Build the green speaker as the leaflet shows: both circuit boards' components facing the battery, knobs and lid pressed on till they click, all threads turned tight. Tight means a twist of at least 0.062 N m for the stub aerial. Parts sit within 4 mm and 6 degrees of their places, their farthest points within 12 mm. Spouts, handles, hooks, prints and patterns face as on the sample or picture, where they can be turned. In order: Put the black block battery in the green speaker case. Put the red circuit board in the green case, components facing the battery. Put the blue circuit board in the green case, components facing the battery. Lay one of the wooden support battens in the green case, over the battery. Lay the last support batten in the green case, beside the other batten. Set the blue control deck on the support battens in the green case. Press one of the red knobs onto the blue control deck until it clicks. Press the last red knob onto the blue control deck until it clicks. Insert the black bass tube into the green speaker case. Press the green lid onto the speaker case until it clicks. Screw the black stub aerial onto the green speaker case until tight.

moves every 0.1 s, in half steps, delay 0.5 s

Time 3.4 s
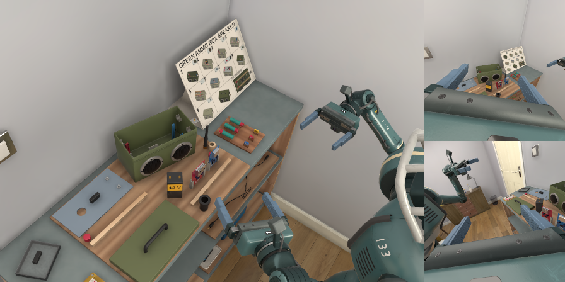C549 R592721447426514434436513575110e684759452 L529689372466513593592524531110e541743278

hold
B503499498
B512498491
B525495482
B537492474
B546489468
B553488462
B559486457
B562486455
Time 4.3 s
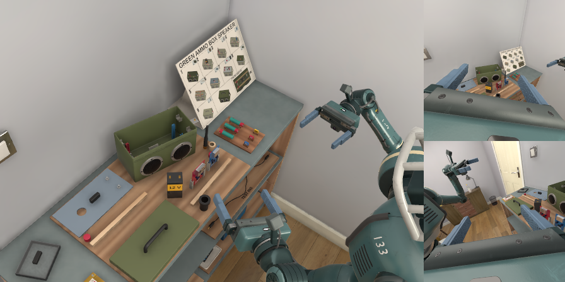C549 R592721449425514436437513577110e683759453 L527689375468513594593524529110e538743280

B561486457
B560486458
B554487462
B546489466
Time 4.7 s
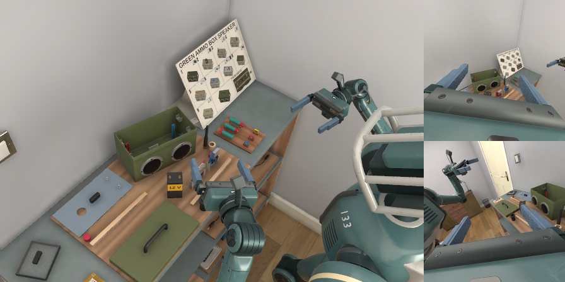C549 R585721467418514444445513583110e677759460 L513689400478513597595524519110e517743302

B536492473
B526495481
B515497489
hold
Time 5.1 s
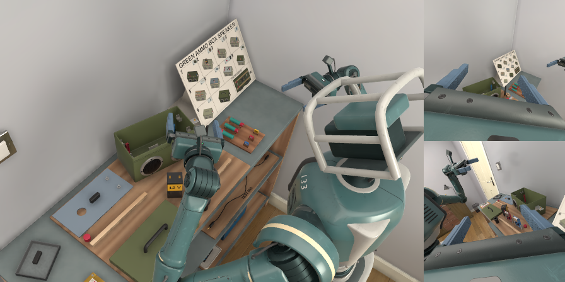C549 R579721490412514455457513589110e670759471 L498689433491513599597523506110e489743336

hold
hold
hold
hold
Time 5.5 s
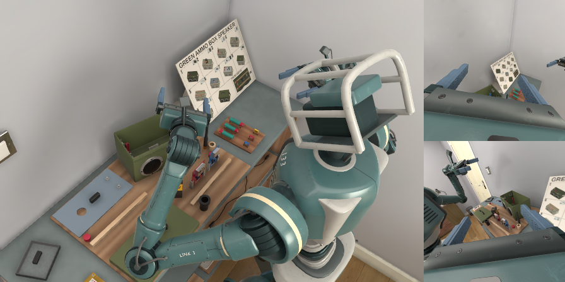C549 R577721503409514462464513592110e666759478 L493689453498513599597524499110e474743359

hold
hold
R500504500 L500504500
R500514500e500514500 L500514500e500514500
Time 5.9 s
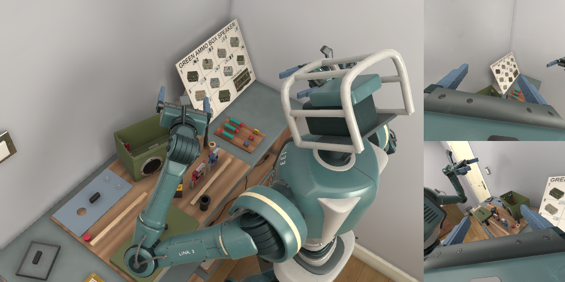C549 R578721503409514462464513592110e666759479 L493689453498513599597524499110e474743360

R500530500e499532502 L500530500e500530500
R500544500e501542498 L500546500e501544498
R500554500e501546494 L500554500e505552494
R500550500e500546496 L500548500e504548497
R500540500e499542502 L500540500e500540500
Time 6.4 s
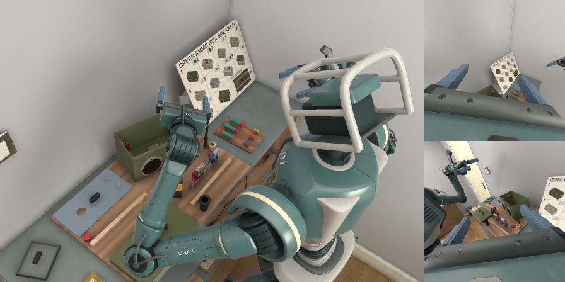C549 R578721503408514462464513592110e666759478 L493689453498513599597524499110e474744360

R500538500e499540502 L500538500e499538502
R500538500e499540502 L500538500e499538502
R500530500e501536507 L500530500e495532506
R500514500e500522509 L500516500e495518506
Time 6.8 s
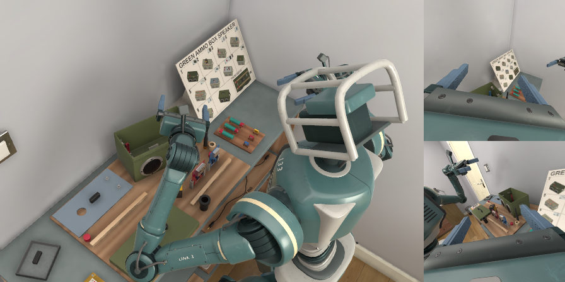C549 R578731503409514462464513592110e666768478 L493699453498513599597524499110e474753359

hold
hold
L500500500
hold
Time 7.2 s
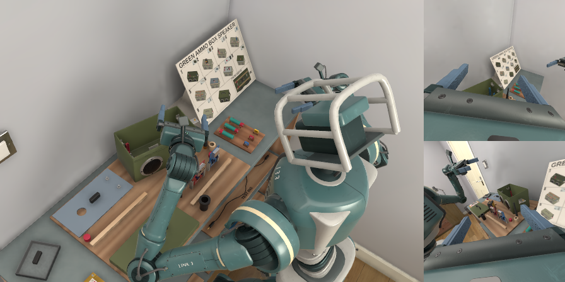C549 R578739503409514462464513592110e666777478 L493706453498513599597524499110e474762360

R497502501 L500502500500500500468
R481498502501500498500 L498512499494498499500
R460492506504502497500 L496524500486496498500
R435488507507502494500 L494538499476494495500
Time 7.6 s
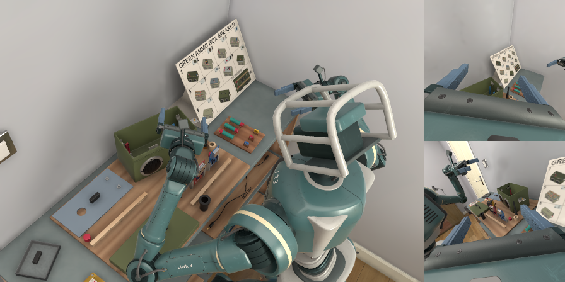C549 R578741503408514462464513592110e666780479 L493709453498513599597524499110e474764360

R414486509508504493500 L495550497469492495500
R405486511509504491500 L493554497465492495500
R399486512509504491500 L493556497463492494500
R408488512508504493500 L493552497468492494500
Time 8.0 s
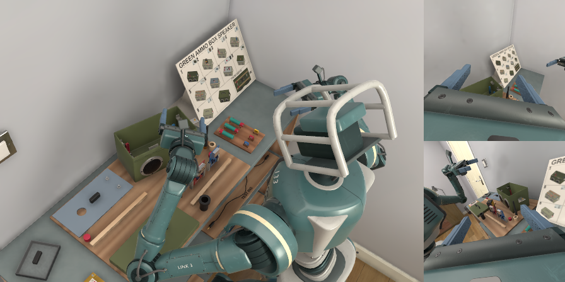C549 R576741504409514462464513592110e665779480 L493710453498515599597523499096e473764360

R419490513505504494500 L495546496472492494500
R423490513505506494500e448458555 L495544496472494494500
R422490512507506494500e423492546 L495544496472494494500
R417492512507504494500e406506540 L495546496470494493500
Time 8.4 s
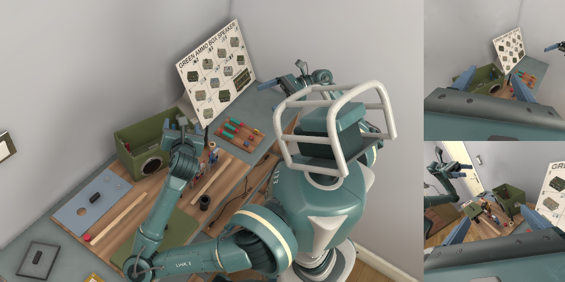C549 R559738505409522465466510594110e663769495 L492720452493536593598520499078e471759360

R410494513506504492500e395506535 L496548494468492494500
R402496512507504490500 L494552493466492493500e495482515
R398500510509504491500 L494552493467492491500e489468504
R400506511509504491500 L495552491465490490500e487458500
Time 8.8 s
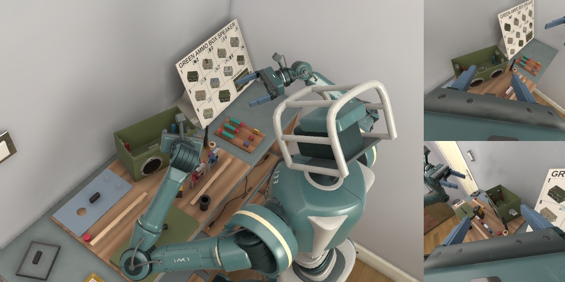C549 R540736508410529468469507595110e655755510 L490731452491556582599515501078e469755363

R419514508506504492500 L495552491465490490500e488458501
R442520506 L496550494467492491500e489456504
R467522504501502498500 L497550492467492491500e493466510
R488514503 L495548491467492491500e495470515
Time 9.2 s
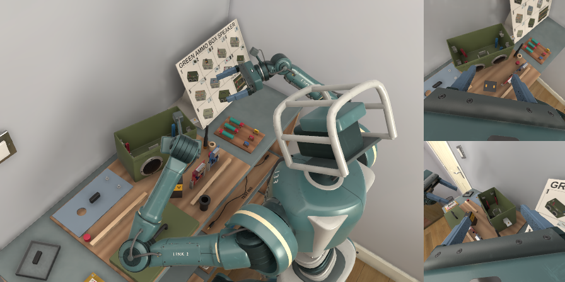C549 R520735510411536472471503596110e632756518 L489742451490575566599510504078e469752367

R498506499 L497542492471494491500e498476514
L498532495477494492500e499480513
R500500500 L499520497486496496500e497480505
L501510498494498499500e497484501
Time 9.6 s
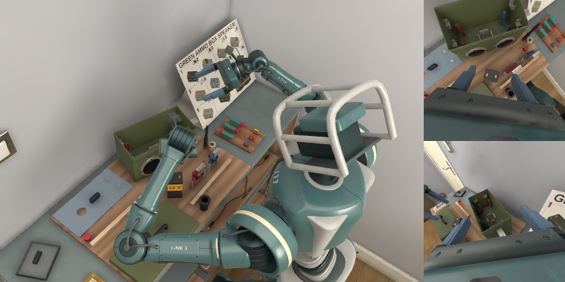C549 R504737512413542476473500596110e614755519 L488752449492588546600505508078e466743367

L501504498e499490497
L498502499498500499500
hold
L500500500
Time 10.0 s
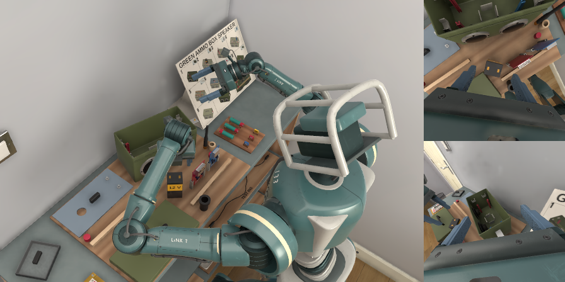C549 R501739512413542476474500597110e613756519 L488762447497597522599500513078e465737370

hold
hold
hold
L500524500500502500500
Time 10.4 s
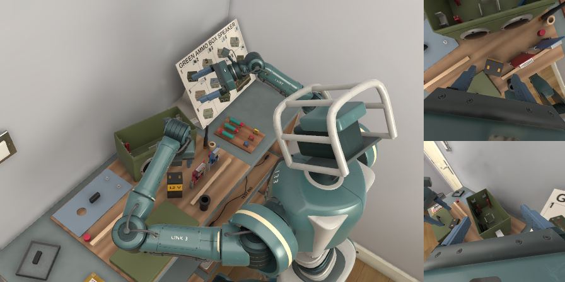C549 R501739512413542476474500597110e614755519 L487764447497598519599500514078e465735370

L503548499500506500500
L504560497500508500500
L501560498502508501500
L501552498
L501542498500502500500
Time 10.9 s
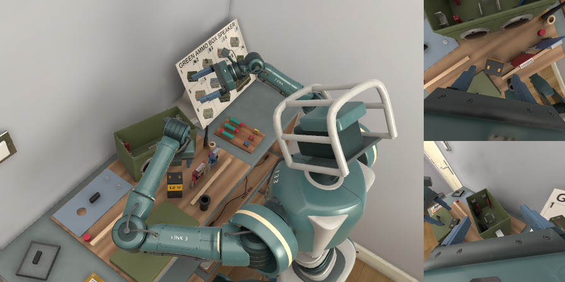C549 R501740512413542476474500597110e614756519 L487764447497598519599500514078e465735370

L502528501
L500514500
L500506500
hold
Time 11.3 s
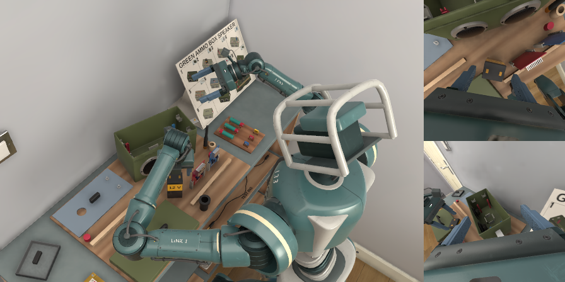C549 R501740512413542476474500597110e614756519 L488776447498598519600500509078e466741367

hold
hold
L500500500500500500460
L500500500500500500460
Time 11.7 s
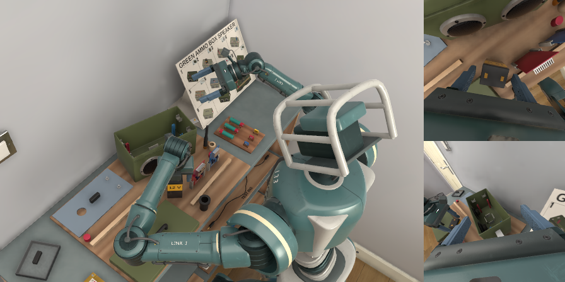C549 R501740512413542476474500597110e614756519 L488782447498598519600500508078e466743366

L500500500500500500460
L500500500500500500460
L500500500500500500460
L500500500500500500490
L500500500500500500490
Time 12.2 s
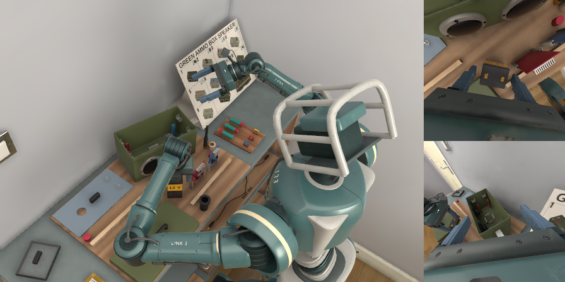C549 R501740512413542476474500597110e614756519 L488782447498598519600500508072e466744366

L500500500500500500490
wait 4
L500476500
L500448500
R500500500 L501420503
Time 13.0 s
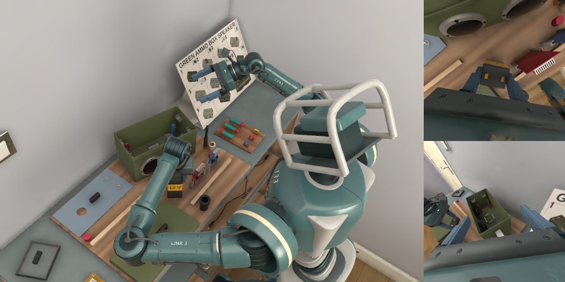C549 R501740512413542476474500597110e614756519 L488782447498598519600500508052e466744366

L499402506500498500500
L492396516500488500500
L487398527500480500500e497422534
L481406540502474501500e504404535
L475412553502472501500e512416545
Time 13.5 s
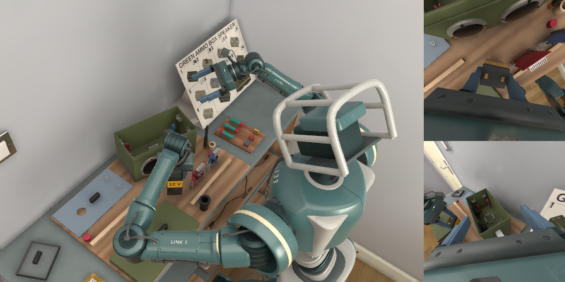C549 R501740512413542476474500597110e614756519 L488775447498598519600500508052e466741367

L469424567502472501500e520426556
L464440576502474501500e527438561
L460454585502472501500e533454571
L458470589502472501500
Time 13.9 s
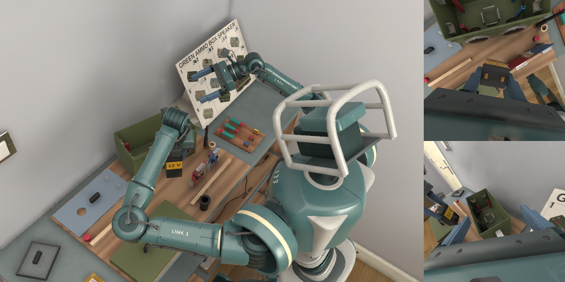C549 R501740512413542476474500597110e613756519 L486753451497598518598500519052e465729374

L457494592501472503500
L459518587501474503500
L471554562502482501500
L484584534502490501500
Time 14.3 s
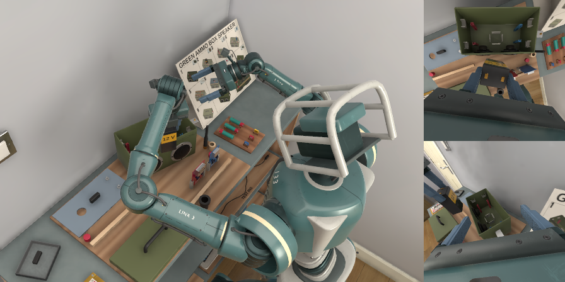C549 R501740512413542476474500597110e613756519 L479738466493598518592500539052e469712385

L491602514
L498602504
L501586498
L501562498
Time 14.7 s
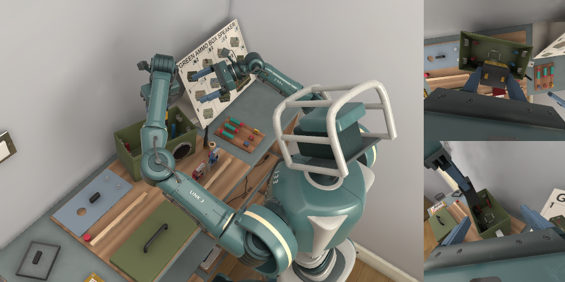C549 R501740512413542476474500597110e613756519 L470739485489598516583500556052e479708403

L500536500
L500518500
hold
hold
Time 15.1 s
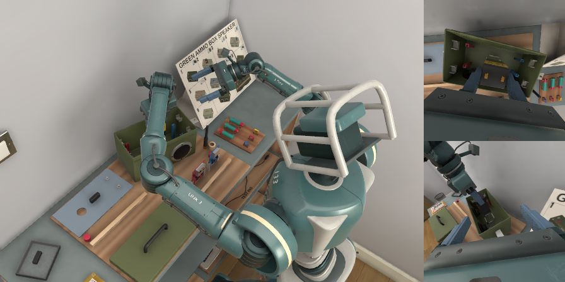C549 R501740512413542476474500597110e613756519 L469760488488598516581500559052e478718405

hold
hold
hold
L500506500
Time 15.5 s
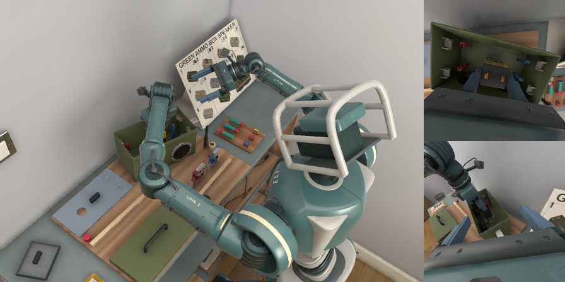C549 R501740512413542476474500597110e613756519 L469767488489598516581500559052e477723404

L499514502498502499500
L499520502
L501518503
L502518501
L500516500
L500518500
L500520500
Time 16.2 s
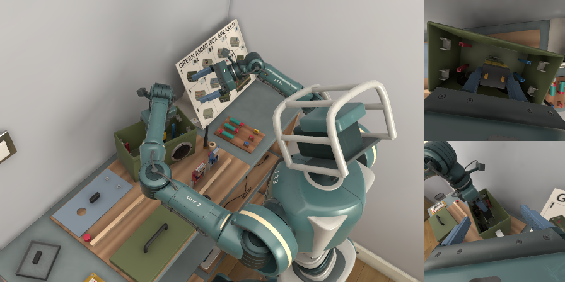C549 R501740512413542476474500597110e613756519 L469769488489598516581500558052e477724405

L500524500
L500526500
L500526500
L500522500
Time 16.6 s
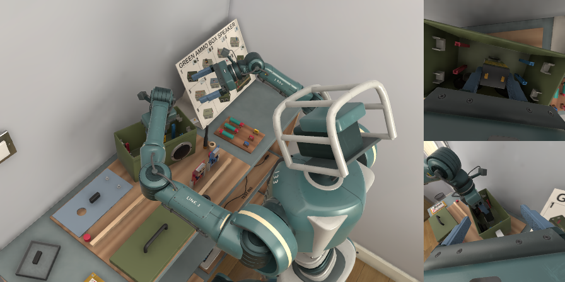C549 R501740512413542476474500597110e613756519 L469774489489598516582500558052e477726405

L500510500
hold
hold
L500498500
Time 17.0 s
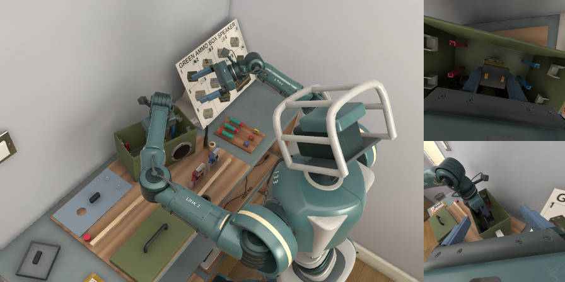C549 R501740512413542476474500597110e613756519 L469780489489598516582500558052e477728405

hold
hold
hold
L500500500500500500514
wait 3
L500492500
L500472500500502500500
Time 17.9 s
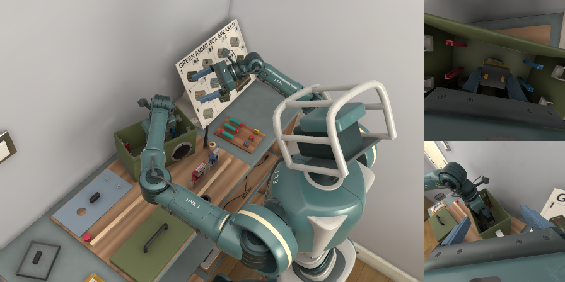C549 R501740512413542476474500597110e613756519 L469781489489598516582500558052e477730405

L500452500500510500500
L499442502500524500500
L503440499500534500500
L515444492500536500500
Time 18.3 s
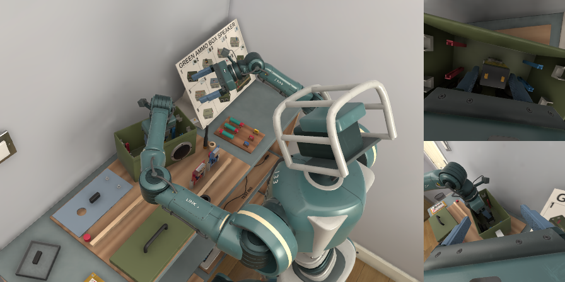C549 R501740512413542476474500597110e613756519 L469781489489598516582500558066e477730405

L528452482500538500500
L541468473498538499500
L548482467499536497480
L552492465500538500500
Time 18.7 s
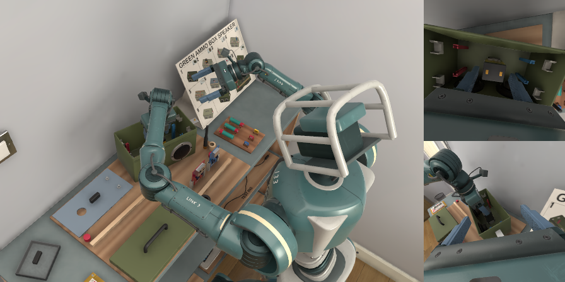C549 R501740512413542476474500597110e613756519 L469772489491598517586500550066e477725405

L555498464500538500500
L555500464500536500500
L555502464498536499500
L555504464499538497500
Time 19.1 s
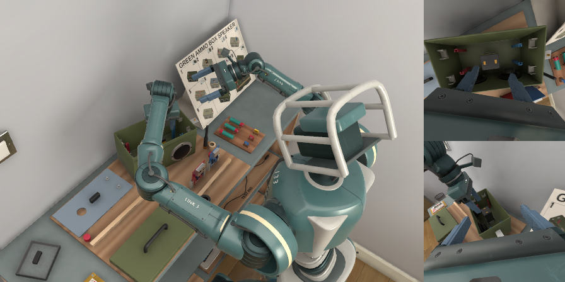C549 R501740512413542476474500597110e613756519 L474762485495598519597500524066e475721401

L552508465499538497500
L553510463500538500500
L555512464500538500500
L552514465498536499500
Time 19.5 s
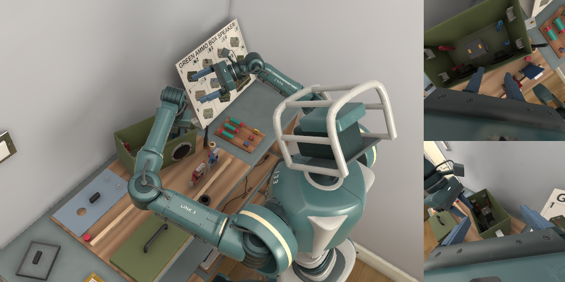C549 R501740512413542476474500597110e613756519 L486761477500598520600500496046e471722394

L548518467498534499500
L539522474500528500500
L526522481500518500500
L514516489
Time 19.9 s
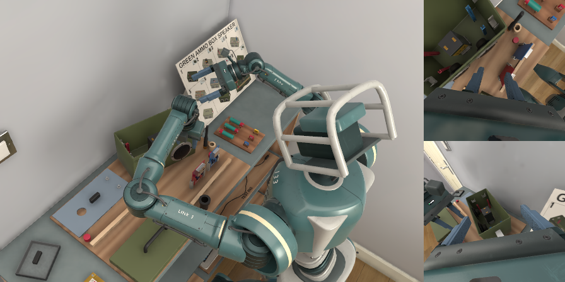C549 R501740512413542476474500597110e613756519 L498762469506598518594500467046e469724390

L506512496
hold
hold
hold
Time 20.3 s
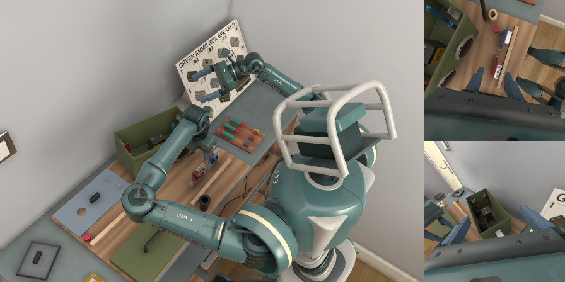C549 R501740512413542476474500597110e613756519 L508766462510598516583500444046e468727388

hold
L500500500500502500500
hold
hold
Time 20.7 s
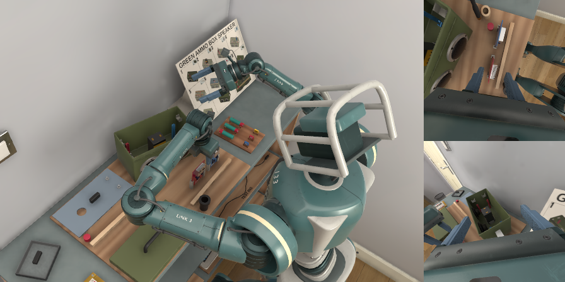C549 R501740512413542476474500597110e613756519 L510769460511598516581500442046e468728387

L497518496
L496538494
L496546494
L498542495
L499538497
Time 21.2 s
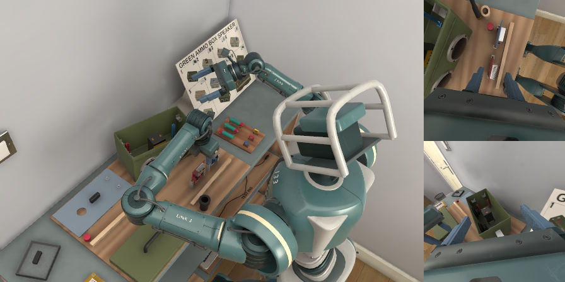C549 R501740512413542476474500597110e613756519 L510769461511598516581500441046e468728387

L501532498
L500522500
L500514500
hold
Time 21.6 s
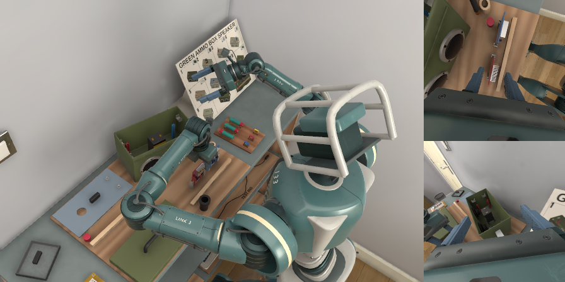C549 R501740512413542476474500597110e613756519 L510776459511598516581500441046e468732386

hold
hold
L500500500500500500464
hold
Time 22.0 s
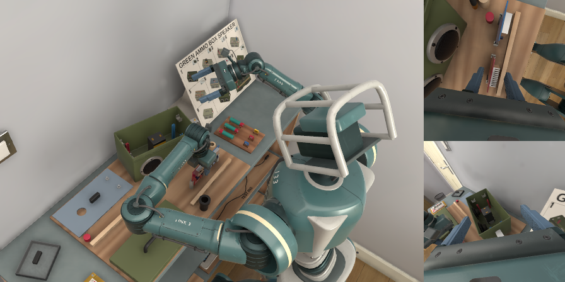C549 R501740512413542476474500597110e613756519 L510783459511598516581500441046e468735385

hold
hold
hold
hold
hold
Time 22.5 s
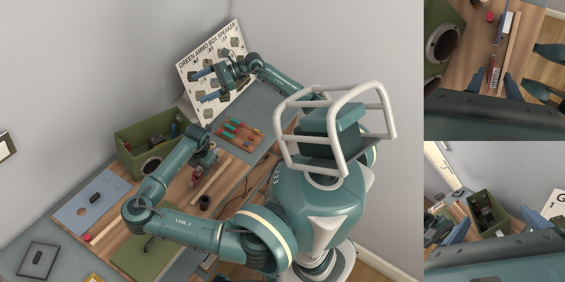C549 R501740512413542476474500597110e613756519 L510783459511598516581500441039e468736385

hold
hold
L500500500500500500490
hold
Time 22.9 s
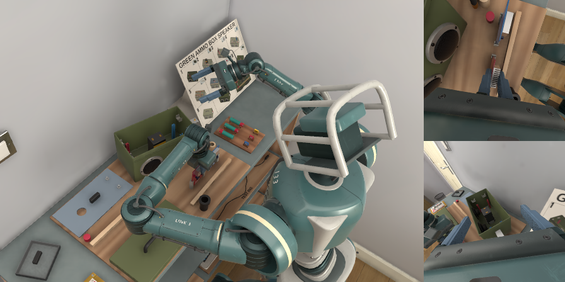C549 R501740512413542476474500597110e613756519 L510783459511598516581500441015e468736385

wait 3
L500476500
L500450500
L495426502500494500500
L487414505500488500500
L476416509500478500500
L472424509500468500500
L464432512500464500500
L456438515500464500500
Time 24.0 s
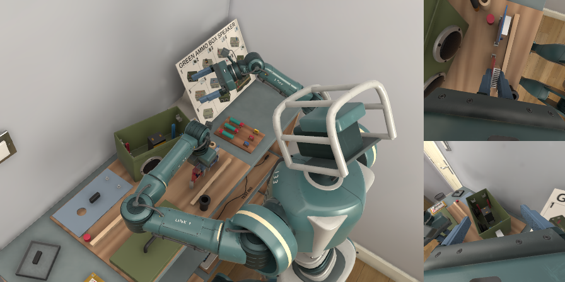C549 R501740512413542476474500597110e613756519 L509780459511598516581500442014e468733385

L449444516500464500500
L444450516500464500500
L441456519500466500500
L435460520500464500500
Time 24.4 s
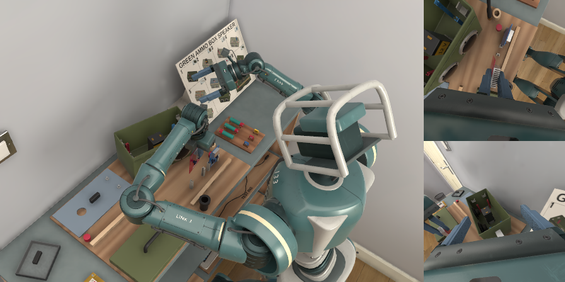C549 R501740512413542476474500597110e613756519 L506762460509598517588500452014e468724386

L433468521502464501500
L428474522501464503500
L425482523499464502500
L425488523500464500500
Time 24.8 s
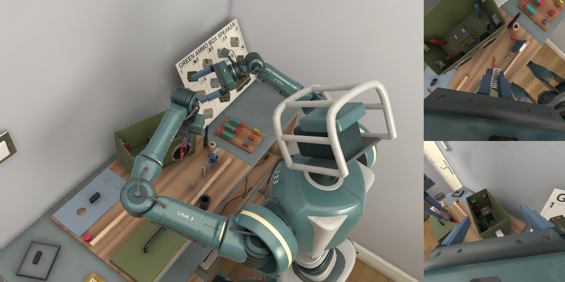C549 R501740512413542476474500597110e613756519 L494748464504598519598499481014e469717386

L425498523500464500500
L425506523502466501500
L428516522501466503500
L433530520499464502500
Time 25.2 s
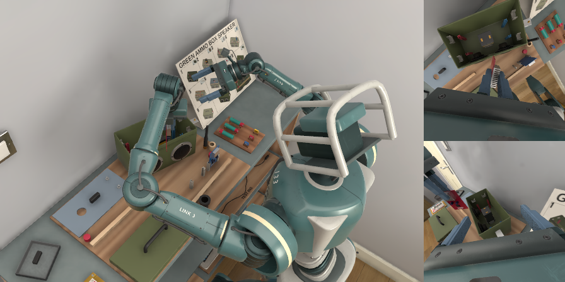C549 R501740512413542476474500597110e613756519 L479740469499598519600499508014e470713388

L446550517500468500500
L456564513502474501500
L474564508502484501500
L492554503
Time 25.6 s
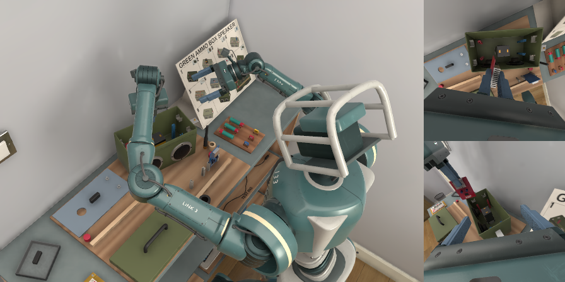C549 R501740512413542476474500597110e613756519 L463739474495598518594499535014e473711393

L500536500
L500518500
hold
hold
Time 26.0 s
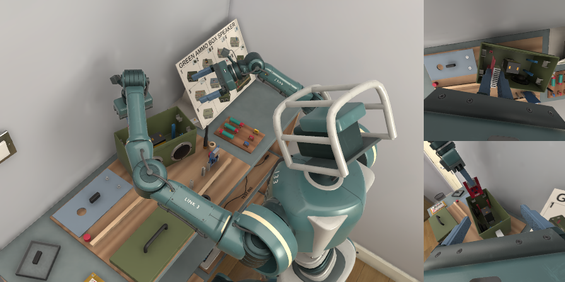C549 R501740512413542476474500597110e613756519 L450749477490598516583499556014e474714398

hold
hold
hold
L501502498
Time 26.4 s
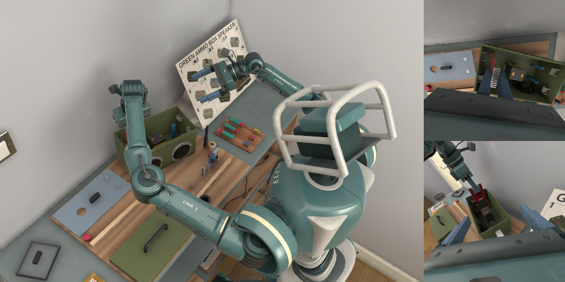C549 R501740512413542476474500597110e613756519 L449758478490598517581499558014e473719397

L501506498499500502500
L499510497497500501500
L500510500
L500508500
L500508500
L500510500
L500510500
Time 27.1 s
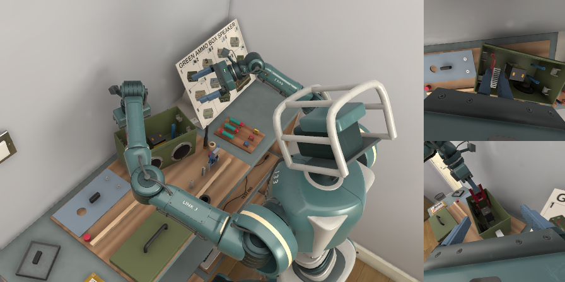C549 R501740512413542476474500597110e613756519 L449758478490598516581499558014e473719397

L500508500
L500510500
L500508500
hold
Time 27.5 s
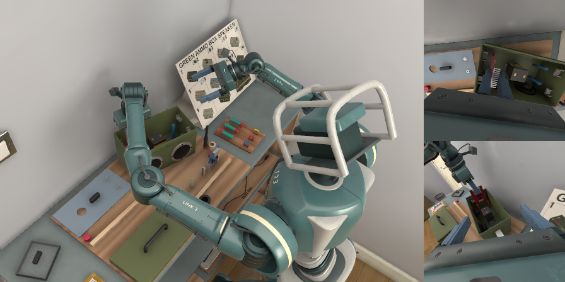C549 R501740512413542476474500597110e613756519 L449760477490598515581500558014e473720397

hold
L500518500
L498536499
L498546499
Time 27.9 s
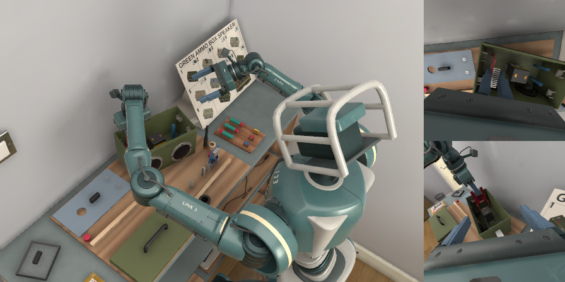C549 R501740512413542476474500597110e613756519 L449763478490598515581500558014e473721397

L500546500
L500548500
L500546500502500501500
L500542500
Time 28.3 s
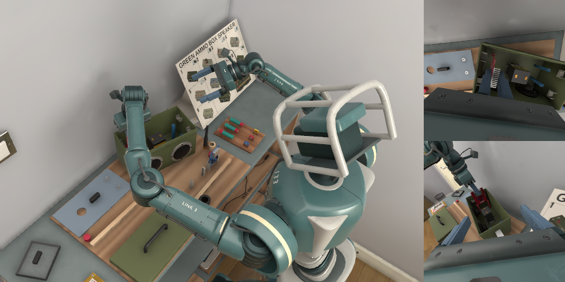C549 R501740512413542476474500597110e613756519 L449763478489598516581500558014e473722397

L500534500
L500518500
L500506500
hold
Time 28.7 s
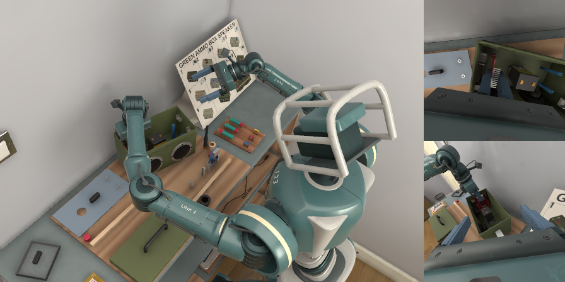C549 R501740512413542476474500597110e613756519 L449775478490598515581500558014e472727396

hold
L500500500500500500510
L500500500500500500509
hold
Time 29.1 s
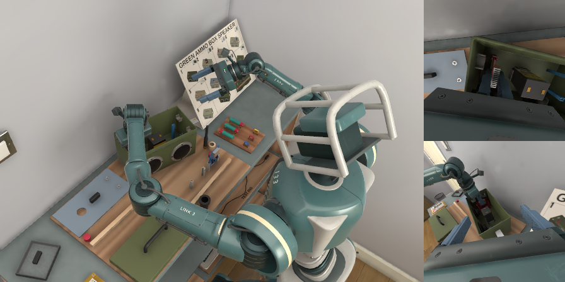C549 R501740512413542476474500597110e613756519 L449782478489598516581499558014e472730395

hold
R501500498501498498460 L501496498
R506506487503494493460 L502478496
R512512475504490486460 L502456496503502504500
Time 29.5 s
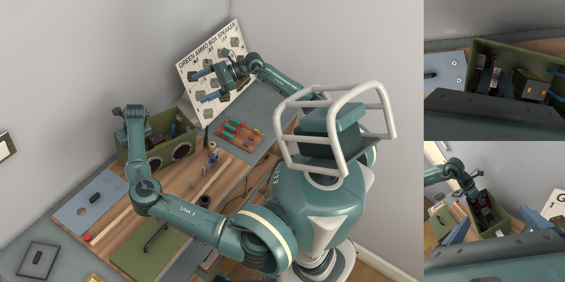C549 R501740512413542476474500597110e613756519 L449782478489598516581499558019e472731396

R519518465508484479460 L507444494514510509500
R522522457510480474460 L511440490522516515500
R525524452511478472465 L517442483524518515500
R526526453511478472500 L520442481526518515500e479486426
R526528455514478471500 L524446478527518513500e483490424
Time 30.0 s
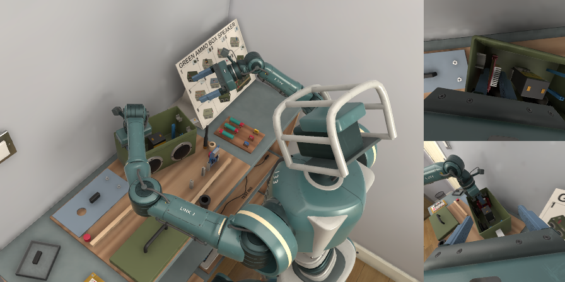C549 R502740511414545475472500596095e613755519 L449780477489598516581499558023e472730395

R526528455515476472500 L528450473527518513500e487494423
R525528456516476475500 L531456471528518511500
R526530459516478475500 L531454471528520511500
R526530459518478475500 L534456470528520511500
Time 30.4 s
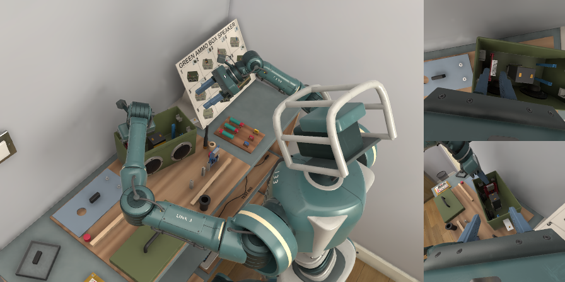C549 R506745502428561468459500591059e610751520 L452768475483594531587500550023e467726384

R525530461520478476500 L536460466529518509500
R524532463520478476500 L537462464530518507500
R523532464522478477500 L538462465531520505500
R522536468523476480500 L539464463531520505500
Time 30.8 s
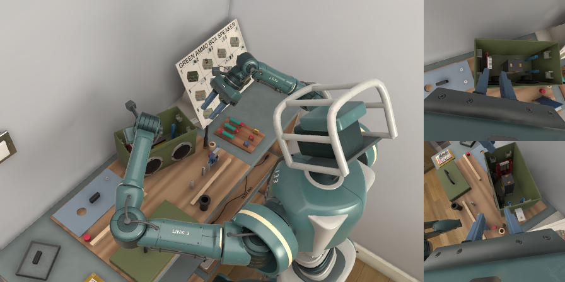C549 R512750494445576465446500584042e605747521 L457758470479584549592500539023e464725367

R520538472522478482500e469486495 L539468463529518505500
R516536479518482484500e480478500 L532474469523514502500
R511532485512488488500 L524480476517510501500
R505524494507494494500 L515488487511508501500
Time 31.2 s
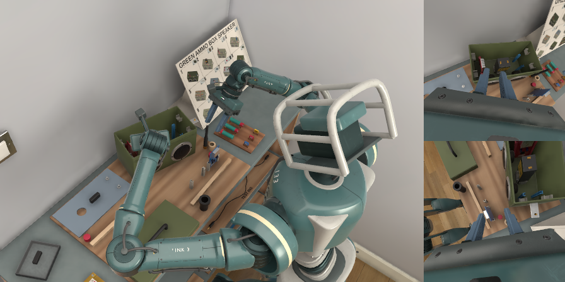C549 R518758484469590470431500572042e599744520 L465747462482567572597500524023e465727350

R502518496 L507496494
L503498499
R500502500 L501498498502500501500
L500500500
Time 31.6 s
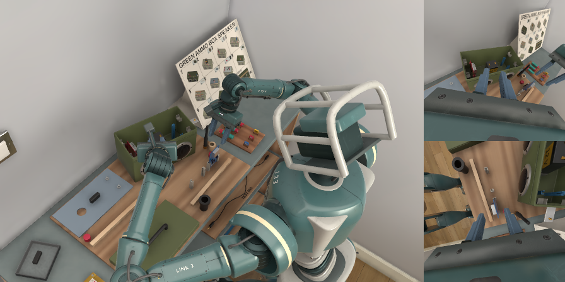C549 R522766478486597482420499560042e593741519 L474740454490550586599500511023e469729334

hold
hold
hold
R498518499
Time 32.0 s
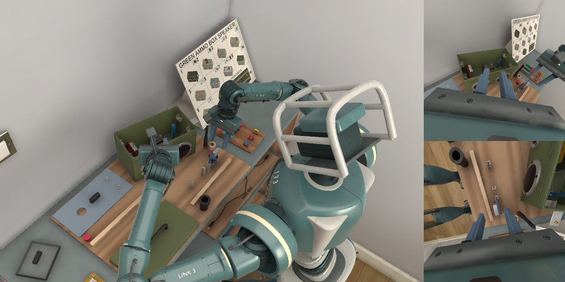C549 R523769477489598485418500558042e592741519 L476738452493546589600500508023e471729330

R494538499500498500500
R494546499 L500500500
R496542500499498502500
R497536501
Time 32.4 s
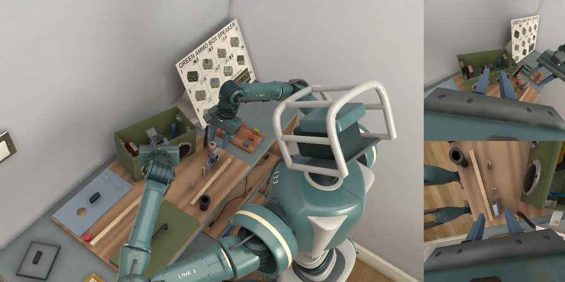C549 R523769477489598485418500558042e592741519 L476738452493545589600500508023e471730330

R500532500
R500522500
R502512501
hold
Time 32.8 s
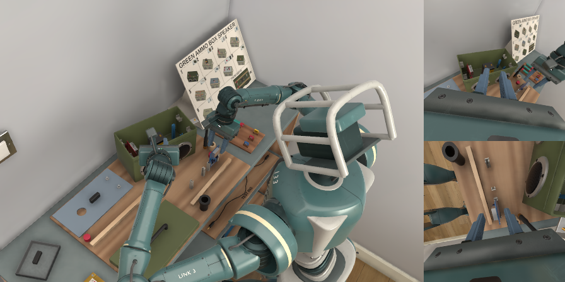C549 R522776477489598485418500557042e592744518 L476738452493545589600500508023e471730330

R500502500
hold
hold
R500500500500500500465
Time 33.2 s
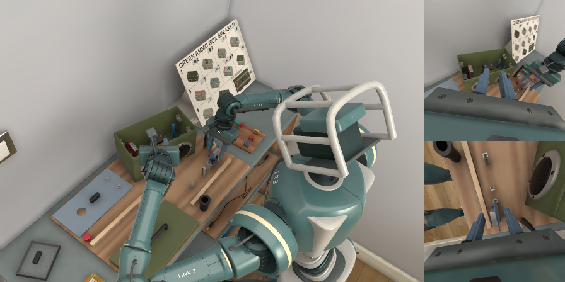C549 R522783477488598484417499556042e594748518 L476738452493545589600500508023e471730330

hold
hold
hold
hold
hold
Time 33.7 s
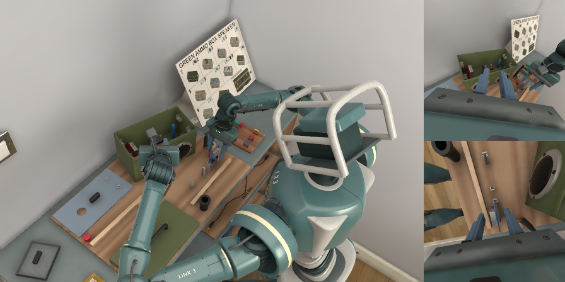C549 R522783477488598484417499556042e594748518 L476738452493545589600500508023e471730330

hold
hold
hold
hold
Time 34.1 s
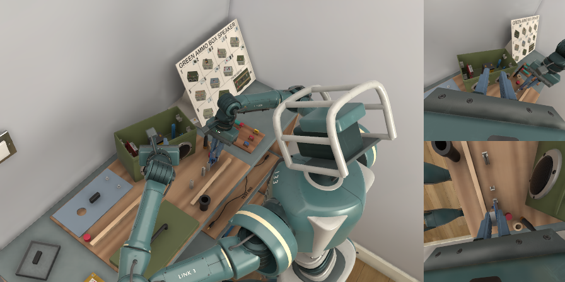C549 R522783477488598484417499556012e594748518 L476738452493545589600500508023e471730330

R500474500
R500446500
R496428500498506499500
R492424503498514499500
R490436507500526500500
R489450508502534501500e492460503
R488458507500536500500e496452505
R487460509500538500500
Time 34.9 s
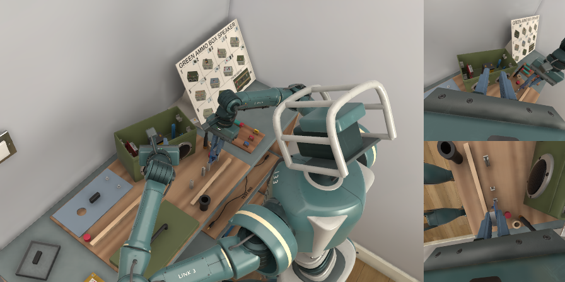C549 R522778477488598484417499556012e593745518 L476738452493545589600500508023e471730330

R484462510500538500500
R482462511500536500500
R481462513500536500500e486466496
R480462515500536500500e493454497
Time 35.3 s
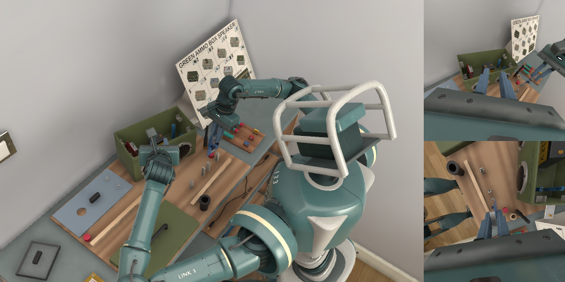C549 R520764478486598487429499570012e590737519 L476738452493545589600500508023e471729330

R477466516500538500500e490454493
R474468517500538500500e485468491 Le502492501
R474470519500536500500
R473472520500536500500
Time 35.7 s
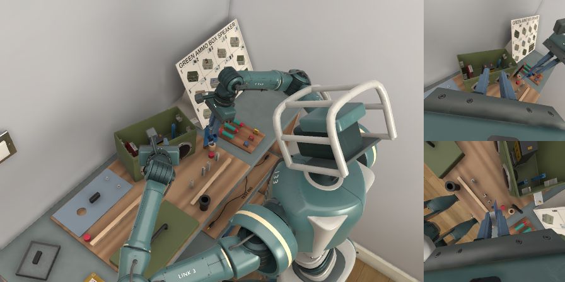C549 R516755480483598491451499587012e588730518 L476738452493545589600500508023e471729330

R471478520500538500500
R468476521500538500500e481466484
R467480522500536500500e483458483
R467484524502536501500
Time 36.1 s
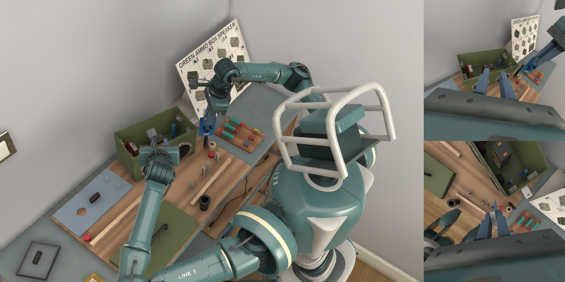C549 R512748484481598497478499598012e585721517 L476738452493545589600500508023e471729330

R465488523500538500500
R465492523500538500500
R464498525502536501500
R464504525502536501500
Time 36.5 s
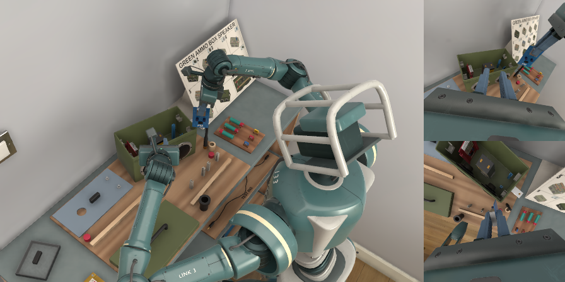C549 R506743488481598501503499600012e581715514 L476738452493545589600500508023e471728330

R467508524500536500500
R467514522500538500500
R471522520500538500500
R474530517500536500500
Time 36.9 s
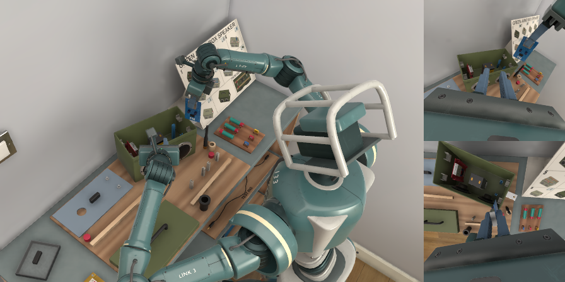C549 R498739493483598507535499594012e576710510 L476738452493545589600500508023e471728330

R480540515500534500500
R485548513500532500500
R492556507500520500500
R496556503
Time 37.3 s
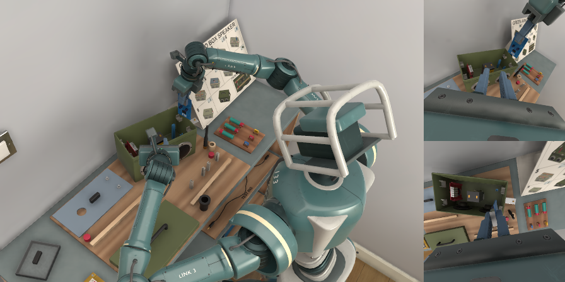C549 R490741499486598512559498580012e569709504 L476738452493545589600500508023e471728330

R499540502
R500520500
hold
hold
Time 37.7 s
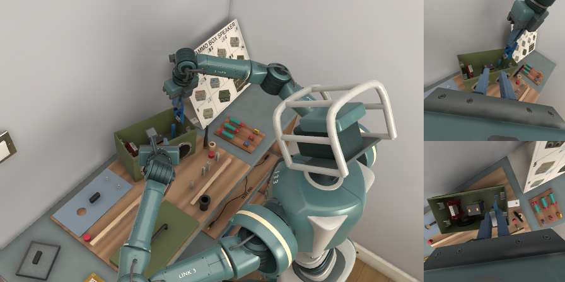C549 R485749502490598516579498562012e564713501 L476738452493545589600500508023e471728330

hold
R500500500
hold
hold
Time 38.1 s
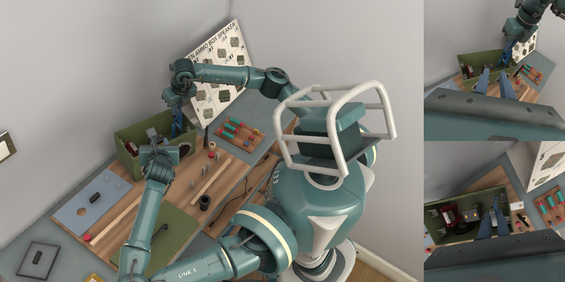C549 R485758502490598516580499560012e565717502 L476738452493545589600500508023e471728330

R499502502
R499506502
R501508503
R501508503502500501500
R501510503
R500510500
R500510500
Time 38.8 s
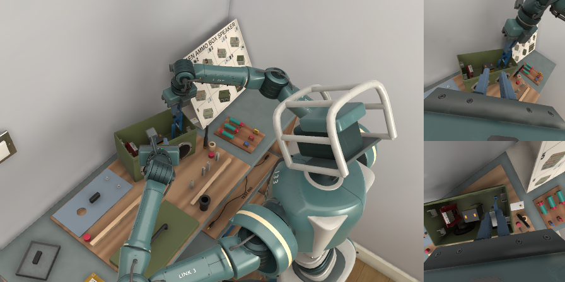C549 R485758502490598516580499560012e565717502 L476738452493545589600500508023e471728330

R500510500
R502510501
R500510500
R500508500
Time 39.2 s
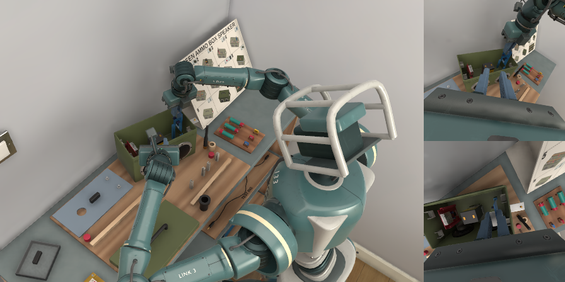C549 R485760503490598517580498560012e565718503 L476738452493545589600500508023e471728330

hold
hold
hold
R502518501
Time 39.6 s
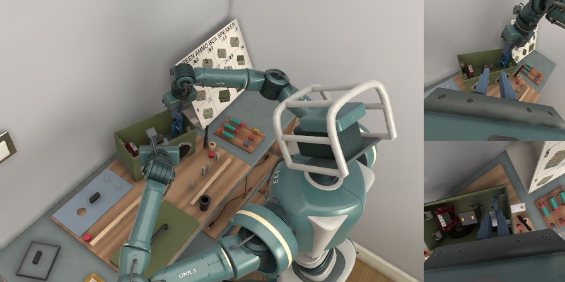C549 R485763503489598517580498560012e565719503 L476738452493545589600500508023e471728330

R502536501
R501546503
R502548501
R502550501
R502548501
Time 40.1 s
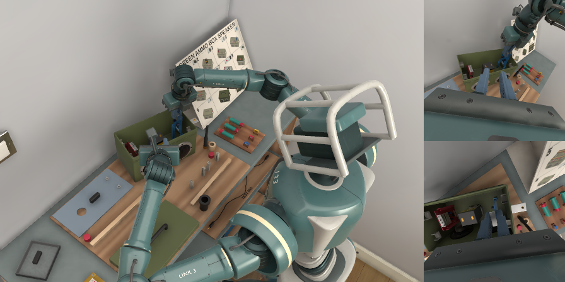C549 R485764503489598517580499560012e565720503 L476738452493545589600500508023e471728330

R501542503
R501534503
R502520501
hold
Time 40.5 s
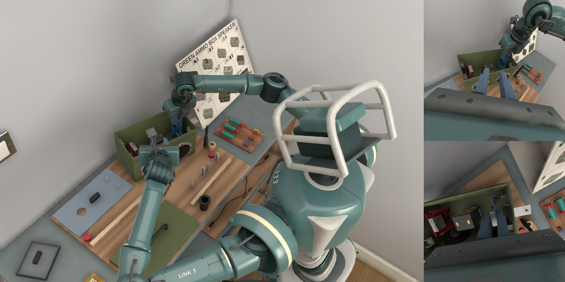C549 R485773503489598516580499560012e566724504 L476738452493545589600500508023e471728330

hold
hold
R503502504498500499510
R503502504498500499509
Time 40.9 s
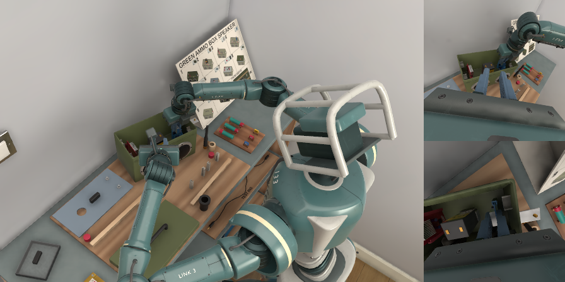C549 R485782503489598516580499560012e566729504 L476738452493545589600500508023e471728330

R500500500500500500500
hold
R500486500 L511508505498504499509
R501462503 L531520514494510499500
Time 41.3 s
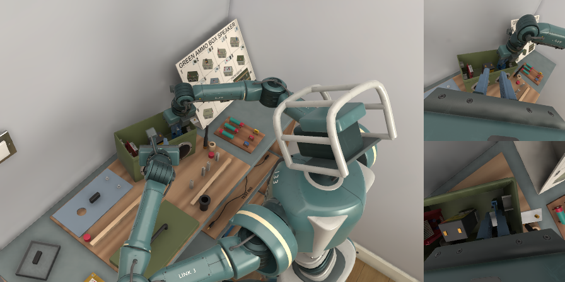C549 R485782503489598517580499560012e566729504 L476738452493545589600500508023e471728330

R503446504503494504500 L555536524487518499500
R502442505509484509500 L576550531484524501500
R503446508515478511500 L585556535482528500500
R503450508516474514500 L589560537481530502500
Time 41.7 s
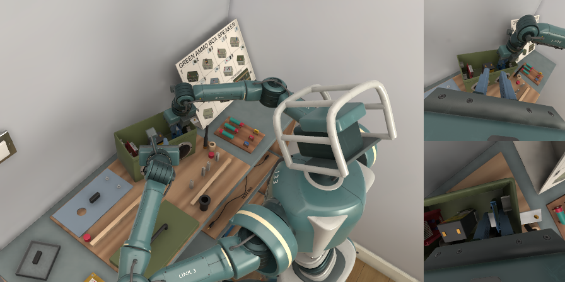C549 R485783503489598517580499560021e566729505 L476738452493545589600500508023e471728330

R504454511517472517500 L587562536481530502500
R506456511516472518500 L587564536483530503500e489510585
R507458512513472519500 L586566534482530505500e494514588
R510458511513472519500 L582566532481530507500e500516590
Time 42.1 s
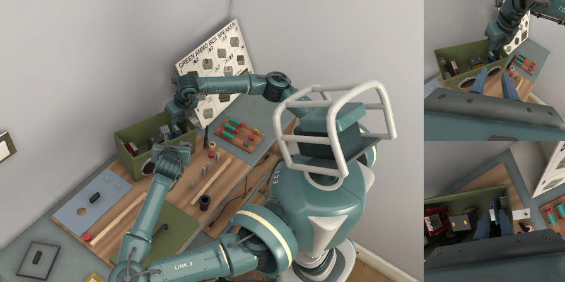C549 R486773504485597519577499564021e568725506 L487745456504552585600500495032e468730337

R512460512513472519500 L578568532483528508500e505516588
R515464516510472520500 L577574529483528508500
R517464517510472522500 L564570523486526507500
R519464516510472522500 L545560517489520506500
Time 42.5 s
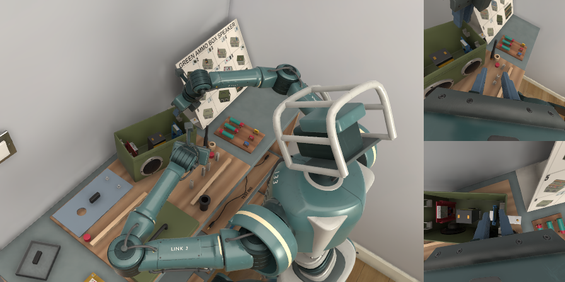C549 R487761506467591526560499580021e576721512 L508761465523565573595500470032e465733355

R519468516508472521500 L524544509494512504500
R521470516505472522500 L511526505
R525472518505472522500 L502512501
R526472519504472524500 L500504500
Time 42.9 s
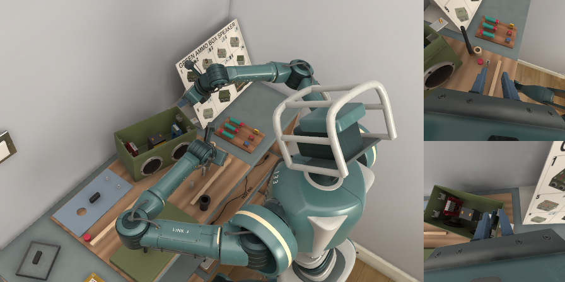C549 R490752509448582524542500591021e588720518 L526776472533575557587500450032e466737375

R526476519502472523500
R528480520502472523500
R528482520500470524500
R531482519498470523500
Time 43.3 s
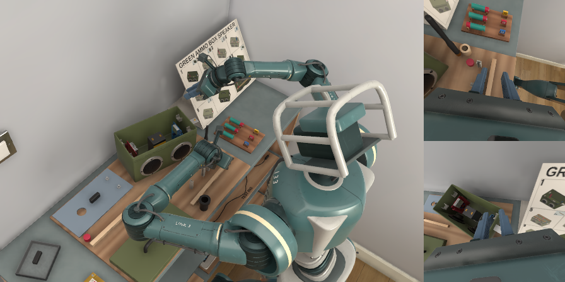C549 R494746513431570515521500598021e602722523 L530785474536578552582500443032e468741383

R533486520498472523500
R533488520498474523500
R528490520497476521500
R524492515497480516500
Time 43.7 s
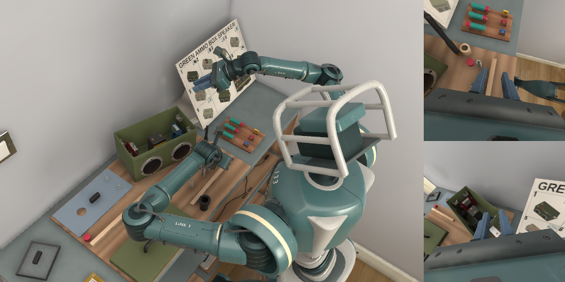C549 R500741517418557500500500600021e617727525 L530785474536578552583500444032e469742383

R516496508499484513500
R507498503
R504500502499496502500
hold
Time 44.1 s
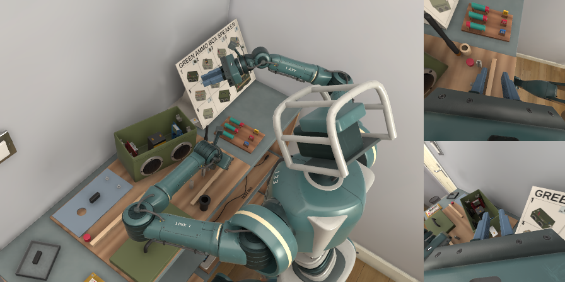C549 R507737521411541480479501598021e628733524 L530785474536578552583500444032e469742383

hold
hold
L497520496
L494540493
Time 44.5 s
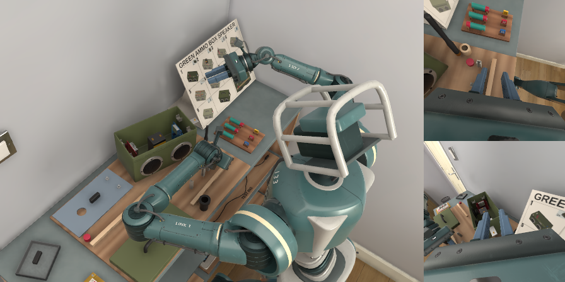C549 R510736523411534471469500595021e631737523 L530785474536578552583500444032e469742383

L494546493
L495544496
L497540496
L499534497
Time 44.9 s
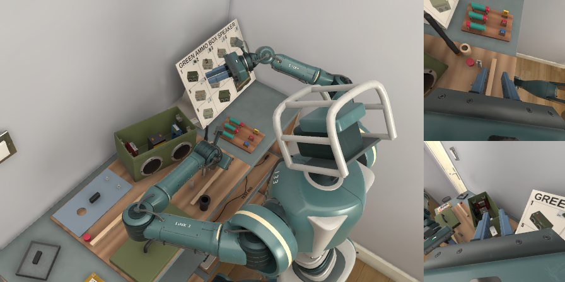C549 R510737523411534470469500595021e631738523 L530785474536578552583500444032e469742383

L498524499
L500514500
hold
hold
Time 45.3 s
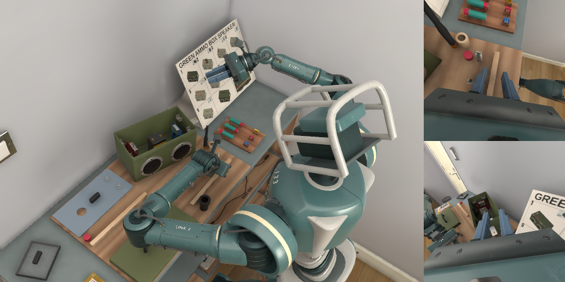C549 R510737523411534470469500595021e631738523 L529794473536578552583500444032e469746381

hold
L500500500499500502476
hold
hold
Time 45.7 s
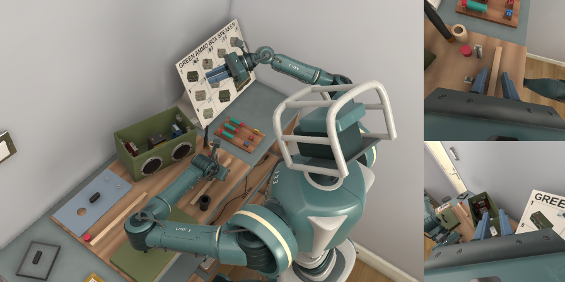C549 R510737523411534470469500595021e631738523 L529800472536578552583499444032e470749381

hold
hold
hold
hold
hold
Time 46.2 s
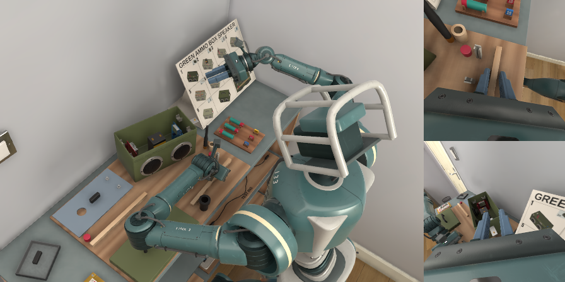C549 R510737523411534470469501595021e631738523 L529800472535578551583500444017e470749381

L499474502e495480502
L495444502e490462502
L487418505500506500500
L479404508501512498500
L467402513501516498500
L454404518500518500500
L442412524500518500500
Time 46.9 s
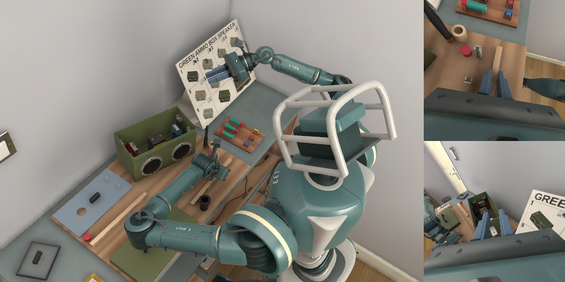C549 R510737523411534470469501595021e631737523 L529799472535578551583500444013e469748381

L431422530502518501500
L423438532503518499500
L412450536501518498500
L407468538500516500500
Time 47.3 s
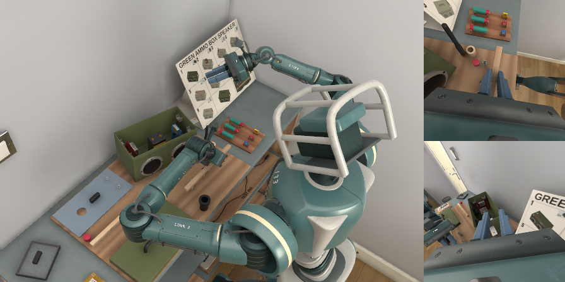C549 R510737523411534470469501595021e631737523 L524778474539578549578500438013e467737381

L407484538502516501500
L424508531502512501500
L446526521501508503500
L471528511499504502500
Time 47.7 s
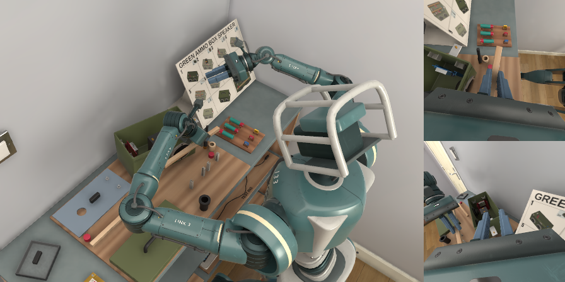C549 R510737523411534470469501595021e631737523 L510761480546577544569501428013e467731384

L489518504
L499508502
hold
hold
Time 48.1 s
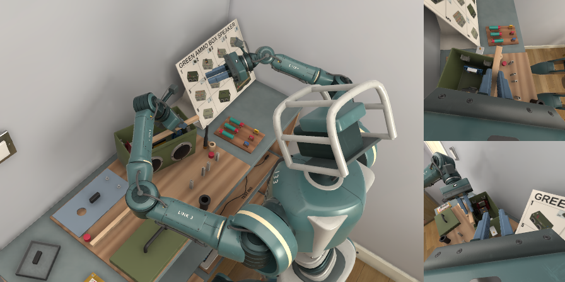C549 R510737523411534470469501595021e631737523 L491757488551576539560501420013e471730394

hold
hold
L496504498499500502500
L494506499497500505500
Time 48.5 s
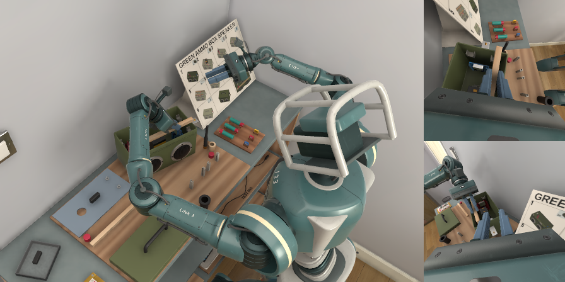C549 R510736523411534470469500595021e631737523 L487761490552577538558501419013e472731396

L494506499495500506500
L496508498496500505500
L498514499
L500516500
L504512502
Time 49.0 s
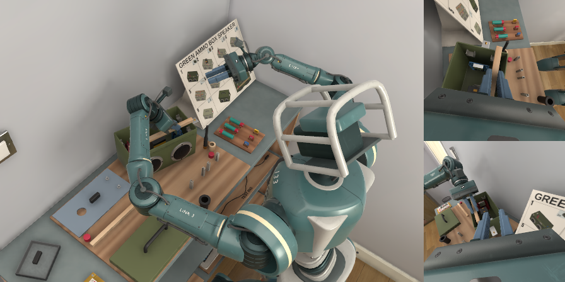C549 R510737523411534470469501595021e631737523 L487762490551578537558501419013e472731396

L506506505
L505504504502500496500
L502504501505500494500
L502508501505500494500
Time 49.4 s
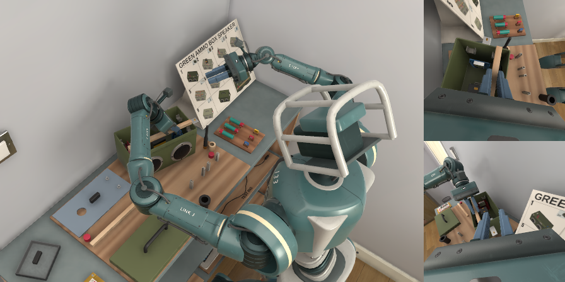C549 R510737523411534470469501595021e631737523 L486764489549580536558501419013e472731397

L500512500
L500518500
L500522500
L500522500
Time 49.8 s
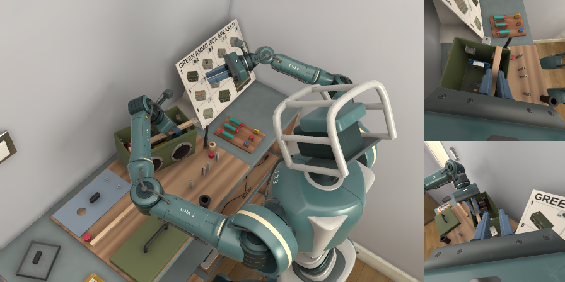C549 R510737523411534470469501595021e631737523 L487765490549579536558501419013e473732397

L500520500
L500520500
L500518500
hold
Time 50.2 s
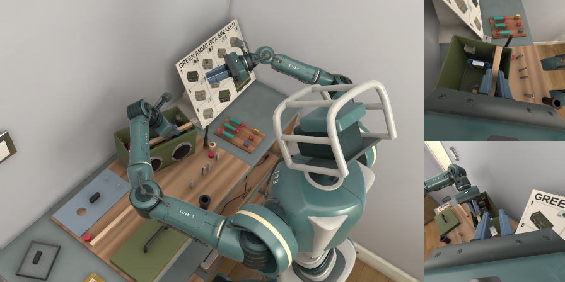C549 R510737523411534470469501595021e631737523 L487769490551577538558501419013e472735396

L500504500
hold
hold
L500502500501500498510
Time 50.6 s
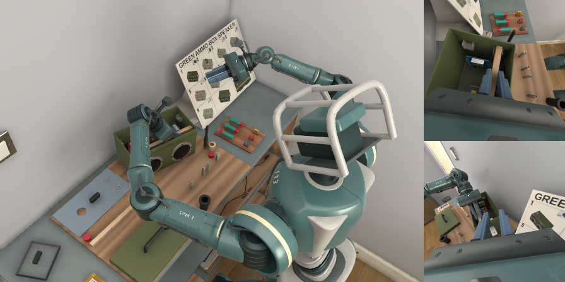C549 R510737523411534470469501595021e631737523 L487772490551577538558501419013e473737396

L500502500501500498508
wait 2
R500500500 L500486500
L500466500
L493446488500498500500
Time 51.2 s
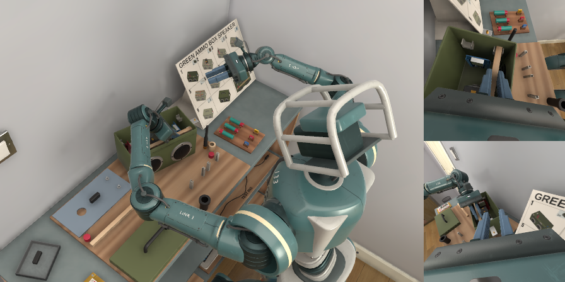C549 R510736523411534470469500595021e631737523 L487774490551578537558501419013e473737396

L484432468501496498500
L470438446502492496511
L461460429502490496500
L455482417504490497500
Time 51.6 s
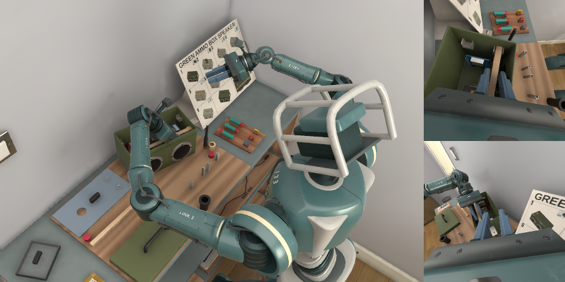C549 R510737523411534470469501595021e631737523 L487773490551577538558501419021e473737396

L452496414504488497500e480504402
L454508414503488495500e487506406
L455518413503488495500
L456526415503490495500
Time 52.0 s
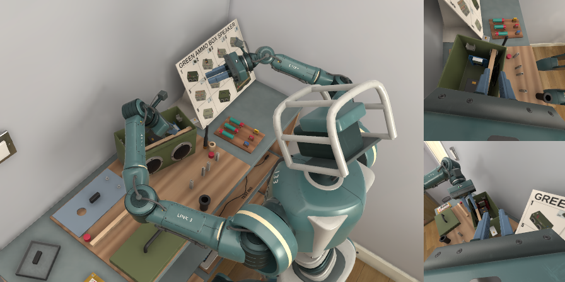C549 R510737523411534470469501595021e631737523 L483760483551576540561501421024e469732389

L457530418502490496500
L458540421502488496500
L458548425504488497500
L462558431504490497500
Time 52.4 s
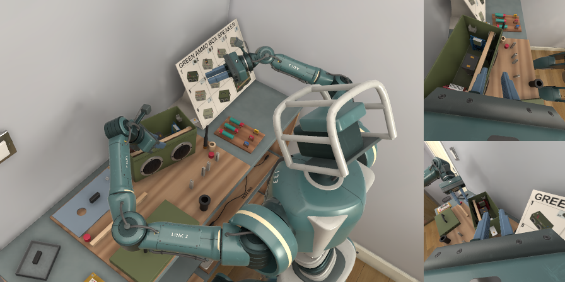C549 R510737523411534470469501595021e631737523 L473758465549574546568501427032e465733368

L468566441502490496500
L476568456502490496500
L485560471
L493542488
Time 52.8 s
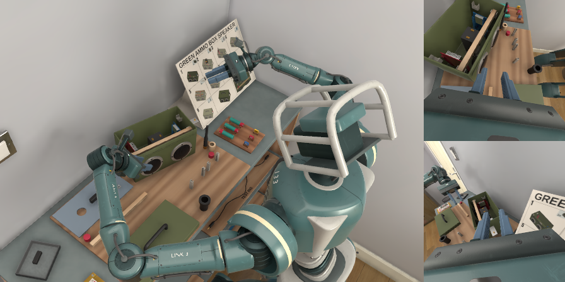C549 R510737523411534470469501595021e631738523 L463765447547572552574500433032e466737349

L497524496
L500510500
L502504501
hold
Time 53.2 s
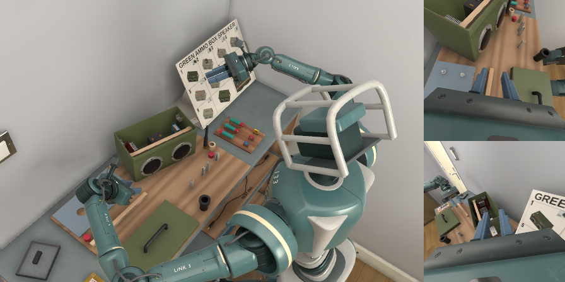C549 R510737523411534470469501595021e631738523 L456779434544569557580500439032e469741337

hold
L500498500
hold
hold
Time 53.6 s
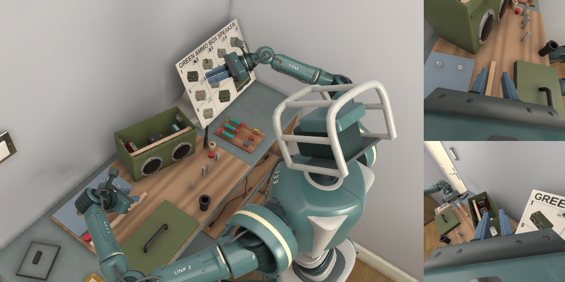C549 R510737523411534470469501595021e631738523 L455785432544569558580500440032e470742336

hold
L496518498
L494538495
L494548495
L494544495
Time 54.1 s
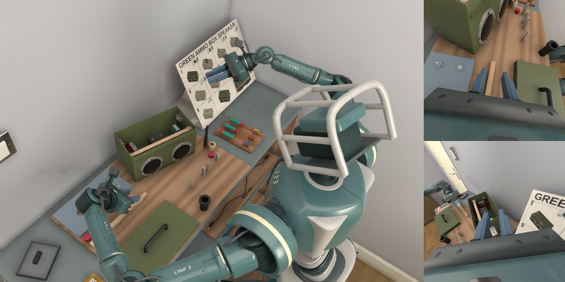C549 R510737523411534470469501595021e631738523 L455785432544569558580500440032e470742336

L497538496
L498532499e500504504
L500522500
L500512500
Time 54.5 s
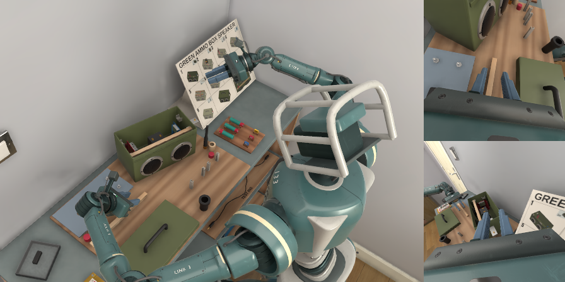C549 R510737523411534470469501595021e631738523 L454791431544569557580500440032e470744337

hold
hold
hold
L500500500499500502477
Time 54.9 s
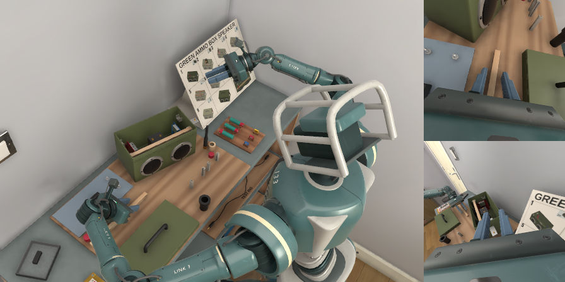C549 R510737523411534470469500595021e631737523 L454798431544569558580500440032e471746338

hold
hold
hold
hold
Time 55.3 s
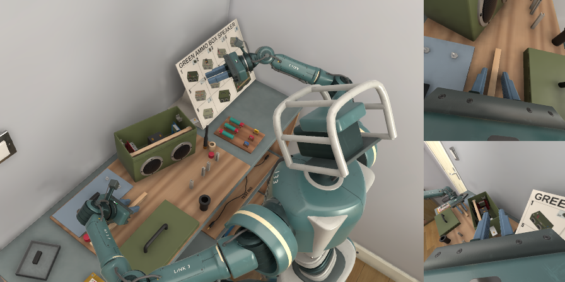C549 R510737523411534470469501595021e631737523 L454799431544569558580500440032e471746338

hold
hold
L500500500500500500490
hold
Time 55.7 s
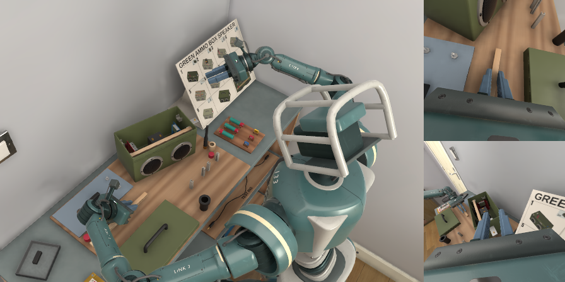C549 R510737523411534470469501595021e631737523 L454799431543570557580500440013e471746338

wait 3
L504476502
L510450507
L526430519503504504500
L542420528505508504500
L550420539505510504500
L555424548505510504500
L554428559505510504500
L549434565505510504500
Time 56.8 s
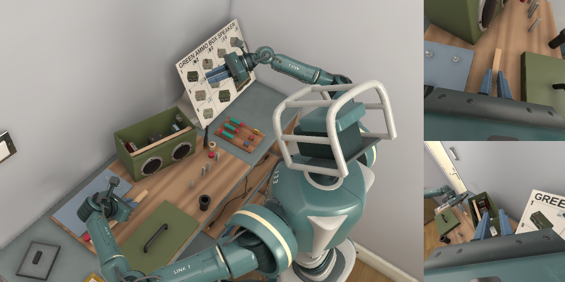C549 R510737523411534470469501595021e631737523 L455794432543570557580500440013e470745337

L547438575506510505500
L541446579506508505500e485484570
L531450585506508505500e488480578
L523454592506510505500
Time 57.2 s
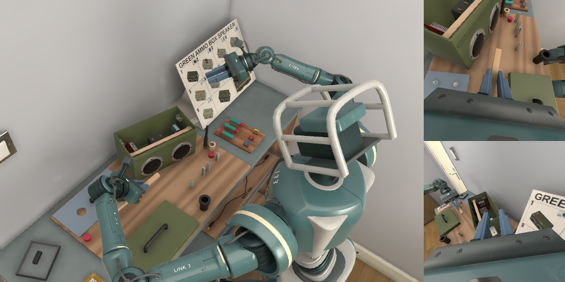C549 R510737523411534470469500595021e631737523 L464779438544569557576505435013e469741339

L516460598506510505500
L509468599506508505500
L502476600505508504500
L494486603506508505500
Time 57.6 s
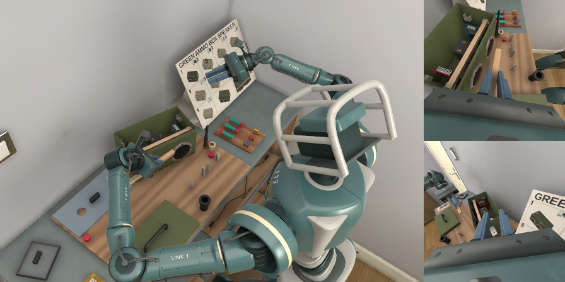C549 R510737523411534470469501595021e631737523 L475764455546569556570511430013e466738352

L487500602506508505500
L483514598506508505500
L487530571505506504500
L489540541
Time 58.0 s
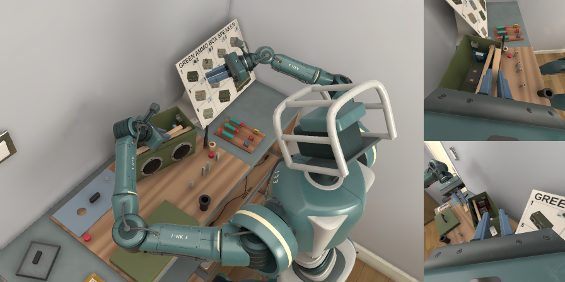C549 R510737523411534470469500595021e631737523 L479755476547568556564516425013e465734373

L492532518502500501500
L496518505
hold
L500502500
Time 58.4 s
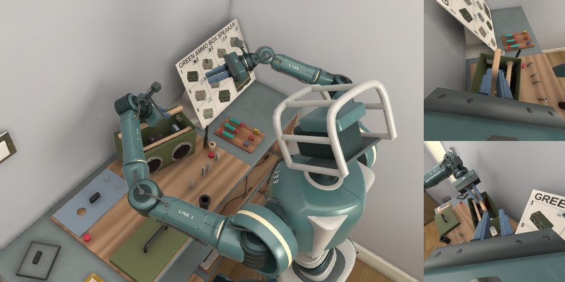C549 R510737523411534470469501595021e631737523 L477754498549567555558521422013e473731398

hold
hold
hold
L496504498497500505500
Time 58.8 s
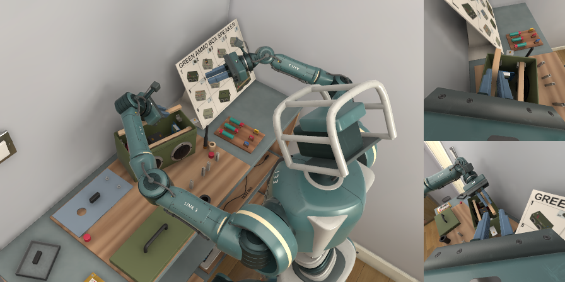C549 R510737523411534470469500595021e631737523 L476760504549567555557523421013e477733405

L497510496494500508500
L499514497
L500516500
L503512504
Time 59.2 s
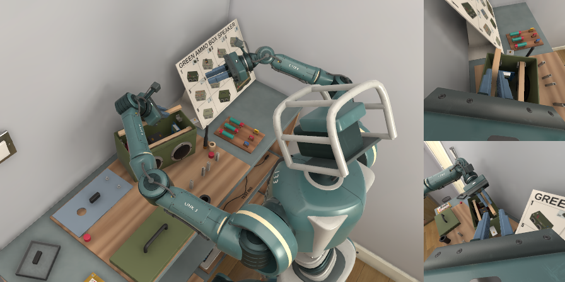C549 R510737523411534470469501595021e631737523 L476761504549567555557523421013e477733405

L506506505
L505504503504500497500
L502506501505500494500
L500508500
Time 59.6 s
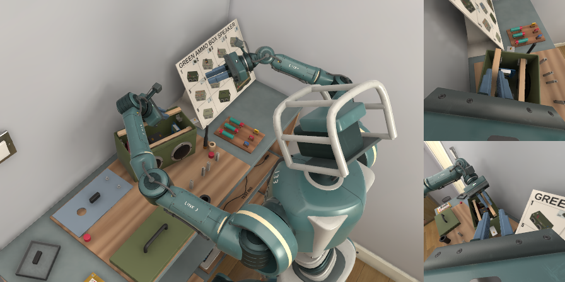C549 R510737523411534470469501595021e631737523 L476763504547570553556523421013e477733405

L500512500501500498500
L500516500
L500520500
L500522500
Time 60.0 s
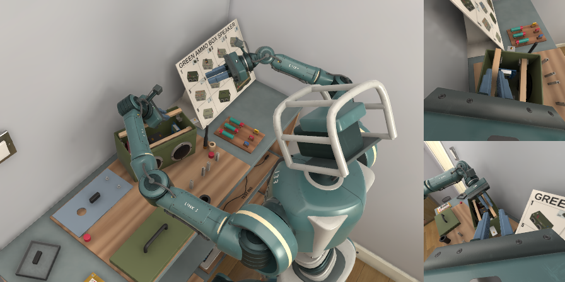C549 R510737523411534470469501595021e631737523 L476765504548569555557523421013e478734405

L500522500
L500520500
L498518499
hold
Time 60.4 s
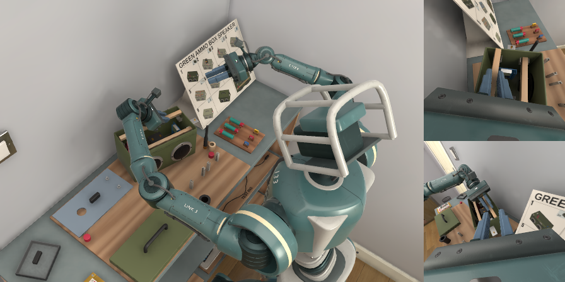C549 R510737523411534470469500595021e631737523 L476767504549567555557523421013e478736405

L500504500
hold
hold
L500500500501500498510
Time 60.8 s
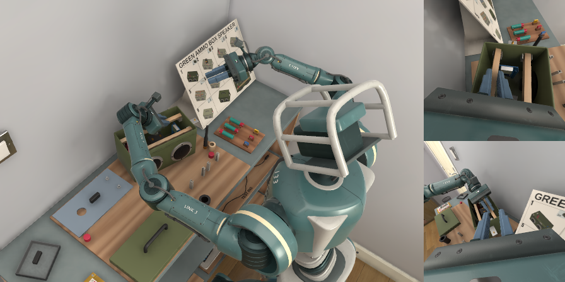C549 R510737523411534470469501595021e631737523 L476772504549567555557523421013e478739405

L500500500501500498508
hold
L500500500
L499496497
L494476493499500502500
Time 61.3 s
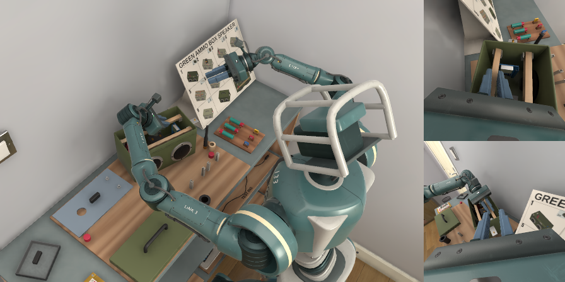C549 R510737523411534470469500595021e631737523 L476773504549568555557523421013e478739405

L485452484496498503500
L467442462488492507500
L447446440482488511517
L433458422478486514500
L430474414478486514500
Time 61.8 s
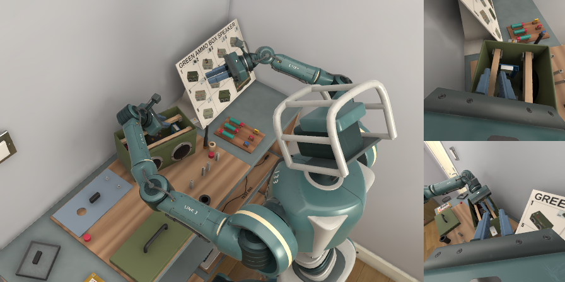C549 R510737523411534470469501595021e631737523 L476773504549567555557523421021e478739404

L427486411479484512500
L425496410477486511500
L425504410475486510500
L425510410474486512500
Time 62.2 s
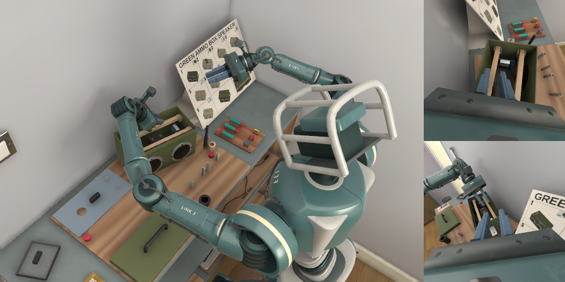C549 R510737523411534470469501595021e631737523 L469762496543574552560520423021e473732399

L426518408475486510500
L429524411477486511500
L431536412475484510500
L433546416475484510500
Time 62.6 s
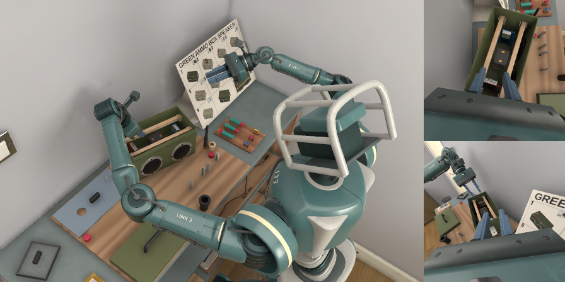C549 R510737523411534470469501595021e631737523 L455758479531584545567514427038e468726387

L440562426476486509500
L452576438479488508500
L471578462487492505500
L489566486
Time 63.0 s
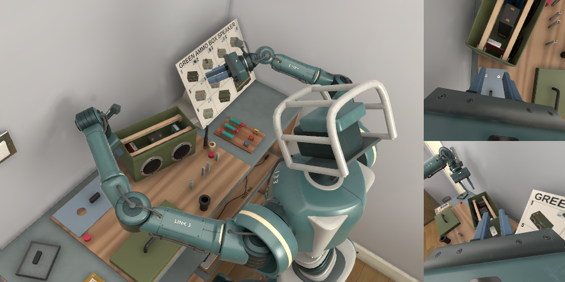C549 R510737523411534470469501595021e631737523 L437762457518594529574507433038e466723378

L499542497
L500520500500500500500
L500508500
hold
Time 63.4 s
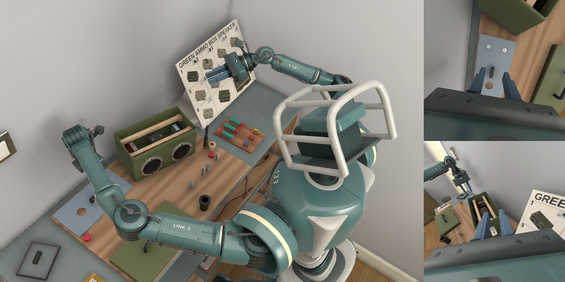C549 R510737523411534470469501595021e631737523 L424775441509599514581501441038e465726374

L501500503
hold
hold
hold
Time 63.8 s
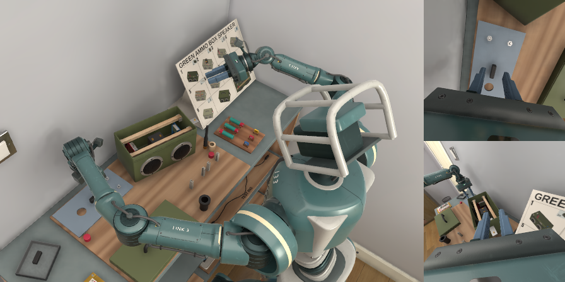C549 R510737523411534470469501595021e631737523 L423785439508599512581500442038e465730374

L499518497
L498538495e499506497
Re504496500 L498546495e501512498
L497542496499502502500
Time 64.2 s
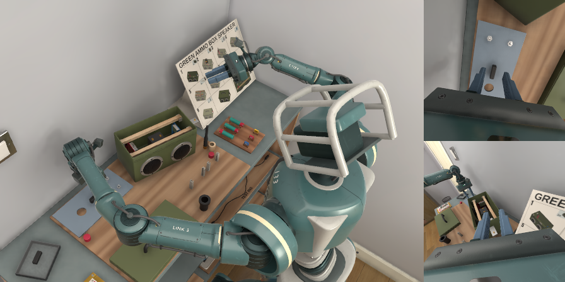C549 R510737523411534470469501595021e631737523 L423785439509599512581500442038e465730374

L501540498
L501534498500500500500
L500520500
L500512500
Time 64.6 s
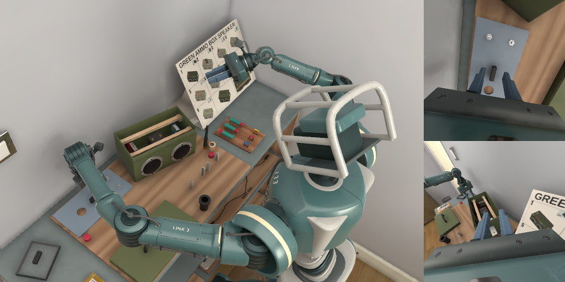C549 R510737523411534470469500595021e631738523 L423790439509599512581500442038e465731374

hold
hold
hold
L500500500500500500462
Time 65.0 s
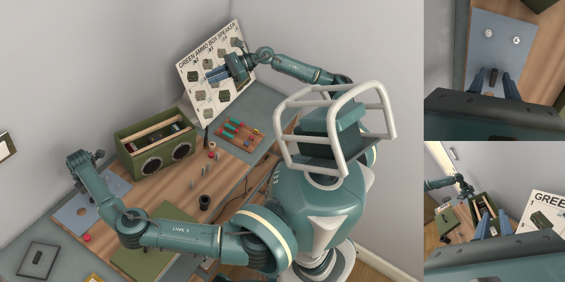C549 R510737523411534470469501595021e631737523 L422799438508599511581500442038e465735374

hold
hold
hold
hold
hold
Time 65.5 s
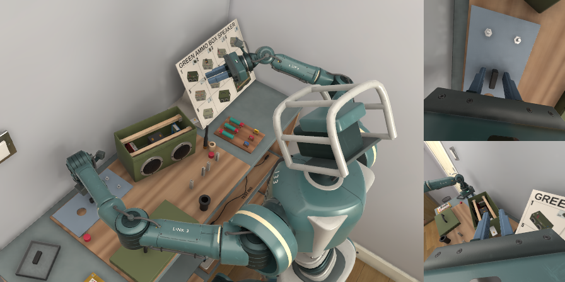C549 R510737523411534470469501595021e631737523 L422800438508599511581500442038e466736375

hold
hold
L500474500
L500444500
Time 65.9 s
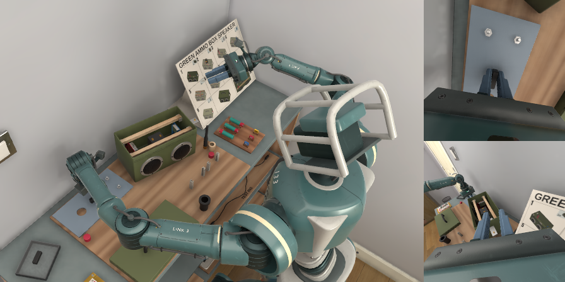C549 R510737523411534470469501595021e631737523 L422800438508599512581500442013e466736375

L500412500
L502396501
L500388500
L500388500
L500388500
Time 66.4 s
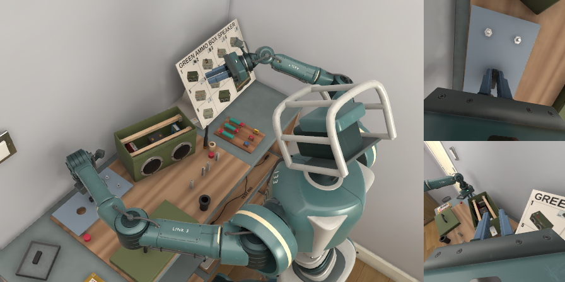C549 R510737523411534470469501595021e631737523 L422796438508599511581500441012e465735374

L502392501500498500500
L513414501500488500500
L522442501500476500500
L522464499500468500500
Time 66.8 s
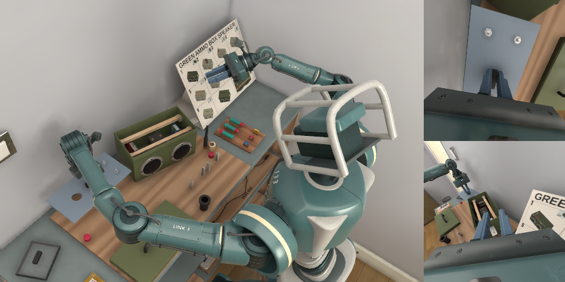C549 R510737523411534470469501595021e631737523 L422777438508599512581500441012e465726373

L524478500500464500500
L524484500500462500500
L525486503500462500500
L525488503500462500500
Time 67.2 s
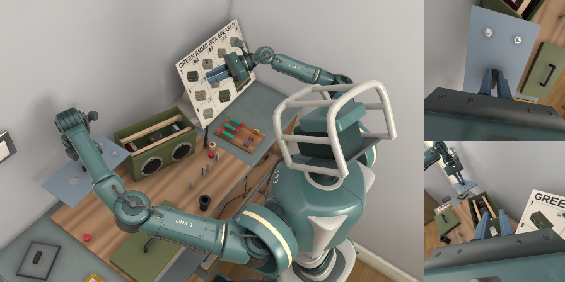C549 R510737523411534470469501595021e631737523 L424753438507599512585500447012e466716375

L527490504500462500500
L527492504500462500500
L527492504500462500500
L527494504500462500500
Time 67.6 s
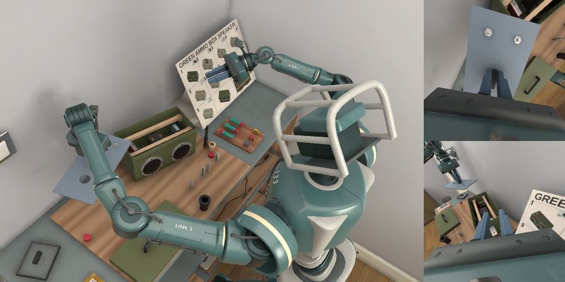C549 R510737523411534470469501595021e631737523 L429748438504599514596500472012e466714370

L529496505500462500500e502488492
L528496506500462500500
L527496508500462500500
L527498508500462500500
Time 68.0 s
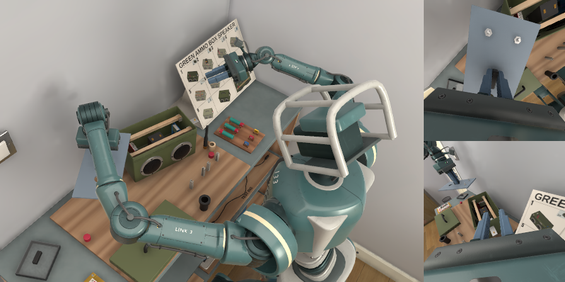C549 R510737523411534470469501595021e631737523 L435746439500599514600500497012e465713366

L529500509500462500500
L528500511500462500500
L525500512500462500500
L525500514500462500500
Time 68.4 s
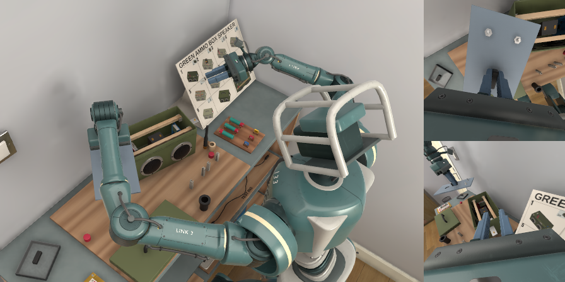C549 R510737523411534470469501595021e631737523 L441745440496599514596500526012e466711364

L525502514500462500500
L524504515500462500500
L522504519500462500500
L519506520500462500500
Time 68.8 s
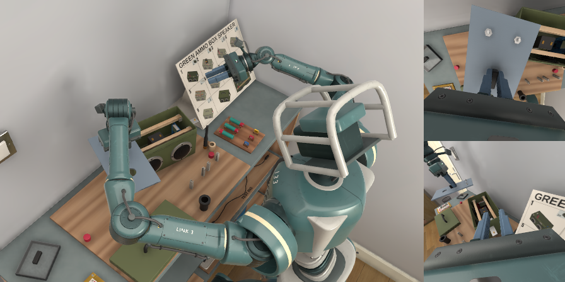C549 R510737523411534470469501595021e631737523 L448745443492599512583500556012e466710364

L519506520500462500500
L517508521500462500500
L516508523500462500500
L513510524500462500500
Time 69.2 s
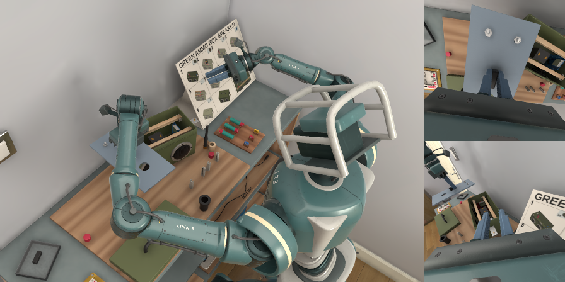C549 R510737523411534470469501595021e631737523 L453746446489599509563500577012e466709368

L510510525500462500500
L508510526500462500500
L508510526502462501500
L506510525502462501500
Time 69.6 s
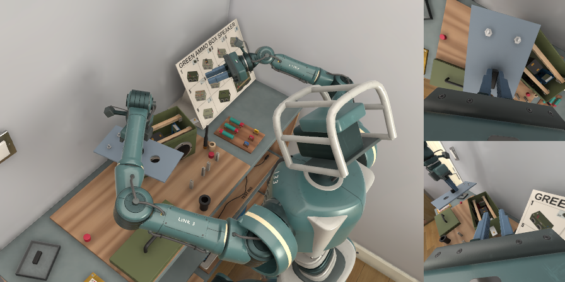C549 R510737523411534470469501595021e631737523 L457748450487599505538500592012e467708373

L504510524500462500500
L504512524500462500500
L503514526500464500500
L502514525500464500500e513498533
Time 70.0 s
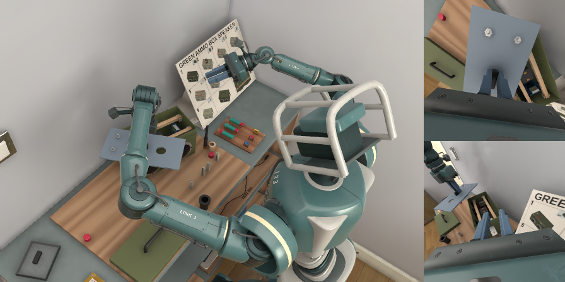C549 R510737523411534470469501595021e631737523 L459750456486599501510500600012e469708380

L501516522502462501500
L499516522502462501500
L499518522500464500500
L498518519500470500500
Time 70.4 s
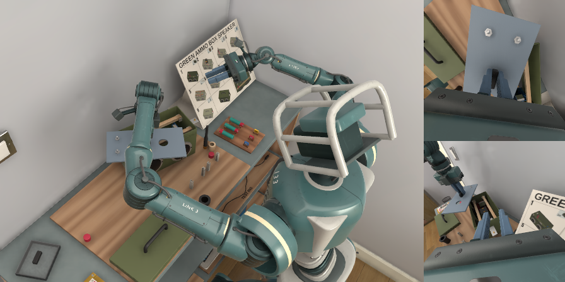C549 R510737523411534470469501595021e631737523 L460753461486599497481500598012e471709388

L498520514500478500500
L498516508500488500500
L500512504
hold
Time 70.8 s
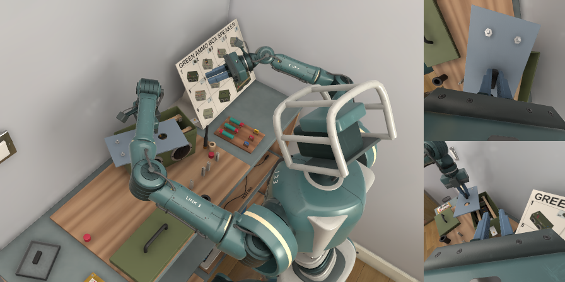C549 R510737523411534470469501595021e631737523 L460757466488599494453500588012e473709395

hold
hold
hold
hold
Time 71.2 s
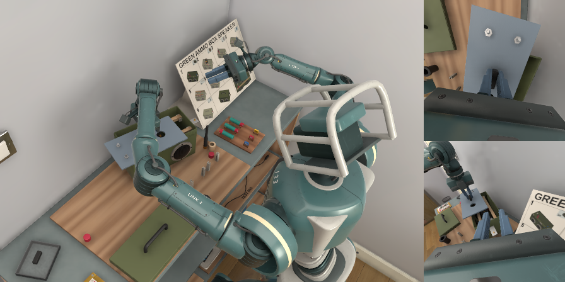C549 R510737523411534470469501595021e631737523 L459761469489599492441500581012e475712399

L507500514
L514500531499500497500
L519500540498500495500
L518498542498500495500
L518498542498500495500
L519498540498500495500
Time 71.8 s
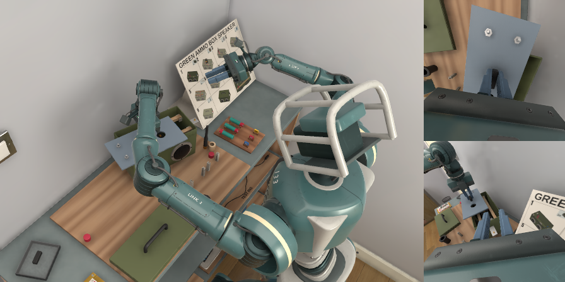C549 R510737523411534470469501595021e631737523 L459761469489599492442500581012e475712399

L516498536500502496500
L512500530500502496500
L508504517
L504508506
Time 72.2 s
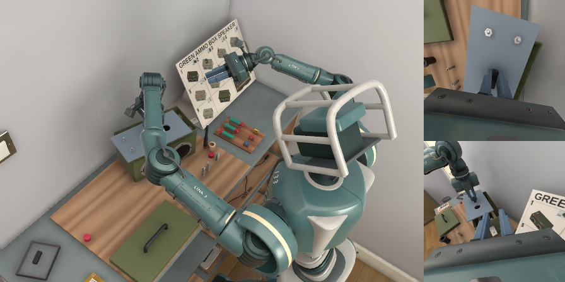C549 R510737523411534470469501595021e631737523 L463761478493599491442503581012e481713409

L500510500
L498508499
L493504501
L488502501
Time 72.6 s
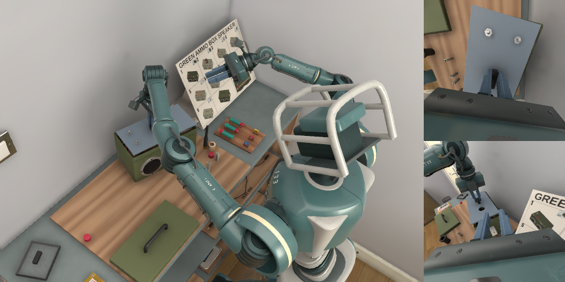C549 R510737523411534470469500595021e631737523 L466761485496599490443506582012e491714419

L490508502503500508500
L497512501507498514500
L503514499507500510500
L503514499
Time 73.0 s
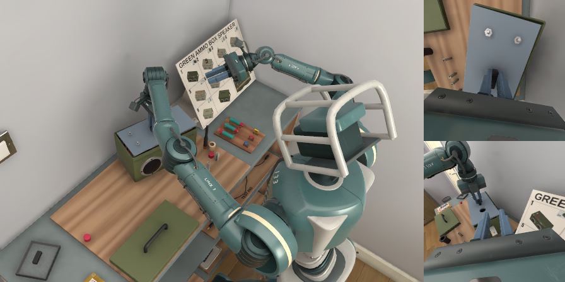C549 R510737523411534470469501595021e631737523 L467763486496599490443506582012e491715420

L503514499
L503514499
L503514499
L500512500
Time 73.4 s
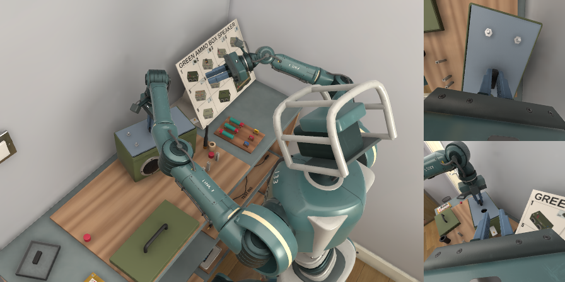C549 R510737523411534470469501595021e631737523 L465765486491599492442501581012e489716418

L500508500
L500502500
hold
hold
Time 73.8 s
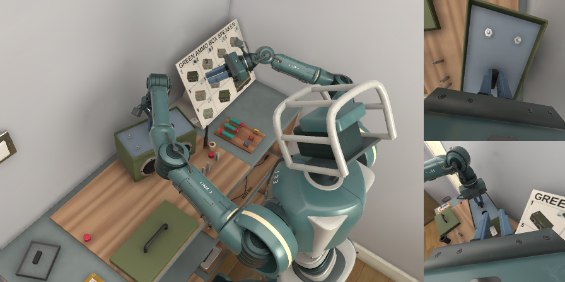C549 R510737523411534470469501595021e631737523 L466769486490599493442500582012e487717416

L500502500500500500513
hold
hold
hold
L500486500
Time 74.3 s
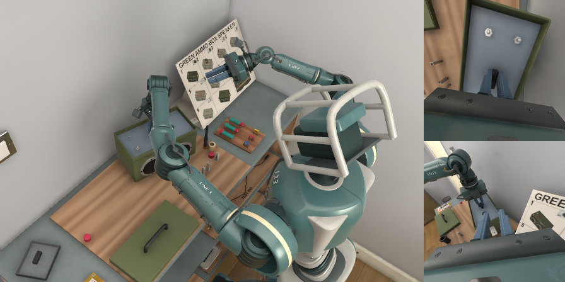C549 R510737523411534470469500595021e631737523 L466770486489599493442499581012e487718416

L500464500
L493446486499504502500
L479444459495514506500
L468458436493522510516
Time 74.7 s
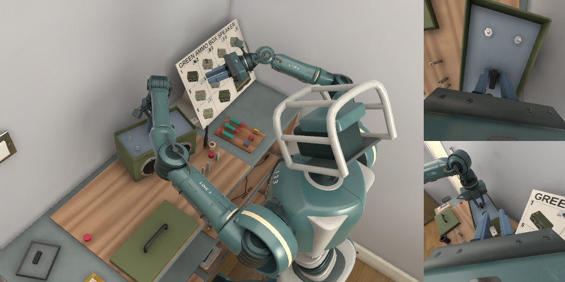C549 R510737523411534470469501595021e631737523 L466770486489599493442499581025e487718416

L460476424491528514500
L457492418491532515500
L459504419492532516500
L458510421494532517500
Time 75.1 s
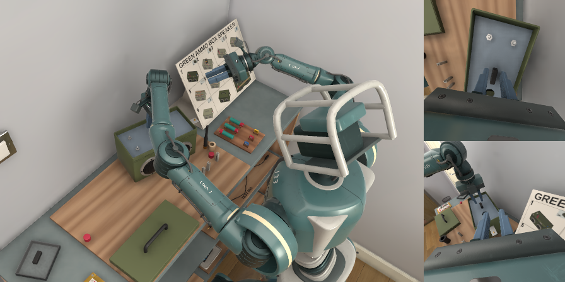C549 R510737523411534470469501595021e631737523 L465762484488599493444499583025e487714415

L459514421494532517500
L459516423494530517500
L460518424496530518500
L459520423497532516500
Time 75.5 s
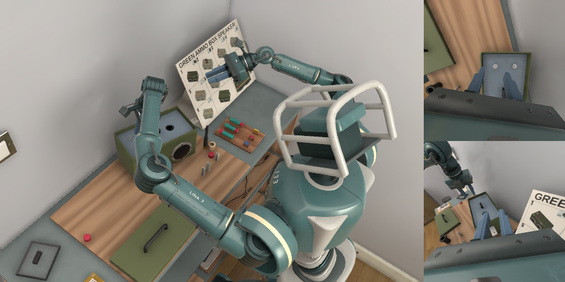C549 R510737523411534470469501595021e631737523 L456758467475596491464499593041e476709400

L460524424499532517500
L461524427500532518500e497512403
L461526427500532518500
L461528429502532519500
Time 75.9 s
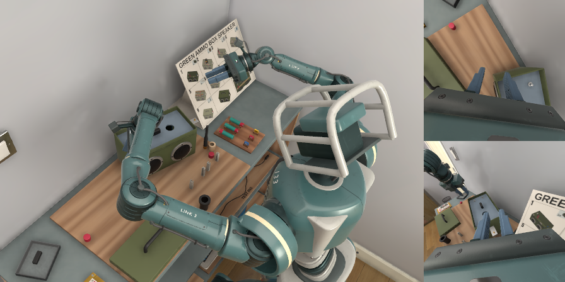C549 R510737523411534470469501595021e631737523 L448760452462592495484499599041e468708380

L462532429503530517500
L462532429503530517500
L463534432506532516500
L465538433508532517500
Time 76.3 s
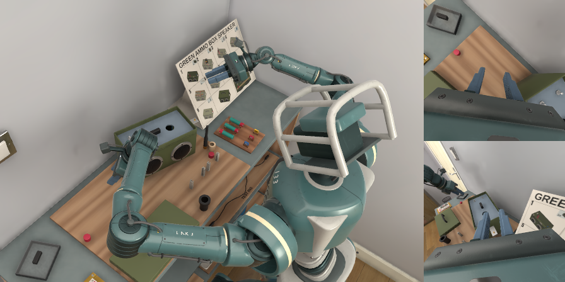C549 R510737523411534470469501595021e631737523 L438766433448585507512500599041e466711358

L469542435508532517500
L473542445507528514500
L479538459507520510500
L487530476504512506500
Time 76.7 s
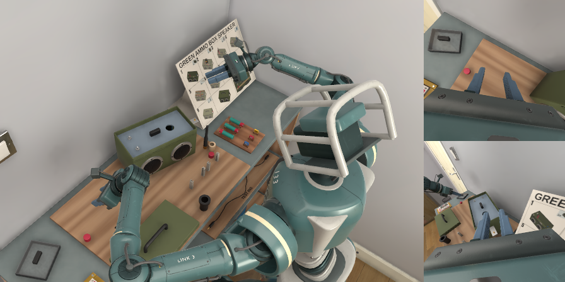C549 R510737523411534470469501595021e631737523 L431772420441578520532500595041e470718335

L494520489
L499512497
L500504500
hold
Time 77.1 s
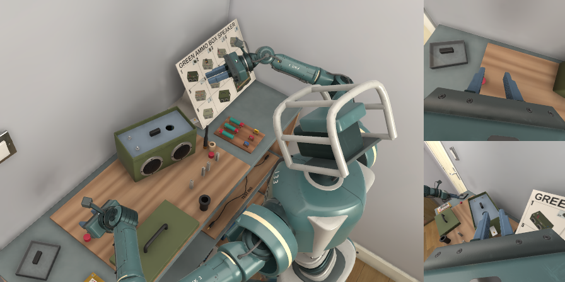C549 R510737523411534470469501595021e631737523 L424780406439570538553500585041e480726315

hold
L500500500
hold
hold
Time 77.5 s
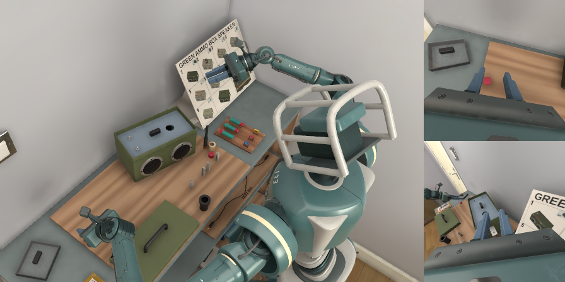C549 R510737523411534470469501595021e631737523 L422785403439567543558500582041e482727312

L495518496
L490538493
L492546494503502499500
L494544495
L497540496
L498532499
L500522500
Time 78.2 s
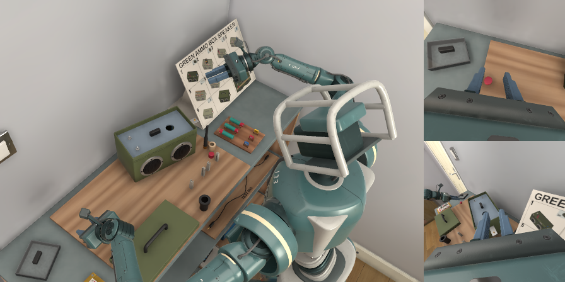C549 R510737523411534470469501595021e631737523 L421788402439567542557500582041e482727313

L500512500
hold
hold
L500500500
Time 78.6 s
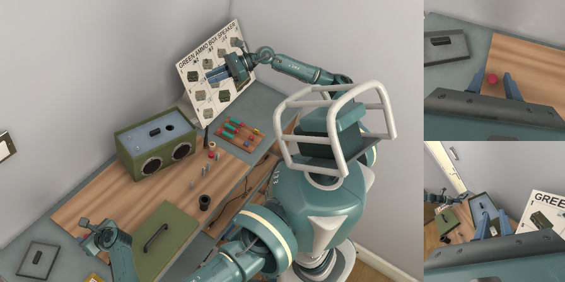C549 R510737523411534470469501595021e631737523 L420797401440567544558499581041e480729314

hold
L500500500499500502460
hold
hold
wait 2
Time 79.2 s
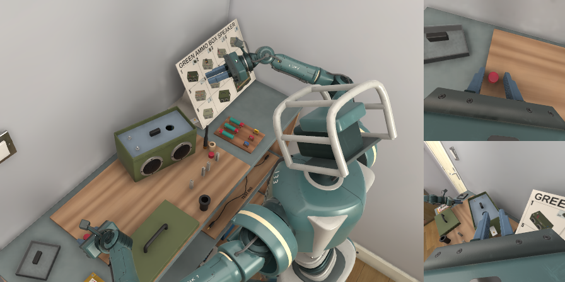C549 R510737523411534470469501595021e631737523 L420800401440567544558499581041e480729316

hold
hold
hold
L504478511
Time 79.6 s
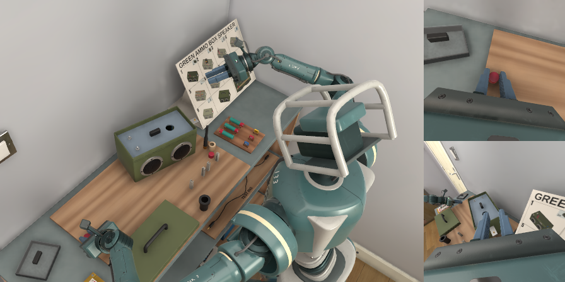C549 R510737523411534470469501595021e631737523 L420800401439567543558500581022e480729316

L510454527
Re500502500 L519436549e488482516
L526430567e479478530
L529428580e471476548
L533434581
L533436586501500498500
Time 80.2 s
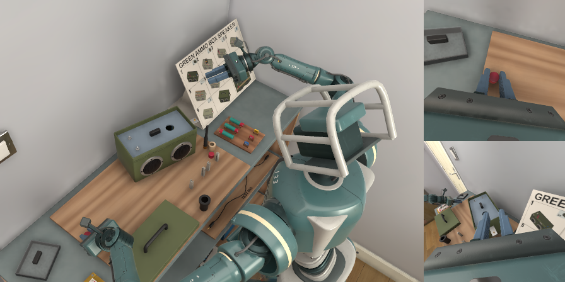C549 R510737523411534470469501595021e631737523 L421796403439566544558500581021e480729316

L534440587
L534444589
L536446592e475464586
L536448594e481462593
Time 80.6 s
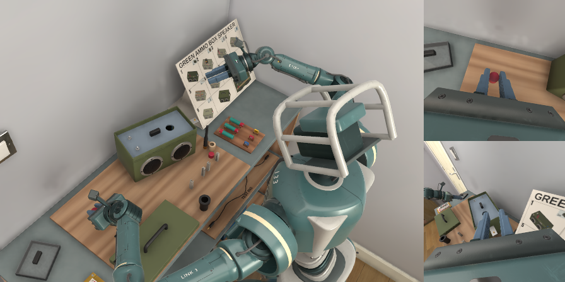C549 R510737523411534470469500595021e631737523 L426781418439567543558500581021e475725322

L536452594e487466593
L537460595e494472594
L538462597e500474599
L540474598e507480603
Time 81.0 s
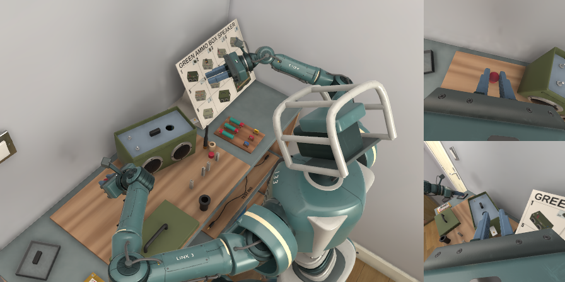C549 R510737523411534470469500595021e631737523 L433770434440567543558499581021e469719337

L539490596e512490601
L530516573
L517534548502500501500
L507532523
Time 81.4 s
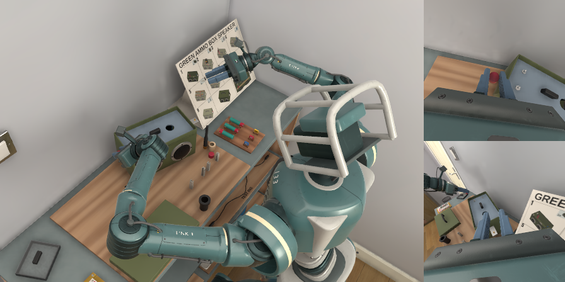C549 R510737523411534470469500595021e631737523 L442759458440567543558499581021e466711358

L504518506
L500508500
hold
hold
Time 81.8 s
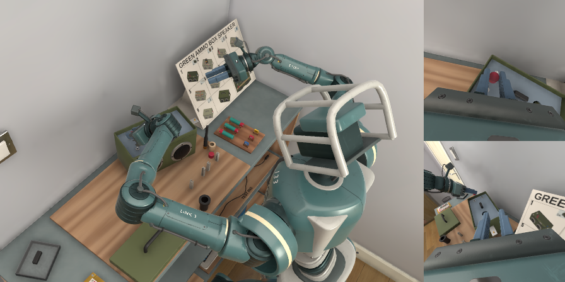C549 R510737523411534470469501595021e631737523 L450759476440567543558500581021e468709378

hold
hold
L488500507
L476502518
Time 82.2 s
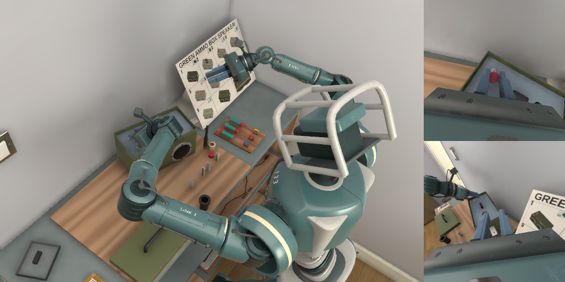C549 R510737523411534470469500595021e631737523 L450763478440567544558499581021e468712382

L475502519
L479502517
L489506510
L496512503
L498512499
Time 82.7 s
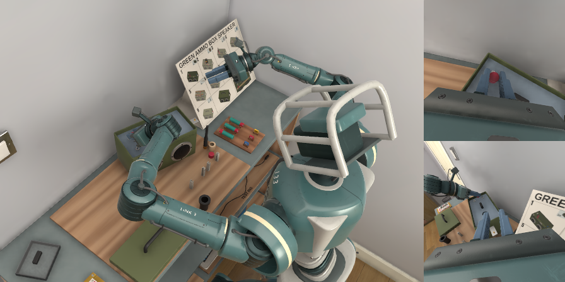C549 R510737523411534470469500595021e631737523 L448763479440567544558499581021e468712382

L498510499
L500510500
L500510500
L501518498
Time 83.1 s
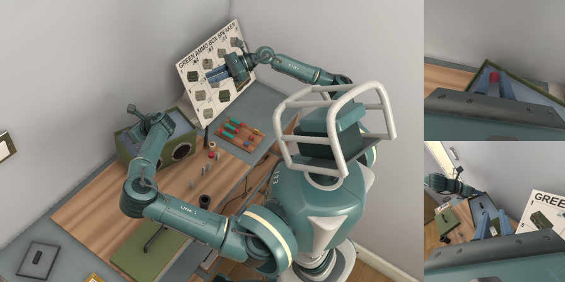C549 R510737523411534470469501595021e631737523 L445764482440567544558499581021e469714385

L500528500498500499500e501506507
L500540500
L500534500
L500544500
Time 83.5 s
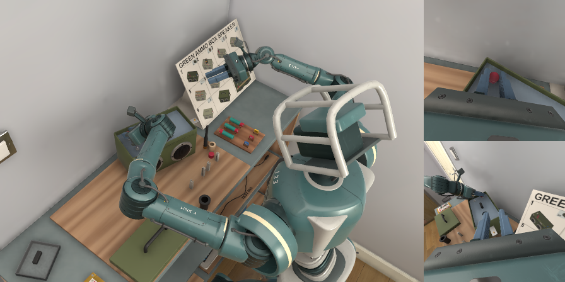C549 R510737523411534470469500595021e631737523 L445766482440567544558499581021e468715385

L500552500
L500554500
hold
hold
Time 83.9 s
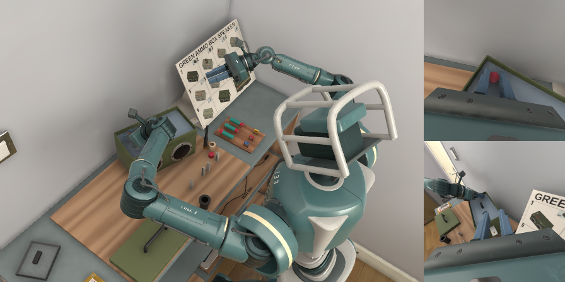C549 R511736523411534470469500595021e631737523 L445768482439566544558500582021e469715385

L501534498
L501516498
L500508500
L500502500495500496512
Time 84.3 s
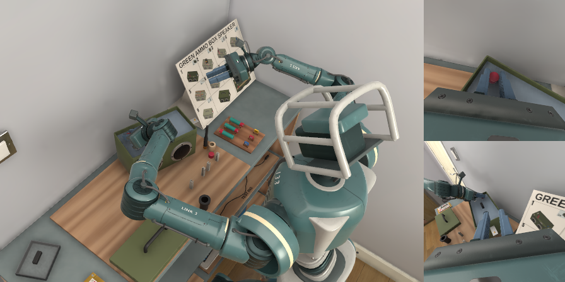C549 R511736522411534470469500595021e631737523 L445768482437564545558499582021e468716385

L500500500
hold
hold
L502494501
L502474501
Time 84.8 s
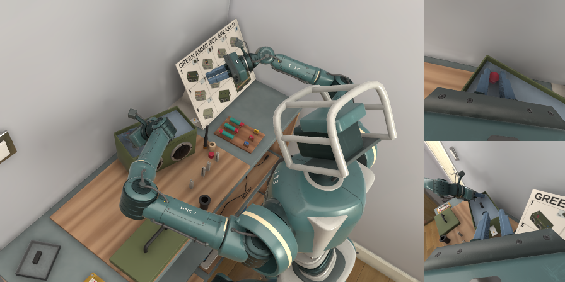C549 R511737523411534470469500595021e631737523 L445768482439566544558499582021e468716385

L507452499e503470493
L536444493500504500500e503464488
L572450487500506500509e503468488
L595468485500508500500e505472494
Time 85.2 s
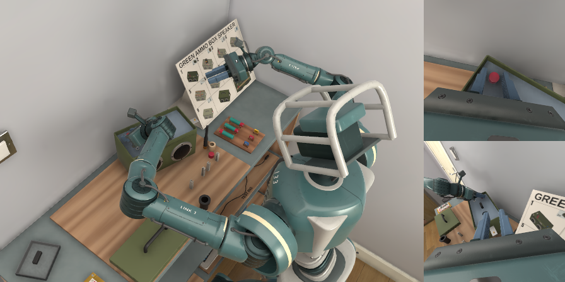C549 R510736523411534470469500595021e631737523 L445768482439567543558500582033e469716385

L603488487500508500500
L608504491500508500500
L608510495500510500500
L609518498500510500500
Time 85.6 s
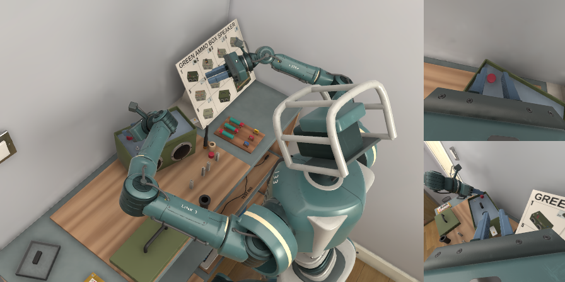C549 R510737523411534470469501595021e631737523 L448760481440567544559500581033e469711384

L605524503500508500500e521496550
L603532511500510500500e528500562
L602538517500510500500
L597548523498510499500
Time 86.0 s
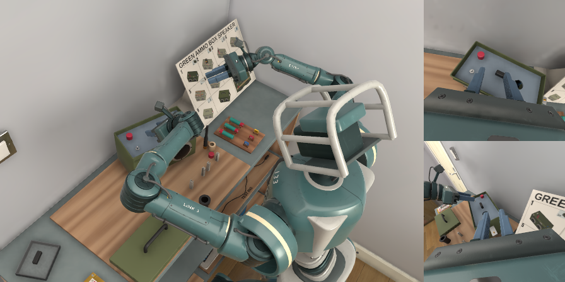C549 R510737523411534470469501595021e631737523 L467755478442567547563500578042e471706385

L590556533498510499500
L577564543500510500500
L562568547500508500500e544540562
L543564540501508498500e536536546
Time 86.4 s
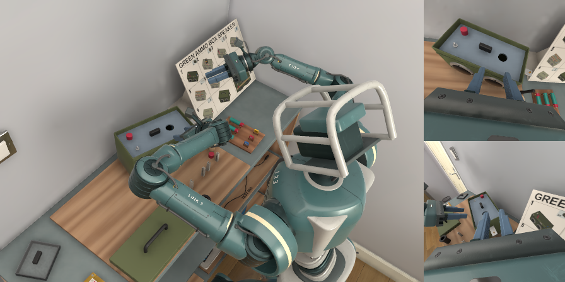C549 R510737523411534470469501595021e631737523 L494760479446567552569500572042e475706396

L526554530501506498500
L510538516500504500500
L504518506
hold
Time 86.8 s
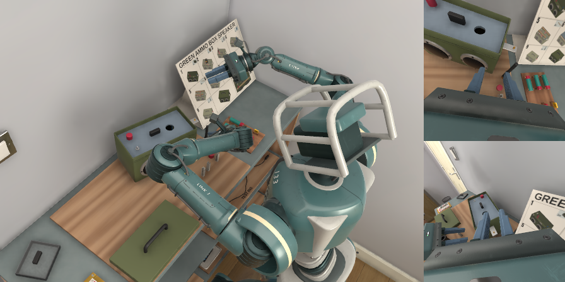C549 R510737523411534470469501595021e631737523 L513772486450567555574501567042e484713412

L498502499
hold
hold
hold
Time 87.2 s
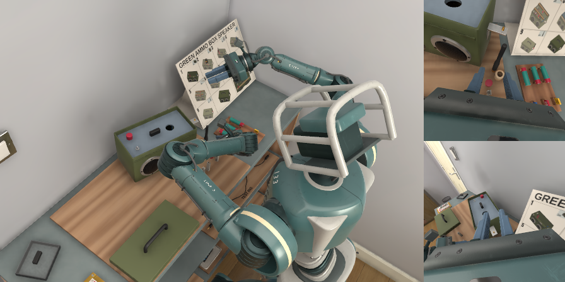C549 R510737523411534470469501595021e631737523 L520784492452567557577500564042e490720419

L499520497
L498540495
L498546495
L497546496502500501500
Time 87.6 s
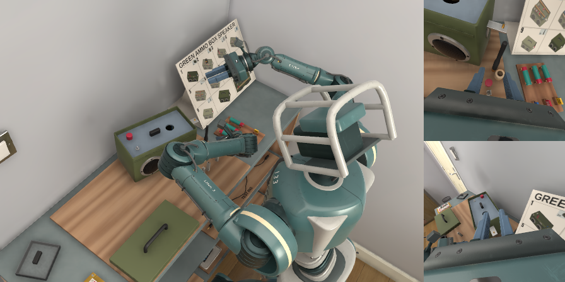C549 R510737523411534470469500595021e631737523 L520785492453567557577500564042e490721419

L497540496
L499534497
L500522500
L500514500
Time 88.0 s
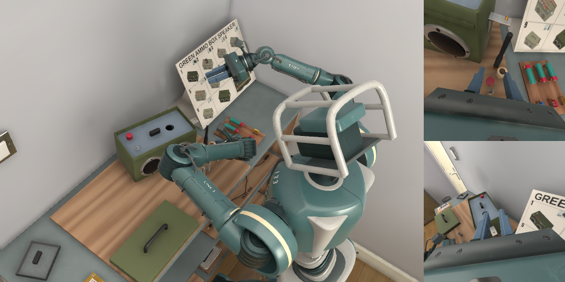C549 R510737523411534470469501595021e631737523 L519790492453567557577500564042e490723419

hold
hold
hold
L500500500500500500460
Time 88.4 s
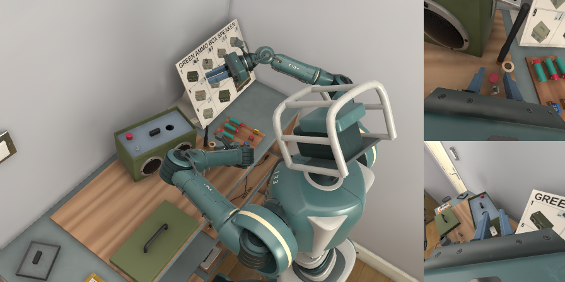C549 R510737523411534470469501595021e631737523 L519799491452567557577500564042e490729420

L500500500500500500460
L500500500500500500460
hold
hold
hold
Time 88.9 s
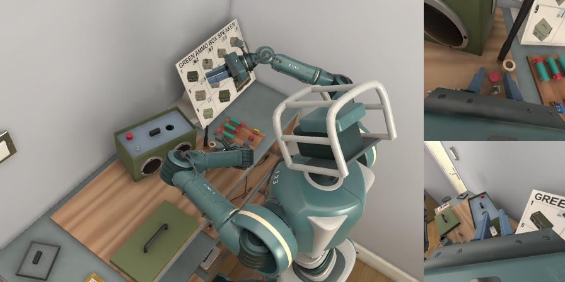C549 R510737523411534470469501595021e631737523 L519800491452567557577500564042e490730420

hold
hold
L500476500e496476498
L500446500
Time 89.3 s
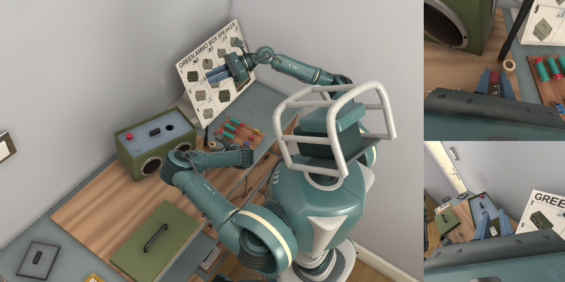C549 R510737523411534470469501595021e631737523 L519800491452567557577500564021e490730420

L496420498
L491406496
L476398491e476432467
L459404483
L442414477
L429428471
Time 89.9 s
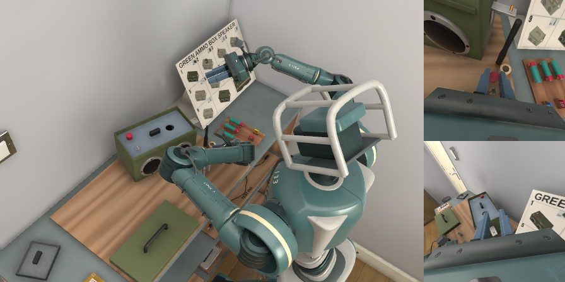C549 R510737523411534470469501595021e631737523 L519792491452567557577500564021e490726420

L419442466
L411452463498500499500
L404464460e460482406
L402474459e466490407
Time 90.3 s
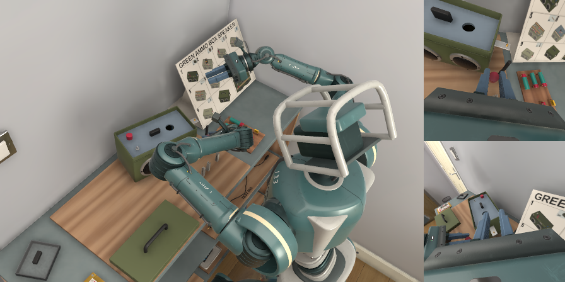C549 R510737523411534470469501595021e631737523 L512771488453567558577500564021e484713412

L403486457e472502409
L401496456e475510411
L400506458e481518418
L406518460e486522427
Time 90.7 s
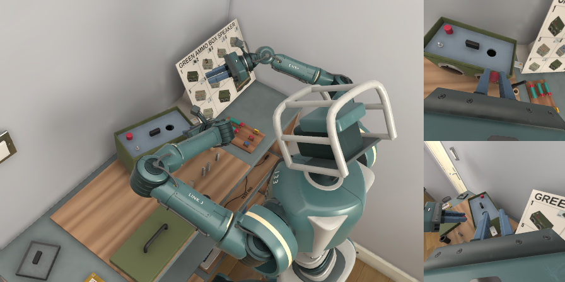C549 R510737523411534470469501595021e631737523 L494758481453567557577500564021e475706395

L425528467e490524445
L450532479e494520466
L475528488
L491516496
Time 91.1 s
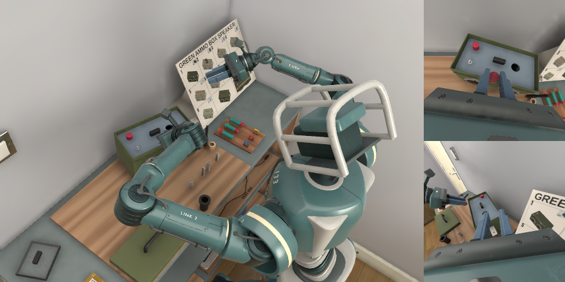C549 R510736523411534470469501595021e631737523 L473756471453567557577500564021e468706375

hold
L500502500
hold
hold
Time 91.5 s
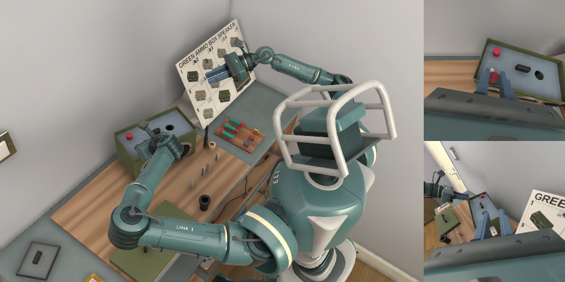C549 R510737523411534470469501595021e631737523 L459761466453567557577500564021e466711363

hold
L491500514501500498500
L481500526
L480500528
L485500524
L491504514
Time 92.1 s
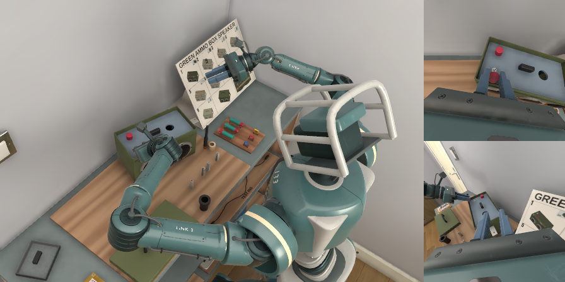C549 R510737523411534470469501595021e631737523 L458763465453567557577500564021e466712362

L497508505
L500510500
L498510499
L498510499
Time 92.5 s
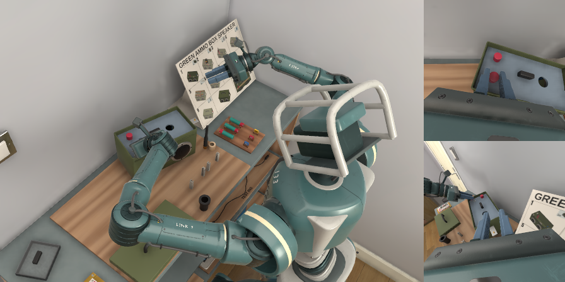C549 R510737523411534470469501595021e631737523 L455763469453567557577499564021e465712366

L500510500
L501520498
L501532498
L501542498e499510506
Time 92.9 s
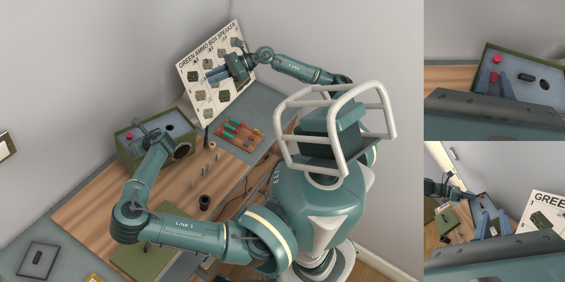C549 R510737523411534470469501595021e631737523 L454765471453567558577499564021e465713367

L501554498
L500564500
L501572498
hold
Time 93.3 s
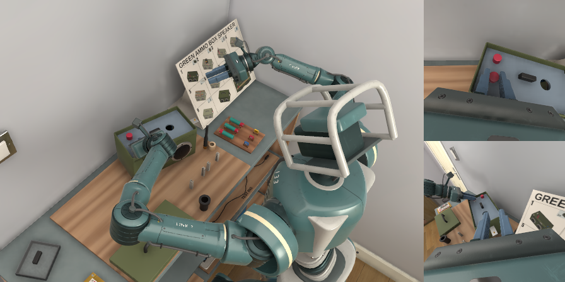C549 R511736523411534470469500595021e631737523 L454765471452565559577499564021e465714367

hold
L503540499
hold
hold
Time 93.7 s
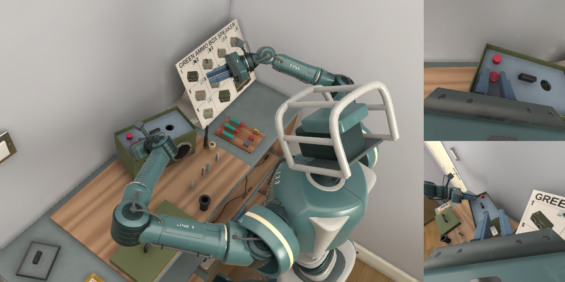C549 R511736522411534470469500595021e631737523 L453766472450562560577500564022e465715367

L503546499
L503552499
L503558499
L503562499
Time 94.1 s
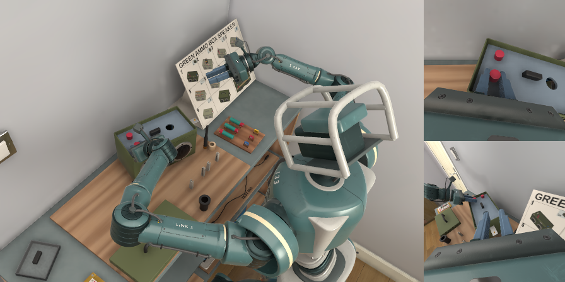C549 R511736523411534470469500595021e631737523 L453769471451564559577499564021e465717368

L503564499
hold
hold
L503540499
L503520499
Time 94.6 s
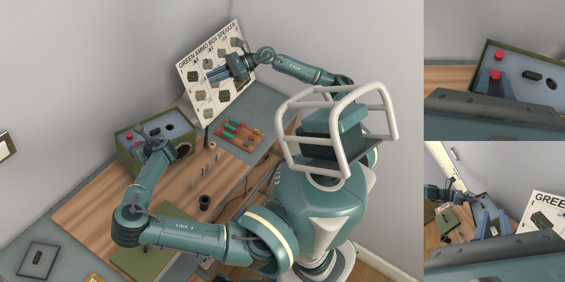C549 R511736522411534470469500595021e631737523 L453769471451563560577499564021e465717368

L503510499
L503504499495500496510e502488505
L503502499497500496507
hold
hold
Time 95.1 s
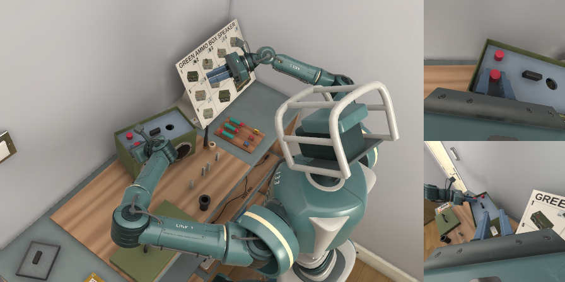C549 R511736523411534470469500595021e631737523 L453769471451563560577499564021e465717367

L498500499
L500488500
L500472500
L501466498
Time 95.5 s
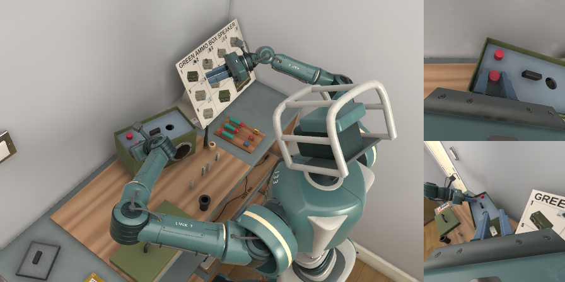C549 R510736523411534470469501595021e631737523 L454769471453567558577499564028e465715368

L501470498
L501482498
L500494500
hold
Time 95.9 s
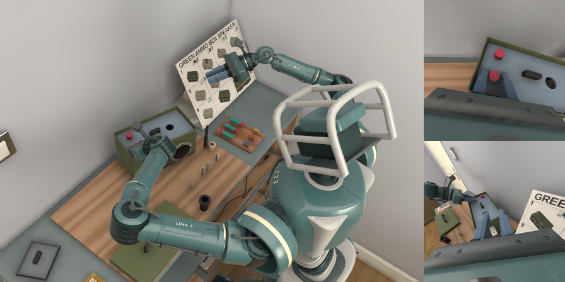C549 R510736523411534470469501595021e631737523 L454768471453567557577499564028e465714368

L502502501500500500472
hold
L500500500
hold
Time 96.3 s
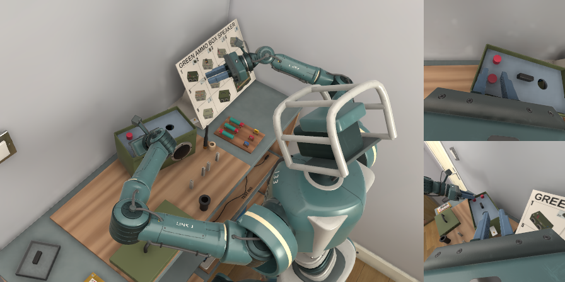C549 R510736523411534470469501595021e631737523 L454763471453567558577499564028e466712367

hold
hold
L500502500
L500508500
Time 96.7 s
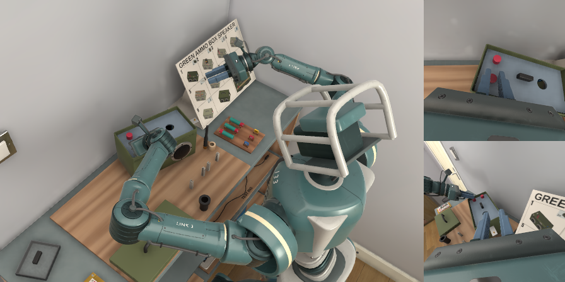C549 R510737523411534470469501595021e631737523 L454762471453567557577499564013e466712367

L500514500
L500518500
L500520500
L500526500
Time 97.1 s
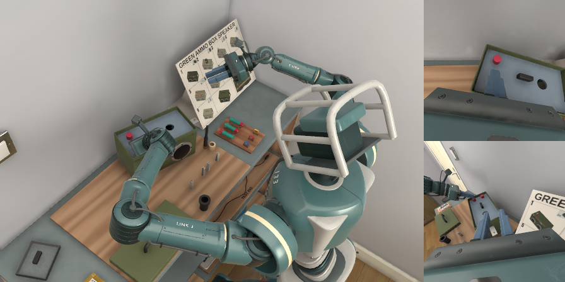C549 R510737523411534470469501595021e631737523 L454762471453567557577499564000e466712367

L501536498
L499544497e498512504
L500554496e498514508
L500554496494500495500e498514508
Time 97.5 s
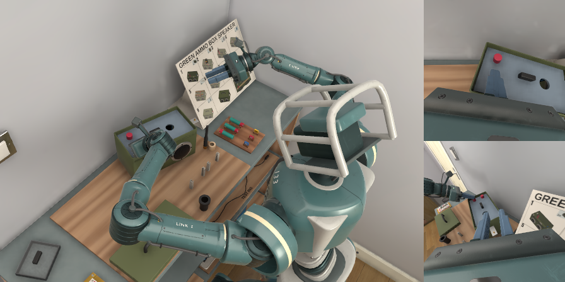C549 R510737523411534470469501595021e631737523 L454764471453567558577499564000e465713367

hold
hold
hold
L497530492
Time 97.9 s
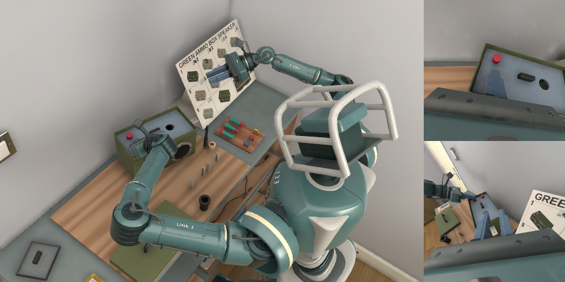C549 R511736523411534470469500595021e631737523 L454765471452564560577499564000e465714367

L497506492
L496494498
R499500497500500500539 L496484498
R501506474501498498500 L493472481502508501500
R500516447502494496500 L487468461506516505530
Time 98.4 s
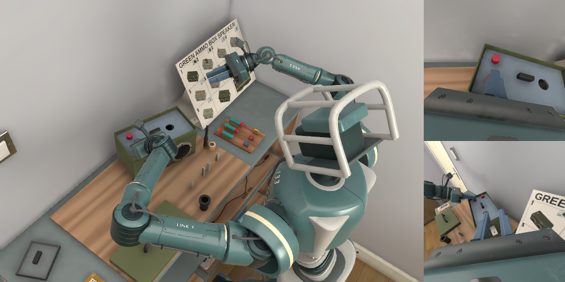C549 R511736523411534470469500595021e631737523 L454765472451562561577498563000e465715367

R500524420503490493500 L477460441510522507500e506496401
R501532403502488492500 L472452427514528509500e517498378
R503534395502488492500 L473448421515532509500e527514371
R502536393504488491500 L472450418514534507500e535524377
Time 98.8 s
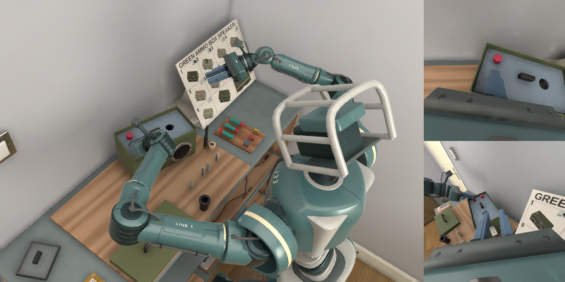C549 R510737523411534470469501595023e631737523 L454763471453567558577499564000e465713366

R501532399504488491500 L474454424514532507500e539522399
R501532408503488493500 L476458429514528507500
R502532410503488493500 L478460430514528504500
R501532412503490493500 L478462430514528504500
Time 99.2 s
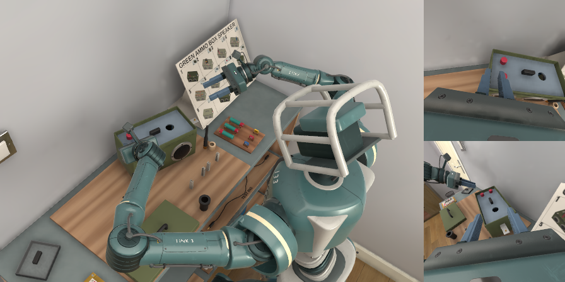C549 R511741507414538465463500593059e632737523 L449754459460560570586499550022e467712346

R500534410503490493500 L477462427516530503500
R503538404503488493500 L476464420517532501500
R503540400503486493500 L478468419517530501500
R503544395504486491500e432514495 L481484432514524502500
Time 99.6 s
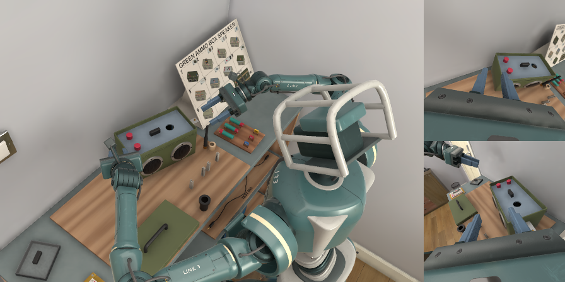C549 R511749485420544460455500589060e628736523 L444744442475549584596499529030e475717323

R504548398506488492500e427516490 L487500452510518502500
R504552402506488492500 L492510474
R502552410503488493500 L497510492
R502548430503490495500 L500506500500500500500
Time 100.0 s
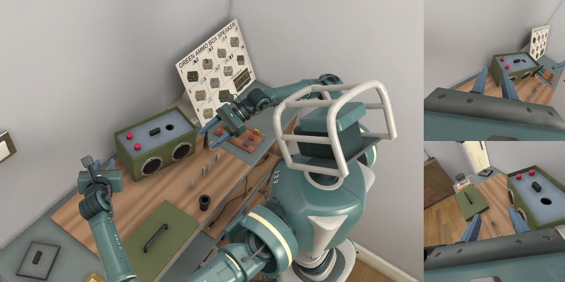C549 R512756465426550455448500585060e619738524 L438735425493538592600499509030e482724312

R501542454504494495500
R501528478
R501516494
R500506500
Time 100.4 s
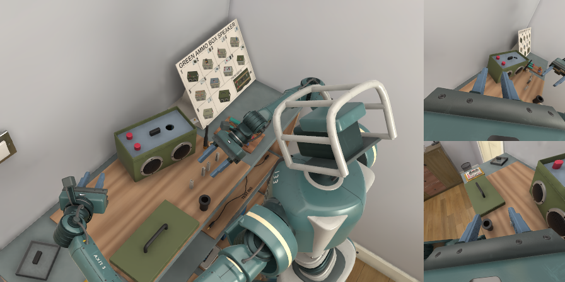C549 R512766443434556450440500580060e604742522 L434734414504531595600500495030e485726309

R500502500
hold
hold
hold
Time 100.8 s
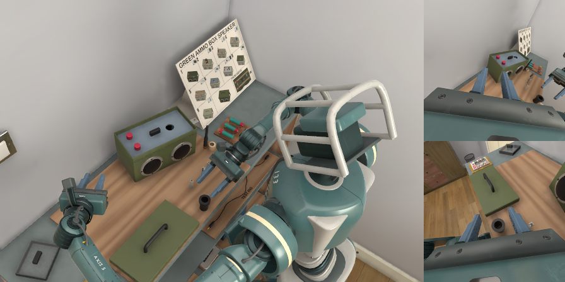C549 R513775432438559449436500577060e595749518 L434735414504531595600500495030e485726309

R500520500
R501538498
R499544497499500502500e507522494
R499542497
R500538500
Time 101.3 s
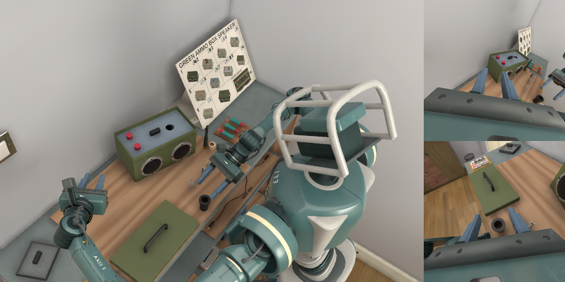C549 R513776432438559448436500577060e595749518 L434735414504531595600500495030e485726309

R500532500
R500522500
R500512500
hold
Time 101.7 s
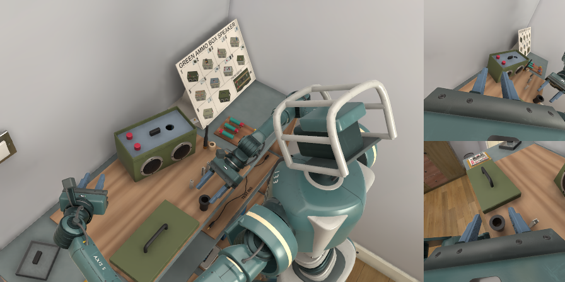C549 R512784431438558448436500577060e596753517 L434735414504531595600500495030e485726309

hold
hold
R500500500500500500460
R500500500500500500460
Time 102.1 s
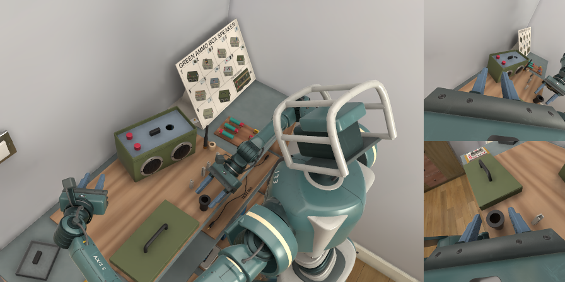C549 R512789431438558448436500577060e598757516 L434735414504531595600500495030e485726309

R500500500500500500460
R500500500500500500460
R500500500500500500460
hold
hold
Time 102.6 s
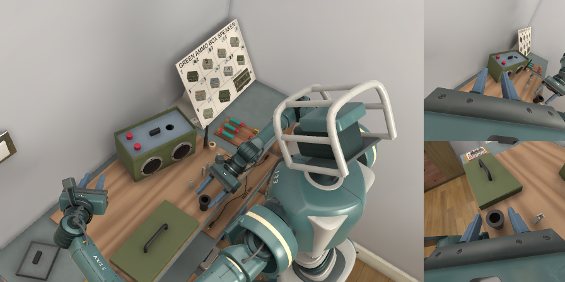C549 R512790431438558448436500577057e598757515 L434735414504531595600500495030e485726309

hold
R499476502
R497450505500502500500
R491428515500510500500e488460512
R484414525500518500500
R476412542501522498500
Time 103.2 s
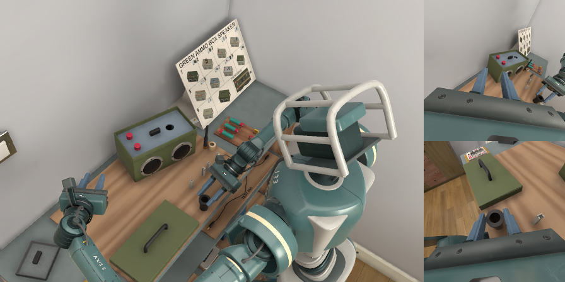C549 R512790431437558448436500577038e598757515 L434735414504531595600500495030e485726309

R470416554500526500500
R462428566500528500500
R458436575500530500500
R456446581502530501500e499462506
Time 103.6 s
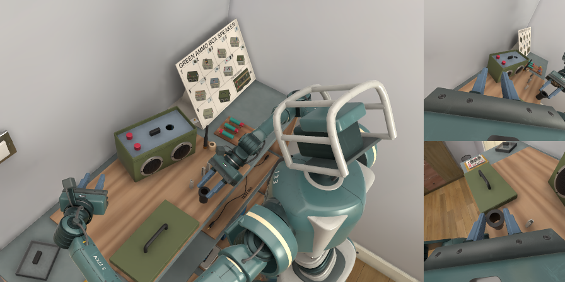C549 R512780433436558450439500579038e597752517 L434735414504531595600500495030e485726309

R453454586502530501500e501462507
R453462591500528500500
R451470594500528500500
R451478594502530501500
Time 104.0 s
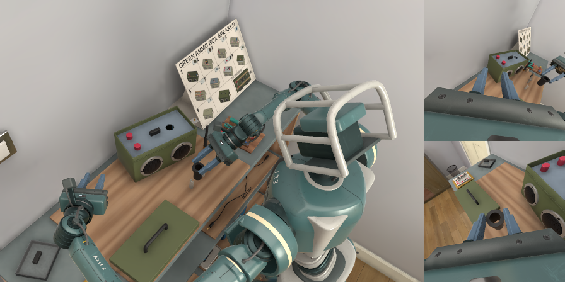C549 R504761446427559466457500590038e595743519 L434735414504531595600500495030e485726309

R451488594503530499500
R451498594501528498500
R453508591500526500500
R464520572502522501500e489506495
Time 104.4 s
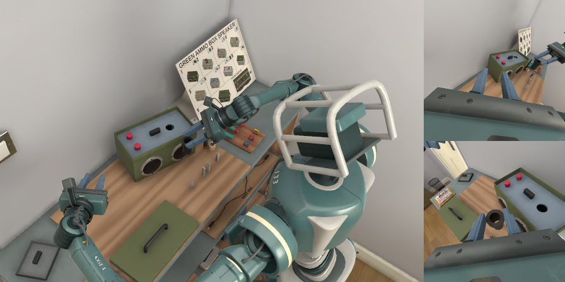C549 R494751466421559483478500598038e595736521 L434735414504531595600500495030e485726309

R476528546502516501500e493506497
R487522523
R497514507500502500500
R500506500
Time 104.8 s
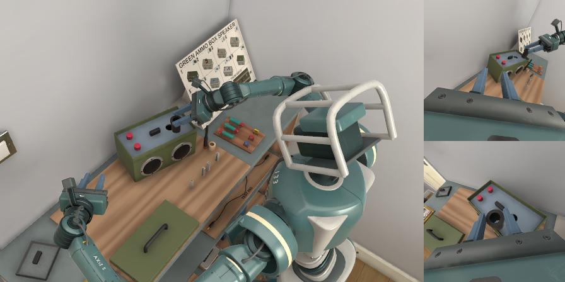C549 R484749484420560498497499600038e593734520 L434735414504531595600500495030e485726309

hold
hold
hold
hold
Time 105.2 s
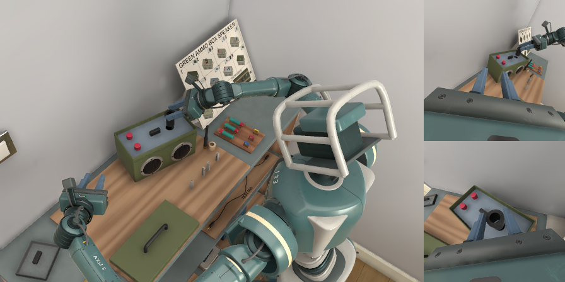C549 R478754495420560508509498600038e591735519 L434735414504531595600500495030e485726309

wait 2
R499508502499502502500
R497514505
R497516505
R501512503
R502510501
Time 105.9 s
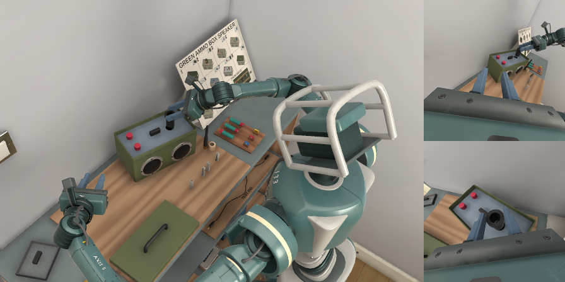C549 R478755495420560508509499600038e591736519 L434735414504531595600500495030e485726309

R500510500
R500510500
R500512500
R500518500
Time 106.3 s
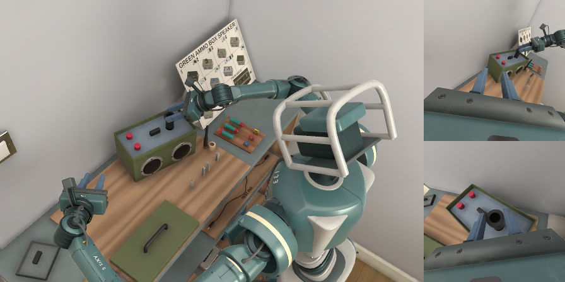C549 R478757496420559509510499599038e591737519 L434735414504531595600500495030e485726309

R500526500
R500524500
R500518500
hold
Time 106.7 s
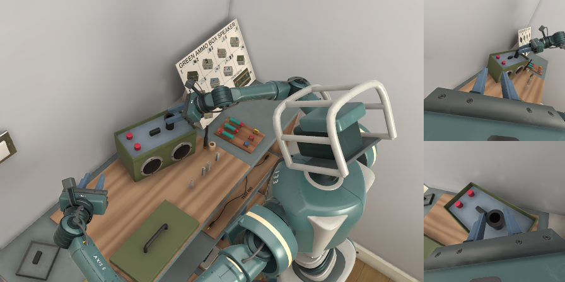C549 R478759496420559509510499599038e592739519 L434735414504531595600500495030e485726309

hold
R500526500
R500538500
R500546500
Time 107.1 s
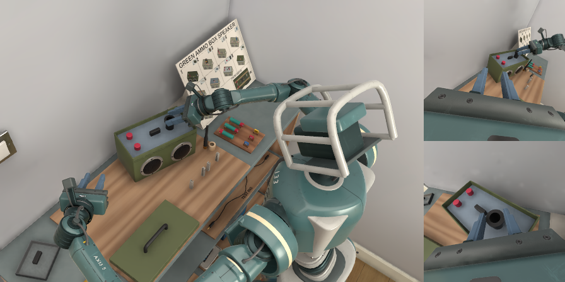C549 R478761496419558509510499599038e592740519 L435735414504531595600500495030e485726309

R500546500
R502546501
R502544501
R500544500
R502554501
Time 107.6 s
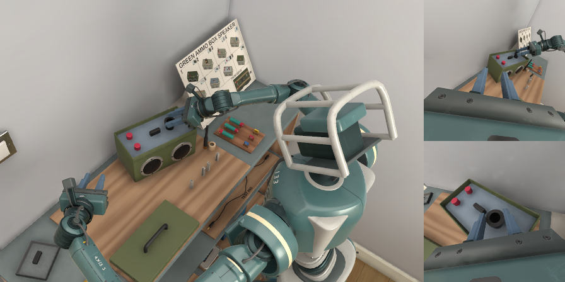C549 R478764496419558509510499599038e592742519 L435735414504531595600500495030e485726309

R502556501
R502558501
hold
hold
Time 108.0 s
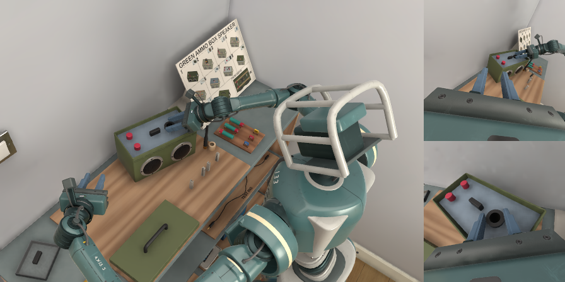C549 R478769496418557509510499599038e593746518 L435734414504531595600500495030e485726309

R502536501e489490499
R502518501
R500508500
R500502500499502493510
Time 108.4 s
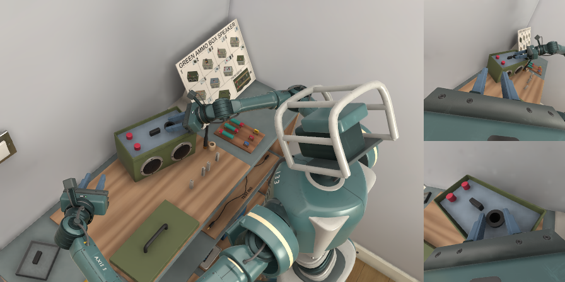C549 R478769496416554509510498600038e594747518 L435734413504531595600500495030e485726309

R500500500
hold
hold
R500496500
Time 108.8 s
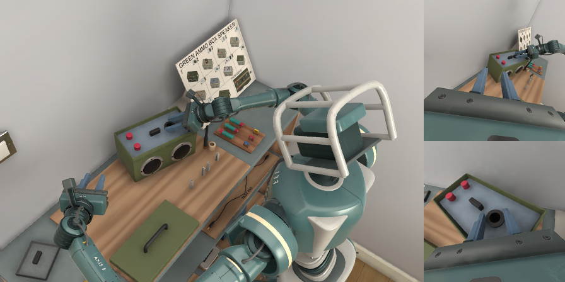C549 R478769496418557509510499600038e593745518 L434735414504531595600500496030e485726309

R500478491500498500500
R499458478500494500500
R497452446500484500500
R493456415500472500492
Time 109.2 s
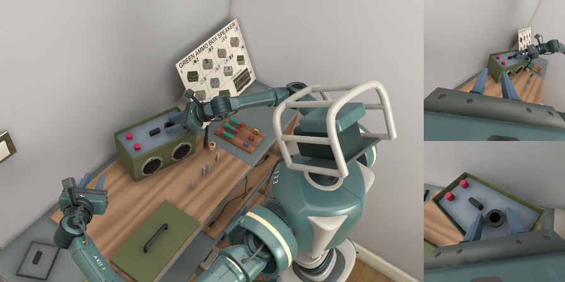C549 R478769496420559509510499599048e592744518 L434735414504531595600500495030e485726309

R493468397500468500500
R494482391499468502500e467488487
R494494389497466501500
R494500389498466499500
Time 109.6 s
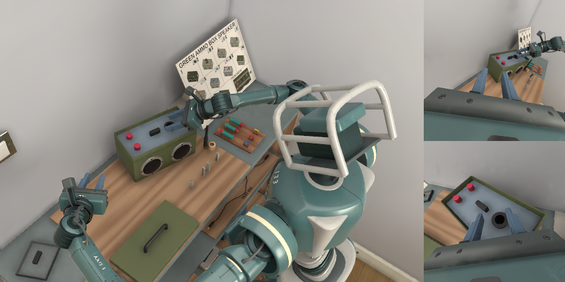C549 R478765493420559508508499600048e592742518 L434735414504531595600500495030e485726309

R494506389500466500500
R495510387500466500500
R497514388500466500500
R497516393500466500500
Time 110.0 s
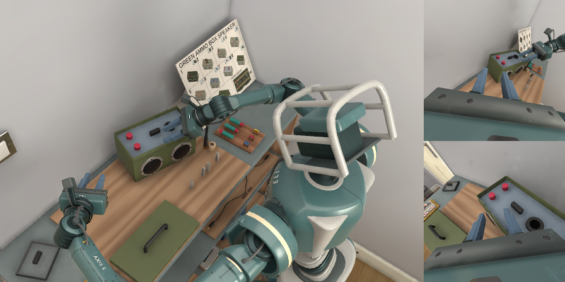C549 R477758472420559489486499599040e585738516 L434735414504531595600500495030e485726309

R497520393500466500500
R497524393498466499500
R497528393498466499500e454510452
R499530394499468502500
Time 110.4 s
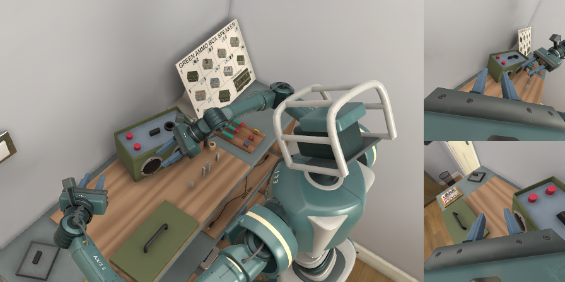C549 R476759445427559466458499591040e576739511 L434735414504531595600500495030e485726309

R499534398499468502500
R498540404500468500500
R500542425500474500500
R500538449500484500500
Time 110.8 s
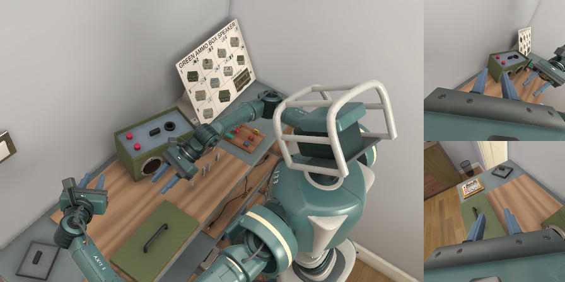C549 R475764421438559448436500577040e565741502 L434735414504531595600500495030e485726309

R500526476500492500500
R500514491
R500506500
hold
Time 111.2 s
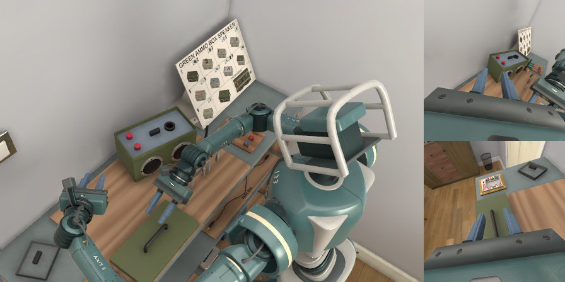C549 R475770401451559436421500561040e556745489 L434735414504531595600500495030e485726309

hold
hold
hold
R500520504
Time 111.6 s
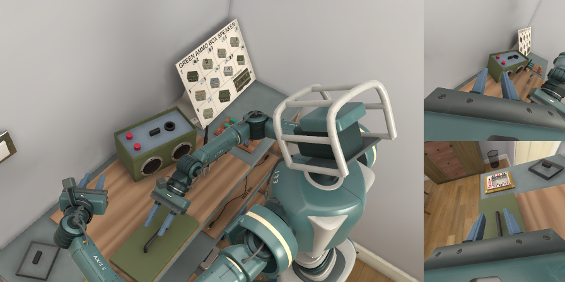C549 R475776394456559432416500554040e554749484 L434735414504531595600500495030e485726309

R500542509500502500500
R502550510
R501548507
R501542503502502501500
R499534502
R500522500500500500500
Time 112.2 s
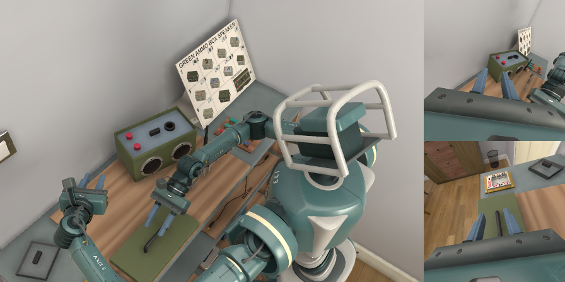C549 R475777394456559432416500554040e554750484 L434735414504531595600500495030e485726309

R500514500
hold
hold
R500500500
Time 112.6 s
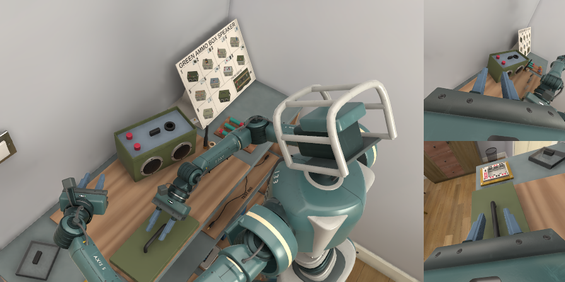C549 R475788396455559433417500556040e556755484 L434735414504531595600500495030e485726309

hold
R500500500500500500460
hold
hold
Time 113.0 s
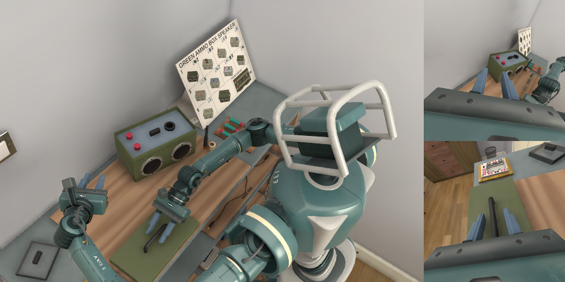C549 R475792396455559433417500556040e557757483 L434735414504531595600500495030e485726309

hold
hold
hold
hold
hold
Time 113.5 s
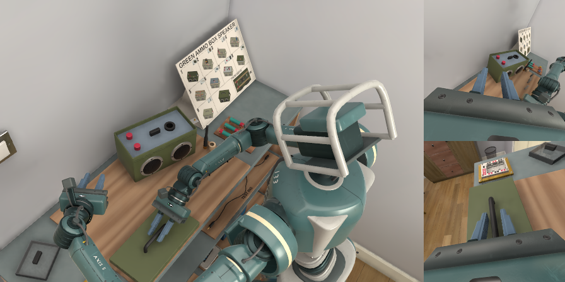C549 R475792396455559433417500555022e557757483 L434735414504531595600500495030e485726309

R501476503
R499450506
R499424517499504502500
R500410533499506502500
R500408553500508500500
R499414564500510500500
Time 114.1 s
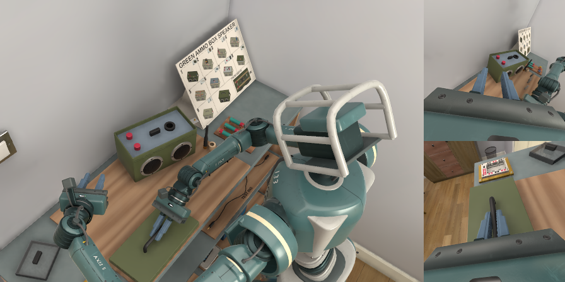C549 R475792396455559433417500555011e557757483 L434735414504531595600500495030e485726309

R497426573500512500500
R498434581500512500500
R499444588498510499500
R498450594499510502500
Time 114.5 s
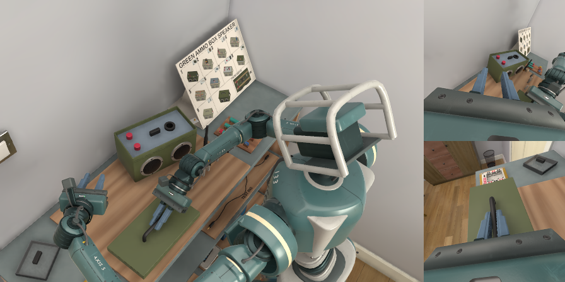C549 R475778400453559434418499558011e556749488 L434735414504531595600500495030e485726309

R497458596499512502500
R498464598500512500500
R497470600500512500500
R498476603500510500500
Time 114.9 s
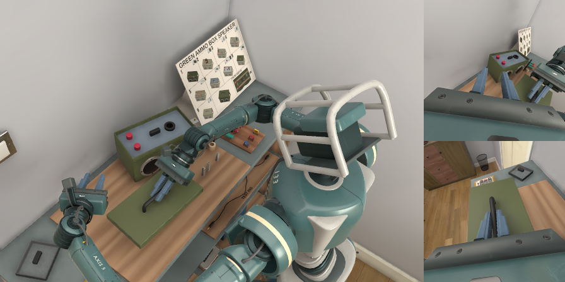C549 R475761416448560439424500564011e561740497 L434735414504531595600500495030e485726309

R497482605500510500500
R497488605502512501500
R497496605502512501500
R499504601500512500500
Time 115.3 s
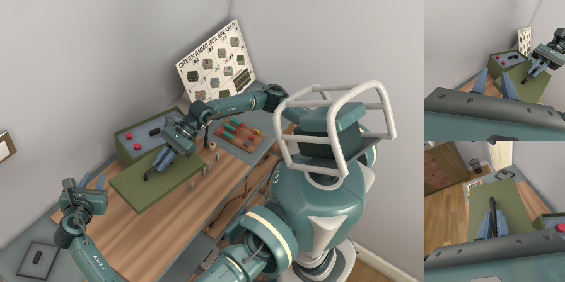C549 R474752437443559443429500571011e569737506 L434735414504531595600500495030e485726309

R498516579500510500500
R499522555500506500500
R499520526
R500512509
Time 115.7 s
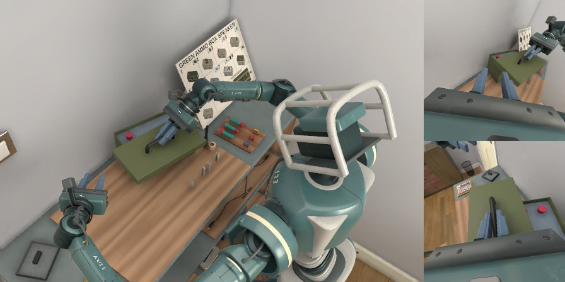C549 R474748459439560448435500576011e576736512 L434735414504531595600500495030e485726309

hold
hold
R500500500
hold
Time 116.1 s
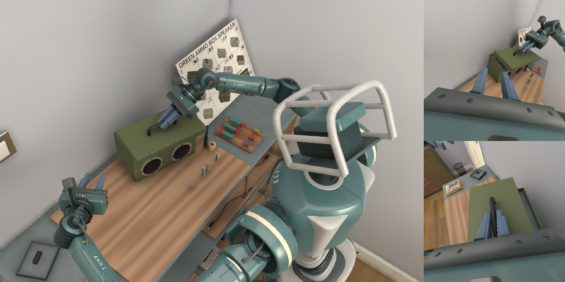C549 R473751477435560452440500580011e581738514 L434735414504531595600500495030e485726309

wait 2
R491500514500500504500
R482504529502500510500
R478506534502500510500
R480504528503500508500
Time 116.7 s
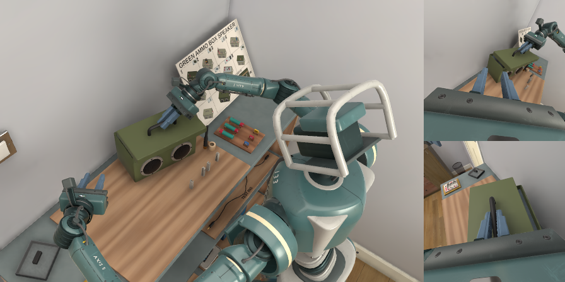C549 R473753478435560452441500580011e582739514 L434735414504531595600500495030e485726309

R491506515
R497508505
R499508502
R500508500
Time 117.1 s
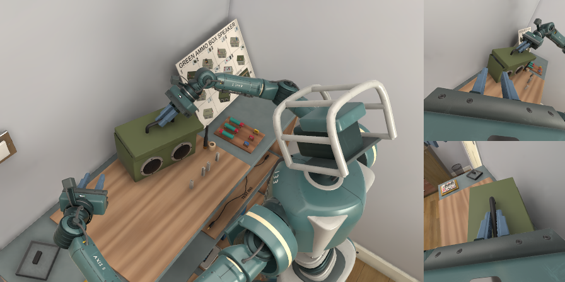C549 R471753482433557453440497580011e581740514 L434735414504531595600500495030e485726309

R496506500
R488502503
R488506503496500494500
R491512505494502489500
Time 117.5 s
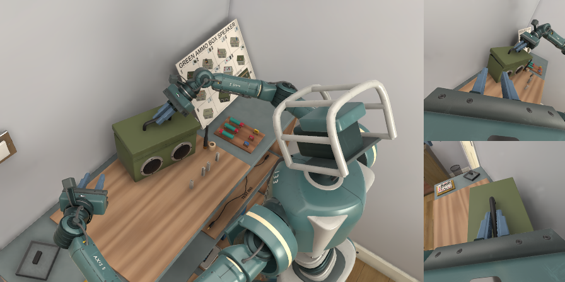C549 R469755485432556453440494580011e580741513 L434735414504531595600500495030e485726309

R495514502497502492500
R499514502
R499520502
R499530502
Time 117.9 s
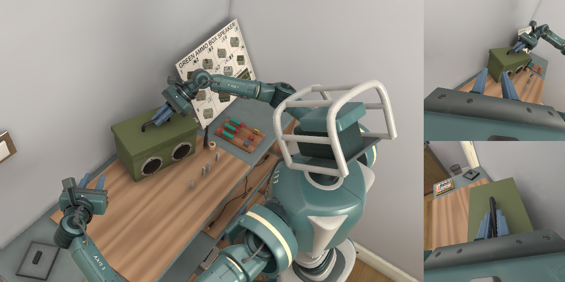C549 R467757485433557453440496580011e579742512 L434735414504531595600500495030e485726309

R499540502
R499548502
R499550502
R499550502497500496500
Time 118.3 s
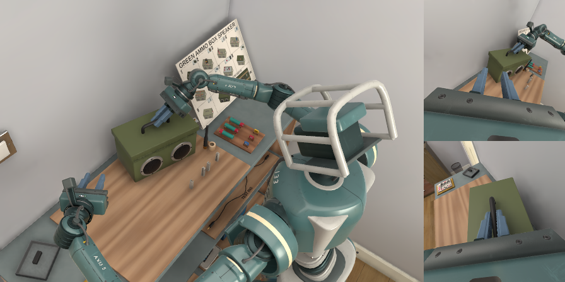C549 R467759485435559452440500580011e577741511 L435735414504531595600500495030e485726309

hold
hold
R499530502
R499514502
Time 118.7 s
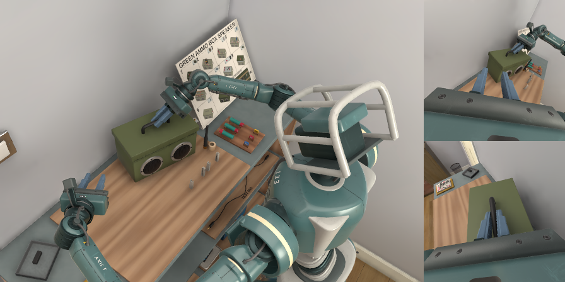C549 R467759485434558452440498580011e577742511 L435734413504531595600500495030e485725309

R499504502
R499500502498500495515
R499498502
hold
hold
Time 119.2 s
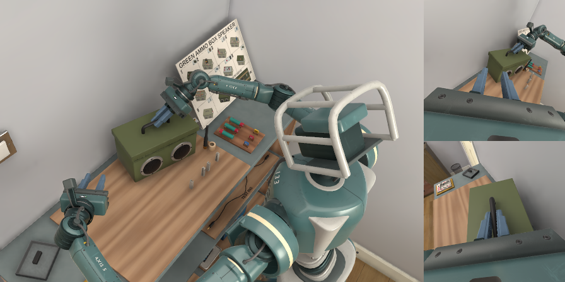C549 R467759485434558452440499580011e577742511 L435735413504531595600500495030e485726309

R501498498
R500476500500500500500
R503454499503500499500
R516442503506496492500
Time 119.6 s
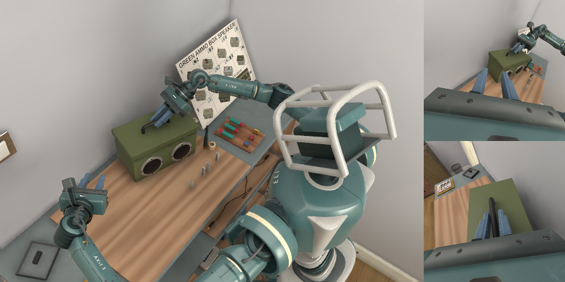C549 R467758486435558452441500580022e577741511 L434735414504531595600500495030e485726309

R530446507512492484500
R546460510516490479500
R558480512521490474509
R565496517523488473500
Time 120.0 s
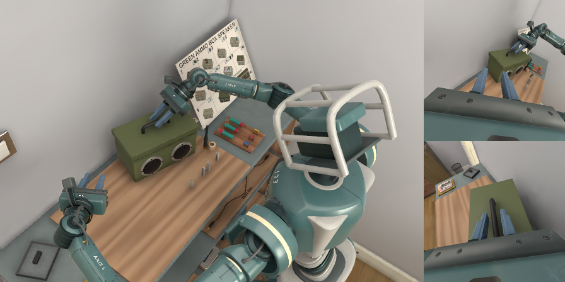C549 R467756486435559451440501580026e576740511 L434735414504531595600500495030e485726309

R567506518523488475500
R568516519523488473500
R567520518523488473500
R565526517524488476500
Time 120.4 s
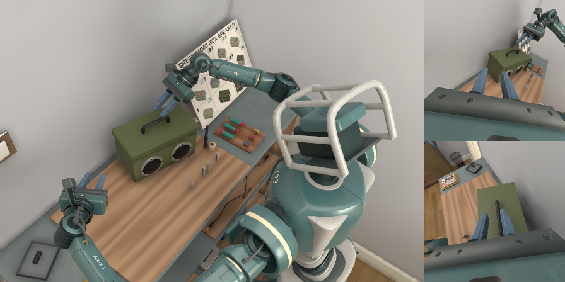C549 R473745487444569454437500577026e576730512 L434735414504531595600500495030e485726309

R564530519526488477500
R562532518526488477500
R558536518526488477500
R554540516526488477500
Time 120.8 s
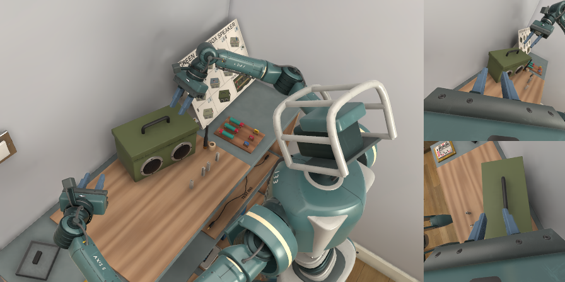C549 R488746491463585464430500572035e580723514 L434735414504531595600500495030e485726309

R550544517525490479500
R536542512521492483500
R523536508514494489500
R512526503507498494500
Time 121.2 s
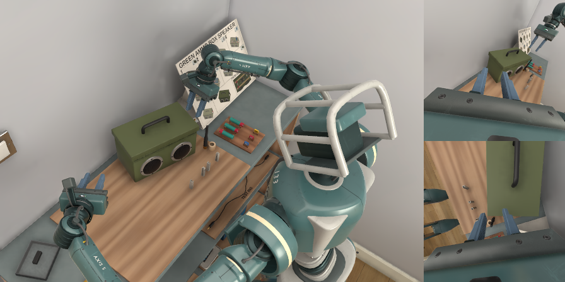C549 R502752495481596479424499565035e584720516 L434735414504531595600500495030e485726309

R504516502e502498501
R500506500
hold
hold
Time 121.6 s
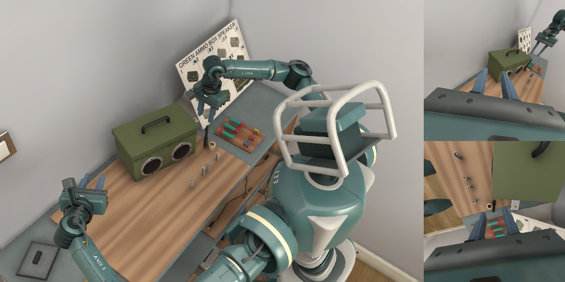C549 R512761499497600497419499559035e586720517 L434735414504531595600500495030e485726309

hold
hold
R502520501501498498500
R502540501
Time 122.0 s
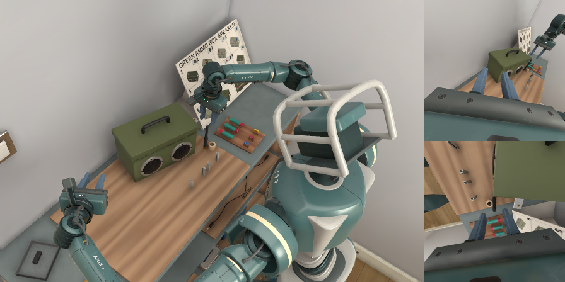C549 R514765499499600500419499558035e587720518 L434735414504531595600500495030e485725309

R502548501
R502544501
R502540501
R500534500
R499522502
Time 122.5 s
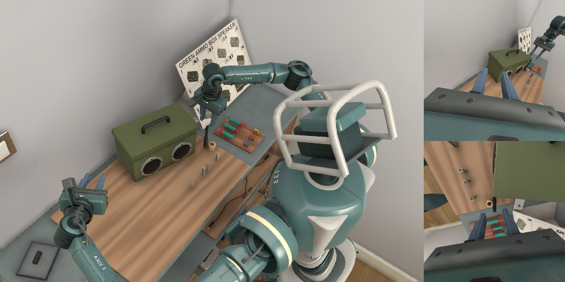C549 R514768500500600500418500558035e587720518 L434735414504531595600500495030e485725309

R500512500
R500506500
R500502500
hold
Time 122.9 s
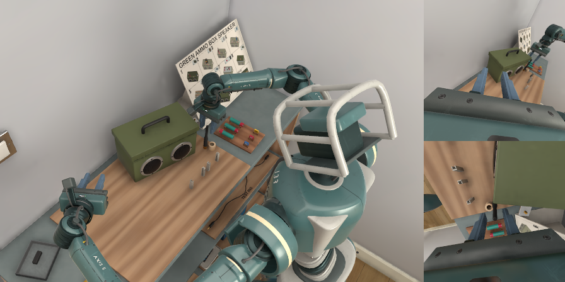C549 R514777500500600500418500558035e587725518 L434735414504531595600500495030e485726309

hold
R500500500500500500465
hold
hold
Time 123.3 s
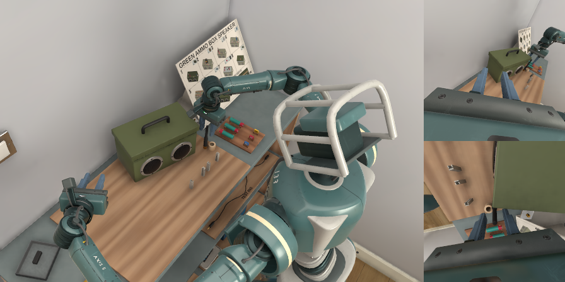C549 R514779500500600500418500558035e587727518 L434735414504531595600500495030e485726309

hold
hold
hold
hold
hold
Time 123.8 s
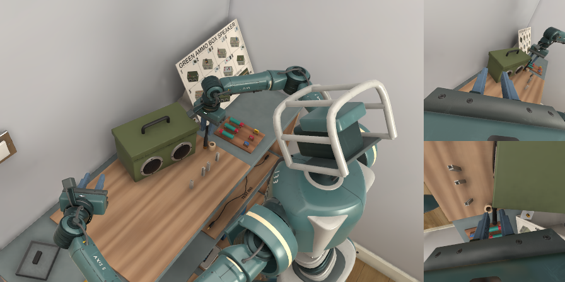C549 R514779500500600500418500558022e587727518 L434735414504531595600500495030e485726309

R500474500
R499448502500498500500
R496436503500486500500
R496438505501474498500
R495442506500466500500
R492444507500464500500
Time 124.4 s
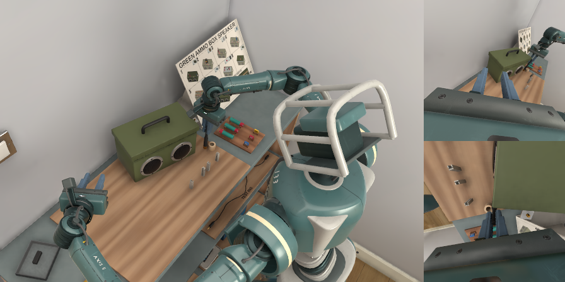C549 R514780500500600500418500558008e587727518 L434735414504531595600500495030e485726309

R491446509500462500500
R490448511500462500500
R489450515500464500500
R484452519500464500500
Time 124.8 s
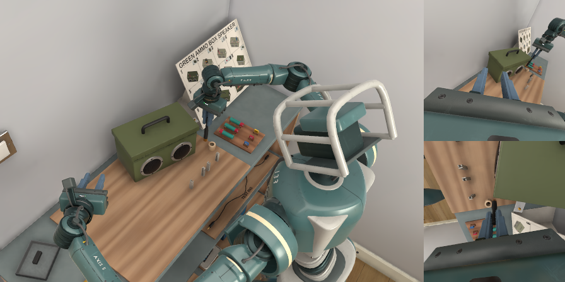C549 R514767500501600500413500549008e586721518 L434735414504531595600500495030e485726309

R481456522502462501500e479470484
R477460525502462501500e481460480
R474466532502464501500e475468477
R470476537502462501500e472482476
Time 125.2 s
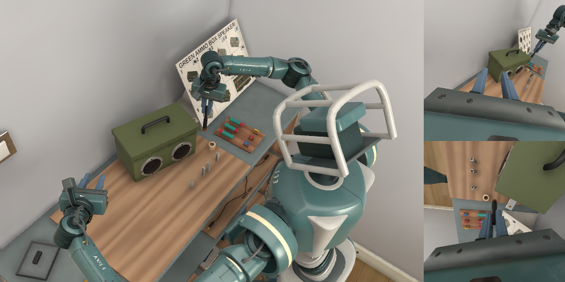C549 R512755502501600500403501523008e584716516 L434735414504531595600500495030e485726309

R469496538500462500500
R470512535500464500500
R477526527502470501500
R486532516502480501500
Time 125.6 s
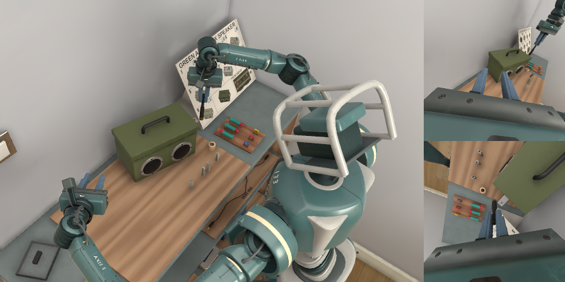C549 R508745507501600500400501495008e580709512 L434735414504531595600500495030e485726309

R494526508502490501500
R498514504
R500506500
hold
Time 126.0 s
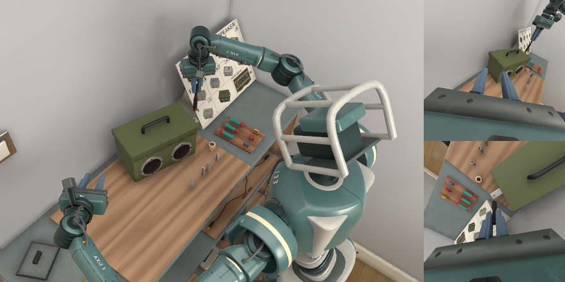C549 R501743515501600500405501467008e573707507 L434735414504531595600500495030e485726309

hold
hold
hold
R508500488
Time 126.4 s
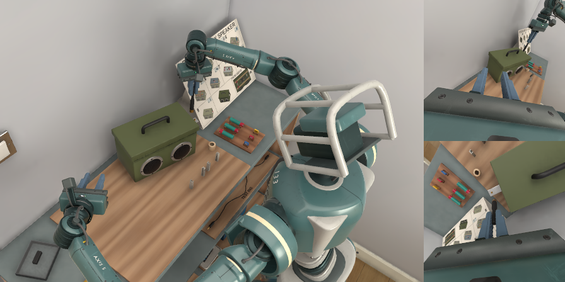C549 R499748517501600501409501458008e572710507 L434735414504531595600500495030e485726309

R515502476
R517500473498498499500
R515502476
R509506486
R502510496
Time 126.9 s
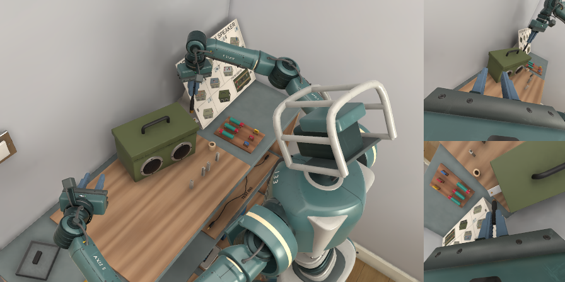C549 R499749517501600501409501459008e572710507 L434735414504531595600500495030e485726309

R500510500
R500510500
R500510500
R500510500
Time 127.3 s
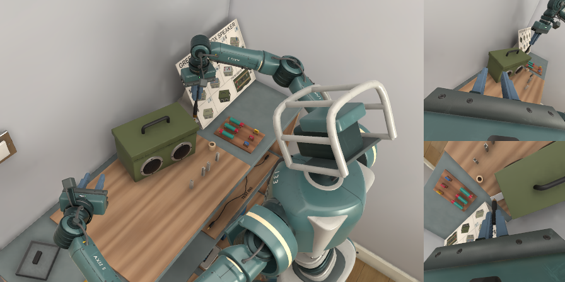C549 R503749511501600500409501458008e576710510 L434735414504531595600500495030e485726309

R500510500
R500510500
hold
hold
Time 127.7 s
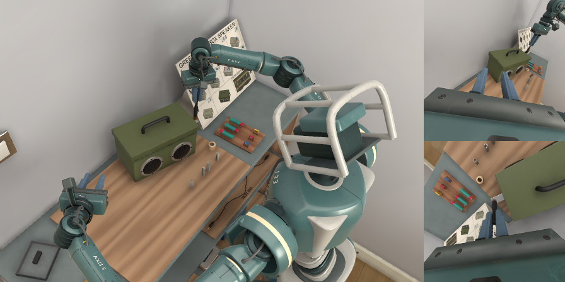C549 R503752511501600500409501458008e576711511 L434735414504531595600500495030e485726309

hold
hold
hold
R499508502
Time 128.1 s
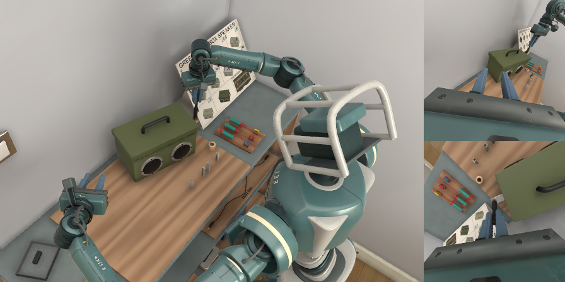C549 R503752511501600500409501458008e577712511 L435735414504531595600500495030e485726309

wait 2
R503506499
hold
R499506497
hold
R498508499
R497506501
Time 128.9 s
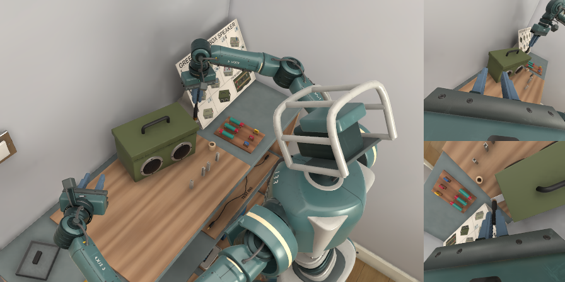C549 R503752511501600500409501458008e577712511 L434735414504531595600500495030e485726309

hold
R497506501499500502500
R496508503
R498506504
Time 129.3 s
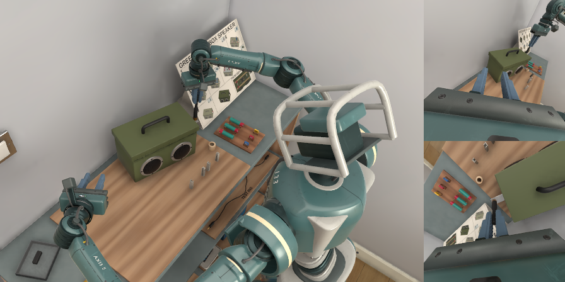C549 R503752511501600501409501458008e577712511 L434735414504531595600500495030e485726309

R502504501
hold
R501502498500500500500
R501504498
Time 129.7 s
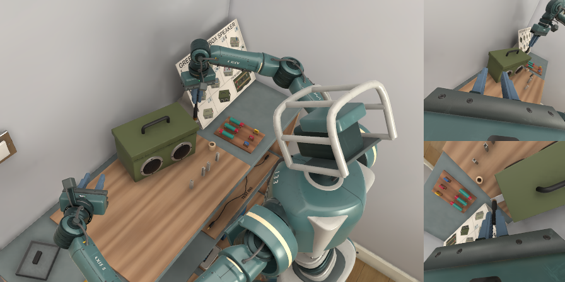C549 R503752511501600500409501458008e576712511 L434735414504531595600500495030e485726309

R501506498498500499500
R501508498499500497500
hold
R502508501
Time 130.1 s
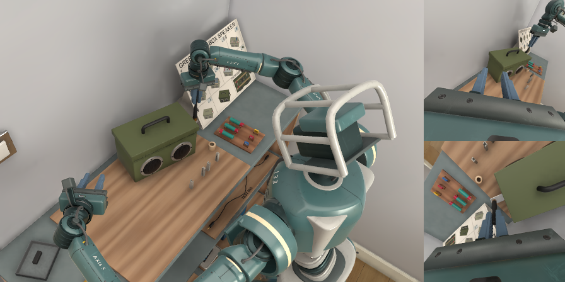C549 R502754512501600500409501458008e576713511 L434735414504531595600500495030e485726309

hold
hold
R500506500
hold
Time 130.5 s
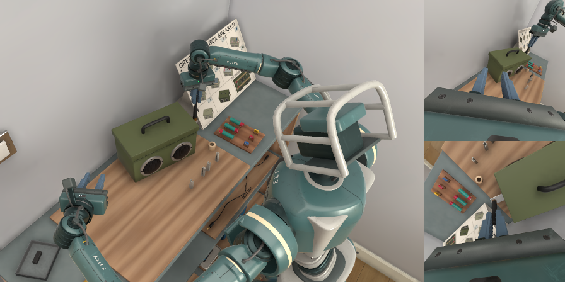C549 R502754512501600500409501458008e576713510 L434735414504531595600500495030e485726309

R502506501
hold
R503506499
R501506498
R499506497498500499500
R498506499
R499506502
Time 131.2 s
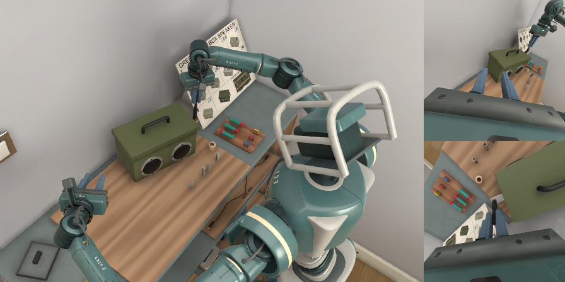C549 R502754512502600500409501458008e576713510 L434735414504531595600500495030e485726309

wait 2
R499508502
R501506503
R503506504
hold
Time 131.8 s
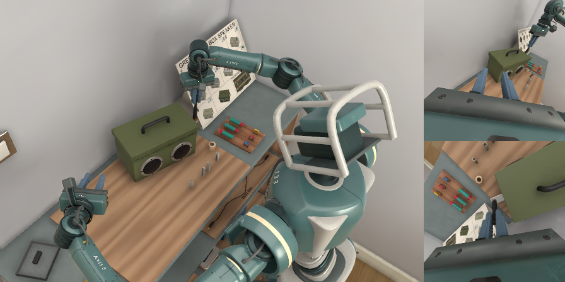C549 R502754512502600500409501458008e576713510 L435735414504531595600500495030e485726309

R504506502
R504506500
R506506501
R504506500
R504506497
R504506495
hold
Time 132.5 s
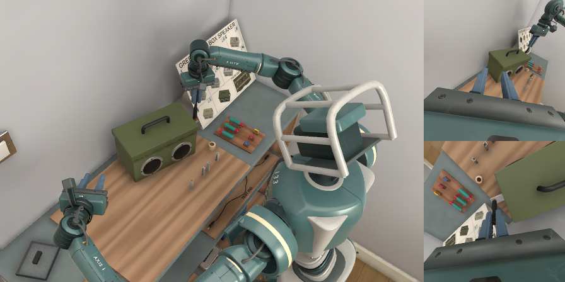C549 R502754512501600500409501458008e576713510 L434735414504531595600500495030e485726309

R503506495
R500500500500500500500
hold
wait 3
R501500498500544500500
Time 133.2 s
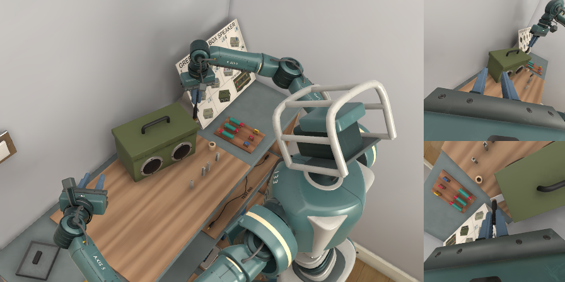C549 R502754512501600500409501458008e576713511 L434735414504531595600500495030e485726309

R501500498500590500500
R500500500500606500500
R500500500500608500500
R500500500500606500500
R501500498500608500500
R501500498501608498500
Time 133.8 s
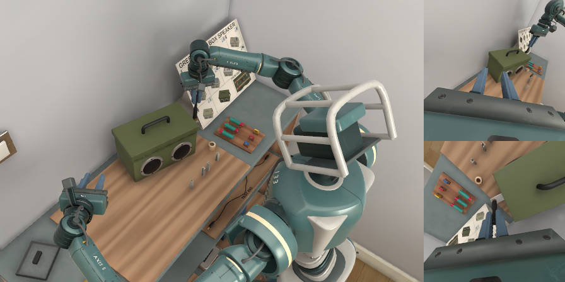C549 R502754512501600500405501470008e576712510 L434735414504531595600500495030e485726309

R500498500499606497500
R500498500498608499500
R501498498501608498500
R501498498499608497500
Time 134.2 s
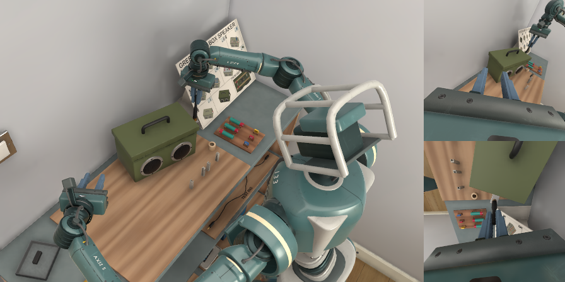C549 R502754512501600500408501539008e576712511 L434735414504531595600500495030e485726309

R500498500498608499500
R501498498498608499500
R501498498498606499500
R501498498498606499500e499488497
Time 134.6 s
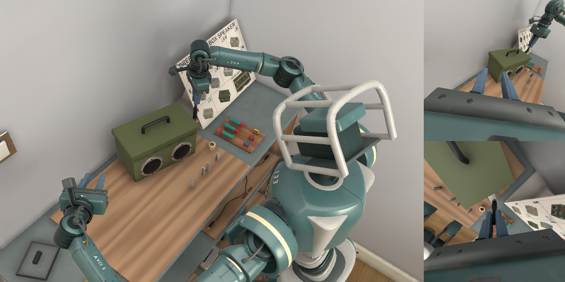C549 R502754512501600500474500597008e576711511 L434735414504531595600500495030e485726309

R501498498498608499500
R501498498498608499500
R500498500498608499500
R500498500498608499500
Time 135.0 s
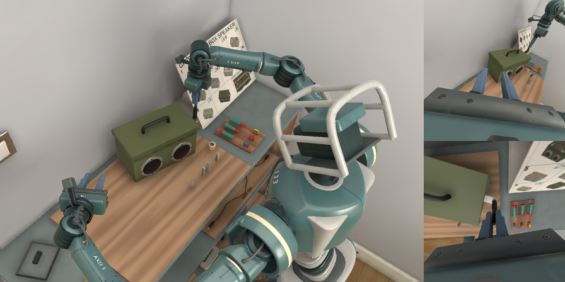C549 R502754512501600501552499585008e577711510 L434735414504531595600500495030e485726309

R501498498497608501500
R501498498497606501500
R500498500497606501500
R501498498497608501500
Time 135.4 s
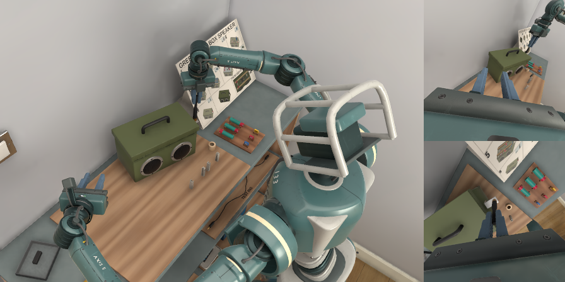C549 R502754512501600501598499522008e577709510 L434735414504531595600500495030e485726309

R501496498497600501500
R501492498497562501500
R501488498499522502500
hold
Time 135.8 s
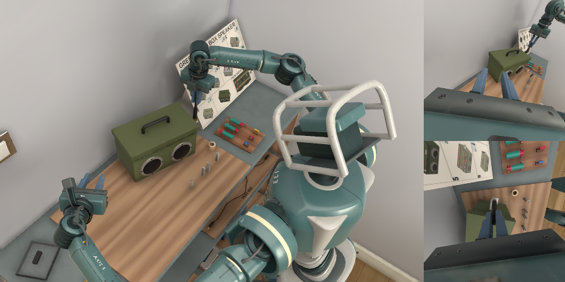C549 R502754512502600501583499444008e577708510 L434735414504531595600500495030e485726309

hold
hold
R501498498500500500500
hold
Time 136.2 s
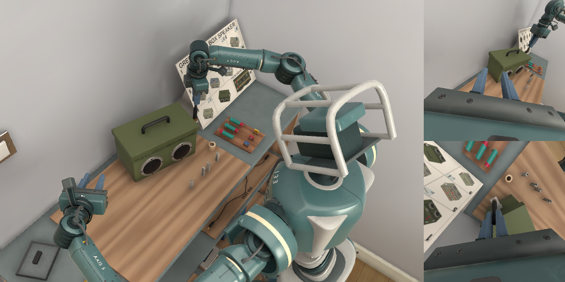C549 R502754512502600501530500405008e577707509 L434735414504531595600500495030e485726309

hold
R501498498
hold
hold
hold
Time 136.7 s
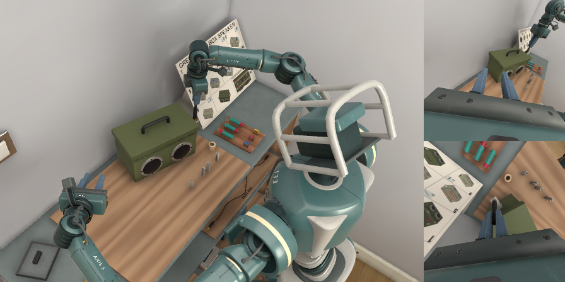C549 R502754512502600501529500404008e577707509 L434735414504531595600500495030e485726309

hold
hold
R500500500
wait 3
R501500498500500500510
R500500500500500500508
hold
R500500500
R500498500499484502500
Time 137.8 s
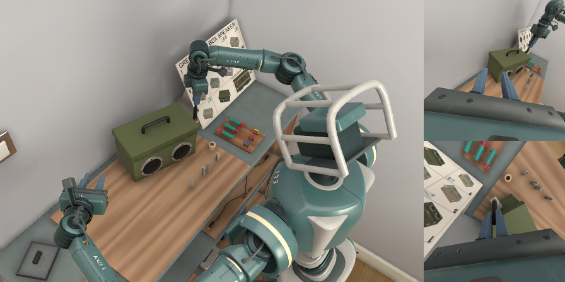C549 R502754512502600501529500404008e577707509 L434735414504531595600500495030e485726309

R500492500499440502500
R502490501499406502500
R500494500500392500500
R499500502500390500500
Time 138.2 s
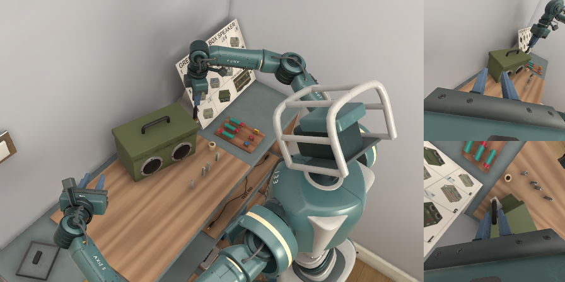C549 R502754511502600501529500404016e577707509 L434735414504531595600500495030e485726309

R498500499500390500500
R500500500500392500500
R500500500500390500500
R500500500502390501500
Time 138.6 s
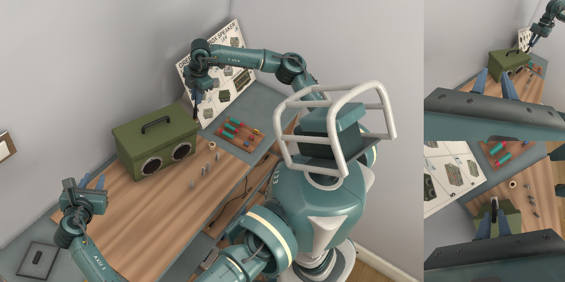C549 R503752512501600500571500430016e577707510 L434735414504531595600500495030e485726309

R500500500502390501500
R502500501500390500500
R500500500500392500500
R500500500499392502500
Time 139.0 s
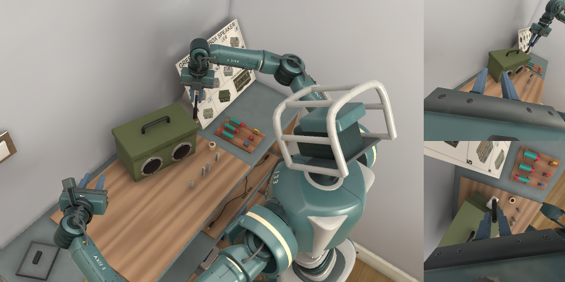C549 R502752511501600500600499494016e576709510 L434735414504531595600500495030e485726309

R500500500499390502500
R500500500500390500500
R500500500500390500500
R500500500500390500500
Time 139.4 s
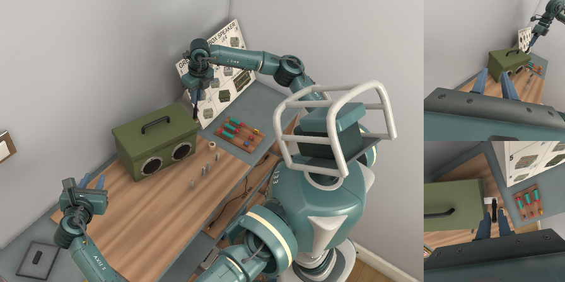C549 R502752511502600501571499570016e576710510 L434735414504531595600500495030e485726309

R500500500500390500500
R500500500500390500500
R500500500499390502500
R499500502499390502500
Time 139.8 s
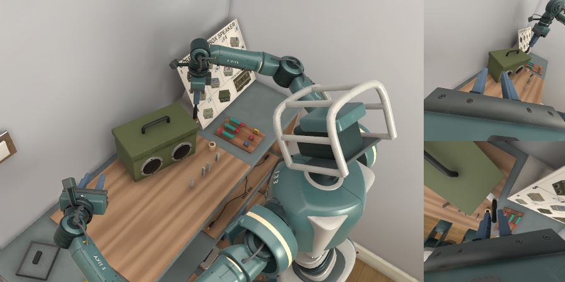C549 R503752512501600500497500600016e576711510 L434735414504531595600500495030e485726309

R499500502502390501500
R500500500502390501500
R501500498500390500500
R500500500500392500500
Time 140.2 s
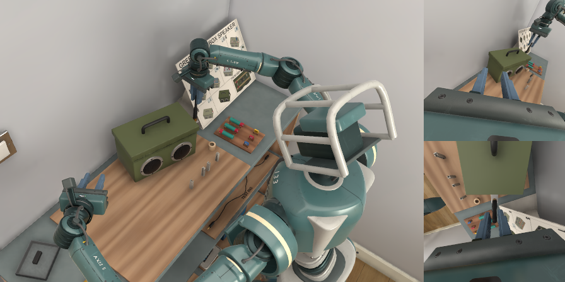C549 R502752511502600500418501557016e576712510 L434735414504531595600500495030e485726309

R500500500500390500500
R500500500500390500500
R500500500500390500500
R500500500500408500500
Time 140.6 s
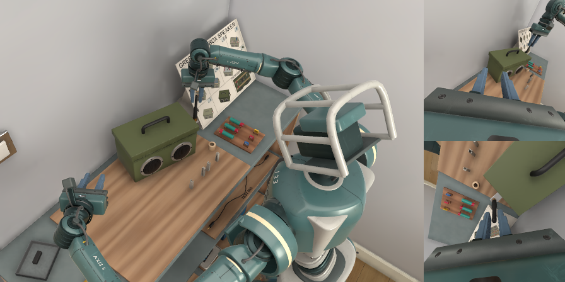C549 R502752512501600500402501478016e576713510 L434735414504531595600500495030e485726309

R500500500500450500500
R500500500500484500500
hold
R500500500500502500484
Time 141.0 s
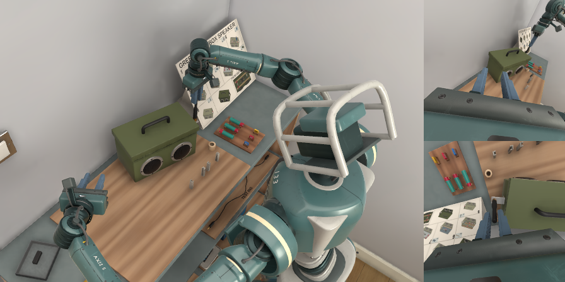C549 R502752512501600500450501414016e576713510 L434735414504531595600500495030e485726309

hold
R500500500500500500500
hold
hold
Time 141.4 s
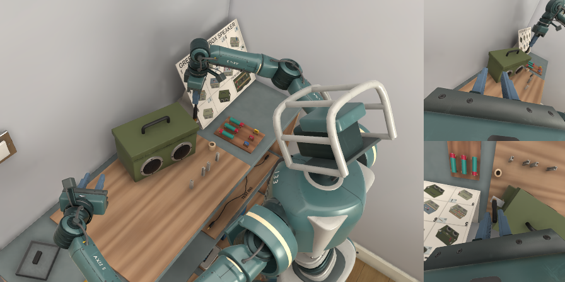C549 R502752512501600500481500402016e576714510 L434735414504531595600500495030e485726309

hold
R500500500500546500500
R500500500500592500500
R500500500500608500500e504490500
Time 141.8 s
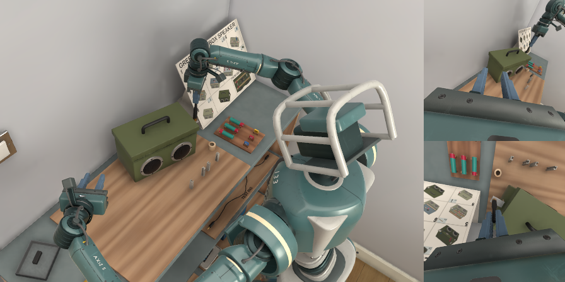C549 R502752512501600500480500402007e575714510 L434735414504531595600500495030e485726309

R500500500500610500500
R500500500500610500500
R500500500498610499500
R500500500498610499500
R500500500500610500500
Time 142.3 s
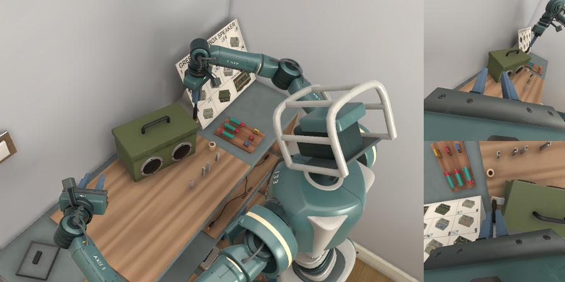C549 R502752512501600500441501419007e576714510 L434735414504531595600500495030e485726309

R500500500498610499500
R500500500498610499500
R500500500500610500500
R500500500500610500500
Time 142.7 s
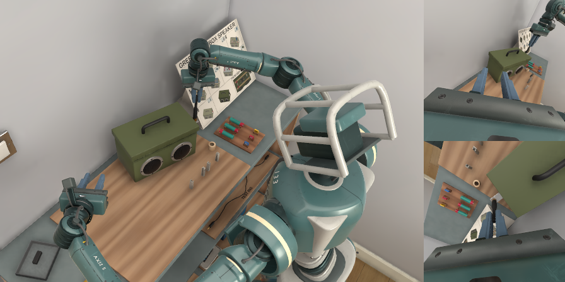C549 R502752512501600500401501490007e576712510 L434735414504531595600500495030e485726309

R500500500498610499500
R500500500498610499500
R500500500500608500500
R500500500500608500500
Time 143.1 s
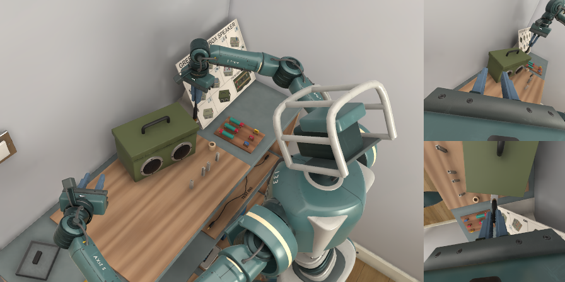C549 R502752512501600501425501566007e576712510 L434735414504531595600500495030e485726309

R500500500498610499500
R500500500500608500500
R500500500500608500500
R500500500498612499500
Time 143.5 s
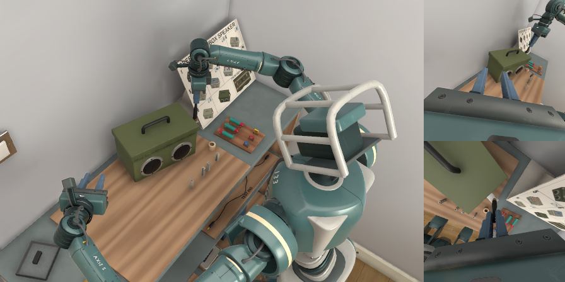C549 R502752512501600500498500600007e576711510 L434735414504531595600500495030e485726309

R500500500498612499500
R500500500498610499500e499488497
R500500500498608499500
R500498500498610499500
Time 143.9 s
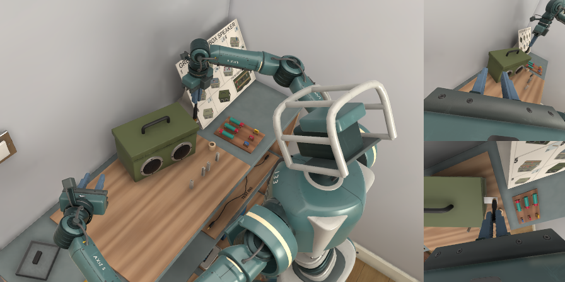C549 R502752512501600501572499570007e576710510 L434735414504531595600500495030e485726309

R500498500498610499500
R500498500498610499500
R500498500498610499500
R500498500500602500510
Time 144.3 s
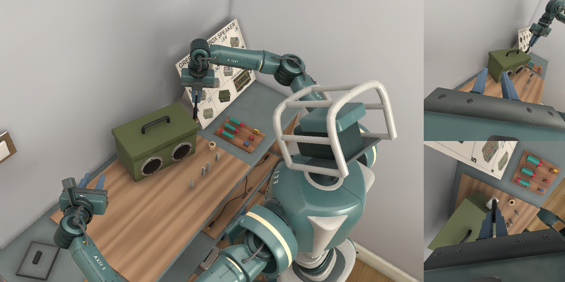C549 R502752512501600501600499494007e576709510 L434735414504531595600500495030e485726309

R500498500500564500509
R500498500497524501500
hold
R500502500500492500500
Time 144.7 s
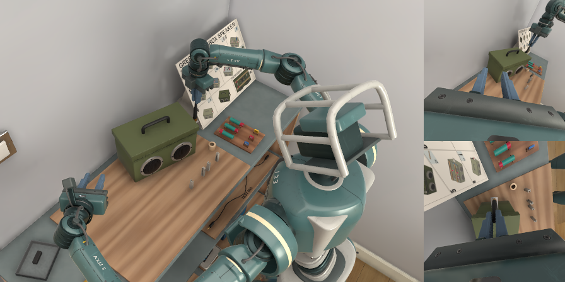C549 R502752512502600501563500423007e577707509 L434735414504531595600500495030e485726309

R500502500500454500500
R501500498500412500500
R500500500500394500500
R500500500502392501500
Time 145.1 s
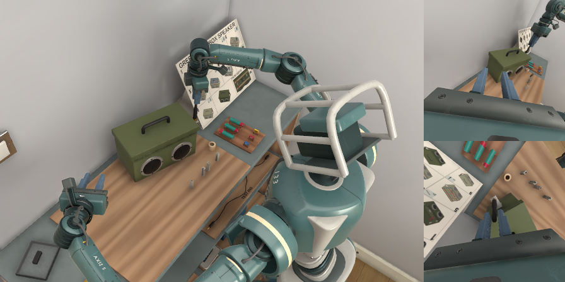C549 R502752512501600500528500404016e577706509 L434735414504531595600500495030e485726309

R500500500502390501500
R500500500500390500500
R500500500500388500500
R500502500500390500500
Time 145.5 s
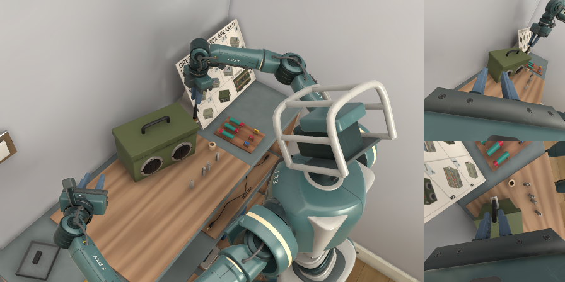C549 R502752511501600500559499419016e577707510 L434735414504531595600500495030e485726309

R500500500500392500500
R500500500499390502500
R500500500499390502500
R502500501500390500500
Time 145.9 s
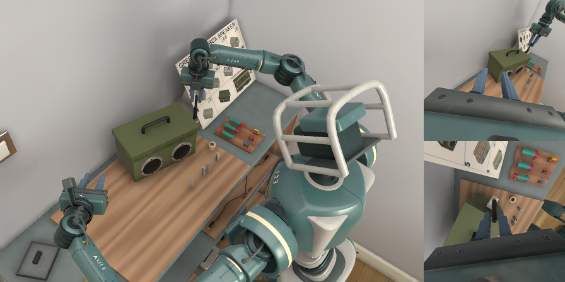C549 R502752511501600500600499499016e576709510 L434735414504531595600500495030e485726309

R500500500502390501500
R500500500502390501500
R500500500500390500500
R500500500500392500500
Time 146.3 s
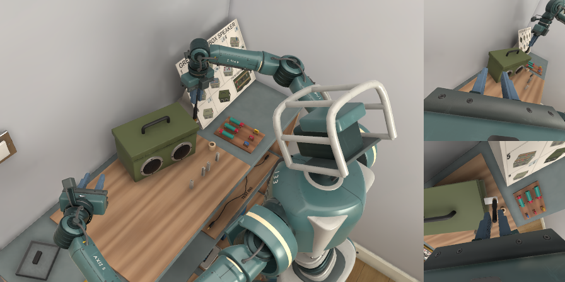C549 R502752511501600500568499573016e576710510 L434735414504531595600500495030e485726309

R500500500499390502500
R500500500500390500500
R500500500500390500500
R498500499500390500500
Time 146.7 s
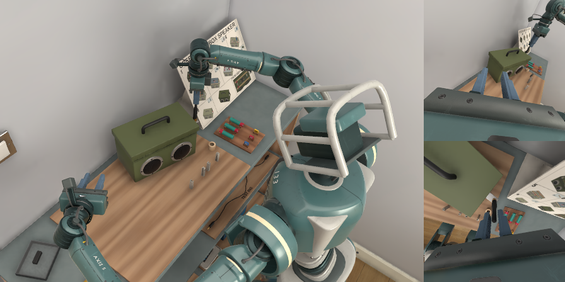C549 R503752512501600501503499600016e576711510 L434735414504531595600500495030e485726309

R500500500500392500500
R500500500500390500500
R500500500500390500500
R500500500500390500500
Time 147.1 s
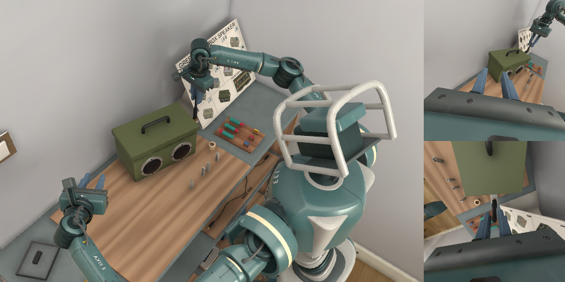C549 R503752512501600500421501562016e576712510 L434735414504531595600500495030e485726309

R500500500500392500500
R500500500499390502500
R500500500499392502500
R501500503500398500500
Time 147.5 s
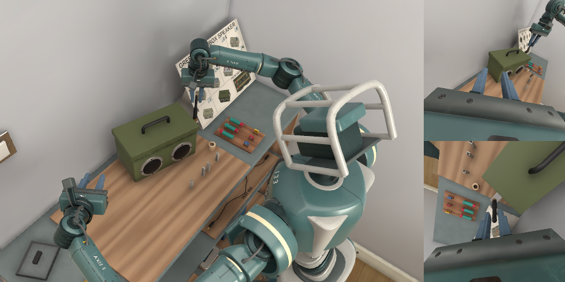C549 R502752511501600500400501494016e576713510 L434735414504531595600500495030e485726309

R500500500500436500500
R500500500500478500500
R500500500
R500500500500500500484
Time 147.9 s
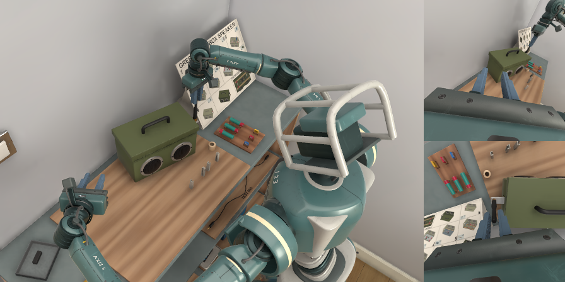C549 R502752511501600500445500417016e576714510 L434735414504531595600500495030e485726309

hold
hold
hold
hold
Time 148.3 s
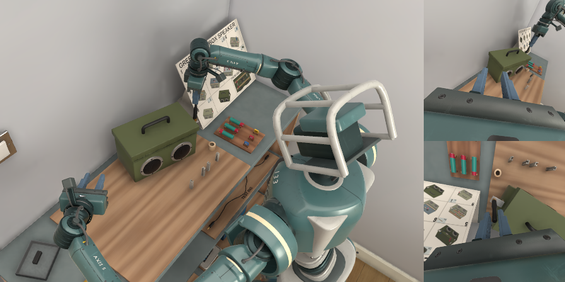C549 R502752512501600500481500402016e576714510 L434735414504531595600500495030e485726309

hold
R500500500500546500500
R500500500500592500500e500490500
R500500500500608500500
R500500500500610500500
R500500500500612500500
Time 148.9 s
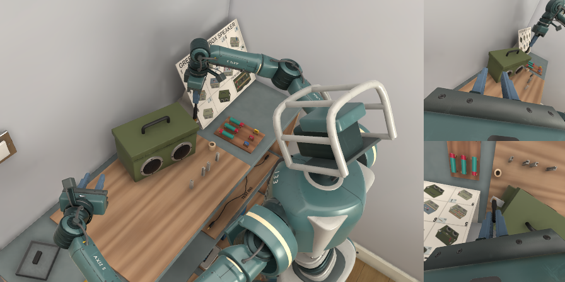C549 R502752511501600500481500402007e576714510 L434735414504531595600500495030e485726309

R500500500498610499500
R500500500498610499500
R500500500498608499500
R500500500498610499500
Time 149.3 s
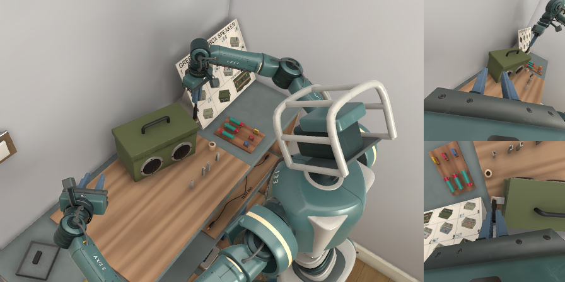C549 R502752511501600500433501426007e576713511 L434735414504531595600500495030e485726309

R500500500498610499500
R500500500498610499500
R500500500498610499500
R500500500498610499500
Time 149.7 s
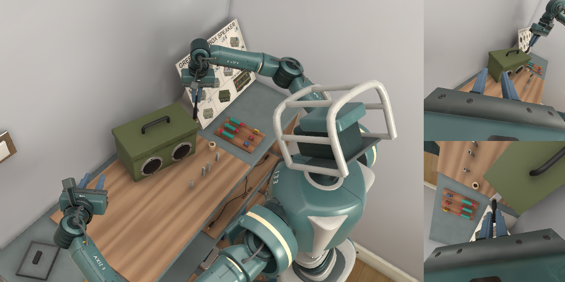C549 R502752512501600501400501500007e576712510 L434735414504531595600500495030e485726309

R500500500500608500500
R500500500500610500500
R500500500500610500500
R500500500500610500500
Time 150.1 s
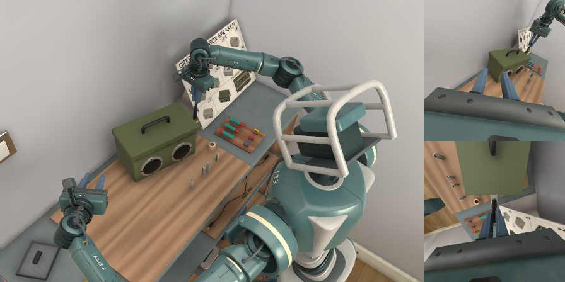C549 R502752512501600501432500574007e576712510 L434735414504531595600500495030e485726309

R500500500500610500500
R500500500498608499500e501492498
R500500500498610499500
R500500500500610500500
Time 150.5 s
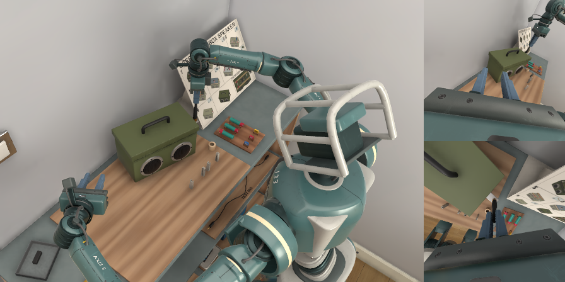C549 R502752512501600501508499600007e576711510 L434735414504531595600500495030e485726309

R500500500500610500500
R500500500498608499500
R500500500498608499500
R500500500498610499500
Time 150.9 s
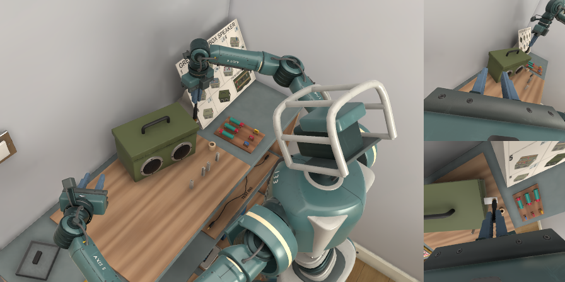C549 R502752512501600500579499562007e576710510 L434735414504531595600500495030e485726309

R500500500498610499500
R500498500498610499500
R500498500500602500500
R500498500500564500500
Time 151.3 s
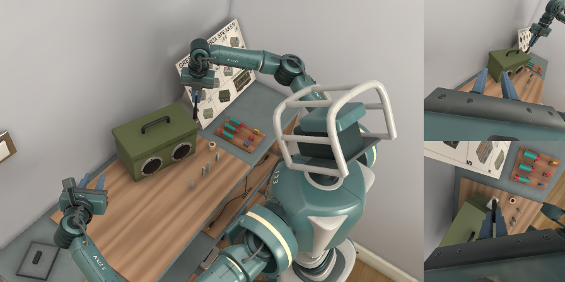C549 R502752512501600501599499483007e576709510 L434735414504531595600500495030e485726309

R500498500500522500500
hold
hold
hold
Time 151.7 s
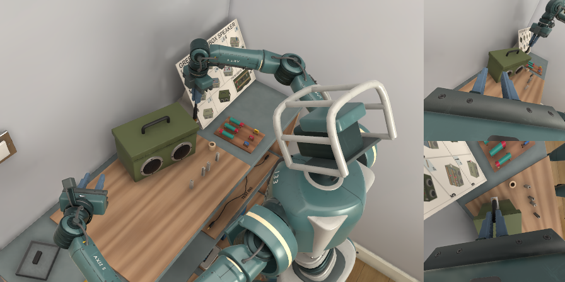C549 R502752512501600501555500416007e577708510 L434735414504531595600500495030e485726309

hold
hold
hold
R500496500
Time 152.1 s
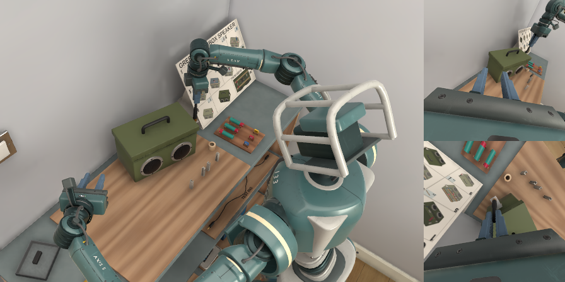C549 R502752512501600501529500404007e577707510 L434735414504531595600500495030e485726309

hold
hold
R500496500499500502510
R500496500499500502509
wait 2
R500502500501476498500
R500502500501432498500
R500502500500402500500
R500502500500390500500
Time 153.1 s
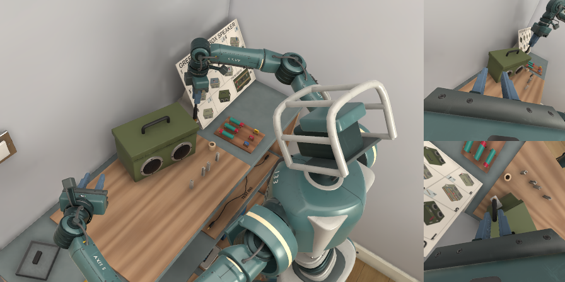C549 R502752512501600500529500404016e577707510 L434735414504531595600500495030e485726309

R500500500500388500500
R500500500500392500500
R500500500500392500500
R500500500499390502500
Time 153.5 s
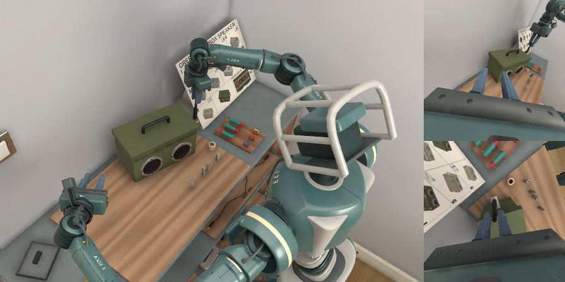C549 R502752512501600500558500419016e576708510 L434735414504531595600500495030e485726309

R500500500499390502500
R502500501500390500500e500500500
R500500500502390501500
R500500500501390503500
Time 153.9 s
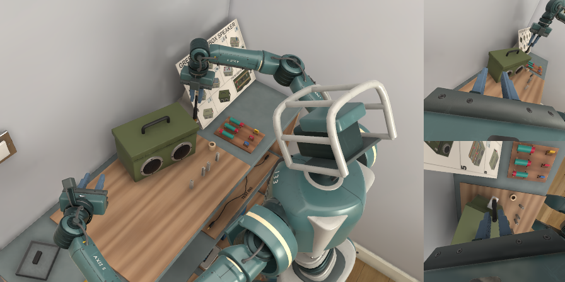C549 R502752512502600500599498488016e576709510 L434735414504531595600500495030e485726309

R500500500500390500500
R500500500500390500500
R498500499500390500500
R500500500500390500500
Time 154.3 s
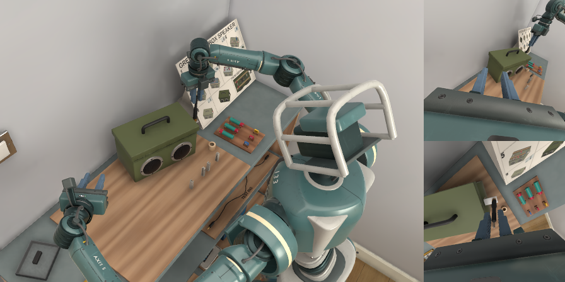C549 R503752512502600500576499565016e576710510 L434735414504531595600500495030e485726309

R500500500500390500500
R500500500500392500500
R500500500499390502500
R500500500499390502500
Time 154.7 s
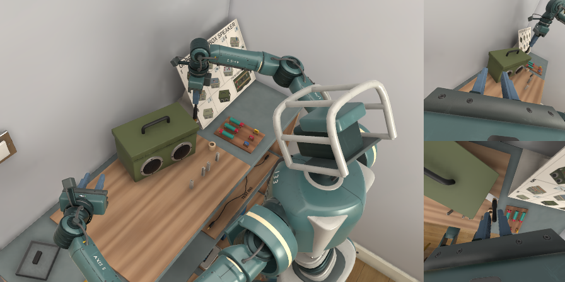C549 R502752512501600500503500600016e576711510 L434735414504531595600500495030e485726309

R502500501500392500500
R500500500500390500500
R500500500500390500500
R500500500500390500500
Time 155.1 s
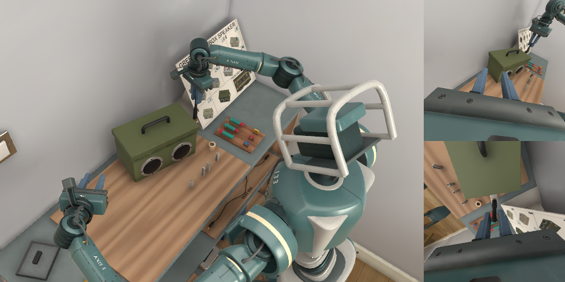C549 R502752511502600500428501570016e576712510 L434735414504531595600500495030e485726309

R500500500500390500500
R500500500499390502500
R500500500499390502500
R500500500502392501500
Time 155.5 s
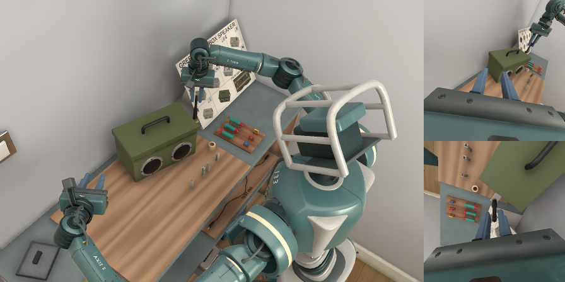C549 R502752512501600500400501495016e576713510 L434735414504531595600500495030e485726309

R500500500502414501500
R500500500500458500500
hold
hold
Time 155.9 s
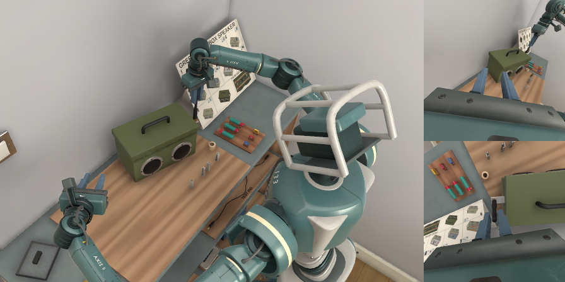C549 R502752511501600500436501423016e576713510 L434735414504531595600500495030e485726309

R500500500500502500484
hold
R500500500500500500500
hold
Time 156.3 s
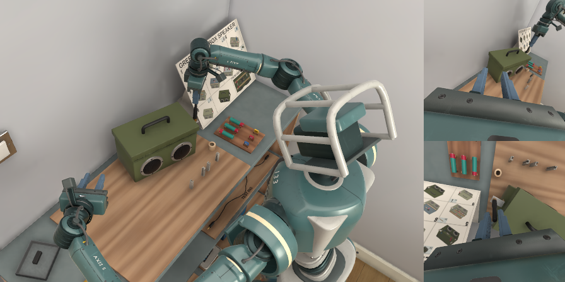C549 R502752512501600500480501402016e576714511 L434735414504531595600500495030e485726309

hold
hold
hold
hold
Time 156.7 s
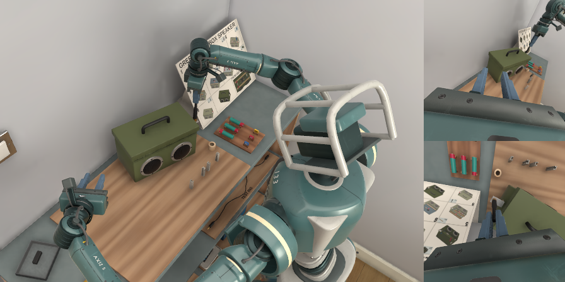C549 R502752511501600500480500402008e576714510 L434735414504531595600500495030e485726309

R500502500
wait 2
R499502502500546500500
R499502502500592500500
R500502500500610500500
R500502500500610500500e500492500
R500502500500610500500
R500502500500610500500
R499502502498608499500
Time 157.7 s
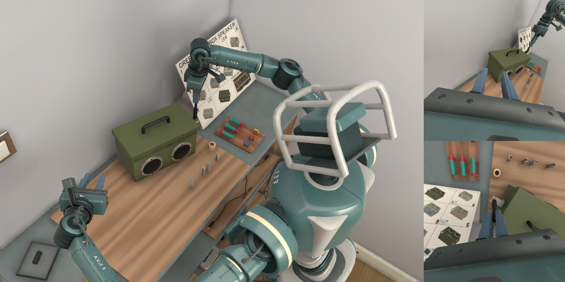C549 R502752512501600500468501405008e576714510 L434735414504531595600500495030e485726309

R499502502498610499500
R500502500500610500500
R500502500500602500500
R500502500498562499500
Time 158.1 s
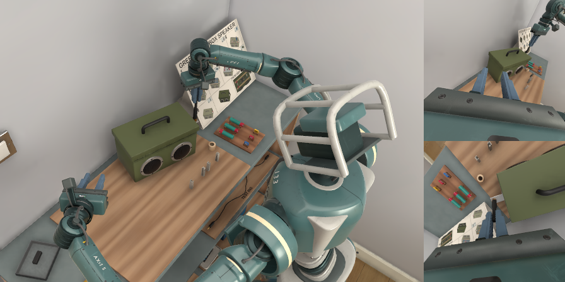C549 R502752511501600501408501460008e576712510 L434735414504531595600500495030e485726309

R500502500500524500500
hold
hold
R500502500500544500500
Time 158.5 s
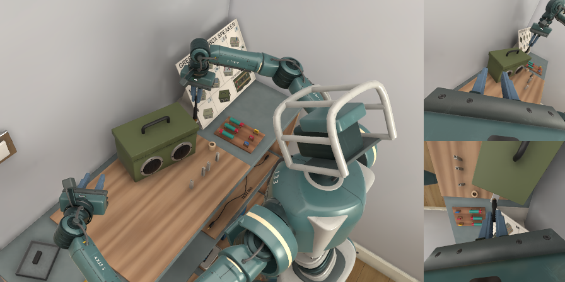C549 R502752511501600501409501541008e576712510 L434735414504531595600500495030e485726309

R500502500498592499500
R500502500498608499500
R500502500500608500500
R502502501498610499500
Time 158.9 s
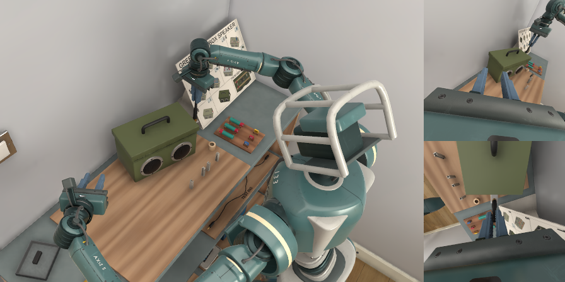C549 R502752511501600500424500565008e576712510 L434735414504531595600500495030e485726309

R500502500498612499500
R500502500498610499500e501490498
R500502500498610499500
R500502500498610499500
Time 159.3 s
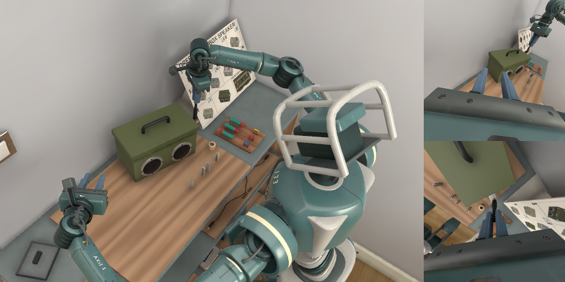C549 R502752512501600500468500595008e576712510 L434735414504531595600500495030e485726309

R500502500498602499500
R500502500498564499500
R500502500498522499500
hold
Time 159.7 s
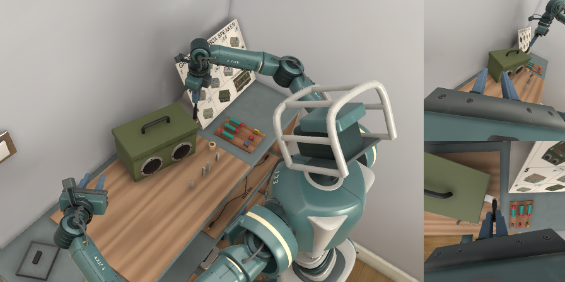C549 R502752512501600500549499587008e576710510 L434735414504531595600500495030e485726309

hold
R500502500498546499500
R500502500498584499500
R500502500500562500500
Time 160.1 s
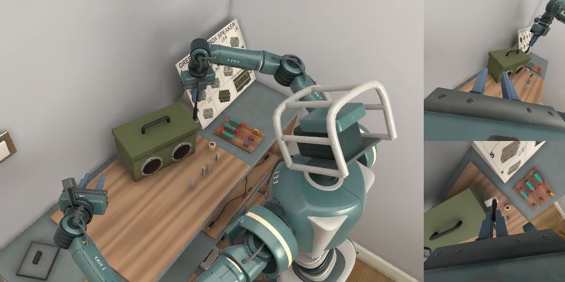C549 R502752512501600501592499539008e576709510 L434735414504531595600500495030e485726309

R500500500500524500500
hold
hold
R500500500500502500515
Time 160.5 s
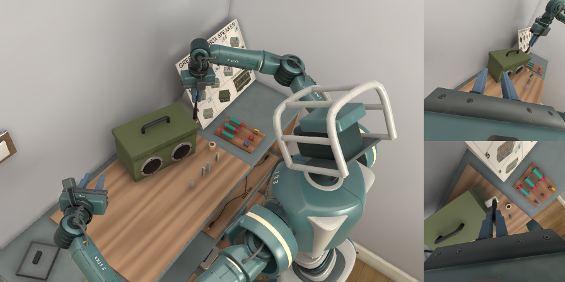C549 R502752512501600500597499522008e576709510 L434735414504531595600500495030e485726309

hold
R500500500500500500500
hold
hold
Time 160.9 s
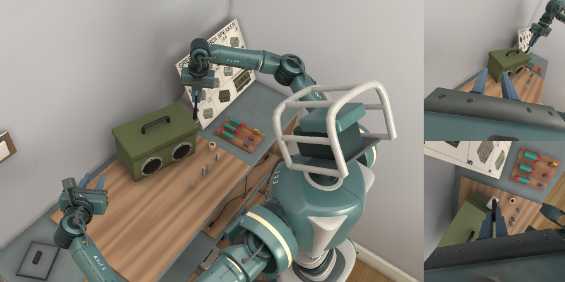C549 R502752512501600500600499495007e576709510 L434735414504531595600500495030e485726309

hold
R500478500
R502452501
R506430496502496501500
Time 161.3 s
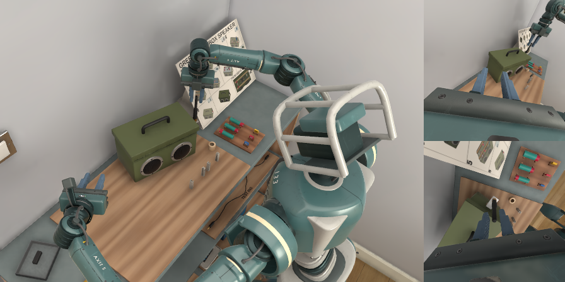C549 R502752512501600500600499494022e576709510 L434735414504531595600500495030e485726309

R515424492505492503500
R530440483508482506500
R548462474513474510500
R558484470515470511500
R561498469515470511500
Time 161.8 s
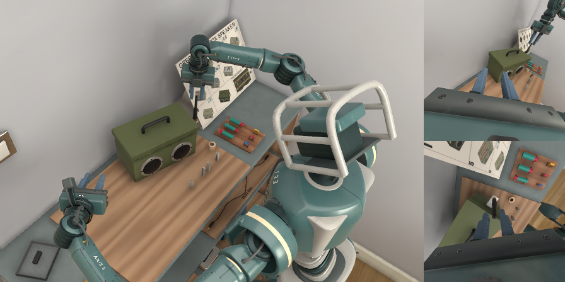C549 R503747512501600500600499495022e576706509 L434735414504531595600500495030e485726309

R559508468512470512500
R558512465512470512500
R557516467511472514500
R555518468509472513500
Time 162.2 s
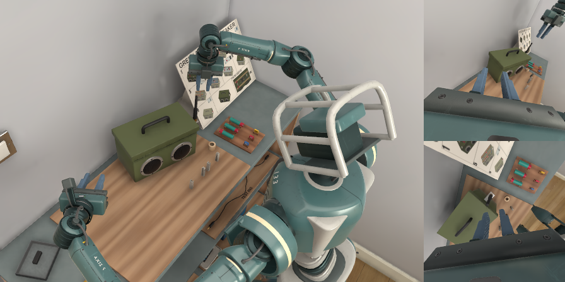C549 R509735508496600507600503507022e584700511 L434735414504531595600500495030e485726309

R544516472507476510500
R532514479505482509500
R519510487502490505500
R510504493501496503500
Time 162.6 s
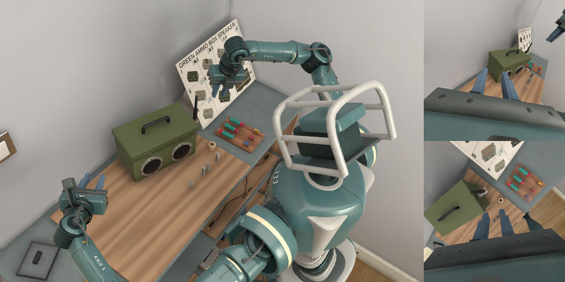C549 R520735502486598514596510528022e600701518 L434735414505531595600500495030e485726309

R501502498500498500500
R500502500
hold
hold
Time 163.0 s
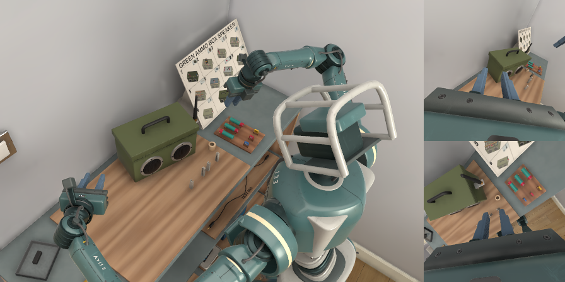C549 R532739495472595517586517547022e612704521 L434735414505531595600500495030e485726309

hold
hold
hold
hold
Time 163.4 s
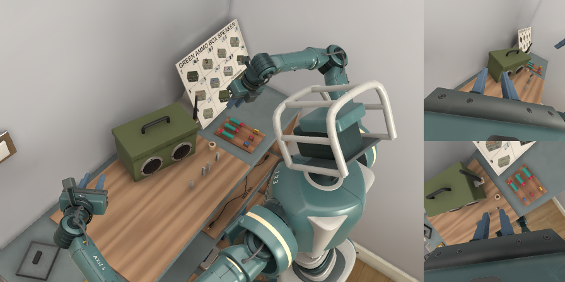C549 R533739495471594517585517549022e613705521 L434735414504531595600500495030e485726309

hold
hold
hold
hold
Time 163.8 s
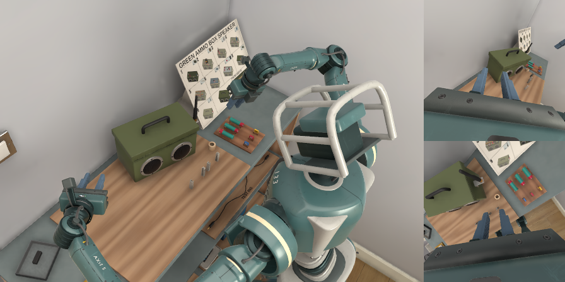C549 R533739495471594517585517549022e613705521 L434735414504531595600500495030e485726309

hold
hold
hold
hold
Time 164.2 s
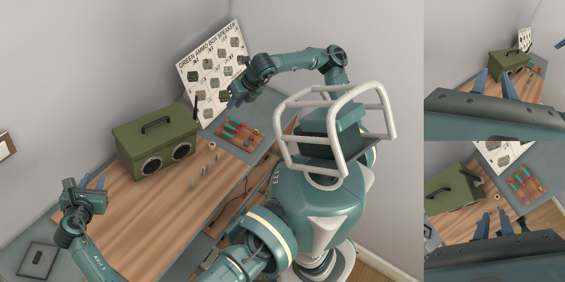C549 R533739495471594517585517549022e613705521 L434735414504531595600500495030e485726309

done
